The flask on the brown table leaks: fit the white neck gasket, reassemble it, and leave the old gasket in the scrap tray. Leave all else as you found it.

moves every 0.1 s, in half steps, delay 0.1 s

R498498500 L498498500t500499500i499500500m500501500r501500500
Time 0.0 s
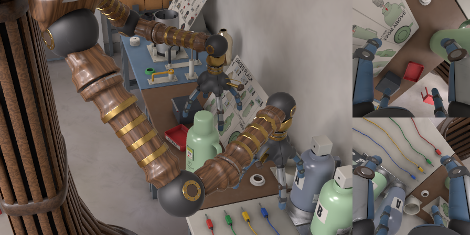C537 R568749506500600500480500598195t500390679i609500679m500609679r391500679e496686431 L531756608500600500520500402196t500610679i610500679m500390679r390500679e446691669

R496500501502504502500t500506500i494500500m500494500r506500500 L498484500t500494500i494500500m500506500r506500500
R491500502501510506500t500511500i489500500m500489500r511500500 L498462502t500489500i488500500m500512500r512500500
R487502504502516513500t500506502i491500503m500491503r509500503 L498438502t500489500i489500500m500511500r512500500
R483502503503520515500t500498500i500500499m500500499r500500499 L498418500t500491500i489500500m500511500r511500500e526476513
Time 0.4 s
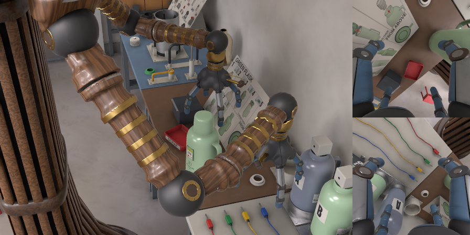C537 R567750507496600501485499599182t500399679i601500679m500601679r399500679e496687432 L531750608500600500520500402181t500601679i600500679m500400679r400500679e447690670

R481504504504524519500t500500499i499500499m500499499r501500499 L498404500t500494500i489500500m500511500r511500500e533468517
R478504506506528522500i499500498m500499498r501500498e507504516 L498398500500502500500t500495500i489500500m500511500r511500500e545446531
R479506504506530524500t500504499e516490503 L495408493500520500500t500494500i489500500m500511500r511500500e551430541
R479506502504530523500t500508501i488500502m500488502r512500502e517484497 L493428482500542502500t500493500i496500500m500504500r504500500e549434530
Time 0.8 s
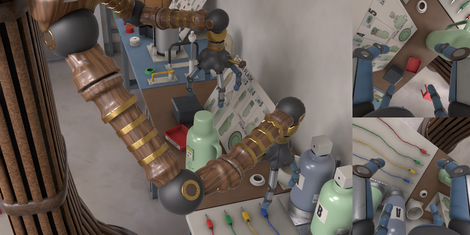C537 R562751508482598507506494600180t500399679i599500679m500599679r401500679e496689435 L531729608501600500518500402159t500592679i587500679m500413679r414500679e452683674

R479506504506528522500t500516503i476500503m500476503r524500503e515484495 L492454476500558502500t500492500i496500500m500504500r504500500e541448518
R477504504506528522500t500499500i502500500m500502500r498500500e506494499 L491478476500564502500t500499500i499500500m500501500r501500500e532460512
R477504502506530524500i511500498m500511498r489500498e498508508 L491494476500566502500t500497500i488500500m500512500r512500500e527466509
R477506504506530524500e496508509 L491498476500566500500t500500499i498500500m500502500r501500500e525468507
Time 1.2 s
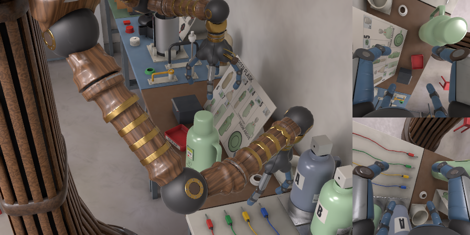C537 R558752509469594515526493596155t500410681i585500681m500585681r415500681e498687434 L529721604500600500479500402148t500585679i582500679m500418679r418500679e461671680

R476506506506530524500e501496496 L491498476500564500500t500498500i498500500m500502500r502500500e526468505
R479506504506530522500e499500496 L491498476498564500500t500497500i504500500m500496500r496500500e526468505
R479506502506530522500e489512504 L491498476498564502500
R475506505506530524500 L491496476500564500500
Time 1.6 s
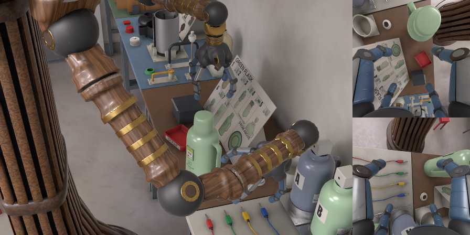C537 R553754511457586529552497585178t500401679i598500679m500598679r402500679e496688433 L528721598500600500429500429142t500582679i579500679m500421679r421500679e466664681

R477506504506530524500 L491496476500564500500
R477506504506528522500 L491498476500564500500
R475506503506528522500 L490498478500566500500e527468497
R475506505506530524500 L491498476498566502500e527468497
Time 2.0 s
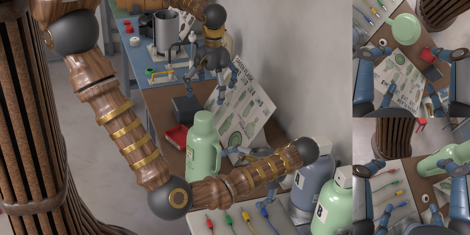C537 R548755512451576543570504571178t500401679i599500679m500599679r401500679e489693435 L526720592500600501404501473142t500581679i580500679m500420679r420500679e472657681

R475508505506530524500 L491496476498564502500e527470495
R477508504504530523500 L490498478500564500500e526472493
R475506503504528523500 L491498476500564500500e526472491
R475506505506528522500 L491496476500564500500e526472491
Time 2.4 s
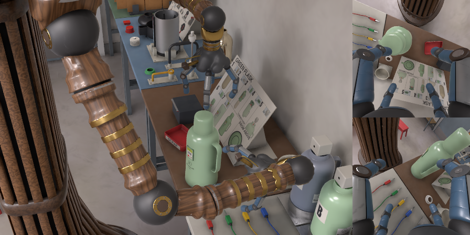C537 R543756514450565557583516553178t500401679i599500679m500599679r401500679e481699436 L524720587500600500403500523142t500581679i580500679m500420679r420500679e478650680

R475506505506530522500 L491498476500564500500e527474489
R475506503506530522500 L491498476500564500500e527474489
R475506503506530524500 L491496476498566500500e521484488
R475506505506528524500 L490496478498566500500e515496487
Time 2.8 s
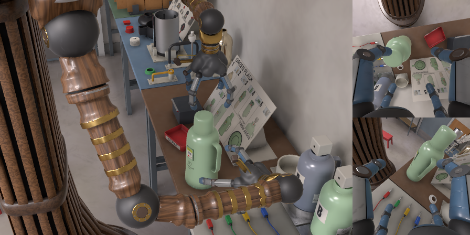C537 R538758515456554571590529534178t500401679i599500679m500599679r401500679e469706440 L523720581500600500426500568142t500581679i580500679m500420679r420500679e484644678

R472506507504528521500 L490498478500564500500
R472508507504530523500 L491498476500564500500
R473508505506528524500 L490498478500562500500
R475506503506526520500e452520537 L492498480500558500500
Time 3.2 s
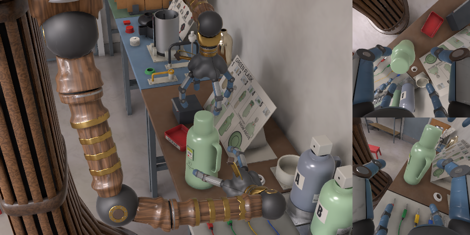C537 R533759517465544583589544514178t500401679i599500679m500599679r401500679e456713447 L521719576500600500469500595142t500581679i580500679m500420679r420500679e488641675

R479504504503522517500e456516536 L494498480500552500500
R483504503501516515500e469514533 L493498484500540500500
R485502505502512511500e480508518 L494498491500530500500
R487500504502510509500e482498488 L495498493500526500500
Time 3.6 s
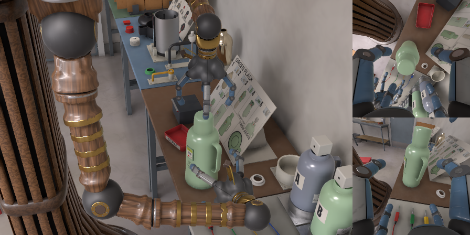C537 R529760518474537589584555501178t500401679i599500679m500599679r401500679e445718457 L520719572500600500505500600142t500581679i580500679m500420679r420500679e493637672

R487500502502510509500e487482432 L494498491500526500500
R485502501502514511500e487466387 L493498484500536500500
R480504500503520515500e485454377 L494498480500548500500
R480504500505520515500e489456400 L493498482500546500500
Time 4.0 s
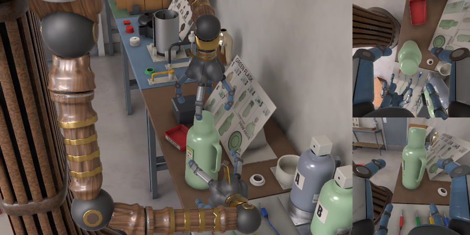C537 R527761519480534592579561494178t500401679i599500679m500599679r401500679e440714444 L519719569500600500531500595142t500581679i580500679m500420679r420500679e495634670

R484504499504516511500e495466434 L493498486500536500500
R489502502503510507500e499480463 L495498493498522500500
R495498503
L497498504500500500500
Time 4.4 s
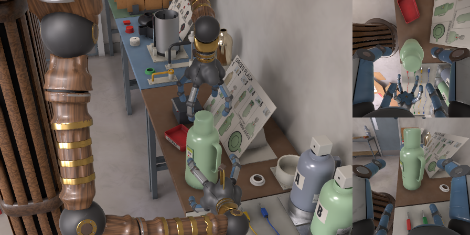C537 R525762519487531594573568488178t500401679i599500679m500599679r401500679e438707428 L518719566500600500552500585142t500581679i580500679m500420679r420500679e498631667

hold
hold
hold
L496500501
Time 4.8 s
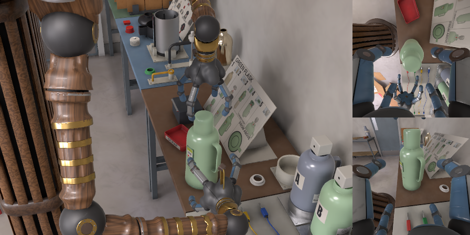C537 R525761519487531594573567488178t500401679i599500679m500599679r401500679e438707428 L518719567500600500552500585142t500581679i580500679m500420679r420500679e498631667

R496496501 L495498503
L495498503
hold
hold
hold
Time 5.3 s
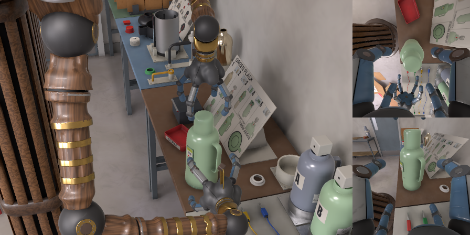C537 R524761519487531594573567488178t500401679i599500679m500599679r401500679e437706428 L518719567500600500552500585142t500581679i580500679m500420679r420500679e498631667

L498502502500508500500
L498504500500516500500
L498506500500522500500
L498510500500528500500
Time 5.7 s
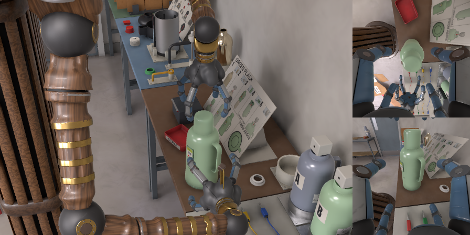C537 R525761519487531594573567488178t500401679i599500679m500599679r401500679e437706428 L518720566500600500559500581142t500581679i580500679m500420679r420500679e498631667

L500510500500532500500
L500510500498534500500e505488497
L498512500498534500500
L498512500500534500500
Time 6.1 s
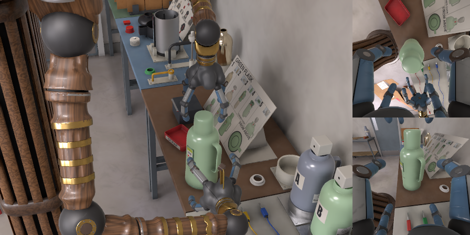C537 R525761519487531594573567488178t500401679i599500679m500599679r401500679e437706428 L519722566500600500577500563142t500581679i580500679m500420679r420500679e499629666

L500510500500534498500
L500510502500534498500
L498512502500534500500
L498512500500534500500
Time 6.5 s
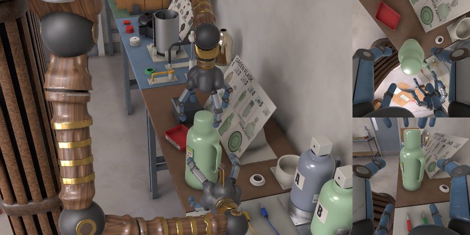C537 R525761519487531594573567488178t500401679i599500679m500599679r401500679e437706428 L519725566500600500591500540142t500581679i580500679m500420679r420500679e500628665

L500510500500534500500
L500510500498534500500
L498512500498534500500e505490495
L498512500500532500500
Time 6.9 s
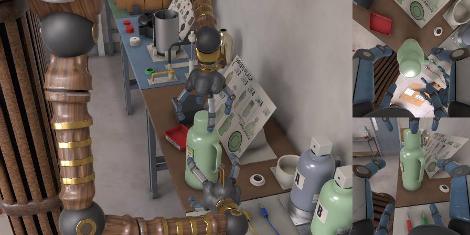C537 R525761519487531594573567488178t500401679i599500679m500599679r401500679e437706428 L519728566500600500599500514142t500581679i580500679m500420679r420500679e501627663

L500516500500532500500
L500526502500532500500
L498552500500526500500
L498576500498518498500
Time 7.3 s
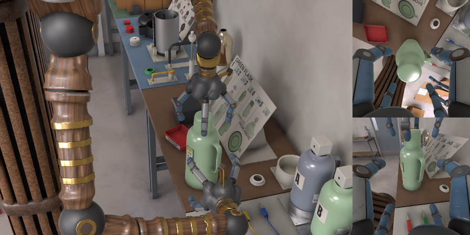C537 R525761519487531594573567488178t500401679i599500679m500599679r401500679e437706428 L520734565499600500599501489142t500581679i580500679m500420679r420500679e503626661

L498576502498508498500
L497562504e498536487
L498544502
L498532502
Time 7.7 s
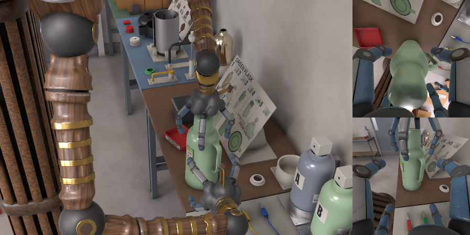C537 R525761519487531594573567488178t500401679i599500679m500599679r401500679e437706428 L520749565500600500599500484142t500581679i580500679m500420679r420500679e503635658

L496528501
L498526502
L498514502
hold
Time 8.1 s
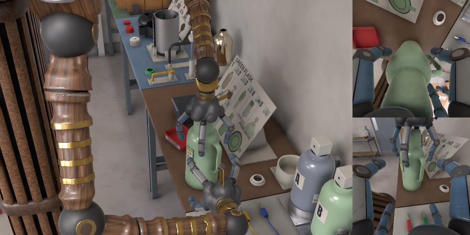C537 R525761519487531594573567488178t500401679i599500679m500599679r401500679e437706427 L520756565500600500599500484142t500581679i580500679m500420679r420500679e502639657

hold
hold
L498502502
L498504502
L498506502
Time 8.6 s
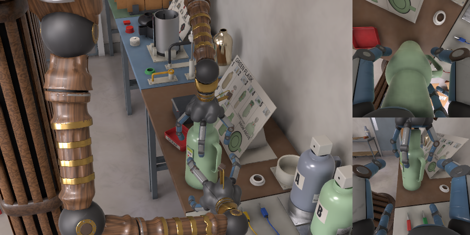C537 R525761519487531594573567488178t500401679i599500679m500599679r401500679e437706427 L520756565500600500599500484142t500581679i580500679m500420679r420500679e502639657

L498506502
hold
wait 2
L498500502
L498502502
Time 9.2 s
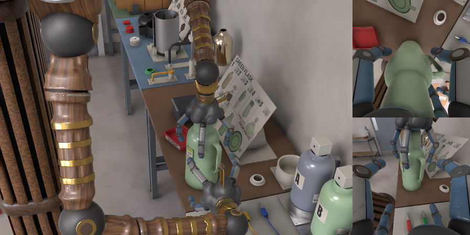C537 R525761519487531594573567488178t500401679i599500679m500599679r401500679e437707428 L520757565500600500599500484142t500581679i580500679m500420679r420500679e502640657

L498504502
L498506502
hold
L496504501
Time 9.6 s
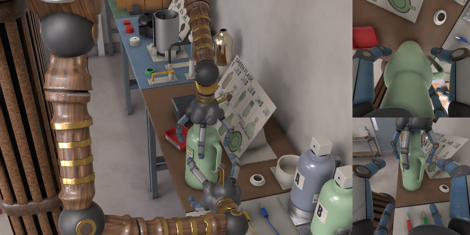C537 R524761519487531594573567488178t500401679i599500679m500599679r401500679e437706428 L520758565500600500599500484142t500581679i580500679m500420679r420500679e502641657

hold
L498504502
hold
Lt500494500i496500500m500504500r504500500
hold
Li496500500m500504500r504500500
Lt500498500i496500500m500504500r504500500
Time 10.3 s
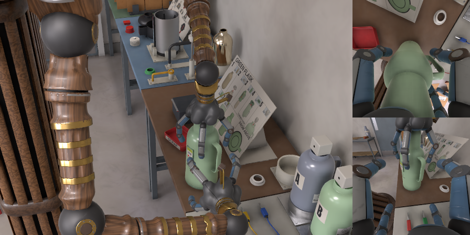C537 R524761519487531594573567488178t500401679i599500679m500599679r401500679e437707428 L520758565500600500599500484135t500576679i578500679m500422679r422500679e502641657

Lt500496500i495500500m500505500r505500500
Lt500496500
Lt500496500i501500500m500505500r505500500
Lt500495500i501500500m500505500r505500500
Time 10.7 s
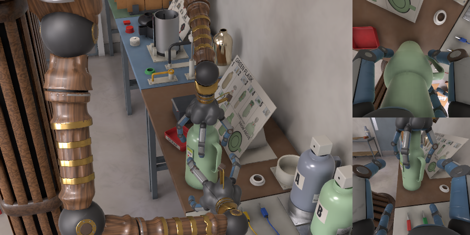C537 R525761519487531594573567488178t500401679i599500679m500599679r401500679e437707428 L520758565500600500599500484125t500572679i574500679m500427679r428500679e502641657

Lt500495500m500500499r505500500
Lt500495500m500499500r505500500
Lt500495500r505500500
Lt500495500r505500500
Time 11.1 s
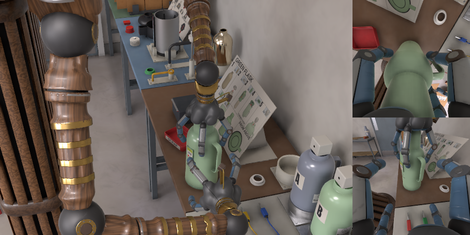C537 R525761519487531594573567488178t500401679i599500679m500599679r401500679e437707428 L520758565500600500599500484119t500566679i575500679m500427679r434500679e502641657

Lt500495500r505500500
Lt500500499r505500500
Lt500499500r501500500
Lt500490498i487500499m500513499r513500497
Lt500481496i473500496m500527496r525500493
Lt500475493i464500493m500536492r535500489
Lm500534493
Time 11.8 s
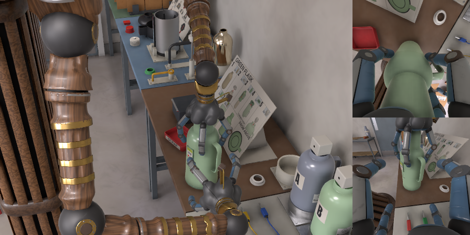C537 R525761519487531594573567488178t500401679i599500679m500599679r401500679e437707428 L520758565500600500599500484111t500561678i572500679m500430679r440500678e502641657

L496506501r533500490
Lt500477494
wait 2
L498512502
L498518502500492500500
L499520504500454500500
L501520506500414502500
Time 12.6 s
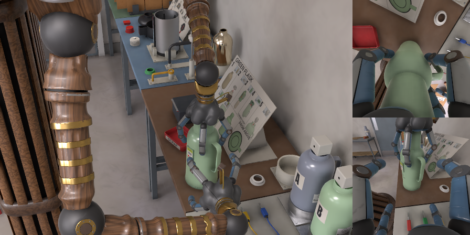C537 R524761519487531594573567488178t500401679i599500679m500599679r401500679e437706428 L520758565501600500600499491110t500560678i572500679m501430679r441499678e501641657

L500520508500396502500
L500520508500392500500e459568512
L498520510500390500500
L498520510500392502500
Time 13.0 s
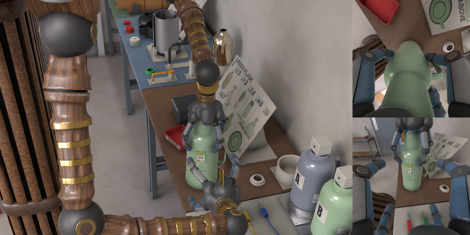C537 R524761519487531594573567488178t500401679i599500679m500599679r401500679e438707428 L521758566501600500578499563110t500560678i572500679m501430679r441500678e494653661

L496520509500392502500
L494520509500392500500
L492520509500392500500e444572497
L492520509498392502500e442572493
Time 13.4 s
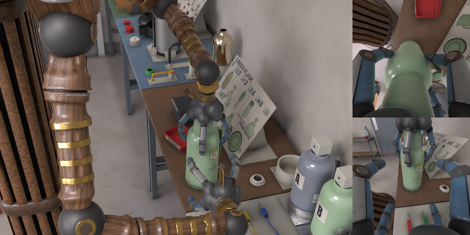C537 R524761519487531594573567488178t500401679i599500679m500599679r401500679e438707428 L521758567500600500506500600110t500560678i572500679m500430679r441500678e483668662

L491520506498394500500
L491520506500394500500
L489520504498392500500
L489520504498392500500
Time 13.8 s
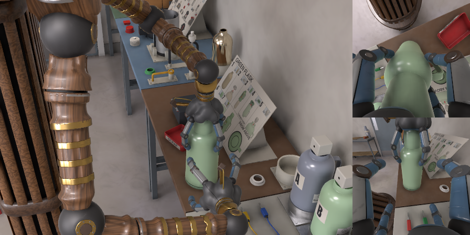C537 R524761519487531594573567488178t500401679i599500679m500599679r401500679e438707428 L519758568500600500431500573110t500560678i572500679m500431679r441500678e471683660

L489520502500394500500e431570458
L490520500500394500500e432566452
L490520498498392500500e428568443
L491520496500392498500e427566435
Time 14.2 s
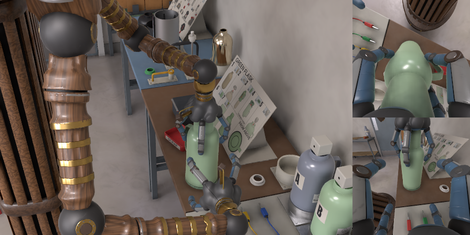C537 R524761519487531594573567488178t500401679i599500679m500599679r401500679e438706428 L518758568500600500400500499110t500560678i572500679m500430679r441500678e456698651

L491520496500392500500e431560425
L493520496500400500500e435552426
L494520497500438498500e459532451
hold
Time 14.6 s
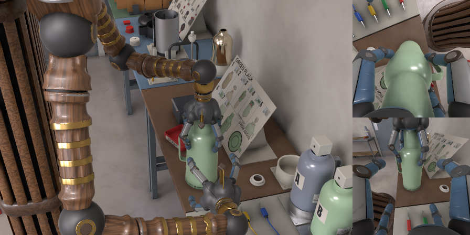C537 R524761519487531594573567488178t500401679i599500679m500599679r401500679e438707428 L517757567500600500427500431110t500560678i572500679m501430679r441500678e443711636

hold
L496520501500500500500
hold
hold
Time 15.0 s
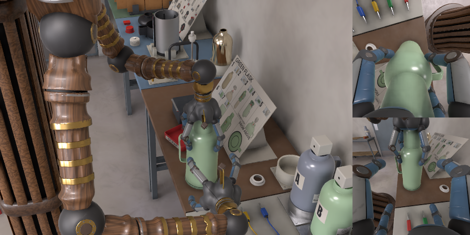C537 R524761519487531594573567488178t500401679i599500679m500599679r401500679e438707428 L517757567500600500430500429110t500560678i572500679m501430679r441500678e442712634

L504512501t500489498i483500499m500517498r517500497
L511506498t500501500i500500501m500501500r501500500
L511500498i501500500m500499500r499500500
L506494501t500501500i501500500m501499500
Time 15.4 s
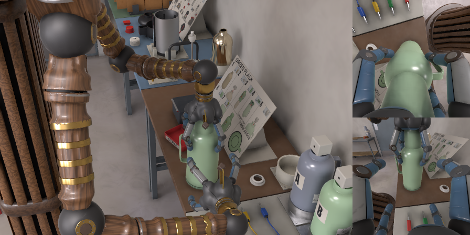C537 R524761519487531594573567488178t500401679i599500679m500599679r401500679e438707428 L518757566499600500430500429114t500562679i573500679m500429679r439501679e443712633

L500488502t500501500i501500500m501498500r500499500
L498478502t500501500i502500500m500498500r499499500
L496458501t500511500i508500500m500492500r488499500e522486512
L498440502t500516500i510500500m499490500r482500500e544470533
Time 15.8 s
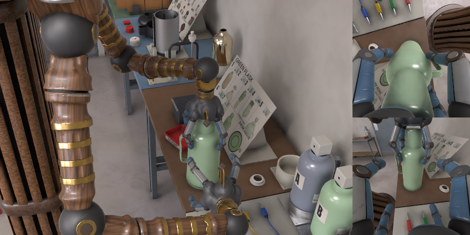C537 R525761519487531594573567488178t500401679i599500679m500599679r401500679e437707428 L519754566500600500430500429119t500565679i575500679m501427679r436500679e444711633

L500442502500512500500t500512500i507500500m499493500e558458548
L500454502500528500500t500504500i501500500m500499500r494500500e561454553
L498474502500560500500i497500500m500503500r501500500e556448556
L496492501500592502500i496500500e554442557
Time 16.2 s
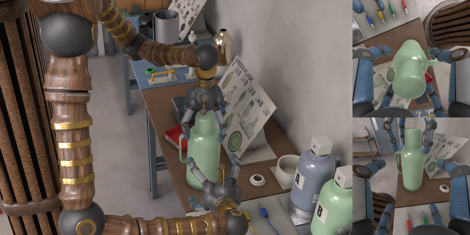C537 R525761519487531594573567488178t500401679i599500679m500599679r401500679e438707428 L519742566501600500419501441140t500579679i583500679m500419679r420500679e455703642

L498498502500604502500i496500500e554438556
L498500502498606502500
L498500502498606502500
L498500502500606502500e551430541
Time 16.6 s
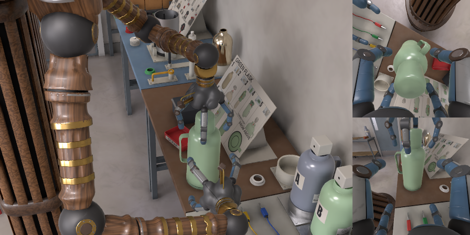C537 R525761519487531594573567488178t500401679i599500679m500599679r401500679e437707428 L519742566501600500401500516137t500578679i579500679m500422679r422500679e466690654

L498498502500604502500
L500498502498604502500
L498500502498604502500e544432525
L497500504500602500500
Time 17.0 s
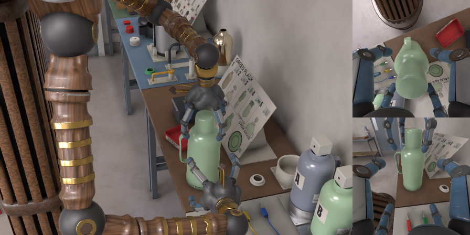C537 R525761519487531594573567488178t500401679i599500679m500599679r401500679e437706428 L519742566500600500445500583137t500578679i579500679m500422679r422500679e477675661

L497498504500594500500e528454512
L498498502498586502500
L498498502498584500500
L498498502500592500500
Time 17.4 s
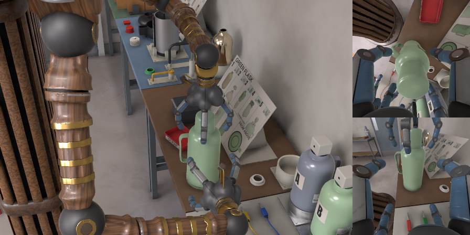C537 R525761519487531594573567488178t500401679i599500679m500599679r401500679e437706428 L519742566500600500514500599137t500578679i579500679m500422679r422500679e485663664

L498498502500598500500
L498498502500598500500
L498500502500598500500
L498498502500600500500
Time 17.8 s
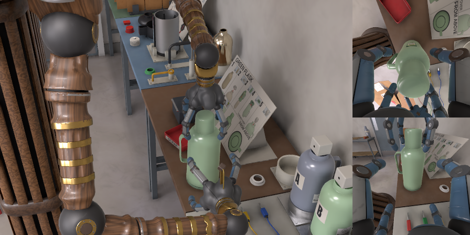C537 R525761519487531594573567488178t500401679i599500679m500599679r401500679e437706428 L519742566500600500571500570137t500578679i579500679m500422679r422500679e492651665

L498498502500600500500e530442494
L498498502500600500500
L498498502500600502500
L498498502500600502500
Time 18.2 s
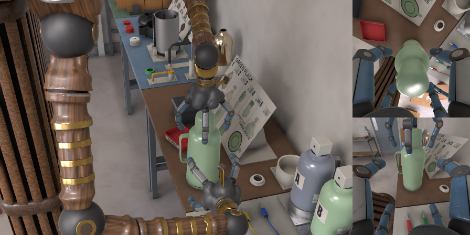C537 R525761519487531594573567488178t500401679i599500679m500599679r401500679e437707427 L519742566500600501599500489137t500578679i579500679m500422679r422500679e499638663

L498500502498596500500e521450486
L497522504498570500500
L497544504500540500500
L498556502500518500500
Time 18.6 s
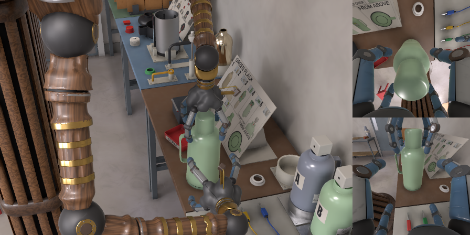C537 R525761519487531594573567488178t500401679i599500679m500599679r401500679e437706428 L519746566500600500575500433137t500578679i579500679m500422679r422500679e503629659

L498554502
L496544501
L498528502
L496514501
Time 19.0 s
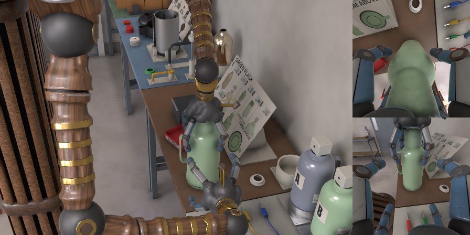C537 R525761519487531594573567488178t500401679i599500679m500599679r401500679e437707427 L519756566500600500571501430137t500578679i579500679m500422679r422500679e503636656

hold
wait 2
Lt500497500i496500500m500505500r504500500
hold
Lt500497500i496500500m500505500r505500500
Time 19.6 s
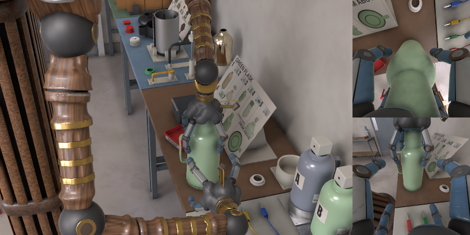C537 R525761519487531594573567488178t500401679i599500679m500599679r401500679e437707428 L519757566500600500571500430135t500577679i578500679m500423679r423500679e503637656

Lt500495500i496500500m500505500r505500500
Li495500500m500505500r505500500
Lt500496500m500505500r505500500
Lt500501500i495500500m500505500r505500500
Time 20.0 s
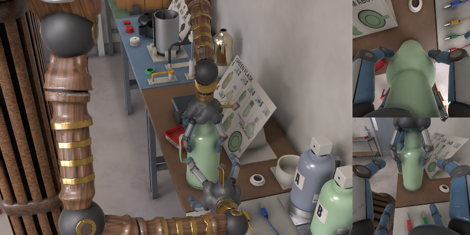C537 R525761519487531594573567488178t500401679i599500679m500599679r401500679e437707428 L519757566500600500571500430124t500572679i573500679m500429679r429500679e503637656

L497506504t500501500i500500499m500505500r505500500
L497510504m500505500r505500500
L497514504i501500500m500505500r505500500
L497518504m500500499r505500500
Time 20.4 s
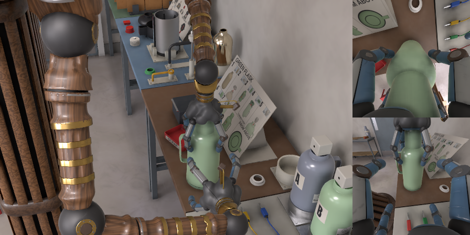C537 R524761519487531594573567488178t500401679i599500679m500599679r401500679e437706428 L519757566500600500571500430119t500573679i572500679m500434679r435500679e503637656

L497518504t500496500i493500500m500506499r506500499
L497520504t500486498i479500497m500520496r519500496
Lt500477496i467500493m500532492r531500491
Lt500476495i464500492m500535490r534500490
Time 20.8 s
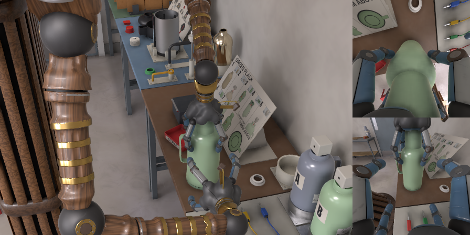C537 R524761519487531594573567488178t500401679i599500679m500599679r401500679e438706428 L519758566500600500571500430117t500571679i571500679m500435679r436500679e503637656

Lt500477496m500534491
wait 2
L496518501500456500500
L498518498500412500500
L498518498500396500500
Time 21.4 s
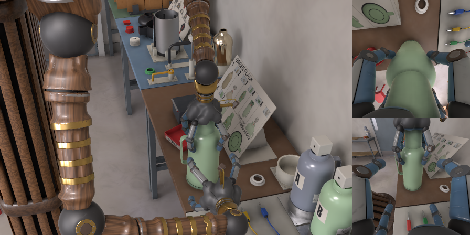C537 R524761519487531594573567488178t500401679i599500679m500599679r401500679e438707428 L519758566500600500585500448112t500568678i568500679m500437678r438499678e502640657

L498518498500394500500
L498518498500394500500
L500518498500392500500e458572504
L500518500500392500500e457570500
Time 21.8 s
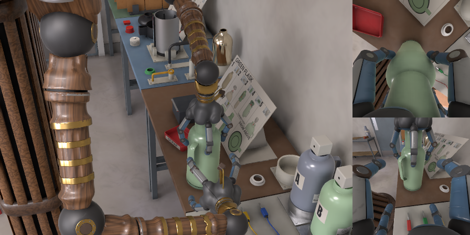C537 R524761519487531594573567488178t500401679i599500679m500599679r401500679e438707428 L520757565500600500597500526112t500568678i568500679m500437678r439500678e494654660

L500518500500394500500e454572497
L500518500500394500500e450574494
L500518500500392500500e449576490
L500518502500392500500e446576485
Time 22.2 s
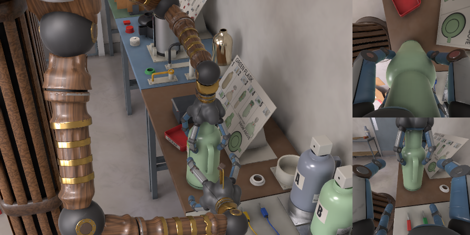C537 R524761519487531594573567488178t500401679i599500679m500599679r401500679e438706428 L521757565500600500547500588112t500568678i568500679m500437678r439500678e484668661

L500518502500394500500e445574481
L500518502500394500500e441574476
L499518504500392500500e438572472
L499518504500392500500e438572465
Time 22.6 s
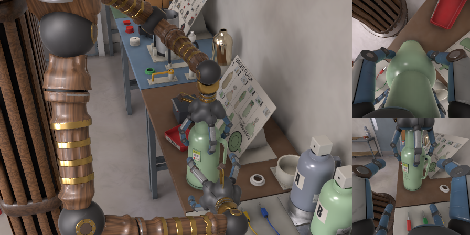C537 R524761519487531594573567488178t500401679i599500679m500599679r401500679e438707428 L521757566500600500468500595111t500568678i568500679m500438678r438500678e473683658

L497518504500392500500e437570459
L497518504500392500500e436568455
L497518504500394500500e435564446
L495518503500394500500e434562440
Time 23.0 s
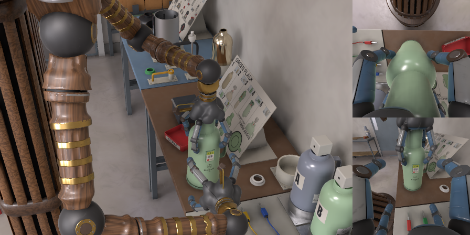C537 R524761519487531594573567488178t500401679i599500679m500599679r401500679e438707428 L521757567500600500409500541111t500568678i568500679m500438678r438500678e460697649

L495518503500396500500e437556439
L496518501500432500500
hold
hold
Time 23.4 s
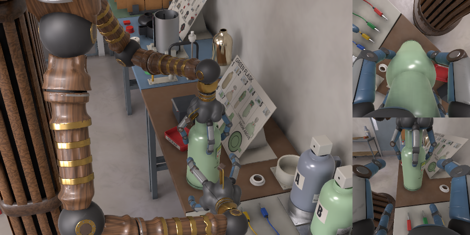C537 R524761519487531594573567488178t500401679i599500679m500599679r401500679e438707428 L521757567500600500402500482112t500568678i568500679m500437678r438500678e448708638

L498446502500498500500
L498378502e546478507
L498366502e573450533
L494398501e580434550
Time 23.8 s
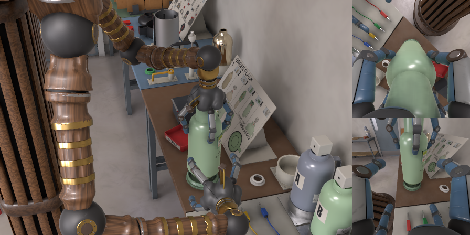C537 R525761519487531594573567488178t500401679i599500679m500599679r401500679e438707428 L521741567500600500402500482112t500568678i568500679m500437679r438500679e453706639

L495442503e552454537
Le520482512
hold
hold
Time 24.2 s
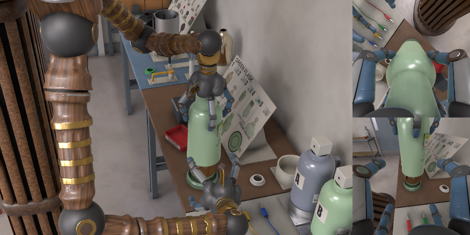C537 R525761519487531594573567488178t500401679i599500679m500599679r401500679e437707428 L521731567500600500402500482112t500568678i568500679m500437679r438500679e463697645

hold
R498500502 L498498502
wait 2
L499498504
hold
L498498502
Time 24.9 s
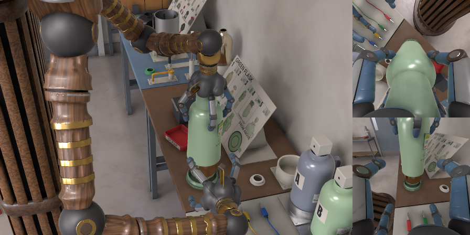C537 R525761519487531594573567488178t500401679i599500679m500599679r401500679e437706428 L521731567500600500402500482112t500568678i568500679m500437679r438500679e463697645

hold
L496486501e513488509
L496466501e531470520
L498442502e551448530
L500420502e566428537
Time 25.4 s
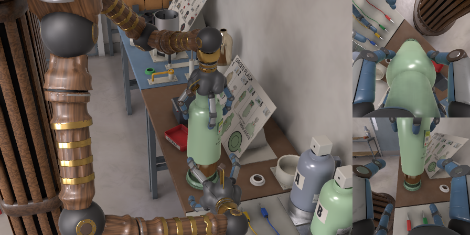C537 R525761519487531594573567488178t500401679i599500679m500599679r401500679e437706428 L521727567500600500402500482112t500568678i568500679m500437679r438500679e466694648

L498404502e572414537
L498396502e571408532
L497394504e566406527
L495394505i467501493m501533491e560406526
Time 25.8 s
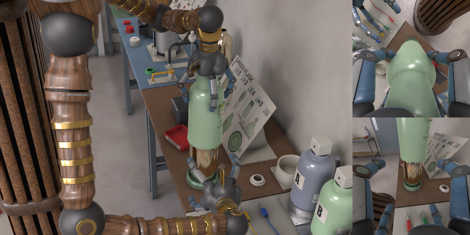C537 R525761519487531594573567488178t500401679i599500679m500599679r401500679e437706428 L521707567501600500402501481112t500568678i568500679m500437679r438500679e482676655

L489408524e538404544
L481432557e505396580
L471460586e470390610
L466484599e444392619
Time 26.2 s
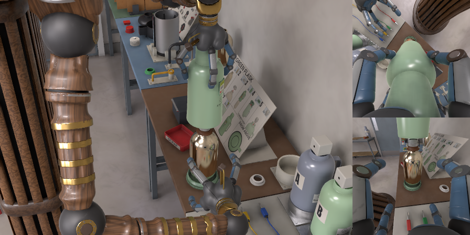C537 R525761519487531594573567488178t500401679i599500679m500599679r401500679e437706428 L519688573501600500402501482112t500568678i568500679m500437679r438500679e489655666

L465496603e426392616
L467500604e416386606
L468508602e405414591
L468516600e396462573
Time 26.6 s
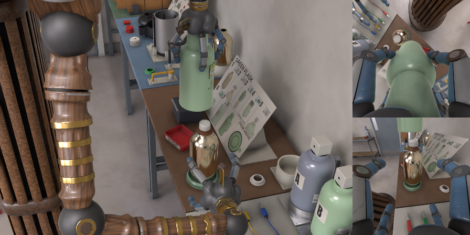C537 R524761519487531594573567488178t500401679i599500679m500599679r401500679e437707428 L512687595501600500402501482112t500568678i568500679m500437679r438500679e475630690

L469524598e390498562
L471530596e393512548
L471534594e392514542
L471534594e393508534
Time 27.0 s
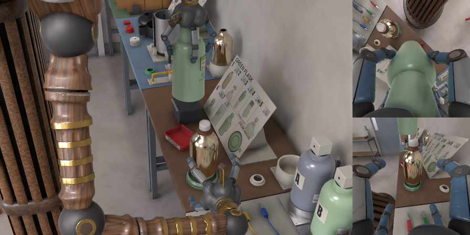C537 R524761519487531594573567488178t500401679i599500679m500599679r401500679e437707428 L506692616500600500402500482112t500568678i568500679m500437679r438500679e450627704

L472534592e395508528
L470534590e398506521
L472534592e406500514
L474534593e411500509
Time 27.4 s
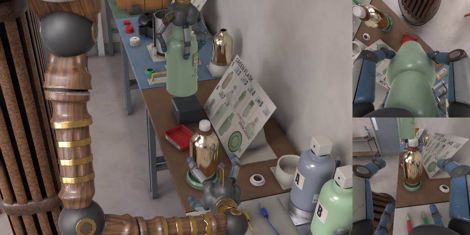C537 R524761519487531594573567488178t500401679i599500679m500599679r401500679e437706428 L500701637500600499402500482112t500568678i568500679m500437679r438500679e426629711

L472534592e416500504
L472534590e420500501
L472534590e425500497
L472534590e429498496
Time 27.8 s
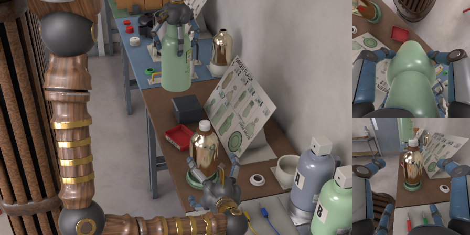C537 R524761519487531594573567488178t500401679i599500679m500599679r401500679e438707428 L495709658500600499402500482112t500568678i568500679m500437679r438500679e406629712

L472534592e438500494
L472534590e444500493
R498504510502500500500e508498500 L472532590e451500490
R497514528508500502500e520500504 L472532590e459502492
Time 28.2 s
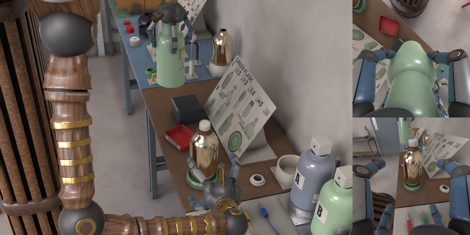C537 R524761519487531594573567488178t500401679i599500679m500599679r401500679e438707428 L489718679500600499402500482112t500568678i568500679m500437679r438500679e391630711

R494526550516500501500e533502509 L472538588e465506491
R492536570520500502500e546504517 L473544584e473510491
R492540582522500502500e545516539 L481558568e485522491
R493540586522502502500e531530569 L488578542e498538491
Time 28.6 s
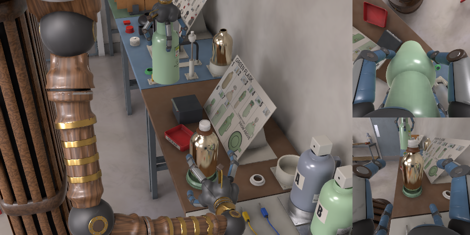C537 R524766530486521597572569495178t500401679i599500679m500599679r401500679e445707430 L483727700500600499402500482112t500568678i568500679m500437679r438500679e383631709

R492532580518502503500 L492592519e508550489
R491524567514502503500 L497592504e514554489
R491516555510502500500 L499580494e514550489
R493510547506500499500 L498562491e514534493
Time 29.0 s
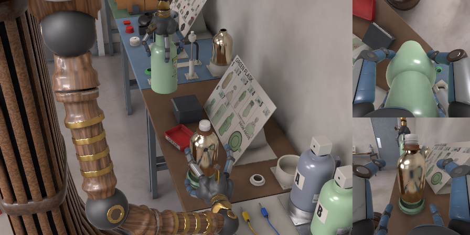C537 R522773548486506599570571505178t500401679i599500679m500599679r401500679e450713445 L482747707500600499402499482112t500568678i568500679m500437679r438500679e383641706

R493508544504500501500 L499544494
R493506544504500501500 L499530496
R492504543 L498520498
R492502541502502500500 L498518498
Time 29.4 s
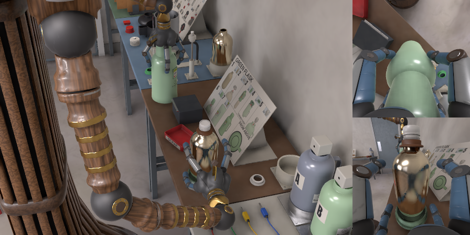C537 R521775559486501599570571509178t500401679i599500679m500599679r401500679e452716454 L482758706500600500402500482112t500568678i568500679m500437679r438500679e385647705

R495500527502502500500 L499512496
R496500511 Li467499492m500533491
hold
hold
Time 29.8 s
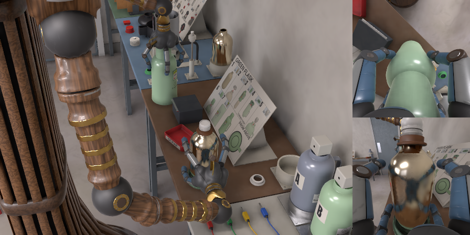C537 R520775566487500599570571509178t500401679i599500679m500599679r401500679e452717459 L482760706500600500402500481112t500568678i568500679m500437679r438500679e386649704

hold
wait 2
R501498496
hold
hold
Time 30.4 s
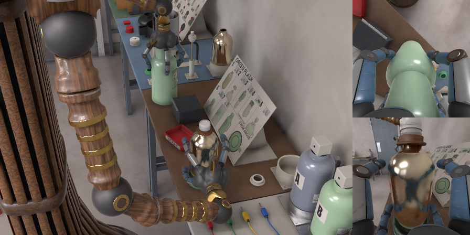C537 R520775565487500599570571509178t500401679i599500679m500599679r401500679e452717458 L482760706500600500402500482112t500568678i568500679m500437679r438500679e386649704

hold
L498498498
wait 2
L498498498
L498496498
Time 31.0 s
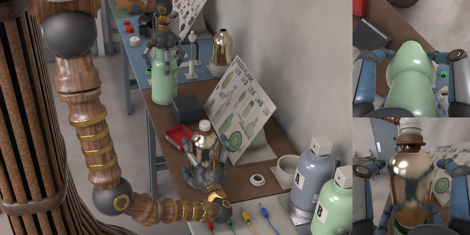C537 R521775565487500599570571509178t500401679i599500679m500599679r401500679e452717458 L482760706500600500402500482112t500568678i568500679m500437679r438500679e386649704

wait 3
Rt500504500i496500500m500496500r504500500 Lt500485498i476500496m500524495r523500495
Rt500506500i495500500m500495500r505500500 Lt500496499i493500499m500507499r507500499
R498500498i495500500m500495500r505500500 Lt500501500i501500500m500499500r499500500
Ri495500500m500495500r505500500 L498498498t500501500i501500500m500499500r499500500
Rt500501500i495500500m500495500r505500500 Lt500501500i501500500m500499500r499500500
Rt500502500i494500500m500495500r506500500 Lt500501500i501500500m500499500r499500500
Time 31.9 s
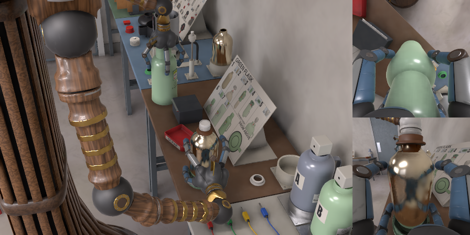C537 R521775565487500599570571509167t500407679i594500679m500594679r406500679e452717458 L482760706500600500402500482116t500571679i571500679m500435679r436500679e386649704

Rt500503500i494500500m500494500r506500500 Lt500505500i505500500m500492500r492500500
Rt500503500i494500500m500494500r506500500 Lt500512500i512500499m500483499r482500499
Rt500503500i494500500m500494500r506500500 Lt500512500i512500500m500485500r484500500
Rt500504500i494500500m500494500r506500500 Lt500505500i506500500m500491500
Rt500504500i494500500m500494500r501500500 Lr497500500
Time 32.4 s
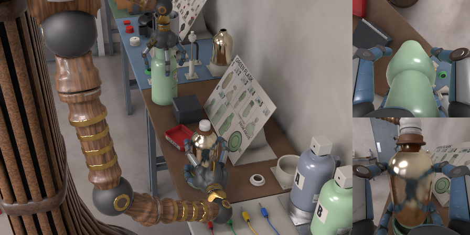C537 R520776565487500599570571509154t500411679i584500679m500584679r415500679e452717458 L482760706500600500402500482142t500582679i581500679m500421679r421500679e386649704

Rt500505500i499500500m500499500 Lt500498500i499500500
Rt500505500m500501500
Rt500502501i494500501m500494501r506501501
Rt500506500i485499500m499485500r514501500
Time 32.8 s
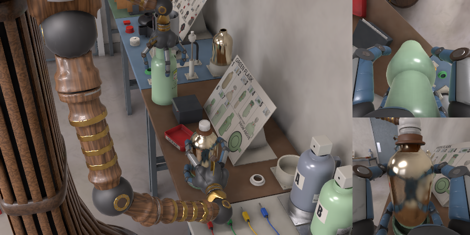C537 R521776565487500599570571509148t500416679i582501678m500583678r416499678e452717458 L482760706500600500402500482144t500582679i583500679m500418679r418500679e386649704

Rt500511500i478499499m499478499r521501500
Rt500513500i479499499m499479499r522501500
Ri481497499m497481499r520503500
Ri482495499
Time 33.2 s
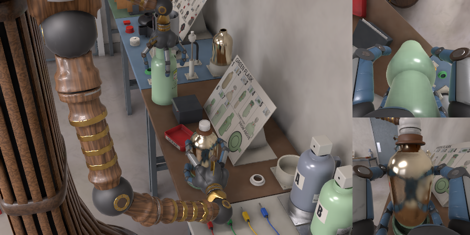C537 R521775565487500599570571509141t500417679i577503679m503578679r420497679e452717458 L482760706500600500402500482144t500582679i582500679m500418679r418500679e386649704

Ri482494499m495483499r518505499
Rr518506499
L498494498t500497500i497500500m500503500r503500500
Ri482492499m494483499 L498474498t500492500i491500500m500508500r509500500
L498446498t500489500i488500500m500511500r512500500
Ri482491499m493483499r518507499 L498418498t500491500i488500500m500512500r512500500
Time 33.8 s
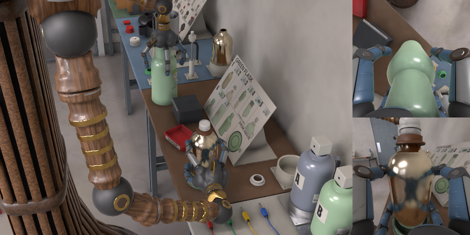C537 R521776565487500599570571509141t500417679i577503679m503578679r420497679e452717458 L482758706500600500402500482138t500578679i579500679m500421679r421500679e385647704

L498400498i488500500m500512500r512500500e487446514
L497400495t500493500i488500500m500512500r512500500e487442514
L496408489t500489500i488500500m500512500r512500500e489446512
Ri482490498m492483499r518508499 L503418466t500488500i488500500m500512500r512500500
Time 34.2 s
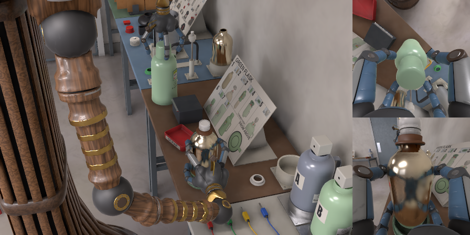C537 R520776565487500599570571509141t500417679i577502679m503578679r420498679e452717458 L481738706500600500402500482113t500568679i564500679m500436679r436500679e381637707

L512432439t500488500i488500500m500512500r512500500
Ri482489498m491483499r518509499 L521460416t500488500i488500500m500513500r512500500
L526486401t500488500i488500500m500513500r512500500e541510508
Ri482488498m490483499 L529498394498500500500t500488500i489500500m500511500r511500500e549516508
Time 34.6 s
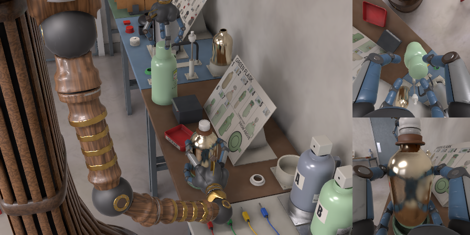C537 R520775565487500599570571509141t500417679i577502679m503578679r420498679e452717458 L484724694500600501402500481082t500552679i549500679m500451679r451500679e383631709

L529498396t500490500i494500500m500506500r506500500
L529498396t500495500i496500500m500504500r504500500
Rm489483499r518510499 L529498396i497500499m500504499r503500499
L526498397t500496498i491500497m500509497r509500497
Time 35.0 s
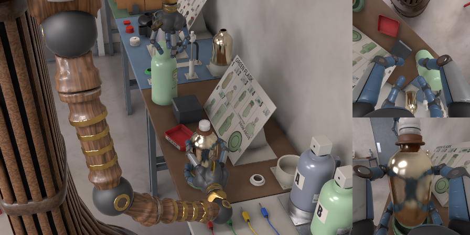C537 R521776565487500599570571509141t500417679i577502679m503578679r420498679e452717458 L490724671500600500402500481059t500539679i539500679m500461679r461500679e395636710

L526498397t500499500i499500500m500500499r501500500e580526497
L529498396m500498501r498500501
Rm488483499r518511499 L529498396
L528498398m500498501
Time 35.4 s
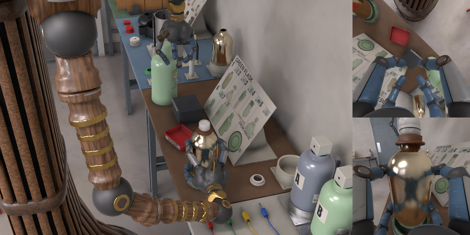C537 R521775565487500599570571509141t500417679i577502679m503578679r420498679e452717458 L497724649500600500402500481054t500538678i536500678m500464678r464500678e412642709

L526498397e596532476
L527498395e600530471
Rm487483499r518512499 L527498395e601532463
L528498398e600532457
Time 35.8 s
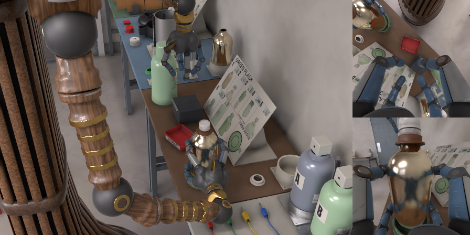C537 R521775565487500599570571509141t500417679i577502679m502578679r420498679e452717458 L502724629500600500402500481056t500538679i537500679m500462679r462500679e434650704

L528498398e598532450
L526498397e595530443
L526500397e594526437
L528502398e591524432
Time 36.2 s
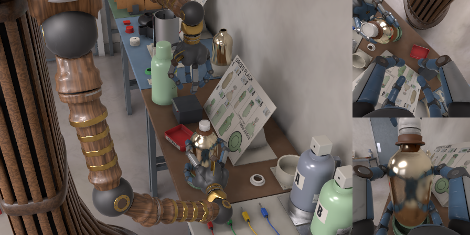C537 R521775565487500599570571509141t500417679i577502679m502578679r420498679e451717458 L509724604500600500402500481056t500538679i537500679m500462679r462500679e456656692

L528504398e586524427
L526510399e578524424
L525516403e568522424
L523520413e555520429
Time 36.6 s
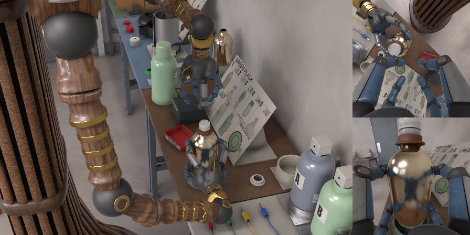C537 R521775565487500599570571509141t500417679i577502679m502578679r420498679e451717458 L516725581500600500402500481056t500538679i537500679m500462679r462500679e475662676

L516522430e540518443
L507512463
L502502490
hold
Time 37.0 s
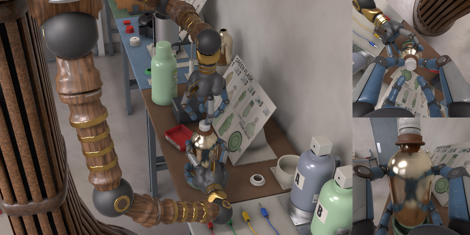C537 R521775565487500599570571509141t500417679i577502679m502578679r420498679e451717458 L520729566500600500402500481056t500538679i537500679m500462679r462500679e485665663

hold
L498516502
L498532502
L498534502
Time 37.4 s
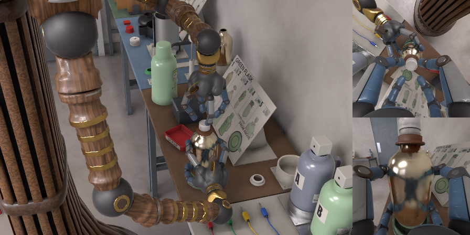C537 R521775565487500599570571509141t500417679i577502679m502578679r420498679e451717458 L520730566500600500402500481056t500538679i537500679m500462679r462500679e484666663

L498530500
L498526500
L498522500
L498512500
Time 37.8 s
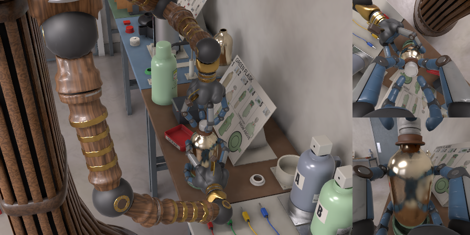C537 R521775565487500599570571509141t500417679i577502679m502578679r420498679e451717458 L520737566500600500402500481056t500538679i537500679m500462679r462500679e482669663

hold
hold
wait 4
L496498497
hold
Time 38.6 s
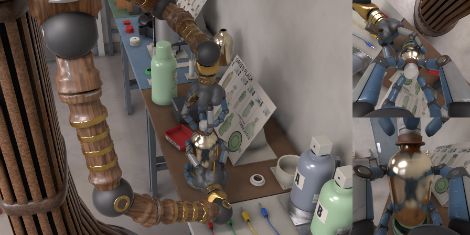C537 R521775565487500599570571509141t500417679i577502679m502578679r420498679e451717458 L520740566500600500402500481056t500538679i537500679m500462679r462500679e481670663

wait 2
Lt500495500i495500500m500505500r505500500
hold
Lt500495500i495500500m500506500r505500500
Lt500495500i495500500m500506500r505500500
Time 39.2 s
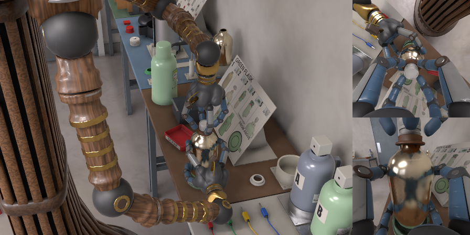C537 R521775565487500599570571509141t500417679i577502679m502578679r420498679e451717458 L520740566500600500402500481049t500534679i534500679m500465679r466500679e481670663

Lt500495500i495500500m500506500r505500500
Lt500495500i495500500m500506500r506500500
Lt500495500i495500500m500506500r506500500
Lt500499500i498500499m500503499r502500499
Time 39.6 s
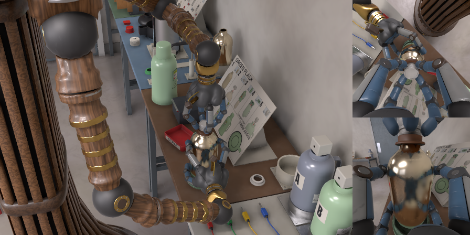C537 R521775565487500599570571509141t500417679i577502679m502578679r420498679e451717458 L520740566500600500402500481038t500529679i529500679m500471680r471500679e481670663

Lt500494497i490500495m500511495r510500495
Lt500488493i482500490m500519489r518500490
Lt500484491i476499487m500525486r524500487
Li477499488m500524487
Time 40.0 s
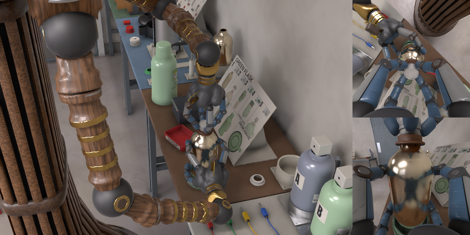C537 R521775565487500599570571509141t500417679i577502679m502578679r420498679e451717458 L520740566500600500402500481035t500527679i527501679m500473679r473500679e481670663

Lr522500488
Li478500488
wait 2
L498494500
L498492502e506490501
L498488502
L498482500
L498482500
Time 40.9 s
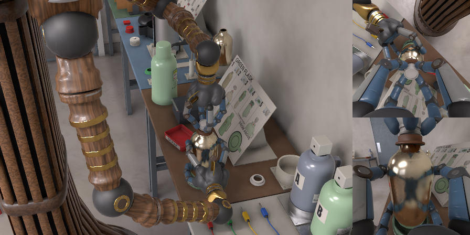C537 R521775565487500599570571509141t500417679i577502679m502578679r420498679e451717458 L520739566500600500402500481034t500527678i527501678m500474679r473500678e482669663

L498482500
L498476500
L498474502
Rt501512500i482488499 L498482502
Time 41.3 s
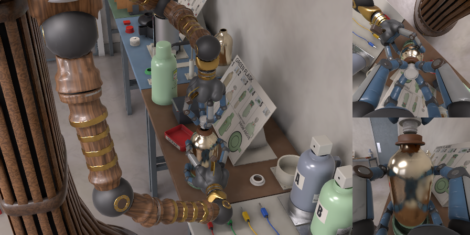C537 R521775565487500599570571509141t500417679i577502679m502578679r420498679e451717458 L520734566501600500402500481034t500527678i527501678m500474679r473500678e483667663

Rt501512500
Rt501512500
Rt501512500
Rt501512500 L500498502
Rt501512500 L503494517500502500500
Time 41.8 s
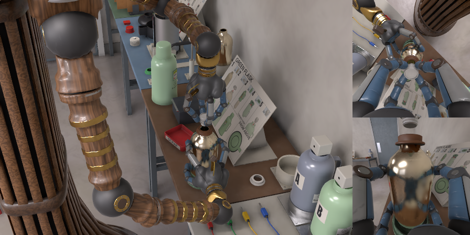C537 R521775565487500599570571509141t500417679i577502679m502578679r420498679e451717458 L520732566500600500402500481034t500527678i527501678m500474679r473500678e483667663

Rt501512500 L507492538500506500500
Rt501512500 L512496562500508500500e477476544
Rt501512500 L519502581500510500500e469472555
Rt501512500 L521504592500512502500e460472559
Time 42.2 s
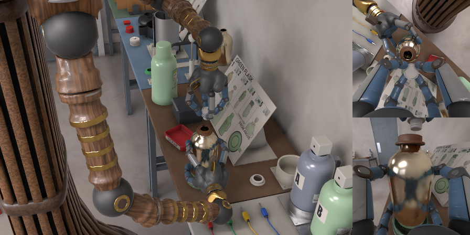C537 R521775565487500599570571509141t500417679i577502679m502578679r420498679e451717458 L523732576500600500401500486034t500527678i527501678m500474679r473500678e480664669

Rt501512500 L522506596500512500500e456474557
Rt501512500 L521520592500512500500e456482546
Rt501512500 L519540579500510500500e460492535
Rt501512500 L512566551500506500500
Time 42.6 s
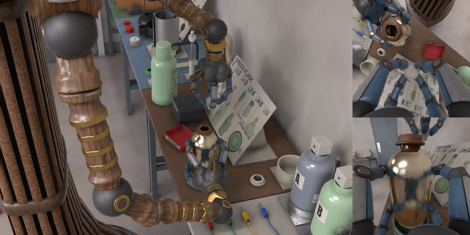C537 R521775565487500599570571509141t500417679i577502679m502578679r420498679e451717458 L528736597500600499400500496034t500527678i527501678m500474679r473500678e470659682

Rt501512500 L506588524502504500500
Rt501512500 L501598506
Rt501512500 L500598500e492538480
Rt501512500 L498598500e494536478
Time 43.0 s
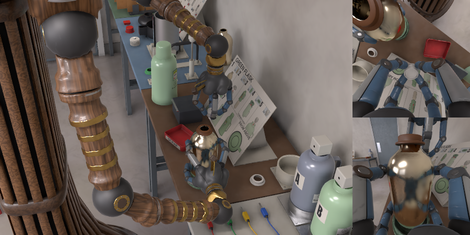C537 R521775565487500599570571509141t500417679i577502679m502578679r420498679e451717458 L530756602499600499400499498034t500527678i527501678m500474679r473500678e465664682

Rt501512500 L498598500e492540476
Rt501512500 L498598500e493540472
Rt501512500 L498594500e493538472
Rt501512500 L498584500e495534473
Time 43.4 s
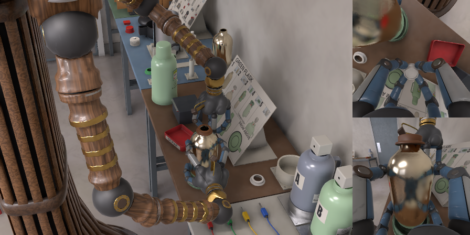C537 R521775565487500599570571509141t500417679i577502679m502578679r420498679e451717458 L530778603499600500400499498034t500527678i527501678m500474679r473500678e464673676

Rt501512500 L496570499e497530475
Rt501512500 L496550497i479499489m500524487r522501488e498522481
Rt501512500 L498534498e499514485
Rt501512500 L498528500
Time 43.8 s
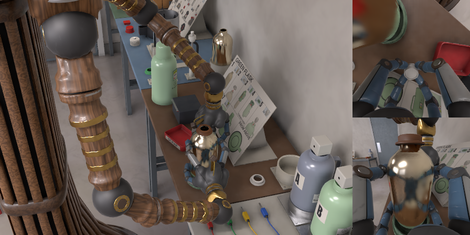C537 R521775565487500599570571509141t500417679i577502679m502578679r420498679e451717458 L530791603499600500400499498034t500527678i527501678m500474679r473500678e463679671

Rt501512500 L498524500
Rt501512500 L498522500
Rt501512500 L498520500
Rt501512500 L498512498
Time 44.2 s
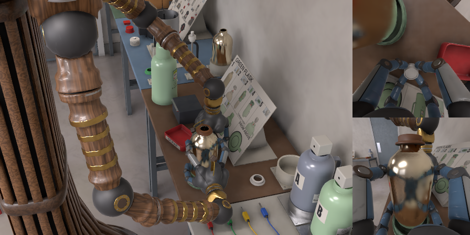C537 R521775565487500599570571509141t500417679i577502679m502578679r420498679e451717458 L530798603499600500400499498034t500527678i527500678m500474679r473500678e463682668

Rt501512500
Rt501512500
Rt501512500
Rt501512500 Lt500488494i484500492m500518490r517501492
Rt501512500 Lt500496498i494500497m500506497r506500497
Rt501512500 Lt500501500i501500500m500499500r499500500
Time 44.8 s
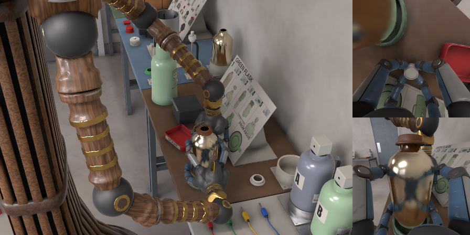C537 R521775565487500599570571509141t500417679i577502679m502578679r420498679e451717458 L530799602500600500400500498034t500527678i527501678m500474679r473500678e463683668

Rt501512500 Lt500501500i501500500m500499500r499500500
Rt501512500 Lt500502500i502500500m500499500r499500500
Rt501512500 Lt500502500i502500500m500498500r498500500
Rt501512500 Lt500505500i506500500m500493500r494500500
Rt501512500 Lt500511500i511500500m500488500r489500500
Rt501512500 Lt500514500i515500500m500485500r485500500
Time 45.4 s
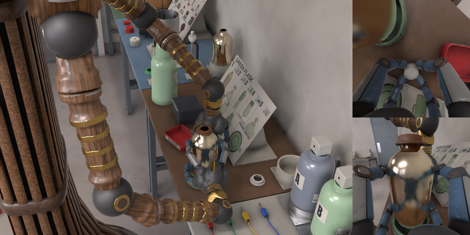C537 R521775565487500599570571509141t500417679i577502679m502578679r420498679e451717458 L530799603500600500400500498043t500532679i531501679m500469679r469500679e463683668

Rt501512500
Rt501512500
Rt501512500 Li502499500
Rt501512500
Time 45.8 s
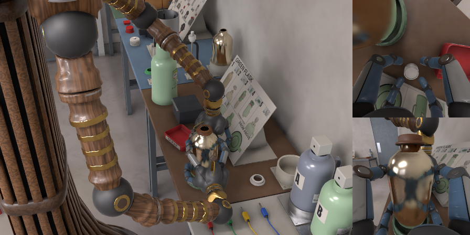C537 R521775565487500599570571509141t500417679i577502679m502578679r420498679e451717458 L530799602500600500400500498071t500545679i545501679m500455679r455500679e463683668

Rt501512500
Rt501512500 L498496500
Rt501512500 L498476500
Rt501512500 L498452500
Rt501512500 L498428500e505470527
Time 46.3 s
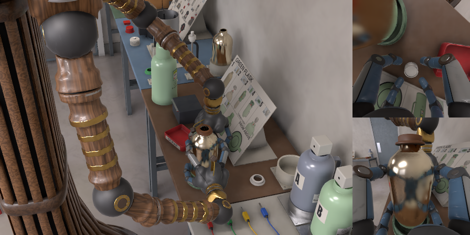C537 R521775565487500599570571509141t500417679i577502679m502578679r420498679e451717458 L530795603500600500400500498072t500545679i545500679m500454679r454500679e462682668

Rt501512500 L498410500e508460532
Rt501512500 L500398500e508458532
Rt501512500 L499394496500502500500e510458531
Rt501512500 L499394496e511458527
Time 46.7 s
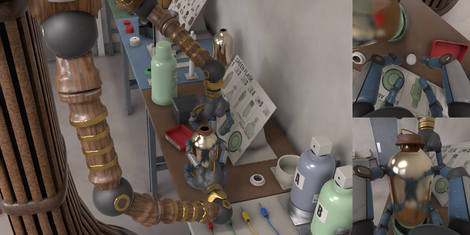C537 R521775565487500599570571509141t500417679i577502679m502578679r420498679e452717458 L530775602500600500400500498072t500545679i545500679m500454679r454500679e463674676

Rt501512500 L498394498500500502500e514458523
Rt501512500 L498394498e514458521
Rt501512500 L497394493e517458518
Rt501512500 L493402474e526464505
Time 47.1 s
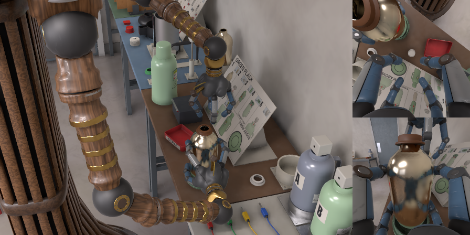C537 R521775565487500599570571509141t500417679i577502679m502578679r420498679e451717458 L530755602501600499400501499072t500545679i545500679m500454679r454500679e465665682

Rt501512500 L487416453e534476490
Rt501512500 L480446425e545496470
Rt501512500 L476476404e552514451
Rt501512500 L474492395e553524439
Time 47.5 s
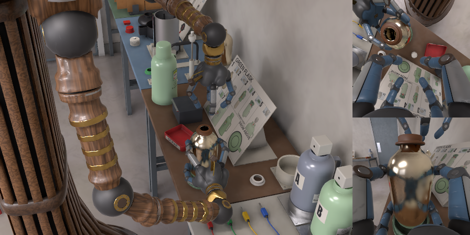C537 R521775565487500599570571509141t500417679i577502679m502578679r420498679e451717458 L526737590500600499400500499072t500545679i545500679m500454679r454500679e471660681

Rt501512500 L473496401e549522438
Rt501512500 L476502416e539520445
Rt501512500 L480508435e527518454
Rt501512500 L487516461e514516470
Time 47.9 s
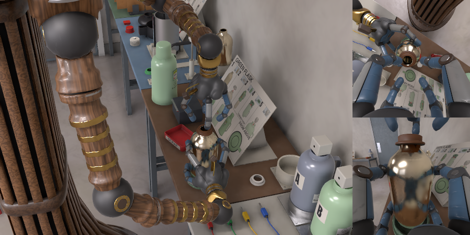C537 R521775565487500599570571509141t500417679i577502679m502578679r420498679e451717458 L521737570500600500400500499072t500545679i545500679m500454679r454500679e481664667

Rt501512500 L493526482e501516484
Rt501512500 L495532493e495514493
Rt501512500 L496532499
Rt501512500 L498526502
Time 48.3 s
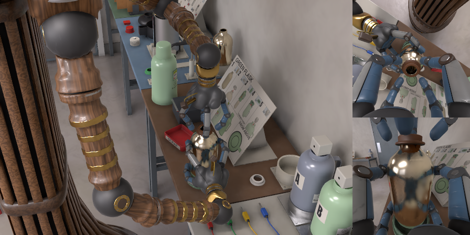C537 R521775565487500599570571509141t500417679i577502679m502578679r420498679e451717458 L520743566500600500400500499072t500545679i545500679m500454679r454500679e483668663

Rt501512500 L498518500
Rt501512500 L498510500
Rt501512500 L498502500
Rt501512500
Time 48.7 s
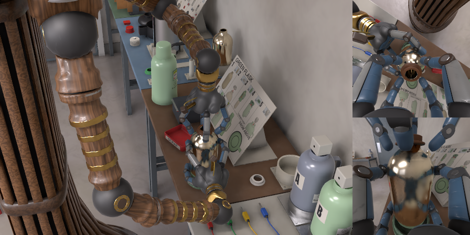C537 R521775565487500599570571509141t500417679i577502679m502578679r420498679e451717458 L520746566500600500400500499072t500545679i545500679m500454679r454500679e482670662

Rt501512500
Rt501512500 Lt500498500i498500500m500504500r503500500
Rt501512500 Lt500492500i492500500m500509500r508500500
Rt501512500 Lt500489500i489500500m500513500r512500500
Rt501512500 Lt500490500i489500500m500506500r511500500
Rt501512500 Lt500495500i495500500m500506499r501500500
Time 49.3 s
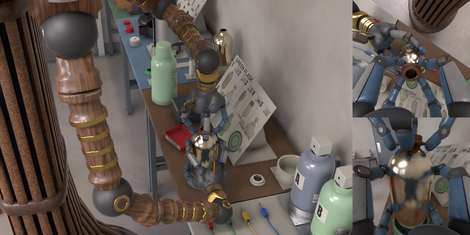C537 R521775565487500599570571509141t500417679i577502679m502578679r420498679e451717458 L520746566500600500400500499054t500537679i538500679m500463680r462500679e482670662

Rt501512500 Lt500497498i495500498m500507497r506500497
Rt501512500 Lt500492496i487500494m500516493r515501493
Rt501512500 Lt500486493i479500490m500523489r523501490
Rt501512500 Lt500485493i479500490m500523489r523501490
Rt501512500
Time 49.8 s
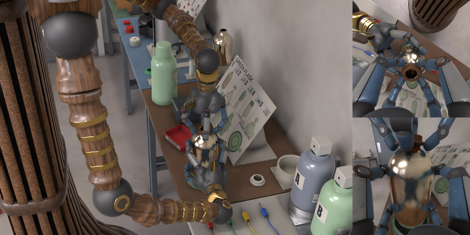C537 R521775565487500599570571509141t500417679i577502679m502578679r420498679e451717458 L520747566500600500400500499051t500535678i536501678m500465679r463499679e482670662

Rt501512500 Li480499491
Rt501512500
Rt501512500
Rt501512500
Rt501512500 L498496500
Rt501512500 L498492500
Rt501512500 L498490500i480498491
Rt501512500 L498488500
Rt501513500i482488498 L498486500
Rt501512500 L498486502
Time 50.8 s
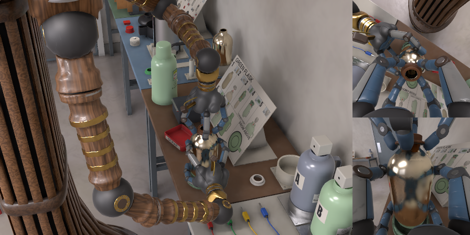C537 R521775565487500599570571509141t500417679i577502679m502578679r420498679e451717458 L520746566500600500400500499051t500535678i536500678m499465679r463500679e482670662

Rt501513500 L498484500t500493497m501512495r512502494
Rt501513500 L498476500i488498494m502510496
Rt501512501 L496470499t500493497i490498496r510503496
Rt501513501 L496466499i489499495m501511495r511501495
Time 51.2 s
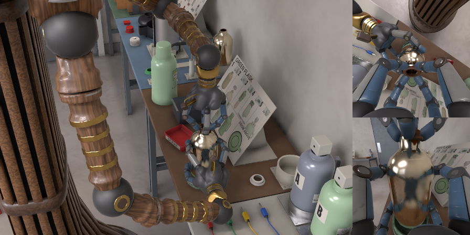C537 R521775565487500599570571510141t500416679i577501679m503577679r420498679e451717458 L520743566500600500400500499031t500527675i526501675m499477674r475499674e482669663

L498464500t500493497i488500494m501512494r512501494
Rt500515500i480502499m495485499r517504499 L500466500t500495499i491500496m502509496r509501496e511482504
L500470500t500499500i496500498m502504498r504502498
Rt500513500i480500499m494484499r516505500 Lt500499500i497499499m502503499r503502499
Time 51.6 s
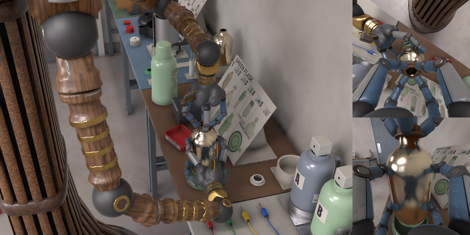C537 R521775565487500599570571509139t500416679i579500679m506574679r423495679e451717458 L520739566500600500400500499033t500528676i528501677m498475676r473498676e483667663

Ri481493499m497481498r519505499 Lt500499500i499499499m502501500r501502499
Lt500499500i499499500m502500500r500501500
Ri481492498r519506499 Lt500499500i500499500m502500500r500502500
Lt500499500m502499500r499502500
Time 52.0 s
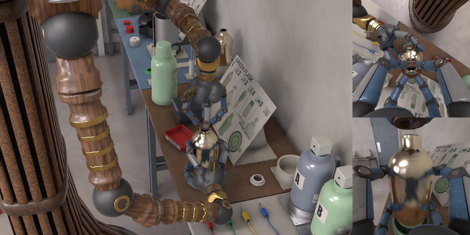C537 R521776565487500599570571509138t500418679i577504679m505575679r422495679e451717458 L520736566500600499400500499037t500530677i530501677m498474677r472498677e484666663

Ri482491499m497482499r519507499 Lt500499500i501500500m502499501r498502501
L498502502t500500499m502498501r498502501
Lt500500499r498503501
Rt500510500i481490499r518507499 Lt500501500i501500500m501498501
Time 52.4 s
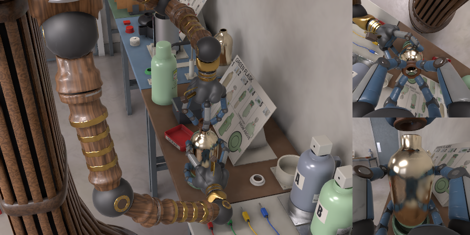C537 R521776565487500599570571509137t500418679i578503679m505575679r422496679e451717458 L520736566500600500400500499039t500531678i531500678m498472677r470498678e484666664

Lt500498500i497500499m500502499r504501498
Lt500495499i492500497m500507497r508500497
Lt500493497i489500495m500511495r511500495
Ri481489498r518508499 Lt500494497i491500496m500510496r509500496
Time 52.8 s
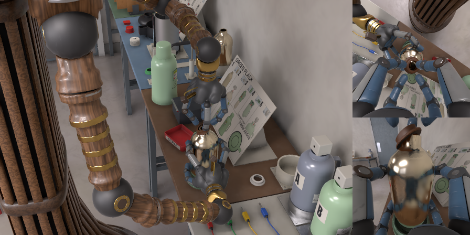C537 R521776565487500599570571509137t500418679i578503679m506575679r422496679e451717458 L520737566500600500400500499036t500529677i529500677m500473677r472500677e484666664

Lt500500502i503500503m500497503r498500503
Li505500505m500495505
Lt500501503i504500504m500497504r497500504
Lt500497501i498500501m500502501r502500501
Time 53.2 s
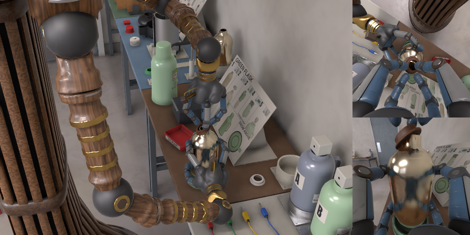C537 R521776565487500599570571509137t500418679i578502679m507575679r423497679e451717458 L520737566500600500400500499030t500526678i526500677m500477677r475500677e484666664

Lt500496500i496500500m500504500r504500500
Ri481489498m494483499r518509499 Lt500495500i496500500m500505500r505500500
Lt500495500i496500500m500505500r504500500
Lt500496500i496500500m500505500r504500500
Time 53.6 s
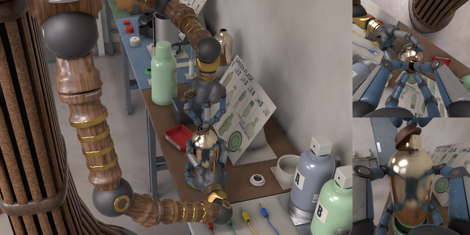C537 R521776565487500599570571509137t500418679i578502679m507575679r423497679e451717458 L520737566500600500400500499024t500522679i524500679m500479679r478500679e484666664

Lt500495500i495500500m500505500r505500500
Ri480488498r517509499 Lt500496500i495500500m500505500r505500500
Lt500495500i495500500m500505500r505500500
Lt500495500i495500500m500506500r505500500
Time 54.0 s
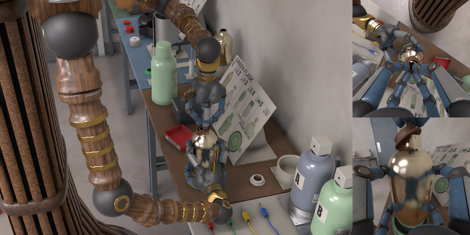C537 R521776565487500599570571509137t500418679i578502679m507575679r423497679e451717458 L520737566500600500400500499012t500516679i519500679m500485679r483500679e484666664

Lt500495500i495500500m500506500r505500500
Lt500495500i494500500m500506499r506500500
Lt500495500i494500500m500501499r507500499
L496496501t500505500i502500499m500494499r497500499
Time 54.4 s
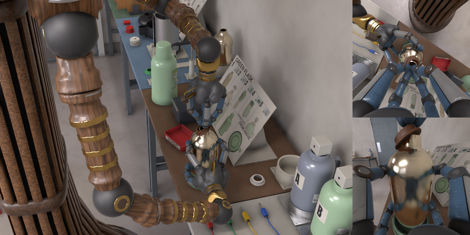C537 R521776565487500599570571509138t500418679i578502679m507575679r422497679e451717458 L520736566500600500400500499003t500511679i514500680m500489681r487500680e484666664

L492492500501500496500t500511499i509500498m500489499r490500498
Ri481488498m493483499r517510499 L490490500500500492500t500516499i515500498m500484499r484500499
L488494500498500489500t500517500i518500500m500482500r482500500
L490500500499500485500t500518500i518500501m500481500r482500500
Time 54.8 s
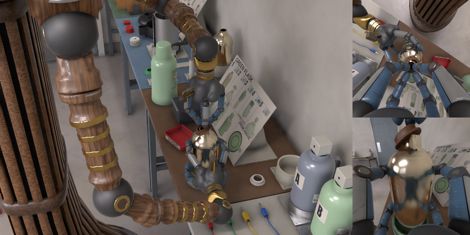C537 R521776565487500599570571509138t500418679i578502679m507575679r423497679e451717458 L519735566503600499400503499022t500521679i521500678m500480679r479500679e483666665

L490502500499500484500t500517500i517500501m500482500r483500500
L487504502498500481500i512500500
L488504500498500479500
L488504500498500479500
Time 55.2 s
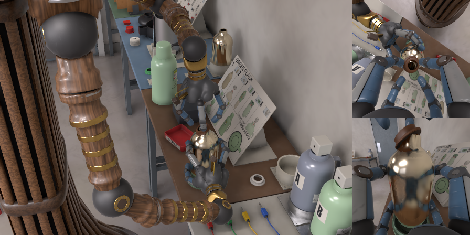C537 R521776565487500599570571509138t500418679i578502679m507575679r423497679e451717458 L518736566515599498401515499064t500542679i541500679m500459679r459500679e479667668

L488504500498500479500
L487506502498500477500e483504515
L487506502498500477500
Rt499511500i481488499m492483499r517511499 L488504500498500479500
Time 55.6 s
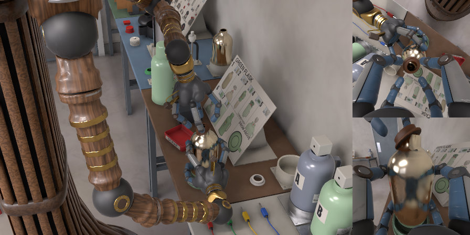C537 R521776565487500599570571509138t500418679i578502679m507575679r423497679e451717458 L516737566529596497404529498068t500544679i544500679m500457679r457500679e475669671

L488504500498500481500
L490504500499500484500
Rt499510500m491484499r516511499 L490504498499500485500
L492504498498500487500
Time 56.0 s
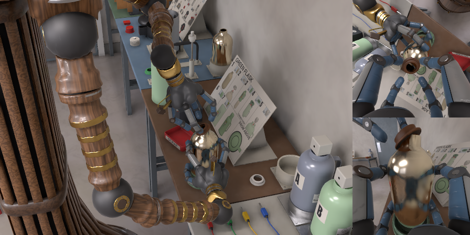C537 R521776565487500599570571509138t500418679i579502679m507575679r423498679e451718458 L515738566545589495410544497068t500544679i544500679m500456679r457500679e471671672

L494502501500500490500
L494500501499500494500
hold
hold
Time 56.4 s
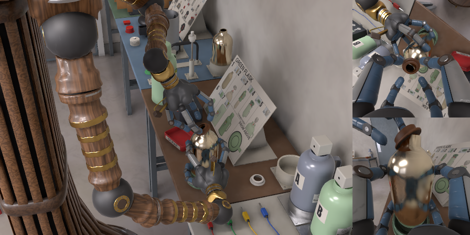C537 R521776565487500599570571509138t500418679i579502679m507575679r422498679e451718458 L514739566551586494414551497068t500544679i544500679m500456679r457500679e469672673

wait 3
L498498500
hold
hold
L504508499501500496500
L511518498501500494500
L511520498
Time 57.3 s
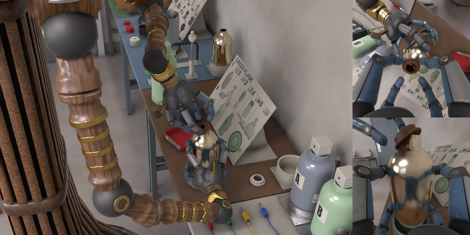C537 R521776565487500599570571509138t500418679i579502679m507575679r422498679e451718458 L515739566552585495415552497068t500544679i544500679m500456679r457500679e469672673

L509516498
L504510499e504494503
L502506500
hold
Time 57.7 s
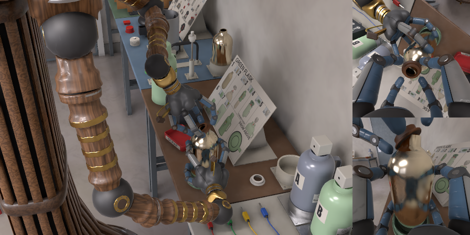C537 R521776565487500599570571509138t500418679i579502679m507575679r422498679e451717458 L517743566553584495415553497068t500544679i544500679m500456679r457500679e469673672

hold
Rt499511500i482488499m490484499r516512499
hold
Lt500497500i498500500m500502500r503500500
Lt500491500i492500500m500508500r509500500
Lt500487500i489500500m500511500r512500500
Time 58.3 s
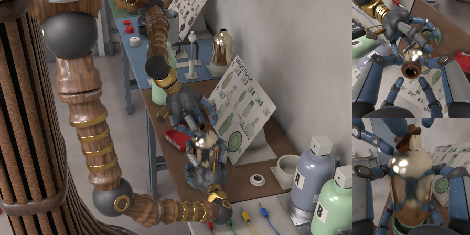C537 R521776565487500599570571509138t500418679i579502679m507576679r422498679e451717458 L517743566553584495415553497068t500544679i544500679m500456679r457500679e469673672

Lt500487500i488500500m500512500r513500500
Lt500494500i489500500m500510500r502500500
Lt500498498i498500498m500503498r505500497
Lt500496496i495500496m500507495r509500495
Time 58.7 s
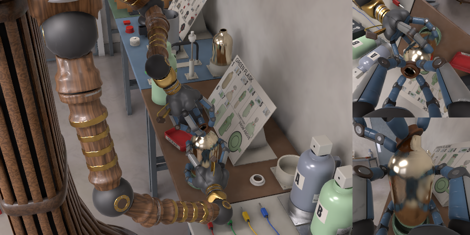C537 R521776565487500599570571509138t500419679i579502679m507576679r422498679e452717458 L517743566553585495415553497046t500532680i533500680m500466680r466500680e469673672

Lt500496497i496499496r508500496
Lt500493498i492499497m501509497r510500497
Lt500493498i491499497m501510497r510500497
Lt500493497i489499496m500511496r511500496
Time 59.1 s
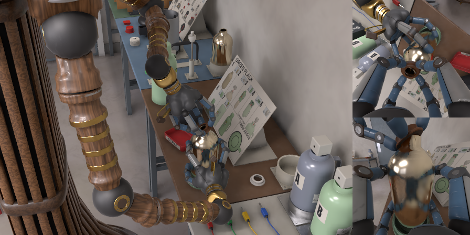C537 R521776565487500599570571509138t500419679i579502679m507576679r422498679e451717458 L517743566553585495415553497044t500530678i533501678m500467678r469500678e469673672

Lt500492497i488499495m500513495r512501495
Li487499494m500514494r513501494
L496496499
L490472500
L482448500
L479448502
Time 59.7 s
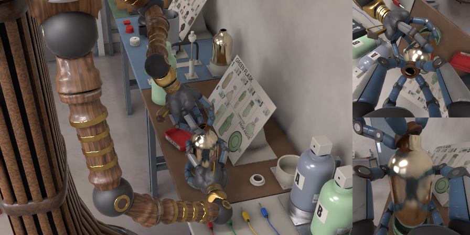C537 R521776565487500599570571509138t500419679i579502679m507576679r422498679e451717458 L516741566553584495415553497043t500530679i532500678m499467678r469500678e469672673

L485460501t500495497i493500498m501507497r507500497e509486506
Rt499510500i483488499m489484499 L492478500500500500500m501505498r505500498
L496492499t500496498
Li495500498
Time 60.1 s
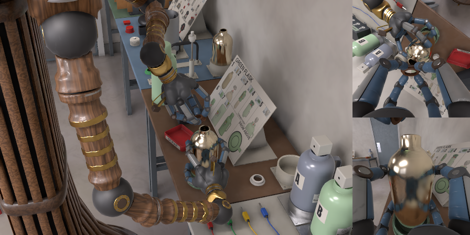C537 R521776565487500599570571509138t500419679i579502679m507576679r422498679e451717458 L513732566553585494415553497032t500525676i526500676m499474676r476500675e470670674

hold
L498498502
L494498519501502504500
L490500543502504511500m502505498
L483504568502504519500
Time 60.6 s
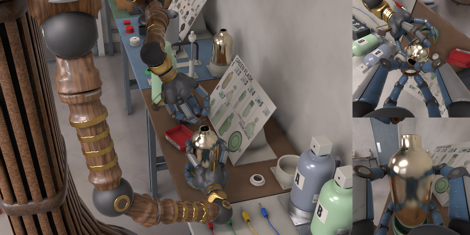C537 R521776565487500599570571509138t500419679i579502679m507576679r422498679e451717458 L513732568552585494415552498032t500525676i526500676m499474676r476500676e469669675

L479510586503504525500e462434570
L479514596505506527500t500496498m501505498e459424572
L478518600504506529500e457422565
L480534594505506527500e459434553
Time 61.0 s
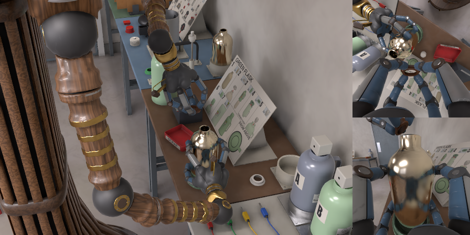C537 R521776565487500599570571509138t500419679i579502679m507576679r422498679e451717458 L509734586537593495407537503032t500525676i526501676m500474676r476500675e461656690

L481552586503506525500i495500498e466450538
L483568574504504523500
R498498498 L486578562504504519500r504501499
L487584557503504517500
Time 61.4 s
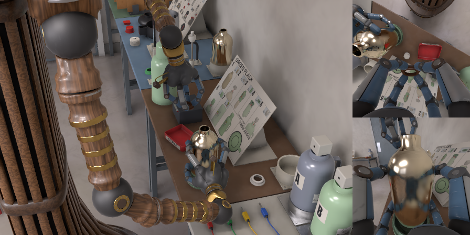C537 R520776565487500599570571509138t500419679i579502679m507576679r422498679e451718458 L505746605519598497402519507032t500525676i526501676m500474676r476500675e453646699

L487584557503504517500e498502500
L488580553503504515500e505504495
L489572547504502513500t500495498r505501498e507508493
Rt499510500i484488499m488484499 L489558537502502511500
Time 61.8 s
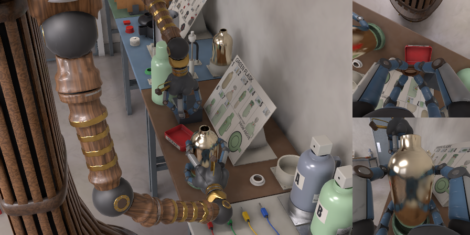C537 R521776565487500599570571509138t500419679i579502679m507576679r422498679e451717458 L502765618506600499401506511032t500525676i526501676m500474676r476500676e451647699

L491540525500502508500
L495518513i494501497
hold
hold
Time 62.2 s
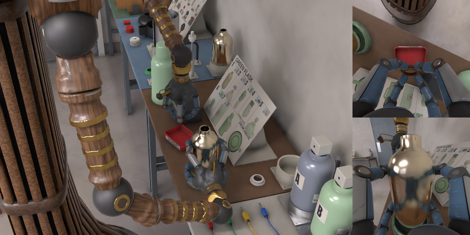C537 R521776565487500599570571509138t500419679i579502679m507576679r422498679e451717458 L500775625500600499401500512031t500525677i526501676m500474676r476500676e451648698

L498498498r505502498
Li495499498m500504498
hold
L498498498
hold
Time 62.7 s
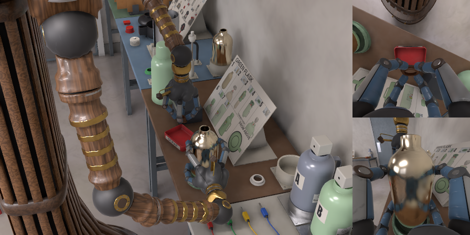C537 R521776565487500599570571509138t500419679i579502679m507576679r422498679e451717458 L500775625500600499401500512031t500524676i526501676m500474676r476500676e451648698

hold
L499516496
L501536494502500500500m501504498
L503554494502502500500
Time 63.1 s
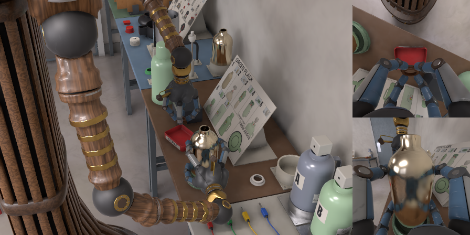C537 R521776565487500599570571509138t500419679i579502679m507576679r422498679e451717458 L500778624500600500401500512031t500524676i526501676m499474676r476500676e452649697

L504566493e515540474
L501564494
L500552498
L498538498
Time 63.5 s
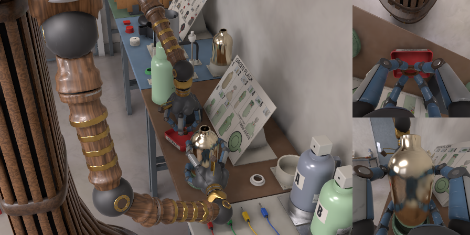C537 R521776565487500599570571509138t500419679i579502679m507576679r422498679e451717458 L501791623499600500401499513031t500524676i526501676m500474676r476500676e454658692

L496528499
L496522499
L500520500
L500520498t501495497
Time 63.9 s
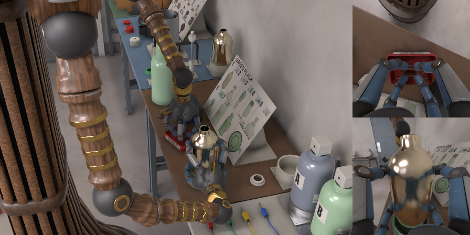C537 R521776565487500599570571509138t500419679i579502679m507576679r422498679e451717458 L501798624500600500401500513031t500524676i526501676m500474676r476500676e453663690

L498518498t501495497
L498510498
Lt501496498
L498498500t501496498
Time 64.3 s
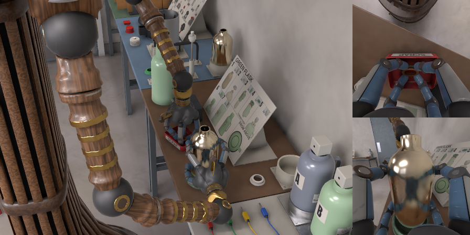C537 R521776565487500599570571509138t500419679i579502679m507576679r422498679e451717458 L501802623500600500401500513031t500524676i525501676m500474676r476500676e453665688

Lt501496498
Lt501496498
Lt501496498
Lt500498499i497500499m501502499r503501499
Lt500499500i499500500m500501500r501500500
Lt500501500i501500500m500499500r499500500
Lt500501500i502500500m500498500r498500500
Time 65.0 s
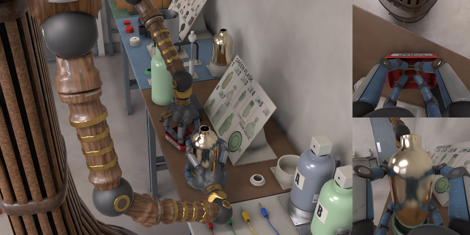C537 R521776565487500599570571509138t500419679i579502679m507576679r422498679e451717458 L501802623500600500401500513032t500525677i526501676m500473677r475500677e453665688

Lt500502499i502500499m500498499r498501499
Lt500502499i503500499m500498499r498501499
Lt500510501i509499501m501491501r490501501
Lt500512502i512499503m501490502r488501502
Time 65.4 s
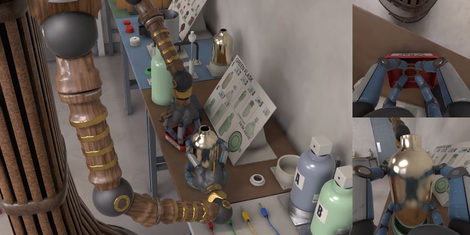C537 R521776565487500599570571509138t500419679i579502679m507576679r422498679e451717458 L501802623500600500401500513039t500529676i529501676m499470676r472500676e453665688

Lt500509502i514499503m500489503r491500502
Lt500503501i514501504m498490503r493499502
Li515502504m497490503r494499502
Li514504504
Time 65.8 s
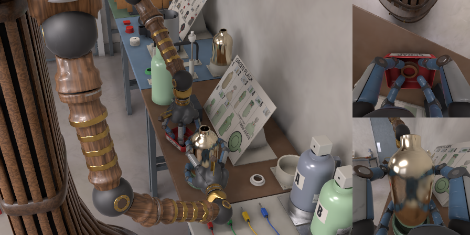C537 R521776565487500599570571509138t500419679i579502679m507576679r422498679e451717458 L501801623500600500401500513056t500539679i536496677m503463678r463501678e453665689

Li514505503m495490502
Li514506503m494490502r496498501
L498502498i513507503m493490502r496498501
L498498498i513508503
L498490498m492491502
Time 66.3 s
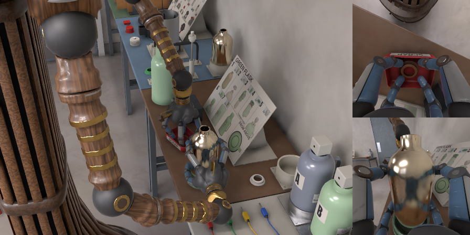C537 R521776565487500599570571509138t500419679i579502679m507576679r422498679e452717458 L501800623500600499401501513059t500539679i540497679m502460678r460500679e453665689

L498480498i510507502r499499500e514484503
L496462497i507506501r502500499
L496446497i503504501m498497501r503501499
L498452498i494499499m503505499
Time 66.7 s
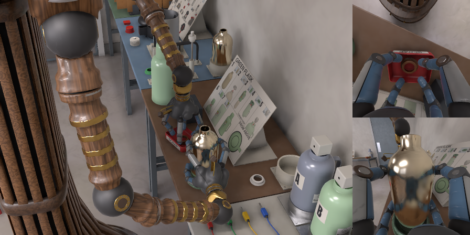C537 R521776565487500599570571509138t500419679i579502679m507576679r422498679e451717458 L501794623500600500401500513067t500539679i550505681m495453680r459499679e453662691

L498478498i489496498m504508499
Li490495498m504507499r501500500
Lm502504499
hold
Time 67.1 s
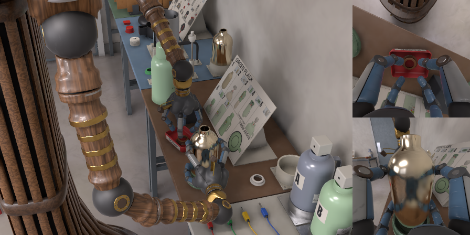C537 R521776565487500599570571509138t500419679i579502679m507576679r422498679e451717458 L501790623500600500401500513060t500539679i541501679m500460679r461500679e453658693

L499486496t500504500i503500500m500497500r496500500
L501466494500502500500i503500500
L508444489e519466508
L516426481500504500500
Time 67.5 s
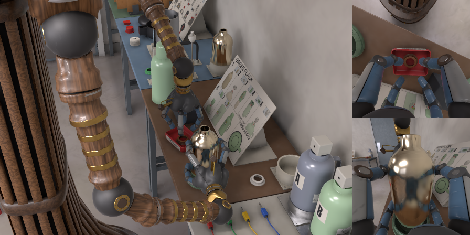C537 R521776565487500599570571509138t500419679i579502679m507576679r422498679e451717458 L502785623500600500401500514065t500542679i542500679m500458679r458500679e454656693

L526418470500508500500
L536416462502510500500
L541418455502512502500e558458485
L546420454500512502500e561456481
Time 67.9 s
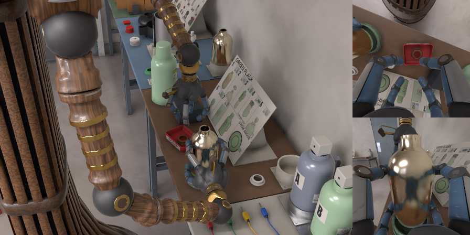C537 R521776565487500599570571509138t500419679i579502679m507576679r422498679e451717458 L509767616500600501402500520066t500543679i543500679m500457679r457500679e460647694

L548422452500512500500e557460479
L546422452500512500500e556460476
L547422450500512500500e556460472
L551426449500512500500e555462470
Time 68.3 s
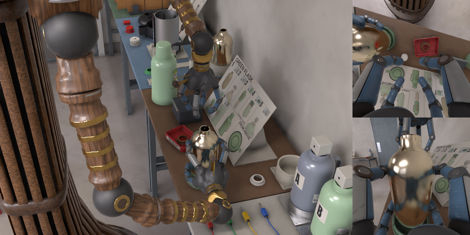C537 R521776565487500599570571509138t500419679i579502679m507576679r422498679e451717458 L518752607500600501404500528066t500543679i543500679m500457679r457500679e473638690

L556440446500512500500e559472459
L563456439500514500500e563484447
L568474432500516500500e567490438
L571490428500516500500e567498430
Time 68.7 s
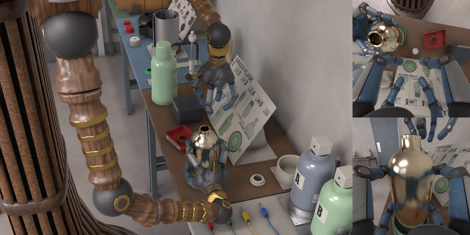C537 R521776565487500599570571509138t500419679i579502679m507576679r422498679e451717458 L533738593500600501408499539066t500543679i543500679m500457679r457500679e486631681

L571498428500516500500e561506426
L571500428500516498500e556512423
L571504428498516498500e550512424
L568508432498516498500e546514419
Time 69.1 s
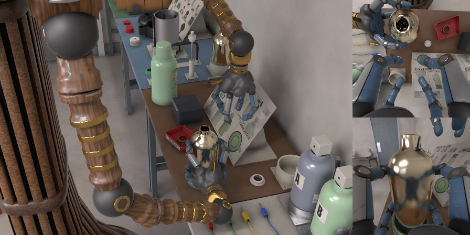C537 R521776565487500599570571509138t500419679i579502679m507576679r422498679e451717458 L547737579499600501413499548066t500543679i543500679m500457679r457500679e500631664

L567522438498514498500e541522418
L563544447500512498500e532534419
L553566459501510496500e521544427
L541582476499508496500e510552437
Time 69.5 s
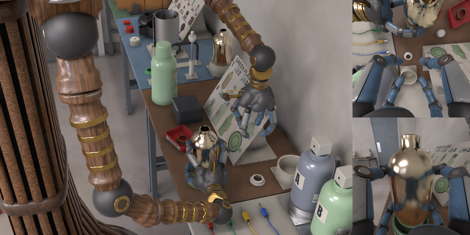C537 R521776565487500599570571509138t500419679i579502679m507576679r422498679e451718458 L562743565498600501418498558066t500543679i543500679m500457679r457500679e509636645

L531594490e500558447
L523598498499502496500e498558449
L516596501501502496500
L512590502
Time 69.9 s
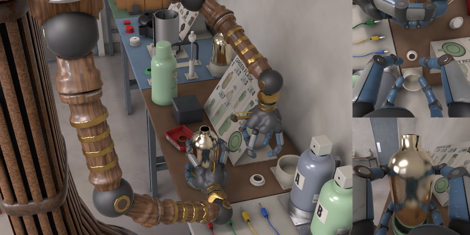C537 R521776565487500599570571509138t500419679i579502679m507576679r422498679e451717458 L571766560499600501421499561066t500543679i543500679m500457679r457500679e510648632

L507576504
L503558505
L501536504
L499514504498502498500e500506490
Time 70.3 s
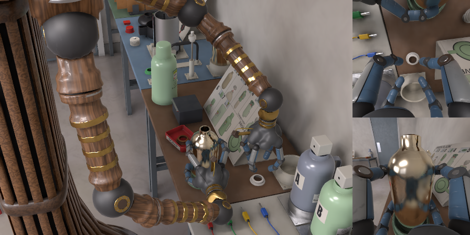C537 R521776565487500599570571509138t500419679i579502679m507576679r422498679e451717458 L573782560499600501421499562066t500543679i543500679m500457679r457500679e508658623

L497500504
L497496504500500498500
hold
hold
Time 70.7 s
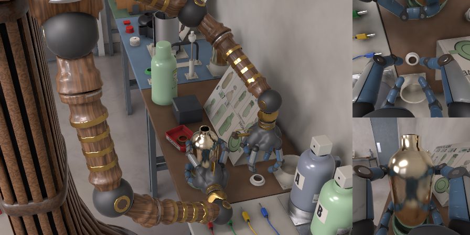C537 R521776565487500599570571509138t500419679i579502679m507576679r422498679e451717458 L573782561500600501422500562066t500543679i543500679m500457679r457500679e508659623

hold
hold
L495498503
hold
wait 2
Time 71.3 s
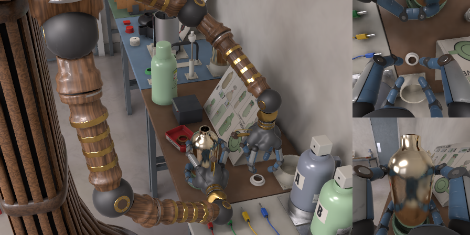C537 R521776565487500599570571509138t500419679i579502679m507576679r422498679e451717458 L573782561500600501422500562066t500543679i543500679m500457679r457500679e508659623

L499520504
L499544506
L497558504498500500500
L499560504
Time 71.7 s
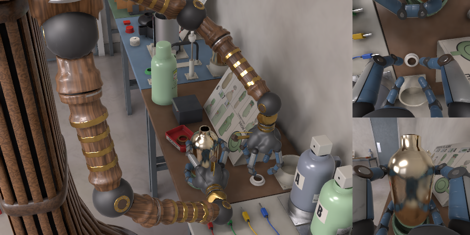C537 R521776565487500599570571509138t500419679i579502679m507576679r422498679e451717458 L573787562500600501422499562066t500543679i543500679m500457679r457500679e507662620

L498550502
L496536501
L498526500
L496524501
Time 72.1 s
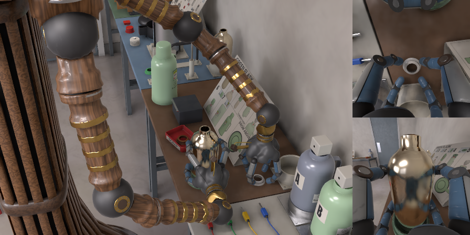C537 R521776565487500599570571509138t500419679i579502679m507576679r422498679e451717458 L574799562499600500422500562066t500543679i543500679m500457679r457500679e504669613

L496512501
L498502502
hold
hold
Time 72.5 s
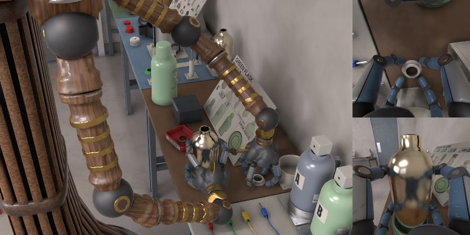C537 R521776565487500599570571509138t500419679i579502679m507576679r422498679e451717458 L574802562500600500422500562066t500543679i543500679m500457679r457500679e502671610

Lt500497500i497500500m500504500r502500500
Lt500492500i491500500m500509500r508500500
Lt500488500i488500500m500513500r512500500
Lt500488500i487500499m500513499r512500500
Lt500495500i494500499m500507499r505500500
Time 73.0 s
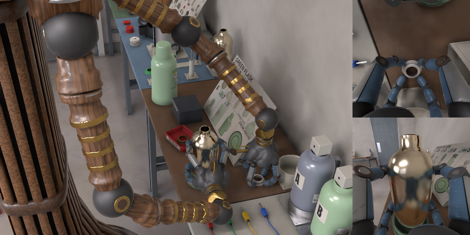C537 R521776565487500599570571509138t500419679i579502679m507576679r422498679e451717458 L574802562500600500422500562051t500535679i535500679m500465680r464500679e502671610

Lt500499499r503500498
Lt500496497i493500496m500507496r507500496
Lt500493496i488500494m500511494r511500494
Lt500492496i488500494m500512494r512500495
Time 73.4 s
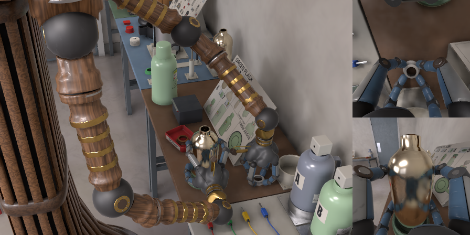C537 R521776565487500599570571509138t500419679i579502679m507576679r422498679e451717458 L574802562500600500422500562040t500531678i530500678m500471679r469500678e502671610

Li490500496m500509496r509500496
Lt500495498r506500498
Li494501498
hold
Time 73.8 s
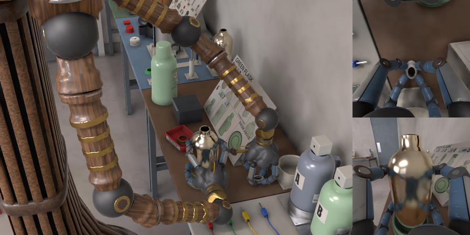C537 R521776565487500599570571509138t500419679i579502679m507576679r422498679e451717458 L574802562500600500422500562032t500527676i525500676m500476676r474500676e502671610

L498494502e504494491
L496476501e511484508
L496452501m499505498e514474531
L495430503e517464546
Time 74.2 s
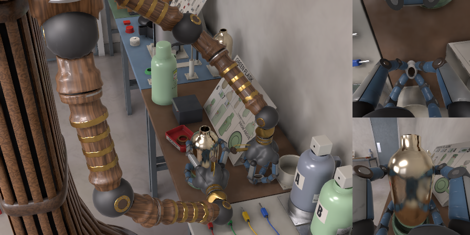C537 R521776565487500599570571509138t500419679i579502679m507576679r422498679e451717458 L573799562500600500422500562031t500527677i526500677m500476676r474500676e504669611

L496414501e519454549
L494404501i493502497e517450548
L492400500e518446544
L488398498
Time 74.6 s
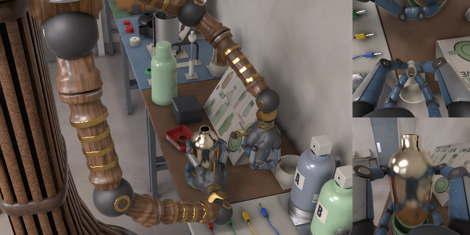C537 R521776565487500599570571509138t500419679i579502679m507576679r422498679e451717458 L573780562501600500422501562032t500527677i526500677m500476676r473500676e507659624

L484398497
L480400498e509448536
L476402499t500495498e510444533
L472402499i494502497e506448534
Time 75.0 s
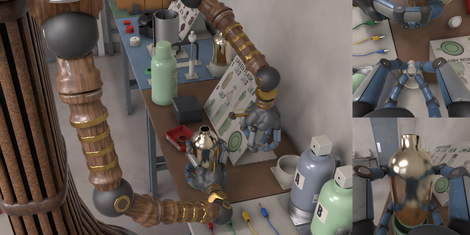C537 R521776565487500599570571509138t500419679i579502679m507576679r422498679e451717458 L570761561501600500422501562031t500527677i525500677m500476676r473500676e510646635

L466404497e502452533
L449416502e497456538
L430430505r506501497e492462541
L415454506e486476542
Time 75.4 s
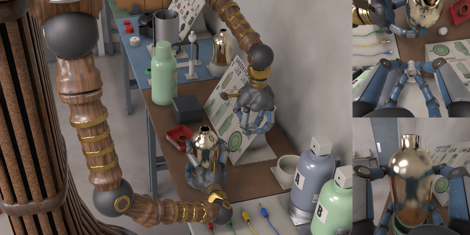C537 R521776565487500599570571509138t500419679i579502679m507576679r422498679e451717458 L560739561501600500422501562031t500526677i526500677m500476676r473500676e510634645

L405474508e482488541
L398490511e481498537
L398498511e479504537
L404498510e480508531
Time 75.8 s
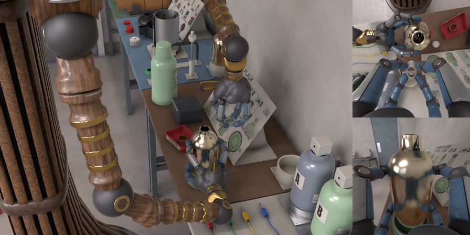C537 R521776565487500599570571509138t500419679i579502679m507576679r422498679e451717458 L542734563501600500422501562031t500526677i526500676m500476676r474501676e506630655

L415498510e482504527
L431500507i493503497m498504498r505499498e488502518
L453500503
L473500503
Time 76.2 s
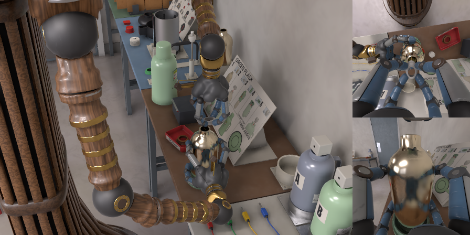C537 R521776565487500599570571509138t500419679i579502679m507576679r422498679e451717458 L523734565501600500422501562031t500526677i525500676m500476676r474501676e502631662

hold
hold
L498498498500500502500
hold
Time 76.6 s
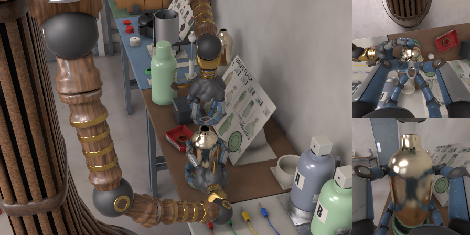C537 R521776565487500599570571509138t500419679i579502679m507576679r422498679e451717458 L521734566500600500422500562031t500526677i525500677m500476676r474501676e501631663

hold
L496540501
L496574501
L496552501500500498500e500526488
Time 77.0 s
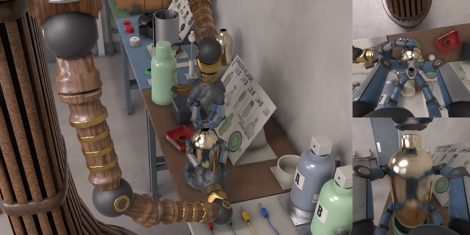C537 R521776565487500599570571509138t500419679i579502679m507576679r422498679e451717458 L520740565499600500422500562031t500526677i525500677m500476676r474501676e501633662

L496516501t500497499i494499498m500506498e504502493
L496518501t500497499i493500497r507498498e499512496
Lm500508497
hold
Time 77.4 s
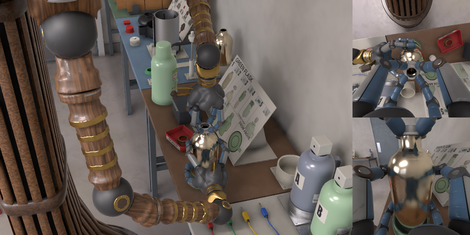C537 R521776565487500599570571509138t500419679i578503679m506576679r422498679e452717459 L520742565500600500422500562032t500527676i526499676m500475676r473501676e501636661

hold
L497514504502486500500
L498508502502472500500
L496506501502468500500
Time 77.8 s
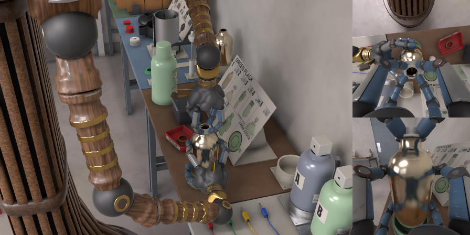C537 R521776565487500599570571509138t500419679i578503679m506576679r422498679e452717458 L521743565500600499417501556035t500529678i526500676m502475676r472501677e500637662

L496506501502472500500
L496506499502494500500t500493497i490499496m496510496r509501496
L498504500500520500500e510486492
L498498500500530500500
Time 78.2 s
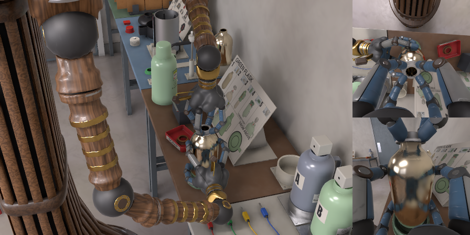C537 R521776565486500599570571509138t500419679i578503679m506576679r422498679e452717458 L520744566500600500411500545036t500529678i528499677m502473677r471501678e499640662

L498498500500530500500
L496498499500518500500i489502495r511498495
hold
L498500502
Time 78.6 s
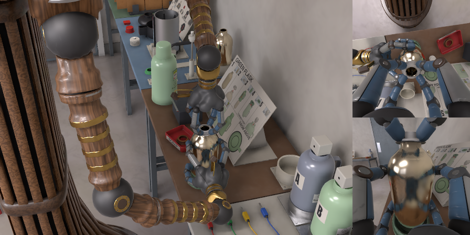C537 R521776565487500599570571509138t500419679i578503679m506576679r422498679e451717458 L520743565500600501422499562038t500530678i528498678m501473678r469502678e501637661

hold
hold
L498506500
L498510500i488504495m498513494r512497495
L496510499
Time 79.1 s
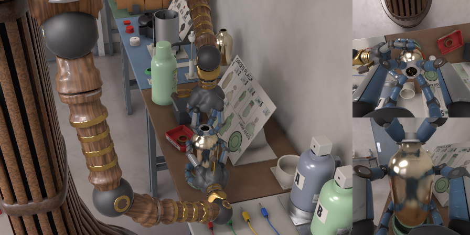C537 R521776565487500599570571509138t500419679i578503679m506576679r422498679e451717458 L521744566500600501421499562040t500531679i529498678m501472678r469502678e501637661

L496510499
L496512499
hold
L496512501i489502495m499512495r512498495
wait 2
L496508499t500493497i491501496m499509496r509498496
L496504501t500498499i497500499m500503499r503499499
L496500501t500501500i501500500m500499500r499500500
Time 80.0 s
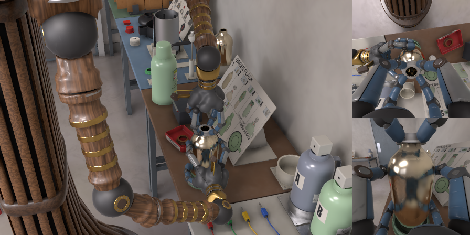C537 R521776565487500599570571509138t500419679i578503679m506576679r422498679e451717458 L521744566500600501421500562041t500532679i529498678m501472678r469502678e501637660

L496496499t500501500m500499500r499500500
L498490500t500502500i501501500m500498500r498500500
L498482500t500502500i501501500m500498500r498500500
L498468500t500505500i506501500m500494500r495499500
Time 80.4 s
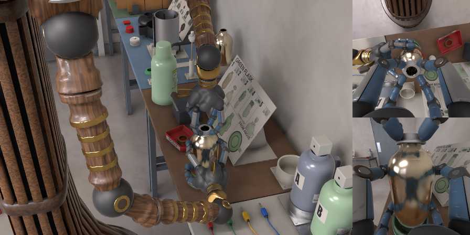C537 R521776565487500599570571509138t500419679i578503679m506576679r422498679e451717458 L520742566500600500421499562046t500534679i531498678m501469679r467502678e501637661

L497458504500502498500m499493500
L501462515500506498500i505501500m499494500r497499500
L505476527500512500500i503501500r499499500e491472523
L510490551500520502500r499499500e483468533
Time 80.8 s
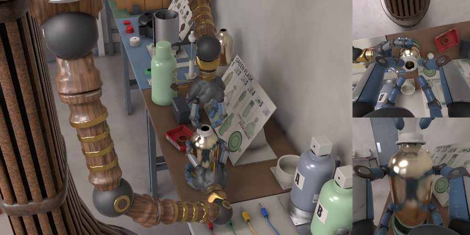C537 R521776565487500599570571509138t500419679i578503679m506576679r422498679e451717458 L521735568501600500424500564057t500539679i537499678m500462679r462501679e500632663

L515500570500528502500e473468546
L517504581500532500500e465470552
L518506585500534500500e464472550
L520506585500534500500e464470546
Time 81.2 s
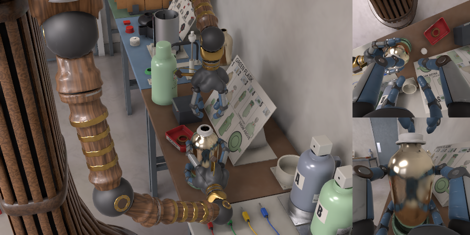C537 R521776565487500599570571509138t500419679i578503679m506576679r422498679e451717458 L525735583500600500440500580058t500539679i538500678m500462679r461500679e495625673

L518514583500532500500e466478540
L515540570500528500500e475504524
L510568555502522500500e483526513
L506584530500512498500e495548495
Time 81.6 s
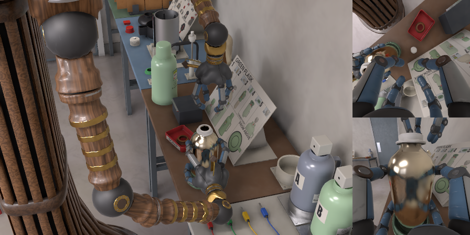C537 R521776565487500599570571509138t500419679i578503679m506576679r422498679e451717458 L529742600500600500460500592058t500539679i538500678m500462679r461500679e487621681

L502594509500504498500e503562482
L498598500e507568475
L496598497e505570473
L496592497e503566472
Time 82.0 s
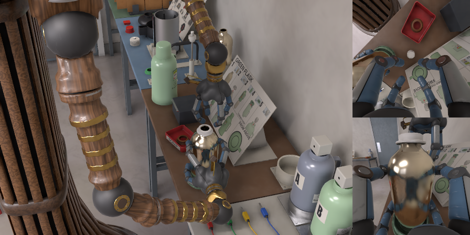C537 R521776565487500599570571509138t500419679i578503679m506576679r422498679e451717458 L530763603499600500463500593058t500539679i538500678m500462679r461500679e487634679

L496582497e501558476
L496564497
L498544498
L498522500
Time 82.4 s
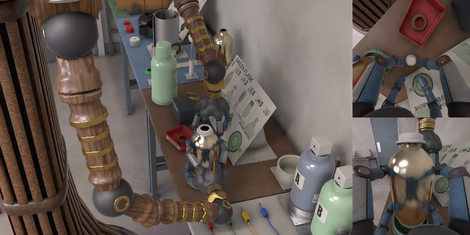C537 R521776565487500599570571509138t500419679i578503679m506576679r422498679e451718458 L530780603500600500463500593058t500539679i538500678m500462679r461500679e487646674

hold
L498498500
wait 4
L498498498
hold
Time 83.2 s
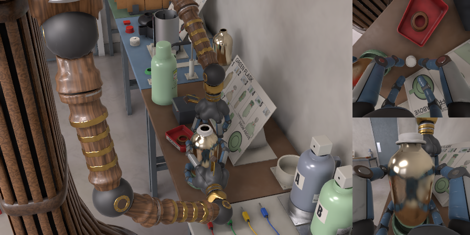C537 R521776565487500599570571509138t500419679i578503679m506576679r422498679e451718458 L530782603500600500463500593058t500539679i538500678m500462679r461500679e486648673

hold
hold
L498518500
L498536500
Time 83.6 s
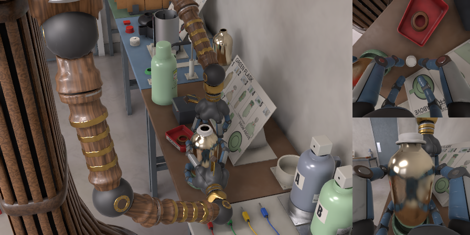C537 R521776565487500599570571509138t500419679i578503679m506576679r422498679e451718458 L530782603500600500463500593058t500539679i538500678m500462679r461500679e486648673

L496546497
L496548497
L498540498e491538484
L498530500e479542492
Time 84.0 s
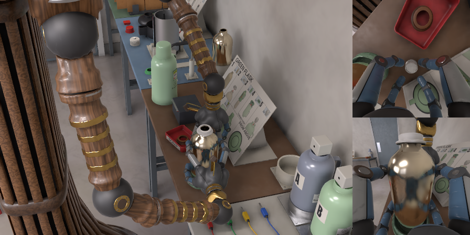C537 R521776565487500599570571509138t500419679i578503679m506576679r422498679e451718458 L530792602500600500463500593058t500539679i538500678m500462679r461500679e486655670

L498524500e481536492
L498520500
L498512500
hold
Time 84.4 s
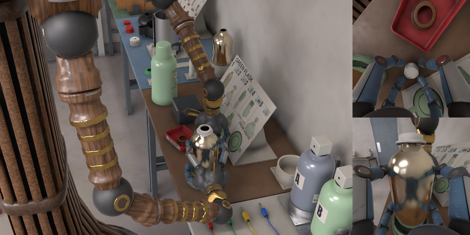C537 R521776565487500599570571509138t500419679i578503679m506576679r422498679e451717458 L530798602500600500463500593058t500539679i538500678m500462679r461500679e482662668

hold
hold
Lt500496499i498500500m500502500r502500500
Lt500494499i496500500m500505500r504500500
Lt500495500r504500500
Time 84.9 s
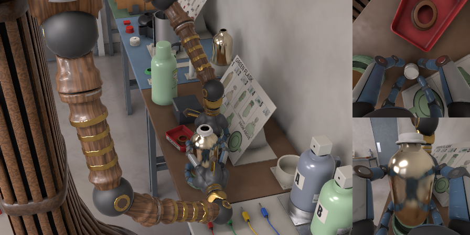C537 R521776565487500599570571509138t500419679i578503679m506576679r422498679e451717458 L530799602500600500463500593055t500537679i538500678m500462679r462500679e482663668

Lt500496500i496500500m500505500r504500500
Lt500496500i496500500m500505500r504500500
Lt500496500i496500500m500505500r504500500
Lt500496500i496500500m500505500r505500500
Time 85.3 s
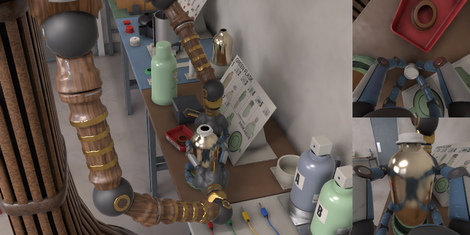C537 R521776565487500599570571509138t500419679i578503679m506576679r422498679e451717458 L530799602500600500463500593044t500531679i533500678m500468679r466500679e482663668

Lt500496500i496500500m500505500r505500500
Lt500496500i496500500m500505500r505500500
Lt500501500i496500500m500500499r505500500
Li496500500m500500499r500499500
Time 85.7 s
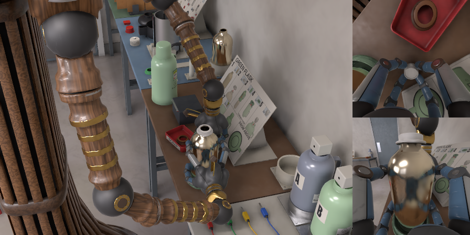C537 R521776565487500599570571509138t500419679i578503679m506576679r422498679e451717458 L530798602500600500463500593037t500528679i528500679m500472680r472500679e482662668

Lt500495498i495500498m500508497r506500497
Lt500487494i485500492m500519492r517500491
Lt500484493i480500489m500523489r522500489
hold
hold
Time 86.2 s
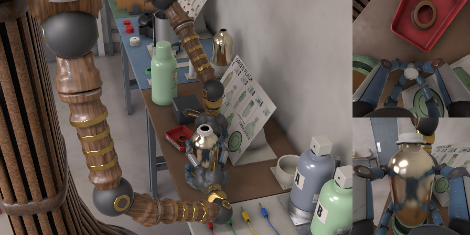C537 R521776565487500599570571509138t500419679i578503679m506576679r422498679e451717458 L530799602500600500463500593033t500526678i526500678m500474679r473501678e482663668

L498476500
L498452500r520499490
L498428502t500485492i480501489m500523488r521499489
L498412500t500483491i477501487m500526486r524499487e509446528
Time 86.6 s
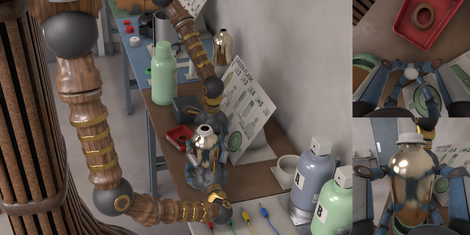C537 R521776565487500599570571509138t500419679i578503679m506576679r422498679e451717458 L530794602500600500463500593033t500526679i526500678m500474679r473500678e482660670

L498402498t500481490i475501486m500529484r527499485e511438527
L498398500i474501485m500530483r528499484e507440526
L500396500t500480489e505438525
L498396498i474500485e506436522
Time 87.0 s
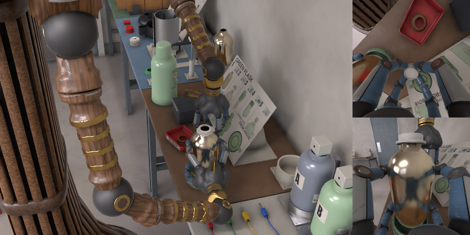C537 R521776565487500599570571509138t500419679i578503679m506576679r422498679e451717458 L530773602501600500463500593033t500526678i526500678m500474679r474500678e483647678

L498396500e504436519
L498396498e503440517
L498396491e506440511
L495402483500498502500e509446504
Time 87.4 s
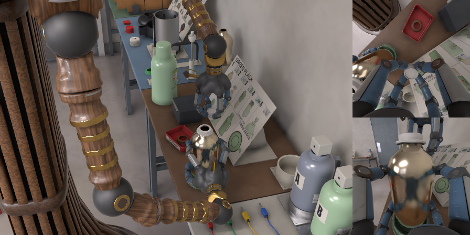C537 R521776565487500599570571509138t500419679i578503679m506576679r422498679e451717458 L530750602501600500463500593032t500526678i526500678m500474679r474500678e483633683

L488424455500492502500e523464486
L480450425500490502500
L476474404500488502500
L475490399500486500500
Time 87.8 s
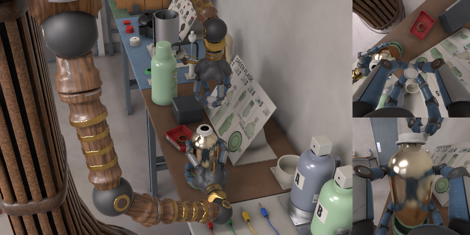C537 R521776565487500599570571509138t500419679i578503679m506576679r422498679e451717458 L527733593501600500459500591032t500526678i526500678m500474679r474500678e487624681

L474496405502488500500e551524437
L476496414500490500500e545522437
L481498431498492500500e532520451
L485498452498494500500
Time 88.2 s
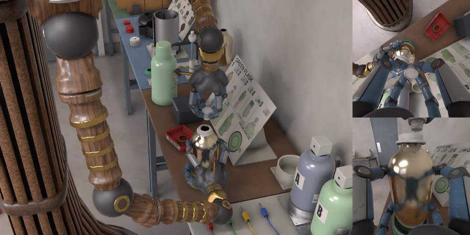C537 R521776565487500599570571509138t500419679i578503679m506576679r422498679e451717458 L522732572500600501450500587032t500526678i526500678m500474679r474500678e497630668

L491498476500496500500
hold
hold
hold
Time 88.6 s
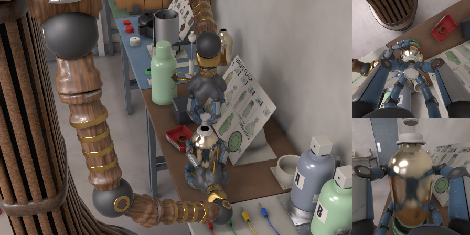C537 R521776565487500599570571509138t500419679i578503679m506576679r422498679e451718458 L520732566500600501447499585032t500526678i526500678m500474679r474500678e501632663

hold
Lm501530482
L496518499
L496552499498500502500
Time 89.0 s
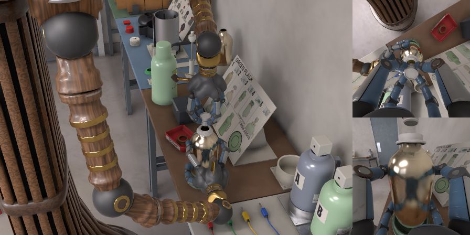C537 R521776565487500599570571509138t500419679i578503679m506576679r422498679e451718458 L520732566500600500447500585032t500526678i526500678m500474679r474500678e500632663

L496554499
L498526502t500482490i477501487m500528484r524498486
L498506500t500480489i475501486m500530482r527498485
hold
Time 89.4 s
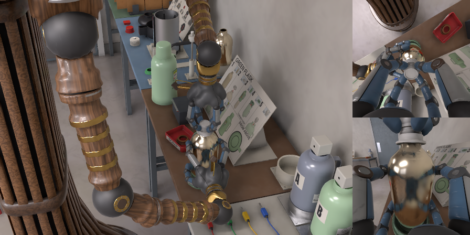C537 R521776565487500599570571509138t500419679i578503679m506576679r422498679e451717458 L520740566499600500447500585032t500526678i526500678m500474678r474500678e499637662

Li475500486
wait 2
Rt499505500i492496500m496492500r508504500 Lt500490495i487500494m500516492r514499494
Rt500501500i500500501m500500501r500500501 Lt500501500i499500500m500501500r501500500
Rt500499500i501500500m500501500r499500500 Li501500500m500499500r499500500
Rt500498500i502499500m499501500r498501500 Lt500501500i501500500m500499500r499500500
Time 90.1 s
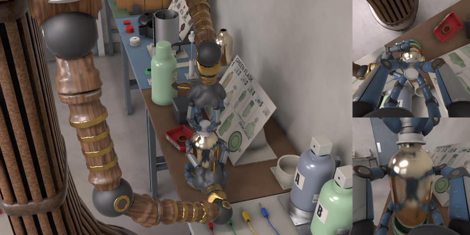C537 R521776565487500599570571509139t500419679i579504679m507577679r422498679e451718458 L520740566500600500447500585034t500527678i527500678m500473679r473500678e499637662

Rt500497500i502498500m499502500r498501500 Lt500501499i502500499m500498499r499500499
Rt500497500i503498500m499502500r497501500 Lt500502499i503500499m500498499r498500499
Rt500492500i509498500m497511500r491502500 Lt500509500i509500500m500490500r491500500
Rt500489500i513498500m496515500r485502500 Lt500515500i514500501m500486500r485500500
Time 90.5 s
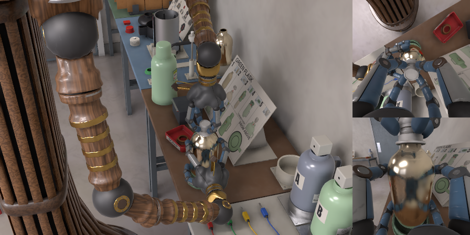C537 R521776565487500599570571509146t500415679i582503679m506580679r418498679e451718458 L520741565499600500447500585040t500530678i530500677m500470678r470500678e499638662

Rt500490500i513498500m496515500r486501500 Lt500517501i518500501m500483501r483500501
Rm497509500r492501500 Lt500517501i519500501m500482501r482500501
Lt500516500i519500500m500482500r482500500
Lt500517500i518500500m500482500r482500500
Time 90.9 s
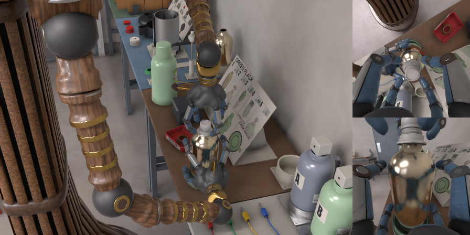C537 R521776565487500599570571509173t500404679i596501679m502596679r404500679e451718458 L520741565499600499447500585076t500549679i548500679m500453679r452500679e499638662

Rm499500500 Lt500517500i518500500m500482500r482500500
Lt500517500i518500500m500482500r482500500
Lt500516500i516500500m500483500r483500500
Lt500510500
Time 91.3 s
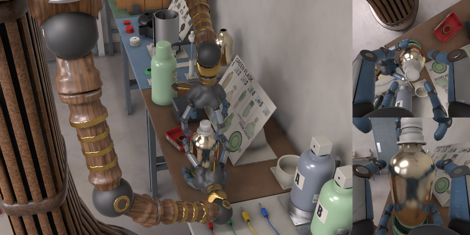C537 R521776565487500599570571509174t500403679i597501679m500597679r403500679e451718458 L520741565499600499447500585126t500573679i573500679m500428679r427500679e499638662

hold
hold
L498496502i501500500
L498492502
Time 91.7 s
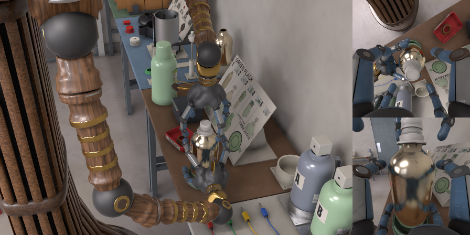C537 R521776565487500599570571509174t500403679i597501679m500597679r403500679e451718458 L520741565499600499447500585141t500580679i580500679m500420679r419500679e499638662

L498488500
L496486499e504486499
L498476500
L498462500
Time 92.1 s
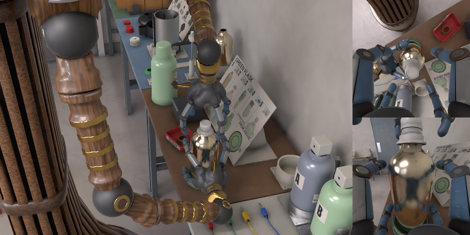C537 R521776565487500599570571509174t500403679i597501679m500597679r403500679e451717458 L520739566499600499447500585141t500581679i580500679m500420679r419500679e500636663

L496452501
L497448506
R498496489 L491452525500494500500
R502496470498500500500 L481464557500486500500e467468553
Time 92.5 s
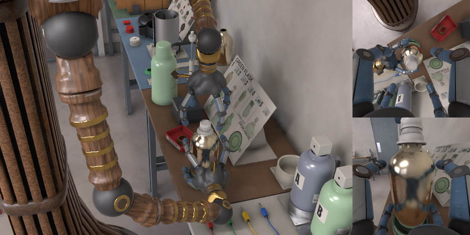C537 R521776565487500599570571509174t500403679i597501679m500597679r403500679e451717458 L520729566500600499447500585141t500581679i580500679m500420679r419500679e500631664

R504492448496500499500 L473476584500480500500
R506488430492500498500 L471488598500476500500
R508482418490500498500 L468496602500474500500
R511476411486500497500 L468498602502474502500e418484576
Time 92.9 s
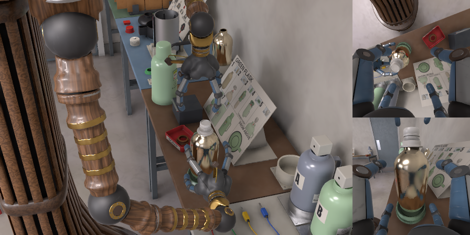C537 R522774552487505599571571506174t500403679i597501679m500597679r403500679e450716450 L515723585500600499434501575141t500581679i580500679m500420679r419500679e488626680

R512470409484498497500 L468498602502476502500e415482567
R510464408482498498500 L470498600502476500500e410480566
R511462414480500498500e499456414 L468500602502474500500e405482559
R510462420480500496500e512442409 L470498602502474500500e402480554
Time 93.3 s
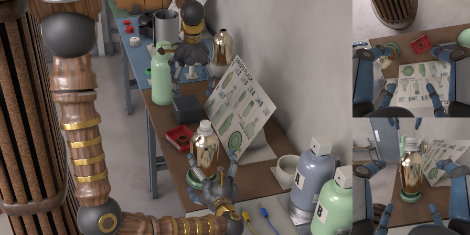C537 R525768532487519597572570496174t500403679i597501679m500597679r403500679e447709433 L508723608500600499421501561141t500581679i580500679m500420679r419500679e468622697

R507468434484498497500e520444420 L468498602500474500500e401480548
R503476452488498498500e515460446 L468498602500474502500e400478540
R503484472492500498500 L470498602502476502500e401476536
R500492488 L470498602502476500500e405478526
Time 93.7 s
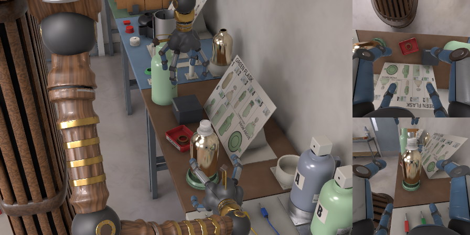C537 R527762519487531594573567488174t500403679i597501679m500597679r403500679e449697415 L502723631500600499410500544141t500581679i580500679m500420679r419500679e444617708

R498498498 L470498602502474500500e404480522
L468498602500474500500e407478514
L468498600500474500500
L468498602502474500500
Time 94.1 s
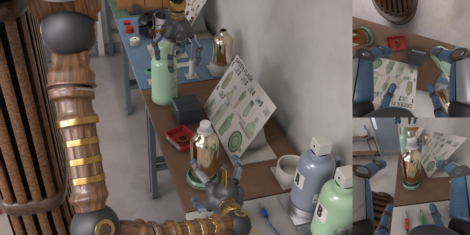C537 R527762518488531594573567487174t500403679i597501679m500597679r403500679e448696414 L495723654500600499403500525141t500581679i580500679m500420679r419500679e422612713

L470498600502476500500
L470498600502476500500e435482497
L468498600502474500500e440482496
L468496600500474500500e440486494
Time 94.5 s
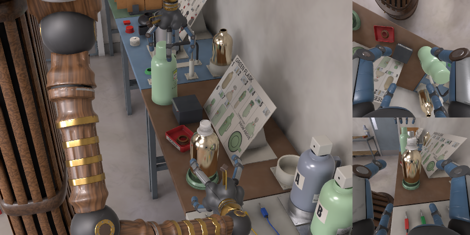C537 R527762518488531594573567487174t500403679i597501679m500597679r403500679e449696414 L489723677500600499400500506141t500581679i580500679m500420679r419500679e403609714

L471496598500476500500e448490494
L472498592502478500500e458496494
R498500498 L477498577502480500500e466498495
L481498555502484500500e480500496
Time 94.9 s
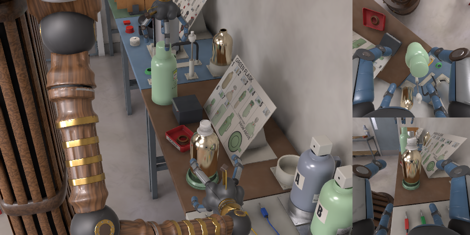C537 R527762518488531594573567487174t500403679i597501679m500597679r403500679e449696414 L483722697500600499401499489141t500581679i580500679m500420679r419500679e391607712

L487496534502490500500e490496498
hold
L500496500
hold
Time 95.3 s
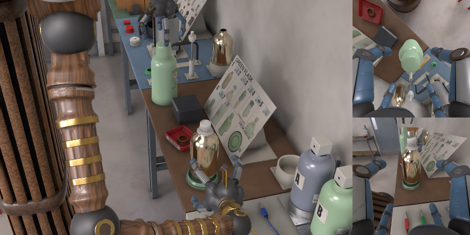C537 R527762518488531594573567487174t500403679i597501679m500597679r403500679e449696414 L481722705499600499402499481141t500581679i580500679m500420679r419500679e387606712

L498498498
L496510497
L496530497
L499556496502500498500
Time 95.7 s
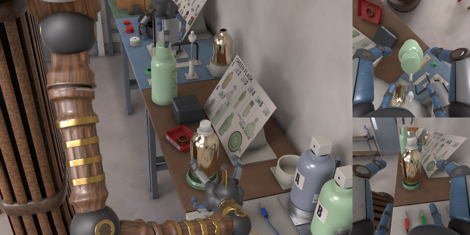C537 R527762518487531594573567487174t500403679i597501679m500597679r403500679e449696414 L481724705499600499402499482141t500581679i580500679m500420679r419500679e388607712

L501578496e514550503
L498588498e520560500
L498590500e519562498
L498580498e517554497
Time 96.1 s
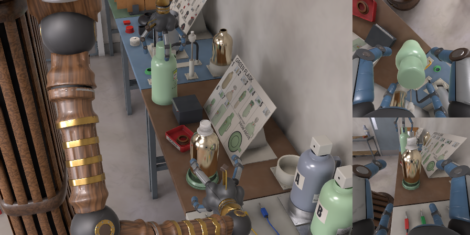C537 R527762518487531594573567487174t500403679i597501679m500597679r403500679e449696414 L481742705500600500402500482142t500581679i580500679m500420679r419500679e390618712

L499564496e515546497
L496542497e507528497
L496532497
L498528498
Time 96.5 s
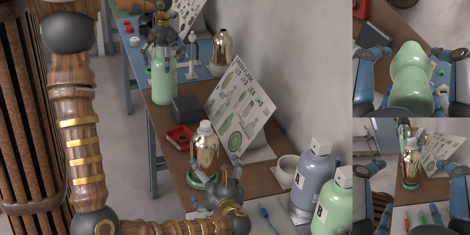C537 R527762518487531594573567487174t500403679i597501679m500597679r403500679e449696414 L481756705500600500402500482142t500581679i580500679m500420679r419500679e393628711

L500528498
L498520498
hold
L496504497
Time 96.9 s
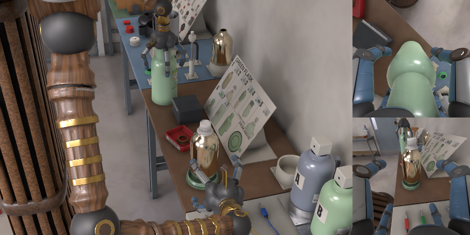C537 R527762518488531594573567487174t500403679i597501679m500597679r403500679e449696414 L481760705500600500402500482142t500581679i580500679m500420679r419500679e394632711

hold
L498502498
Lt500495500i495500500m500505500r505500500
hold
Li495500500
Lt500498500i495500500m500505500r505500500
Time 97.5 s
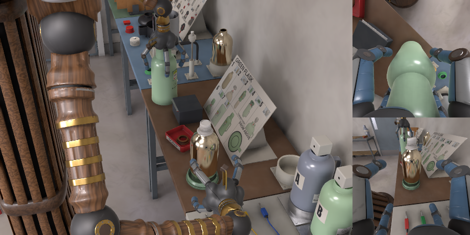C537 R527762518487531594573567487174t500403679i597501679m500597679r403500679e449696414 L481761705500600500402500482135t500577679i577500679m500423679r422500679e394632711

Lt500498500i495500500m500505500r505500500
Lt500496500i495500500m500505500r505500500
Lt500496500i495500500m500505500r505500500
Lt500496500i495500500m500505500r505500500
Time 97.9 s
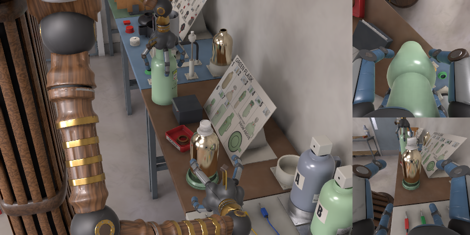C537 R527762518487531594573567487174t500403679i597501679m500597679r403500679e449696414 L481761705500600500402500482126t500574679i572500679m500428679r428500679e394632711

Lt500495500i495500500m500505500r505500500
Lt500495500i495500500m500505500r505500500
Lt500495500i500501500m499500500r500499500
L498504498t500492499i488500498m500512498r512500498
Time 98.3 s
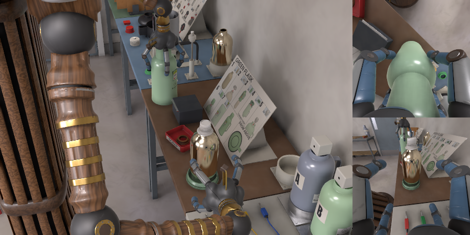C537 R527762518487531594573567487174t500403679i597501679m500597679r403500679e449696414 L481760705500600500402500482117t500569679i568500679m500432679r432500679e394632711

L498506498t500483497i474500495m500526495r525500495
Lt500476495i464500491m500536491r536500491
hold
hold
L496508499i467499491
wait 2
L496486497
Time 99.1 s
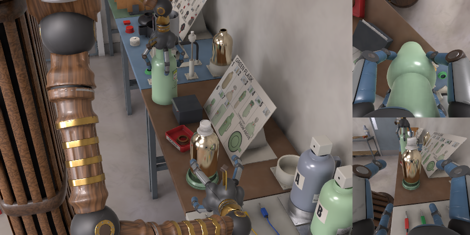C537 R527762518488531594573567487174t500403679i597501679m500597679r403500679e449696414 L481760705500600500402500481112t500566679i565500679m500435679r435500679e394632711

L496460497
L498428500
L498406498e484438507
L500396492e489432506
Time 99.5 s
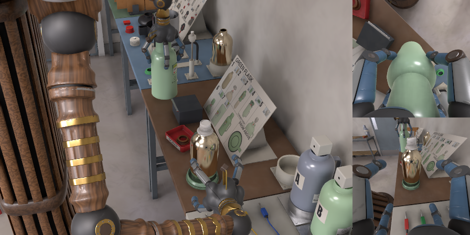C537 R527762519487531594573567487174t500403679i597501679m500597679r403500679e449696414 L481750705500600500402500481112t500566679i565500679m500435679r435500679e392627711

L501396484e491432504
L509408463e499444504
L516426438e513458505
L522442419500498500500e527472505
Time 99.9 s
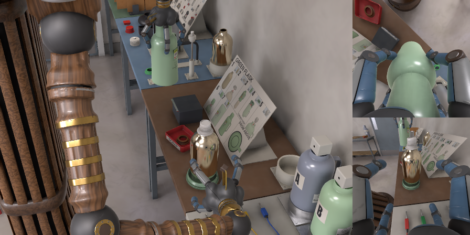C537 R527762518487531594573567487174t500403679i597501679m500597679r403500679e449696414 L483729699500600501402501481112t500566679i565500679m500435679r435500679e389613712

L524454407t500478495i467498491e538482505
L525458403498498500500e546492505
L527458405e548496505
L525460405500498500500e558492505
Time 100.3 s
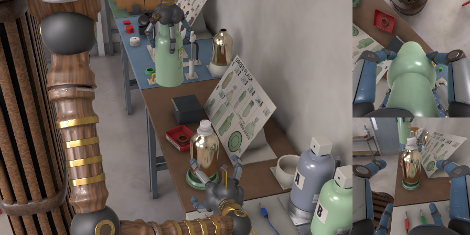C537 R527762518487531594573567487174t500403679i597501679m500597679r403500679e449696414 L488719680501600501402501480112t500566679i565500679m500435679r435500679e397608713

L525460405e567496503
L525460405498498502500e567496503
L525460405e576496499
L525460405498498500500e580494495
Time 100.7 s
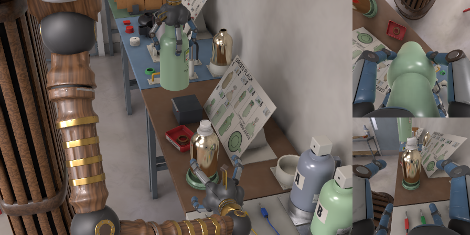C537 R527762518487531594573567487174t500403679i597501679m500597679r403500679e449696414 L494710659500600501403500478112t500566679i564500679m500435679r435500679e410607714

L525458405
L525460405
L523460405500498500500
L525460405e603492475
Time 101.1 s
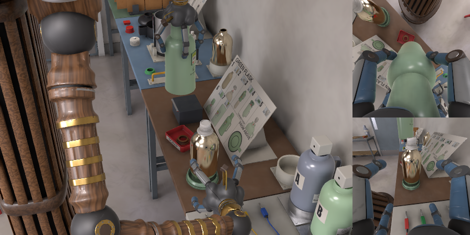C537 R527762518487531594573567487174t500403679i597501679m500597679r403500679e449696414 L499702641501600501403501477112t500566679i564500679m500435679r435500679e428606712

L525460405i467497491e601490471
L524460407498498500500e596492468
L524460407e600488458
L524462407e601492451
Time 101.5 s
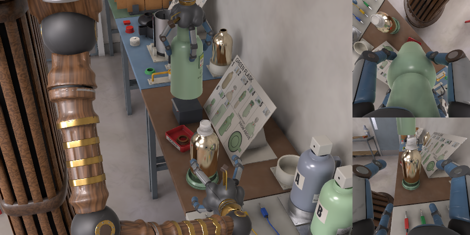C537 R527762518487531594573567487174t500403679i597501679m500597679r403500679e448696414 L506693617501600501403501474112t500566679i564500679m500435679r434500679e450603706

L525466405498498500500e598494446
L526478401e600496436
L526486401
L526494401500498500500
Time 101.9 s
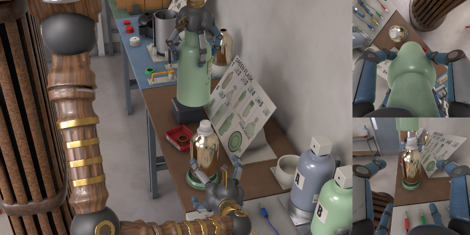C537 R527762518487531594573567488174t500403679i597501679m500597679r403500679e448696414 L511687598500600501404501473112t500566679i564500679m500435679r435500679e473601693

L526498401
L522500407e579508422
L521500416e565504429
L515498436e545504448
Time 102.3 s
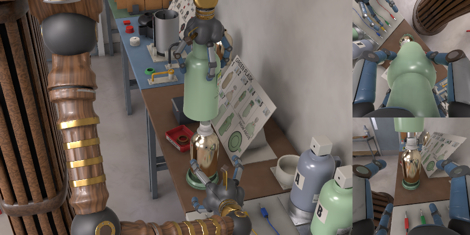C537 R527762518487531594573567488174t500403679i597501679m500597679r403500679e448696414 L518687574500600502404500472112t500566679i564500679m500435679r435500679e493603676

L509498455498498498500
L504498478
L501498496498500500500
hold
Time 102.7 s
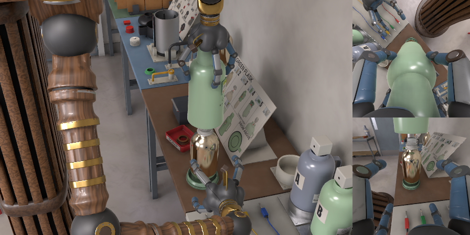C537 R527762518487531594573567488174t500403679i597501679m500597679r403500679e448697414 L520687565500600501404501471112t500566679i564500679m500435679r435500679e501603666

L495498505
hold
Li467496491
L498498500
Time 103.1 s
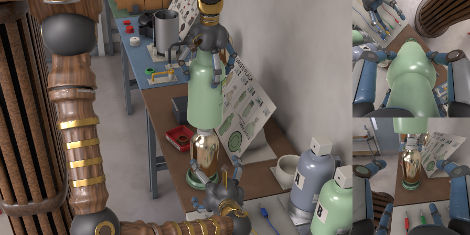C537 R527762518487531594573567488174t500403679i597501679m500597679r403500679e448697414 L520687565500600501404500472112t500566679i564500679m500435679r434500679e501604666

hold
hold
L497518504
L497542504
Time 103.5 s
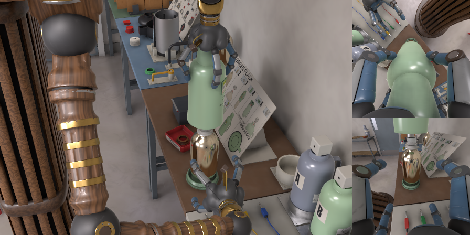C537 R527762518487531594573567488174t500403679i597501679m500597679r403500679e448697414 L520687565500600501404500472112t500566679i564500679m500435679r434500679e501604666

Re506500503 L497564504e502538498
Re506498503 L497578504e502544498
L497590504498500498500e501552496
L498594502e499560496
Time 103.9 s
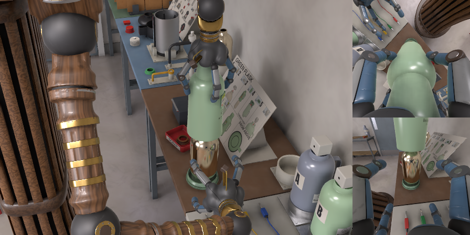C537 R527762518487531594573567488174t500403679i597501679m500597679r403500679e448696414 L520703565500600501404500472112t500566679i564500679m500435679r434500679e501612666

L497594504e497562495
L497594504e497556493
L497592504e498552491
L497586504e496552491
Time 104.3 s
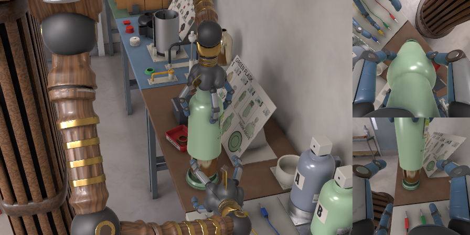C537 R527762518488531594573567488174t500403679i597501679m500597679r403500679e448696414 L520725566500600500404500472112t500566679i564500679m500435679r434500679e501625664

L498574502498500500500e493548493
L498560502e495536493
L498552502
L495548503
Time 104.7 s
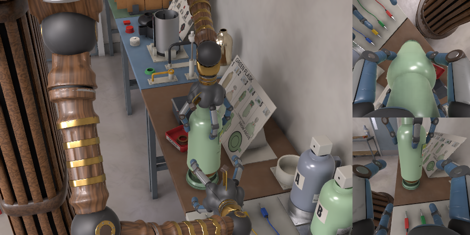C537 R527762518488531594573567488174t500403679i597501679m500597679r403500679e448696414 L521742566500600500404500472112t500566679i564500679m500435679r434500679e500635662

L498542502
L498540502
L498534502500502498500e500516492
L498526502500506498500e504508491
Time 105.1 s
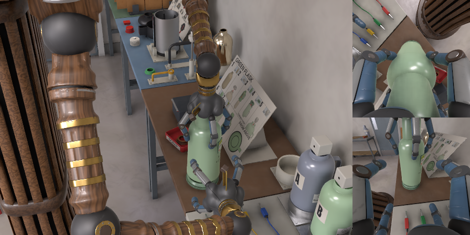C537 R527762518487531594573567488174t500403679i597501679m500597679r403500679e448696414 L521752566500600500404500472112t500566679i564500679m500435679r434500679e499642661

L498524502500510500500e502510492
L497528504500510500500e499512494
L495536505498512498500i467501491e499514494
L495544505498516498500
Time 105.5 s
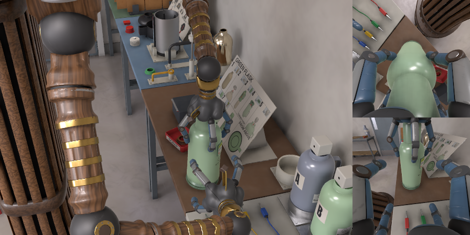C537 R526762518488531594573567488174t500403679i597501679m500597679r403500679e448696414 L521754565500600500403500477112t500566679i564499679m499435679r434501679e500642659

L496548507498516498500
L500546508496512499500
R500500502 L500502502500500500500
hold
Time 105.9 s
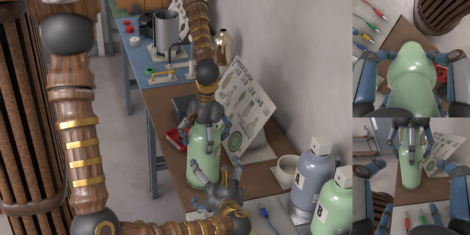C537 R527762518487531594573567488174t500403679i597501679m500597679r403500679e449696414 L520757566500600501401500483112t500566679i564501679m500435679r435501679e500643658

hold
R496496501 L498502502
hold
hold
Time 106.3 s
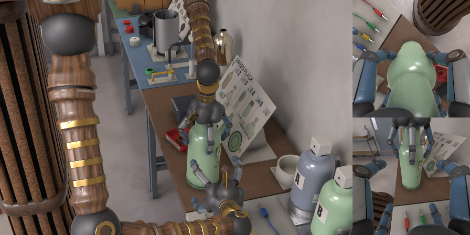C537 R527762518487531594573567488174t500403679i597501679m500597679r403500679e449696414 L521757565500600501401500483112t500566679i564501679m500435679r434500679e501643657

L498500502
L498496502
L498498502
L498504502
L498510502500508500500
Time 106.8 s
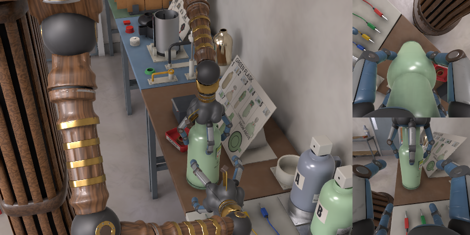C537 R527762518487531594573567488174t500403679i597501679m500597679r403500679e448696414 L521757565500600501401500483112t500566679i564501679m500435679r434500679e501643657

L498514502500530502500
L497516504500550502500
L495518503500560502500
L495518503500556502500
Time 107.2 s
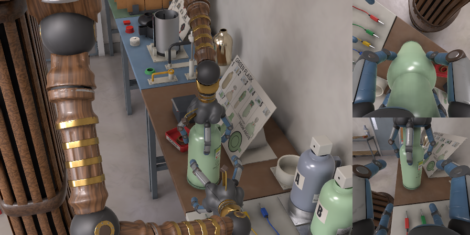C537 R527762518488531594573567488174t500403679i597501679m500597679r403500679e449696414 L521757565500600501400500503111t500566679i564500679m499435679r434501678e502641656

L495518503500534502500
hold
hold
hold
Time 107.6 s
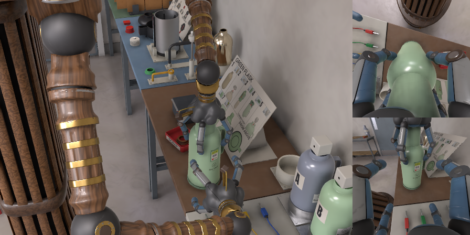C537 R527762518487531594573567488174t500403679i597501679m500597679r403500679e449696414 L521757565501600501404500527111t500566679i564500679m499435679r434501678e504638655

L493518503500486502500
L493518503500462502500
L495518503500446502500
L495518503500440502500
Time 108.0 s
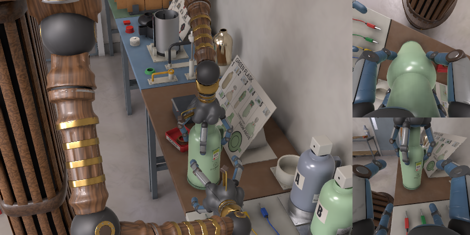C537 R527762518488531594573567488174t500403679i597501679m500597679r403500679e449696414 L521757565501600501400500508111t500566679i564501679m501435679r435500679e502640656

L493518503500456502500
hold
hold
L495526503498502502500
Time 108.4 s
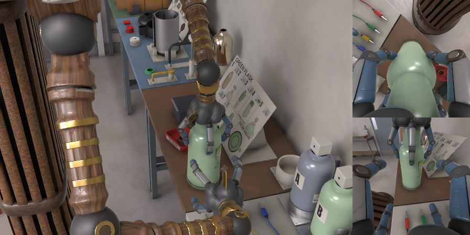C537 R527762518488531594573567488174t500403679i597501679m500597679r403500679e449696414 L521757565500600502401500486112t500566679i564501679m501435679r435499679e499646658

L498532502496506501500
L498534502498492502500
L495534503498478502500e488530500
L497534504496488501500e490522500
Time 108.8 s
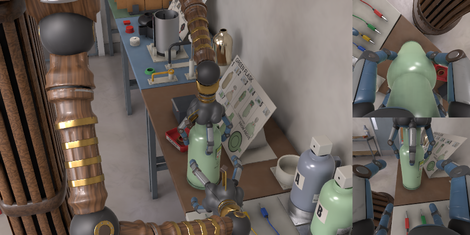C537 R526762518488531594573567488174t500403679i597501679m500597679r403500679e449696414 L521757565500600501401500484111t500566679i564501679m501435679r435499678e499646658

L498534502498502502500
L497534495502504502500
L498534491506500503500
L498534491
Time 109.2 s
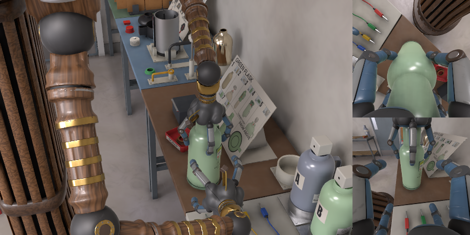C537 R527762518487531594573567488174t500403679i597501679m500597679r403500679e449696414 L521757565500600502401500484111t500566679i564501678m500435679r434500678e500646657

L496534497
L494536511494500501500
L489536522488500500500
L492534521490500498500
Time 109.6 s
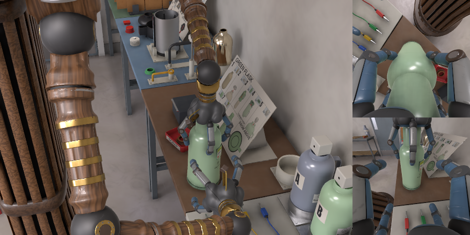C537 R527762518487531594573567488174t500403679i597501679m500597679r403500679e449696414 L521757565500600499401500483112t500566679i564501679m500435678r434500678e499647658

L493532513494500501500
L503534505499500506500
L512534500500500510500e511512478
L510534500498500510500
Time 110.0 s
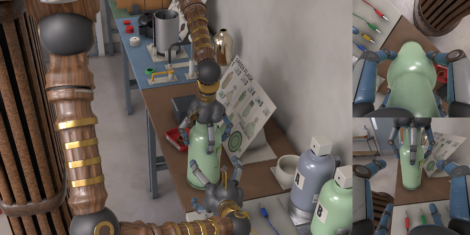C537 R526762517488531594573567488174t500403679i597501679m500597679r403500679e449696414 L521757565499600500401499483111t500566679i564501678m500435678r434500678e498647659

L502534502499500506500
L485536501501500496500
L476534499502500490500
L480532498501500494500
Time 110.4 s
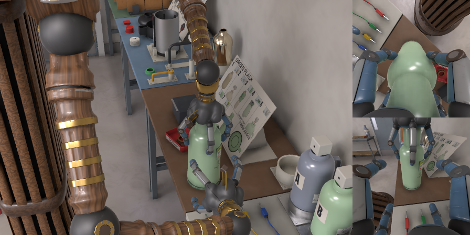C537 R527762518487531594573567488174t500403679i597501679m500597679r403500679e449696414 L521757565502600500401502483112t500566678i564502678m500435678r434500678e499646659

hold
L494534501500500502500
L502532502499500506500
hold
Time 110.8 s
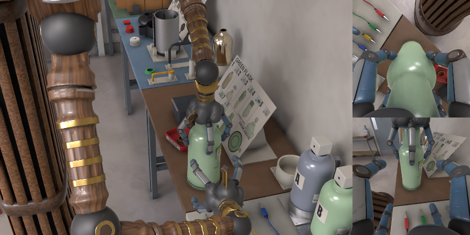C537 R527762518487531594573567488174t500403679i597501679m500597679r403500679e449696414 L521757565501600500401501483112t500565678i564501678m500434678r434499678e498647659

hold
hold
L494532501
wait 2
L494530501500514502500
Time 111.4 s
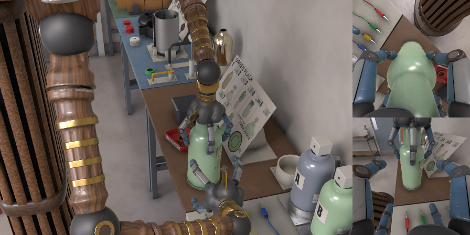C537 R527762518488531594573567488174t500403679i597501679m500597679r403500679e449696414 L521757565500600500401500483111t500566678i564501679m500435679r434499678e498646659

L494524501500538502500
L494522501502556500500
L494520501500562502500
L493520503500548502500
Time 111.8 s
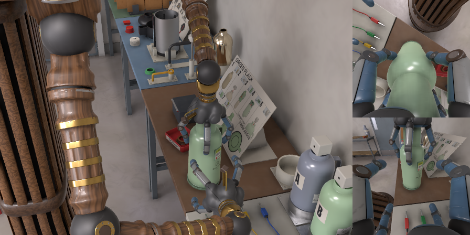C537 R527762518488531594573567488174t500403679i597501679m500597679r403500679e449696414 L521757565500600500400500507111t500566678i564501679m500435679r434500678e500643658

L494518501500524500500
L494518501
hold
hold
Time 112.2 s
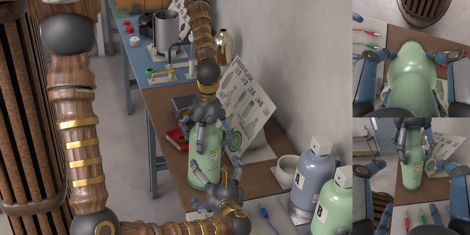C537 R527762518487531594573567488174t500403679i597501679m500597679r403500679e449696414 L521757565500600500404500528111t500566678i564501679m500435679r434499678e502641657

L494518501500514502500
L494518501500540502500
L494518501500558500500
L494520501500564500500
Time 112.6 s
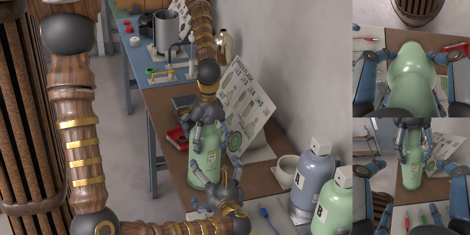C537 R527762518488531594573567488174t500403679i597501679m500597679r403500679e449696414 L521757565500600500412500547111t500566678i564501679m500435679r434499678e503639656

L494520501500564502500
L494518501500564500500
L494518501500564500500
L496518501500564502500
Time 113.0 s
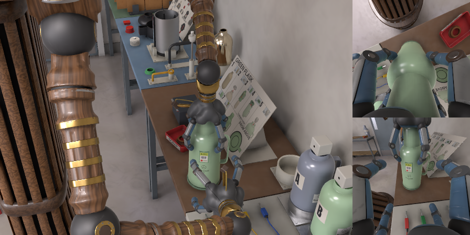C537 R527762518487531594573567488174t500403679i597501679m500597679r403500679e449696414 L521757565500600500444500583111t500566678i564501679m500435679r434499678e506633654

L494518501500564500500
L494518501500564500500
L496518501500564500500
L496518501500564500500
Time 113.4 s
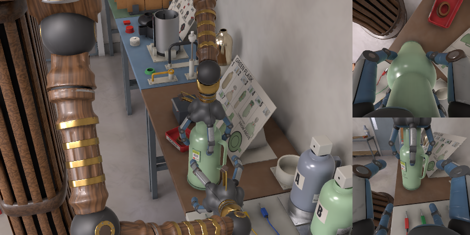C537 R527762518487531594573567488174t500403679i597501679m500597679r403500679e449696414 L521757565500600500484500599111t500566678i564502679m500435679r434499678e509628650

L496518501500564500500
L496518501500564500500
L496518501500564500500
L496518501500562500500
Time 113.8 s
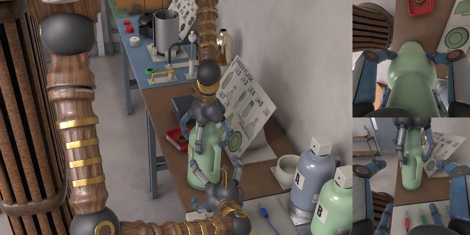C537 R527762518487531594573567488174t500403679i597501679m500597679r403500679e449696414 L521757565500600500538500592111t500566678i564502678m501435679r434499678e511623647

L496518501500562500500
L496518501500564500500
L496518501500564500500
L496516501500564500500
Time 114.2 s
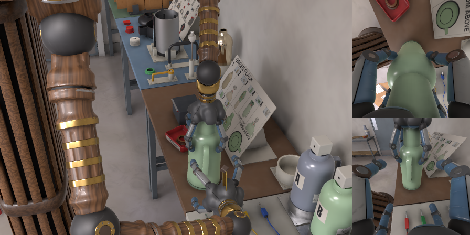C537 R527762518487531594573567488174t500403679i597501679m500597679r403500679e449696414 L521757565500600500577500564111t500566678i564502678m501435679r434499678e513618643

L496516501500564500500
L496518501498564500500
L496518501500564500500
L496518499500564500500
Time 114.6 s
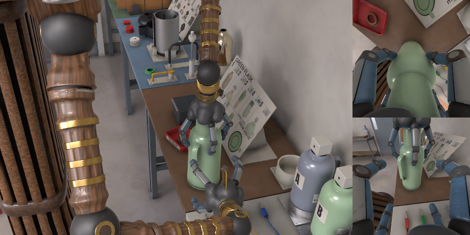C537 R527762518487531594573567488174t500403679i597501679m500597679r403500679e449696414 L521757565500600500598500520111t500566678i564502678m501435679r435499678e515614639

L496516499498564500500
L496516499498564500500
L496518499500564500500
L496518499500562500500
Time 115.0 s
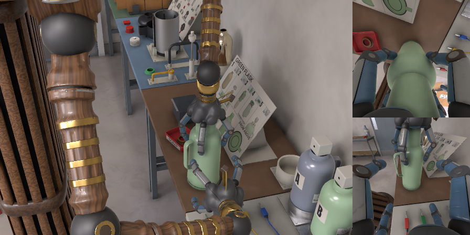C537 R527762518487531594573567488174t500403679i597501679m500597679r403500679e449696414 L521757565500600500596500471111t500566678i564501678m501435679r435499678e516610635

L496516499498562500500
L494516499498564502500
L494518499500564500500
L494518499498564500500
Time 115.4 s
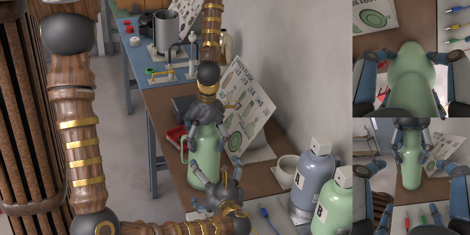C537 R527762518487531594573567488174t500403679i597501679m500597679r403500679e449696414 L521758565500600500571500430111t500565678i564501678m501435679r435499678e518606630

L494516499498550502500
L494516499
hold
hold
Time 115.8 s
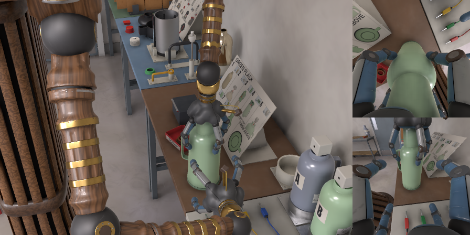C537 R527762518487531594573567488174t500403679i597501679m500597679r403500679e449696414 L521758565500600500549500413111t500565678i564501678m501435679r435499678e518603627

L496512501500502502500t500489498i483499497m500517497r517501497
L496506501t500499500i499500500m500501500r501500500e497520514
L496500501t500501500i501500500m500499500r499500500e495520527
L496494501t500501500i501500500m500499500r499500500e493516525
Re504504501 L496488501t500501500i501500500m500499500r499500500e494510521
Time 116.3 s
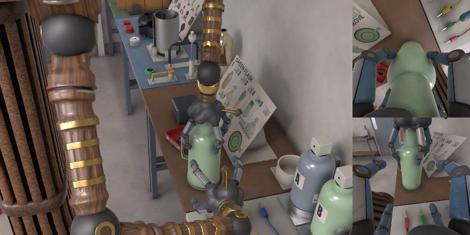C537 R527762518487531594573567488174t500403679i597501679m500597679r403500679e448696414 L521757566499600500548501412115t500567679i566501679m501433679r433499679e518605630

L494476501t500502500i501500500m500498500r498500500e493502525
L496456501t500508500i509499500m500492500r492501500e486500542
Re506504503 L496444501500498500500t500511500i513499500m500491500r490501500e481504555
L498442502500488500500t500507500i510499500r493501500e483494546
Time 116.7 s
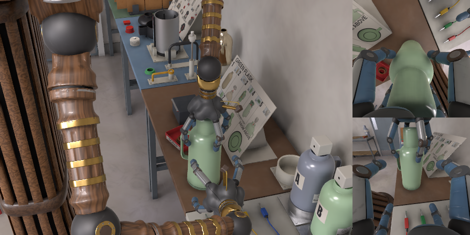C537 R527762518488531594573567488174t500403679i597501679m500597679r403500679e448697413 L521752565499600500548500412123t500571679i570501679m501429679r429499679e516606637

Re507494507 L500452502500472500500t500502500i503499500e491482525
L496478501500444500500e493502517
Re505498505 L498490500500418500500e492518519
L496500499500406500500e491534523
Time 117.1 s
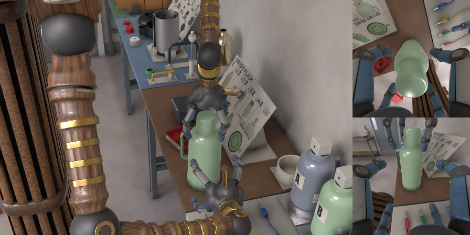C537 R527762518488531594573567488174t500403679i597501679m500597679r403500679e448697414 L521742566500600500568500427136t500578679i579500679m501423679r423500679e513604644

L499500504500404500500e492530519
L495504503500404500500
L498500502500404500500
L496500501500404500500e491534517
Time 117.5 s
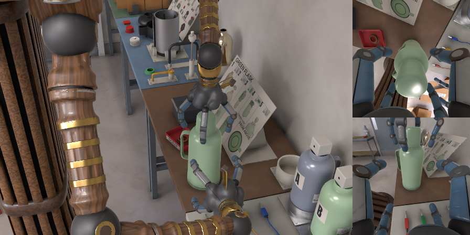C537 R527762518487531594573567488174t500403679i597501679m500597679r403500679e448696414 L521742565500600500600500492136t500578679i578500679m501423679r423500679e511610650

L496500501502406500500
L498500500502406500500
L498500502500406500500e486536520
L498500502500406500500
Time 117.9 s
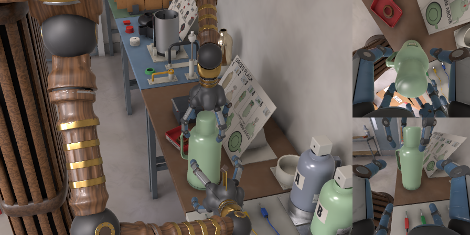C537 R527762518487531594573567488174t500403679i597501679m500597679r403500679e448697413 L521742565499600500579501561136t500578679i578500679m501423679r423500679e508619654

L495500503500404500500
L496500501500404500500e485540515
L498500502500406498500
L498500500502406498500
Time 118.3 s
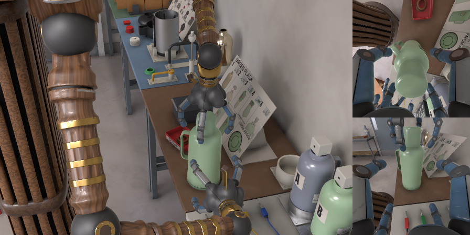C537 R527762518487531594573567488174t500403679i597501679m500597679r403500679e448696414 L521742566499600500525501597136t500578679i578500679m501423679r423500679e504627659

L496500501502404500500e482546511
L498500502500402500500
L498500502500400500500e477548512
L498500502500400500500
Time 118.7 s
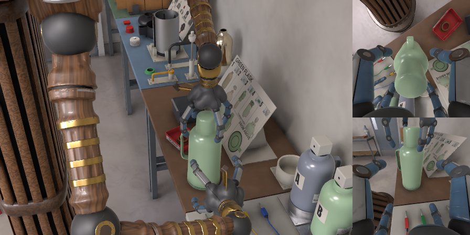C537 R527762518488531594573567488174t500403679i597501679m500597679r403500679e448696414 L521742565499600500445500583136t500578679i578500679m501423679r422500679e500637662

L498500502500400498500e476550508
L498500502500400498500
L498498502500402500500e473554503
L496500501500402500500
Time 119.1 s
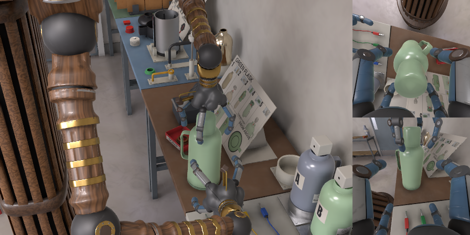C537 R527762518487531594573567488174t500403679i597501679m500597679r403500679e448696414 L521742566500600500402500520136t500578679i578500679m501423679r422500679e494649664

L498508502500410500500e472554497
L498530500500438500500e477546491
L498550502502466498500e484538489
L496558501e488532489
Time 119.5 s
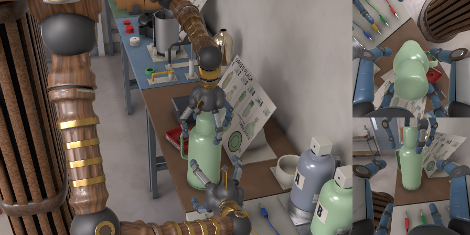C537 R527762518488531594573567488174t500403679i597501679m500597679r403500679e448696414 L521745565499600499410499457136t500578679i578500679m501423679r422500679e488661663

L496552501500498498500e489524492
L498538502e493514495
L498524502
hold
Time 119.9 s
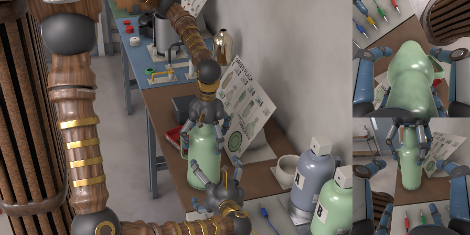C537 R527762518488531594573567488174t500403679i597501679m500597679r403500679e448696414 L521756566499600500413500451136t500578679i578500679m501423679r422500679e485666661

hold
hold
Lt500496500i497500500m499504500r504500500
Lt500495500i495500500m499505500r505500500
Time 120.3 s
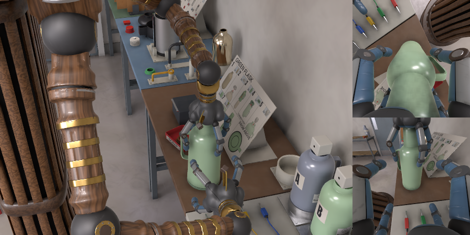C537 R527762518487531594573567488174t500403679i597501679m500597679r403500679e448696414 L521757565500600500413500451136t500578679i578500679m501423679r422500679e485667661

Lt500495500m500505500r505500500
Lt500495500i495500500m500505500r505500500
Lt500496500i495500500m500505500r505500500
Lt500495500i495500500m500505500r505500500
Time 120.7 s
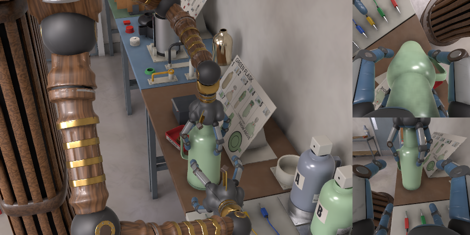C537 R527762518487531594573567488174t500403679i597501679m500597679r403500679e448696414 L521757565500600500413500451123t500571679i573500679m500429679r429500679e485667661

Lt500495500i495500500m500505500r505500500
Lt500495500i495500500m500505500r505500500
L495506503t500501500i495500500m500500499r500501500
L495510503t500494499i491500499m500510499r509500499
L498514502t500484497i478500496m500523496r523500496
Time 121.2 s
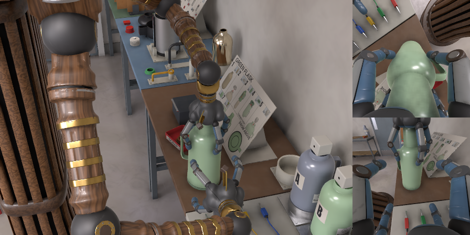C537 R527762518487531594573567488174t500403679i597501679m500597679r403500679e448696414 L521757565500600500413500451117t500568679i568500679m500432679r432500679e485667661

L496518501t500475495i466500492m500535492r535500492
L495518503i466500491m500535491r535500491
hold
L495520503
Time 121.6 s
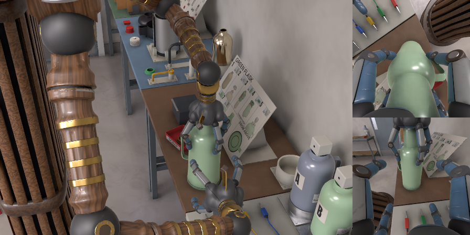C537 R527762518488531594573567488174t500403679i597501679m500597679r403500679e449696414 L521758565500600500413500451111t500565678i566500679m500435678r435500679e485667661

Lm500533492
L495520503
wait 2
L495520503500508500500
L495520503500532500500
L495520503500554500500
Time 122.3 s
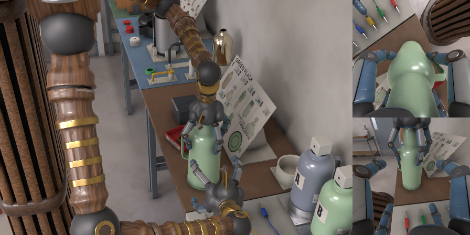C537 R527762518488531594573567488174t500403679i597501679m500597679r403500679e449696414 L521758565500600500412500453111t500565678i565500678m500435678r435500678e485667661

L495520503500564500500
L495520503500566500500
L495520503500564500500
L495518503500564502500
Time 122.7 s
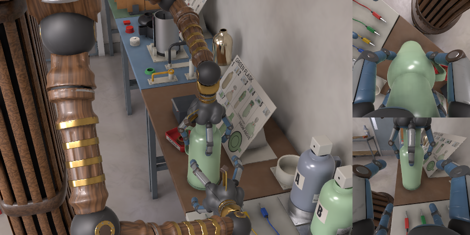C537 R527762518487531594573567488174t500403679i597501679m500597679r403500679e449696414 L521758565500600500400500497111t500565678i565500678m500435678r435500678e490660661

L495518503500564502500
L495520503498564500500
L495520503498564500500
L495520503500564502500
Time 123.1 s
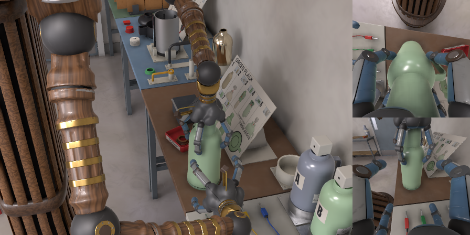C537 R527762518487531594573567488174t500403679i597501679m500597679r403500679e449696414 L521758565500600500410500544111t500565678i565500678m500435678r435500678e495653660

L495520503500564502500
L495520503498564500500
L495520503498564502500
L495520503500564502500
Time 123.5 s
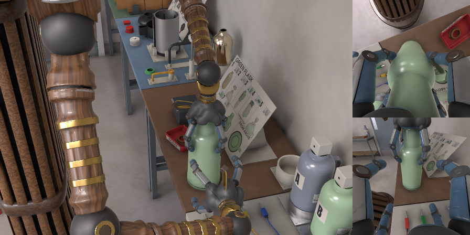C537 R527762518487531594573567488174t500403679i597501679m500597679r403500679e449696414 L521758565500600500441500581111t500565678i565500678m500435678r435500678e499646658

L495520503500564500500
L495520503500564502500
L495518503500564502500
L495520503500564502500
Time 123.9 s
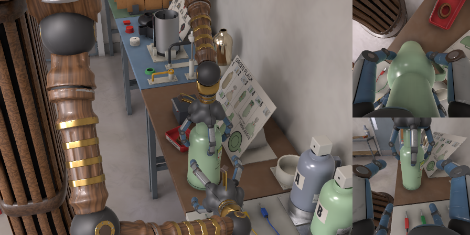C537 R527762518487531594573567488174t500403679i597501679m500597679r403500679e449696414 L521758565500600500486500599111t500565678i565500678m500435678r435500678e503639656

L495520503500564502500
L495520503500564502500
L495520503500564502500
L495518503500564502500
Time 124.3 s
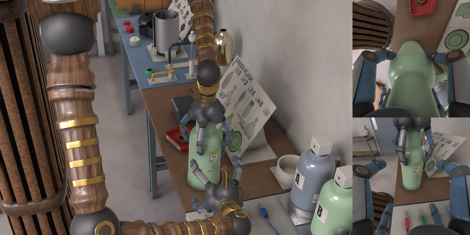C537 R527762518487531594573567488174t500403679i597501679m500597679r403500679e449696414 L521758565500600500529500596111t500565678i565500678m500435678r435500678e506634653

L495520503500564502500
L495520503500564502500
L495520503500564502500
L495518503500564502500
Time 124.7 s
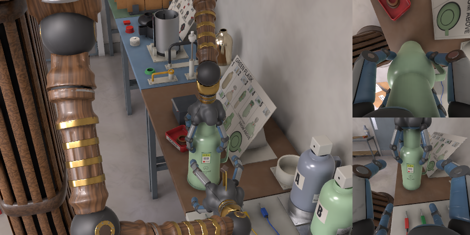C537 R527762518487531594573567488174t500403679i597501679m500597679r403500679e449696414 L521758565500600500575500567111t500565678i565500678m500435678r435500678e509628650

L495520503500564502500
L495520503500564502500
L495520503500564502500
L495520503500564500500
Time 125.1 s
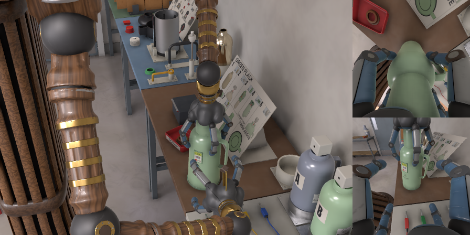C537 R527762518487531594573567488174t500403679i597501679m500597679r403500679e449696414 L521758565500600500596500529111t500565678i565500678m500435678r435500678e511623646

L495518503500564500500
L495518503500556502500
L495520503500532502500
hold
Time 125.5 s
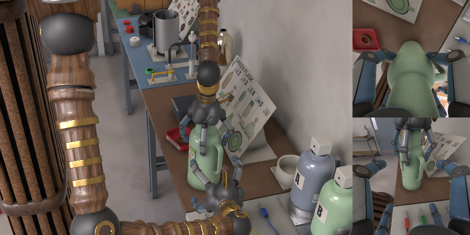C537 R527762518487531594573567488174t500403679i597501679m500597679r403500679e449696414 L521758565500600500598500479111t500565678i565499678m499435678r435501678e513618643

L495520503500506500500
hold
hold
L493512503t500485497i478501496m501522496r522499496e498518502
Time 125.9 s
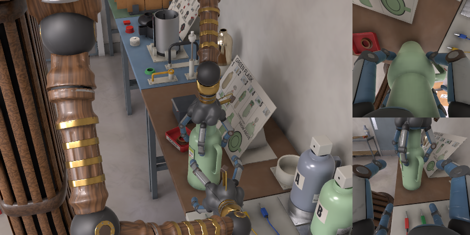C537 R527762518487531594573567488174t500403679i597501679m500597679r403500679e449696414 L521758565500600500597500476111t500565678i565499678m499435678r435501678e513618642

L493504503t500496500i495500500m500505500r505500500e494520509
L495498503t500501500i501500500m500499500r499500500e493514513
L495494503t500501500i501500500m500499500r499500500e493512513
L494486501t500501500i501500500m500499500r499500500e496502507
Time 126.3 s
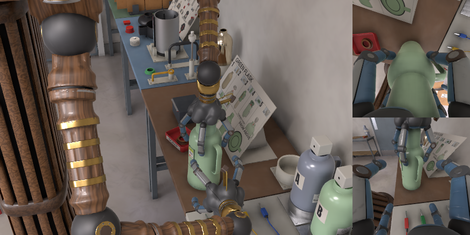C537 R527762518487531594573567488174t500403679i597501679m500597679r403500679e448696414 L521758566500600500597500474115t500567679i567499679m499433679r432501679e512620645

L496474501t500501500i502500500m500499500r499500500e499486504
L498452502t500506500i506500500m500494500r494500500
L498432502t500513500i512501500m501487500r488499500
L498424502t500511500i510501500m501489500
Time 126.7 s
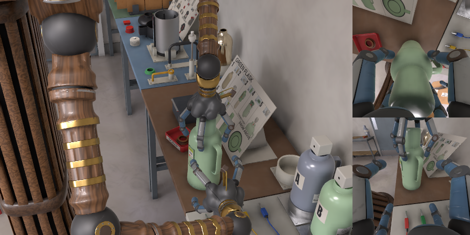C537 R527762518488531594573567488174t500403679i597501679m500597679r403500679e448696414 L521750565500600500596500474124t500572679i572499679m499429679r428501679e512617647

L498424502t500505500r494499500
L500416500e494436509
L497408504e489432512
L486414522e478434528
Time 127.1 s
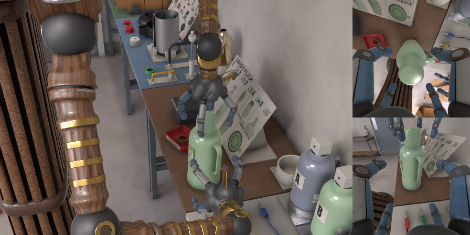C537 R527762518487531594573567488174t500403679i597501679m500597679r403500679e448696414 L521734566500600500596499473141t500580679i579500679m500420679r420500679e510603650

L471428543e467440544
L457450563e459452555
L448472577e453462562
L445480583e446468567
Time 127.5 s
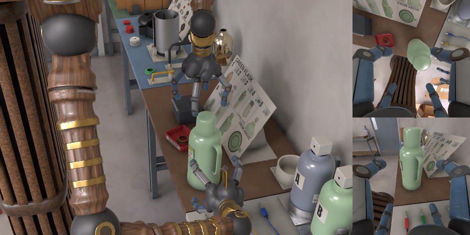C537 R527762518487531594573567488174t500403679i597501679m500597679r403500679e448697414 L515717576501600500596499473141t500580679i580500679m500420679r420500679e503589660

L447480581e440468566
L452484570e443484560
L461488555502500502500e447512563
L478494530e467520542
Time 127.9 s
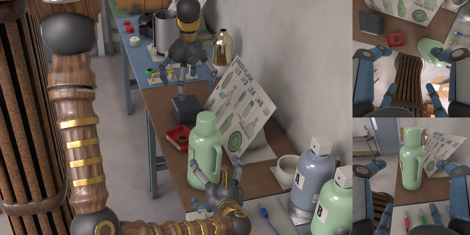C537 R527762518488531594573567488174t500403679i597501679m500597679r403500679e448696414 L504713592500600500596499473141t500580679i580500679m500420679r420500679e490583675

L492498511
hold
hold
hold
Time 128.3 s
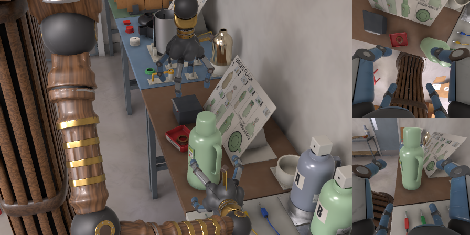C537 R527762518487531594573567488174t500403679i597501679m500597679r403500679e448696414 L503713595500600500596500473141t500580679i580500679m500420679r420500679e485585680

hold
hold
L495500503
hold
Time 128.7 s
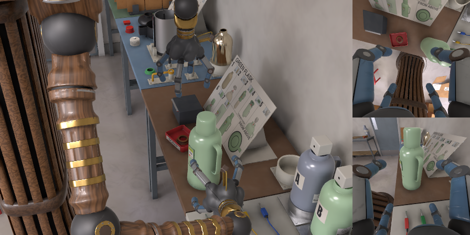C537 R527762518487531594573567488174t500403679i597501679m500597679r403500679e448696414 L503713595499600500596501473141t500580679i580500679m500420679r420500679e486585680

hold
L498500500
hold
hold
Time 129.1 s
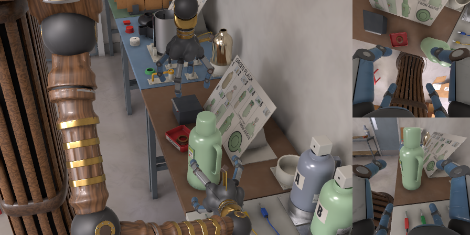C537 R527762518487531594573567488174t500403679i597501679m500597679r403500679e448696414 L502713595499600500596501473141t500580679i580500679m500420679r420500679e486585680

hold
hold
hold
hold
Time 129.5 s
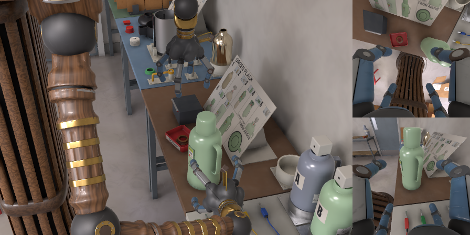C537 R527762518487531594573567488174t500403679i597501679m500597679r403500679e448696414 L502713595499600500596501473141t500580679i580500679m500420679r420500679e486585680

done
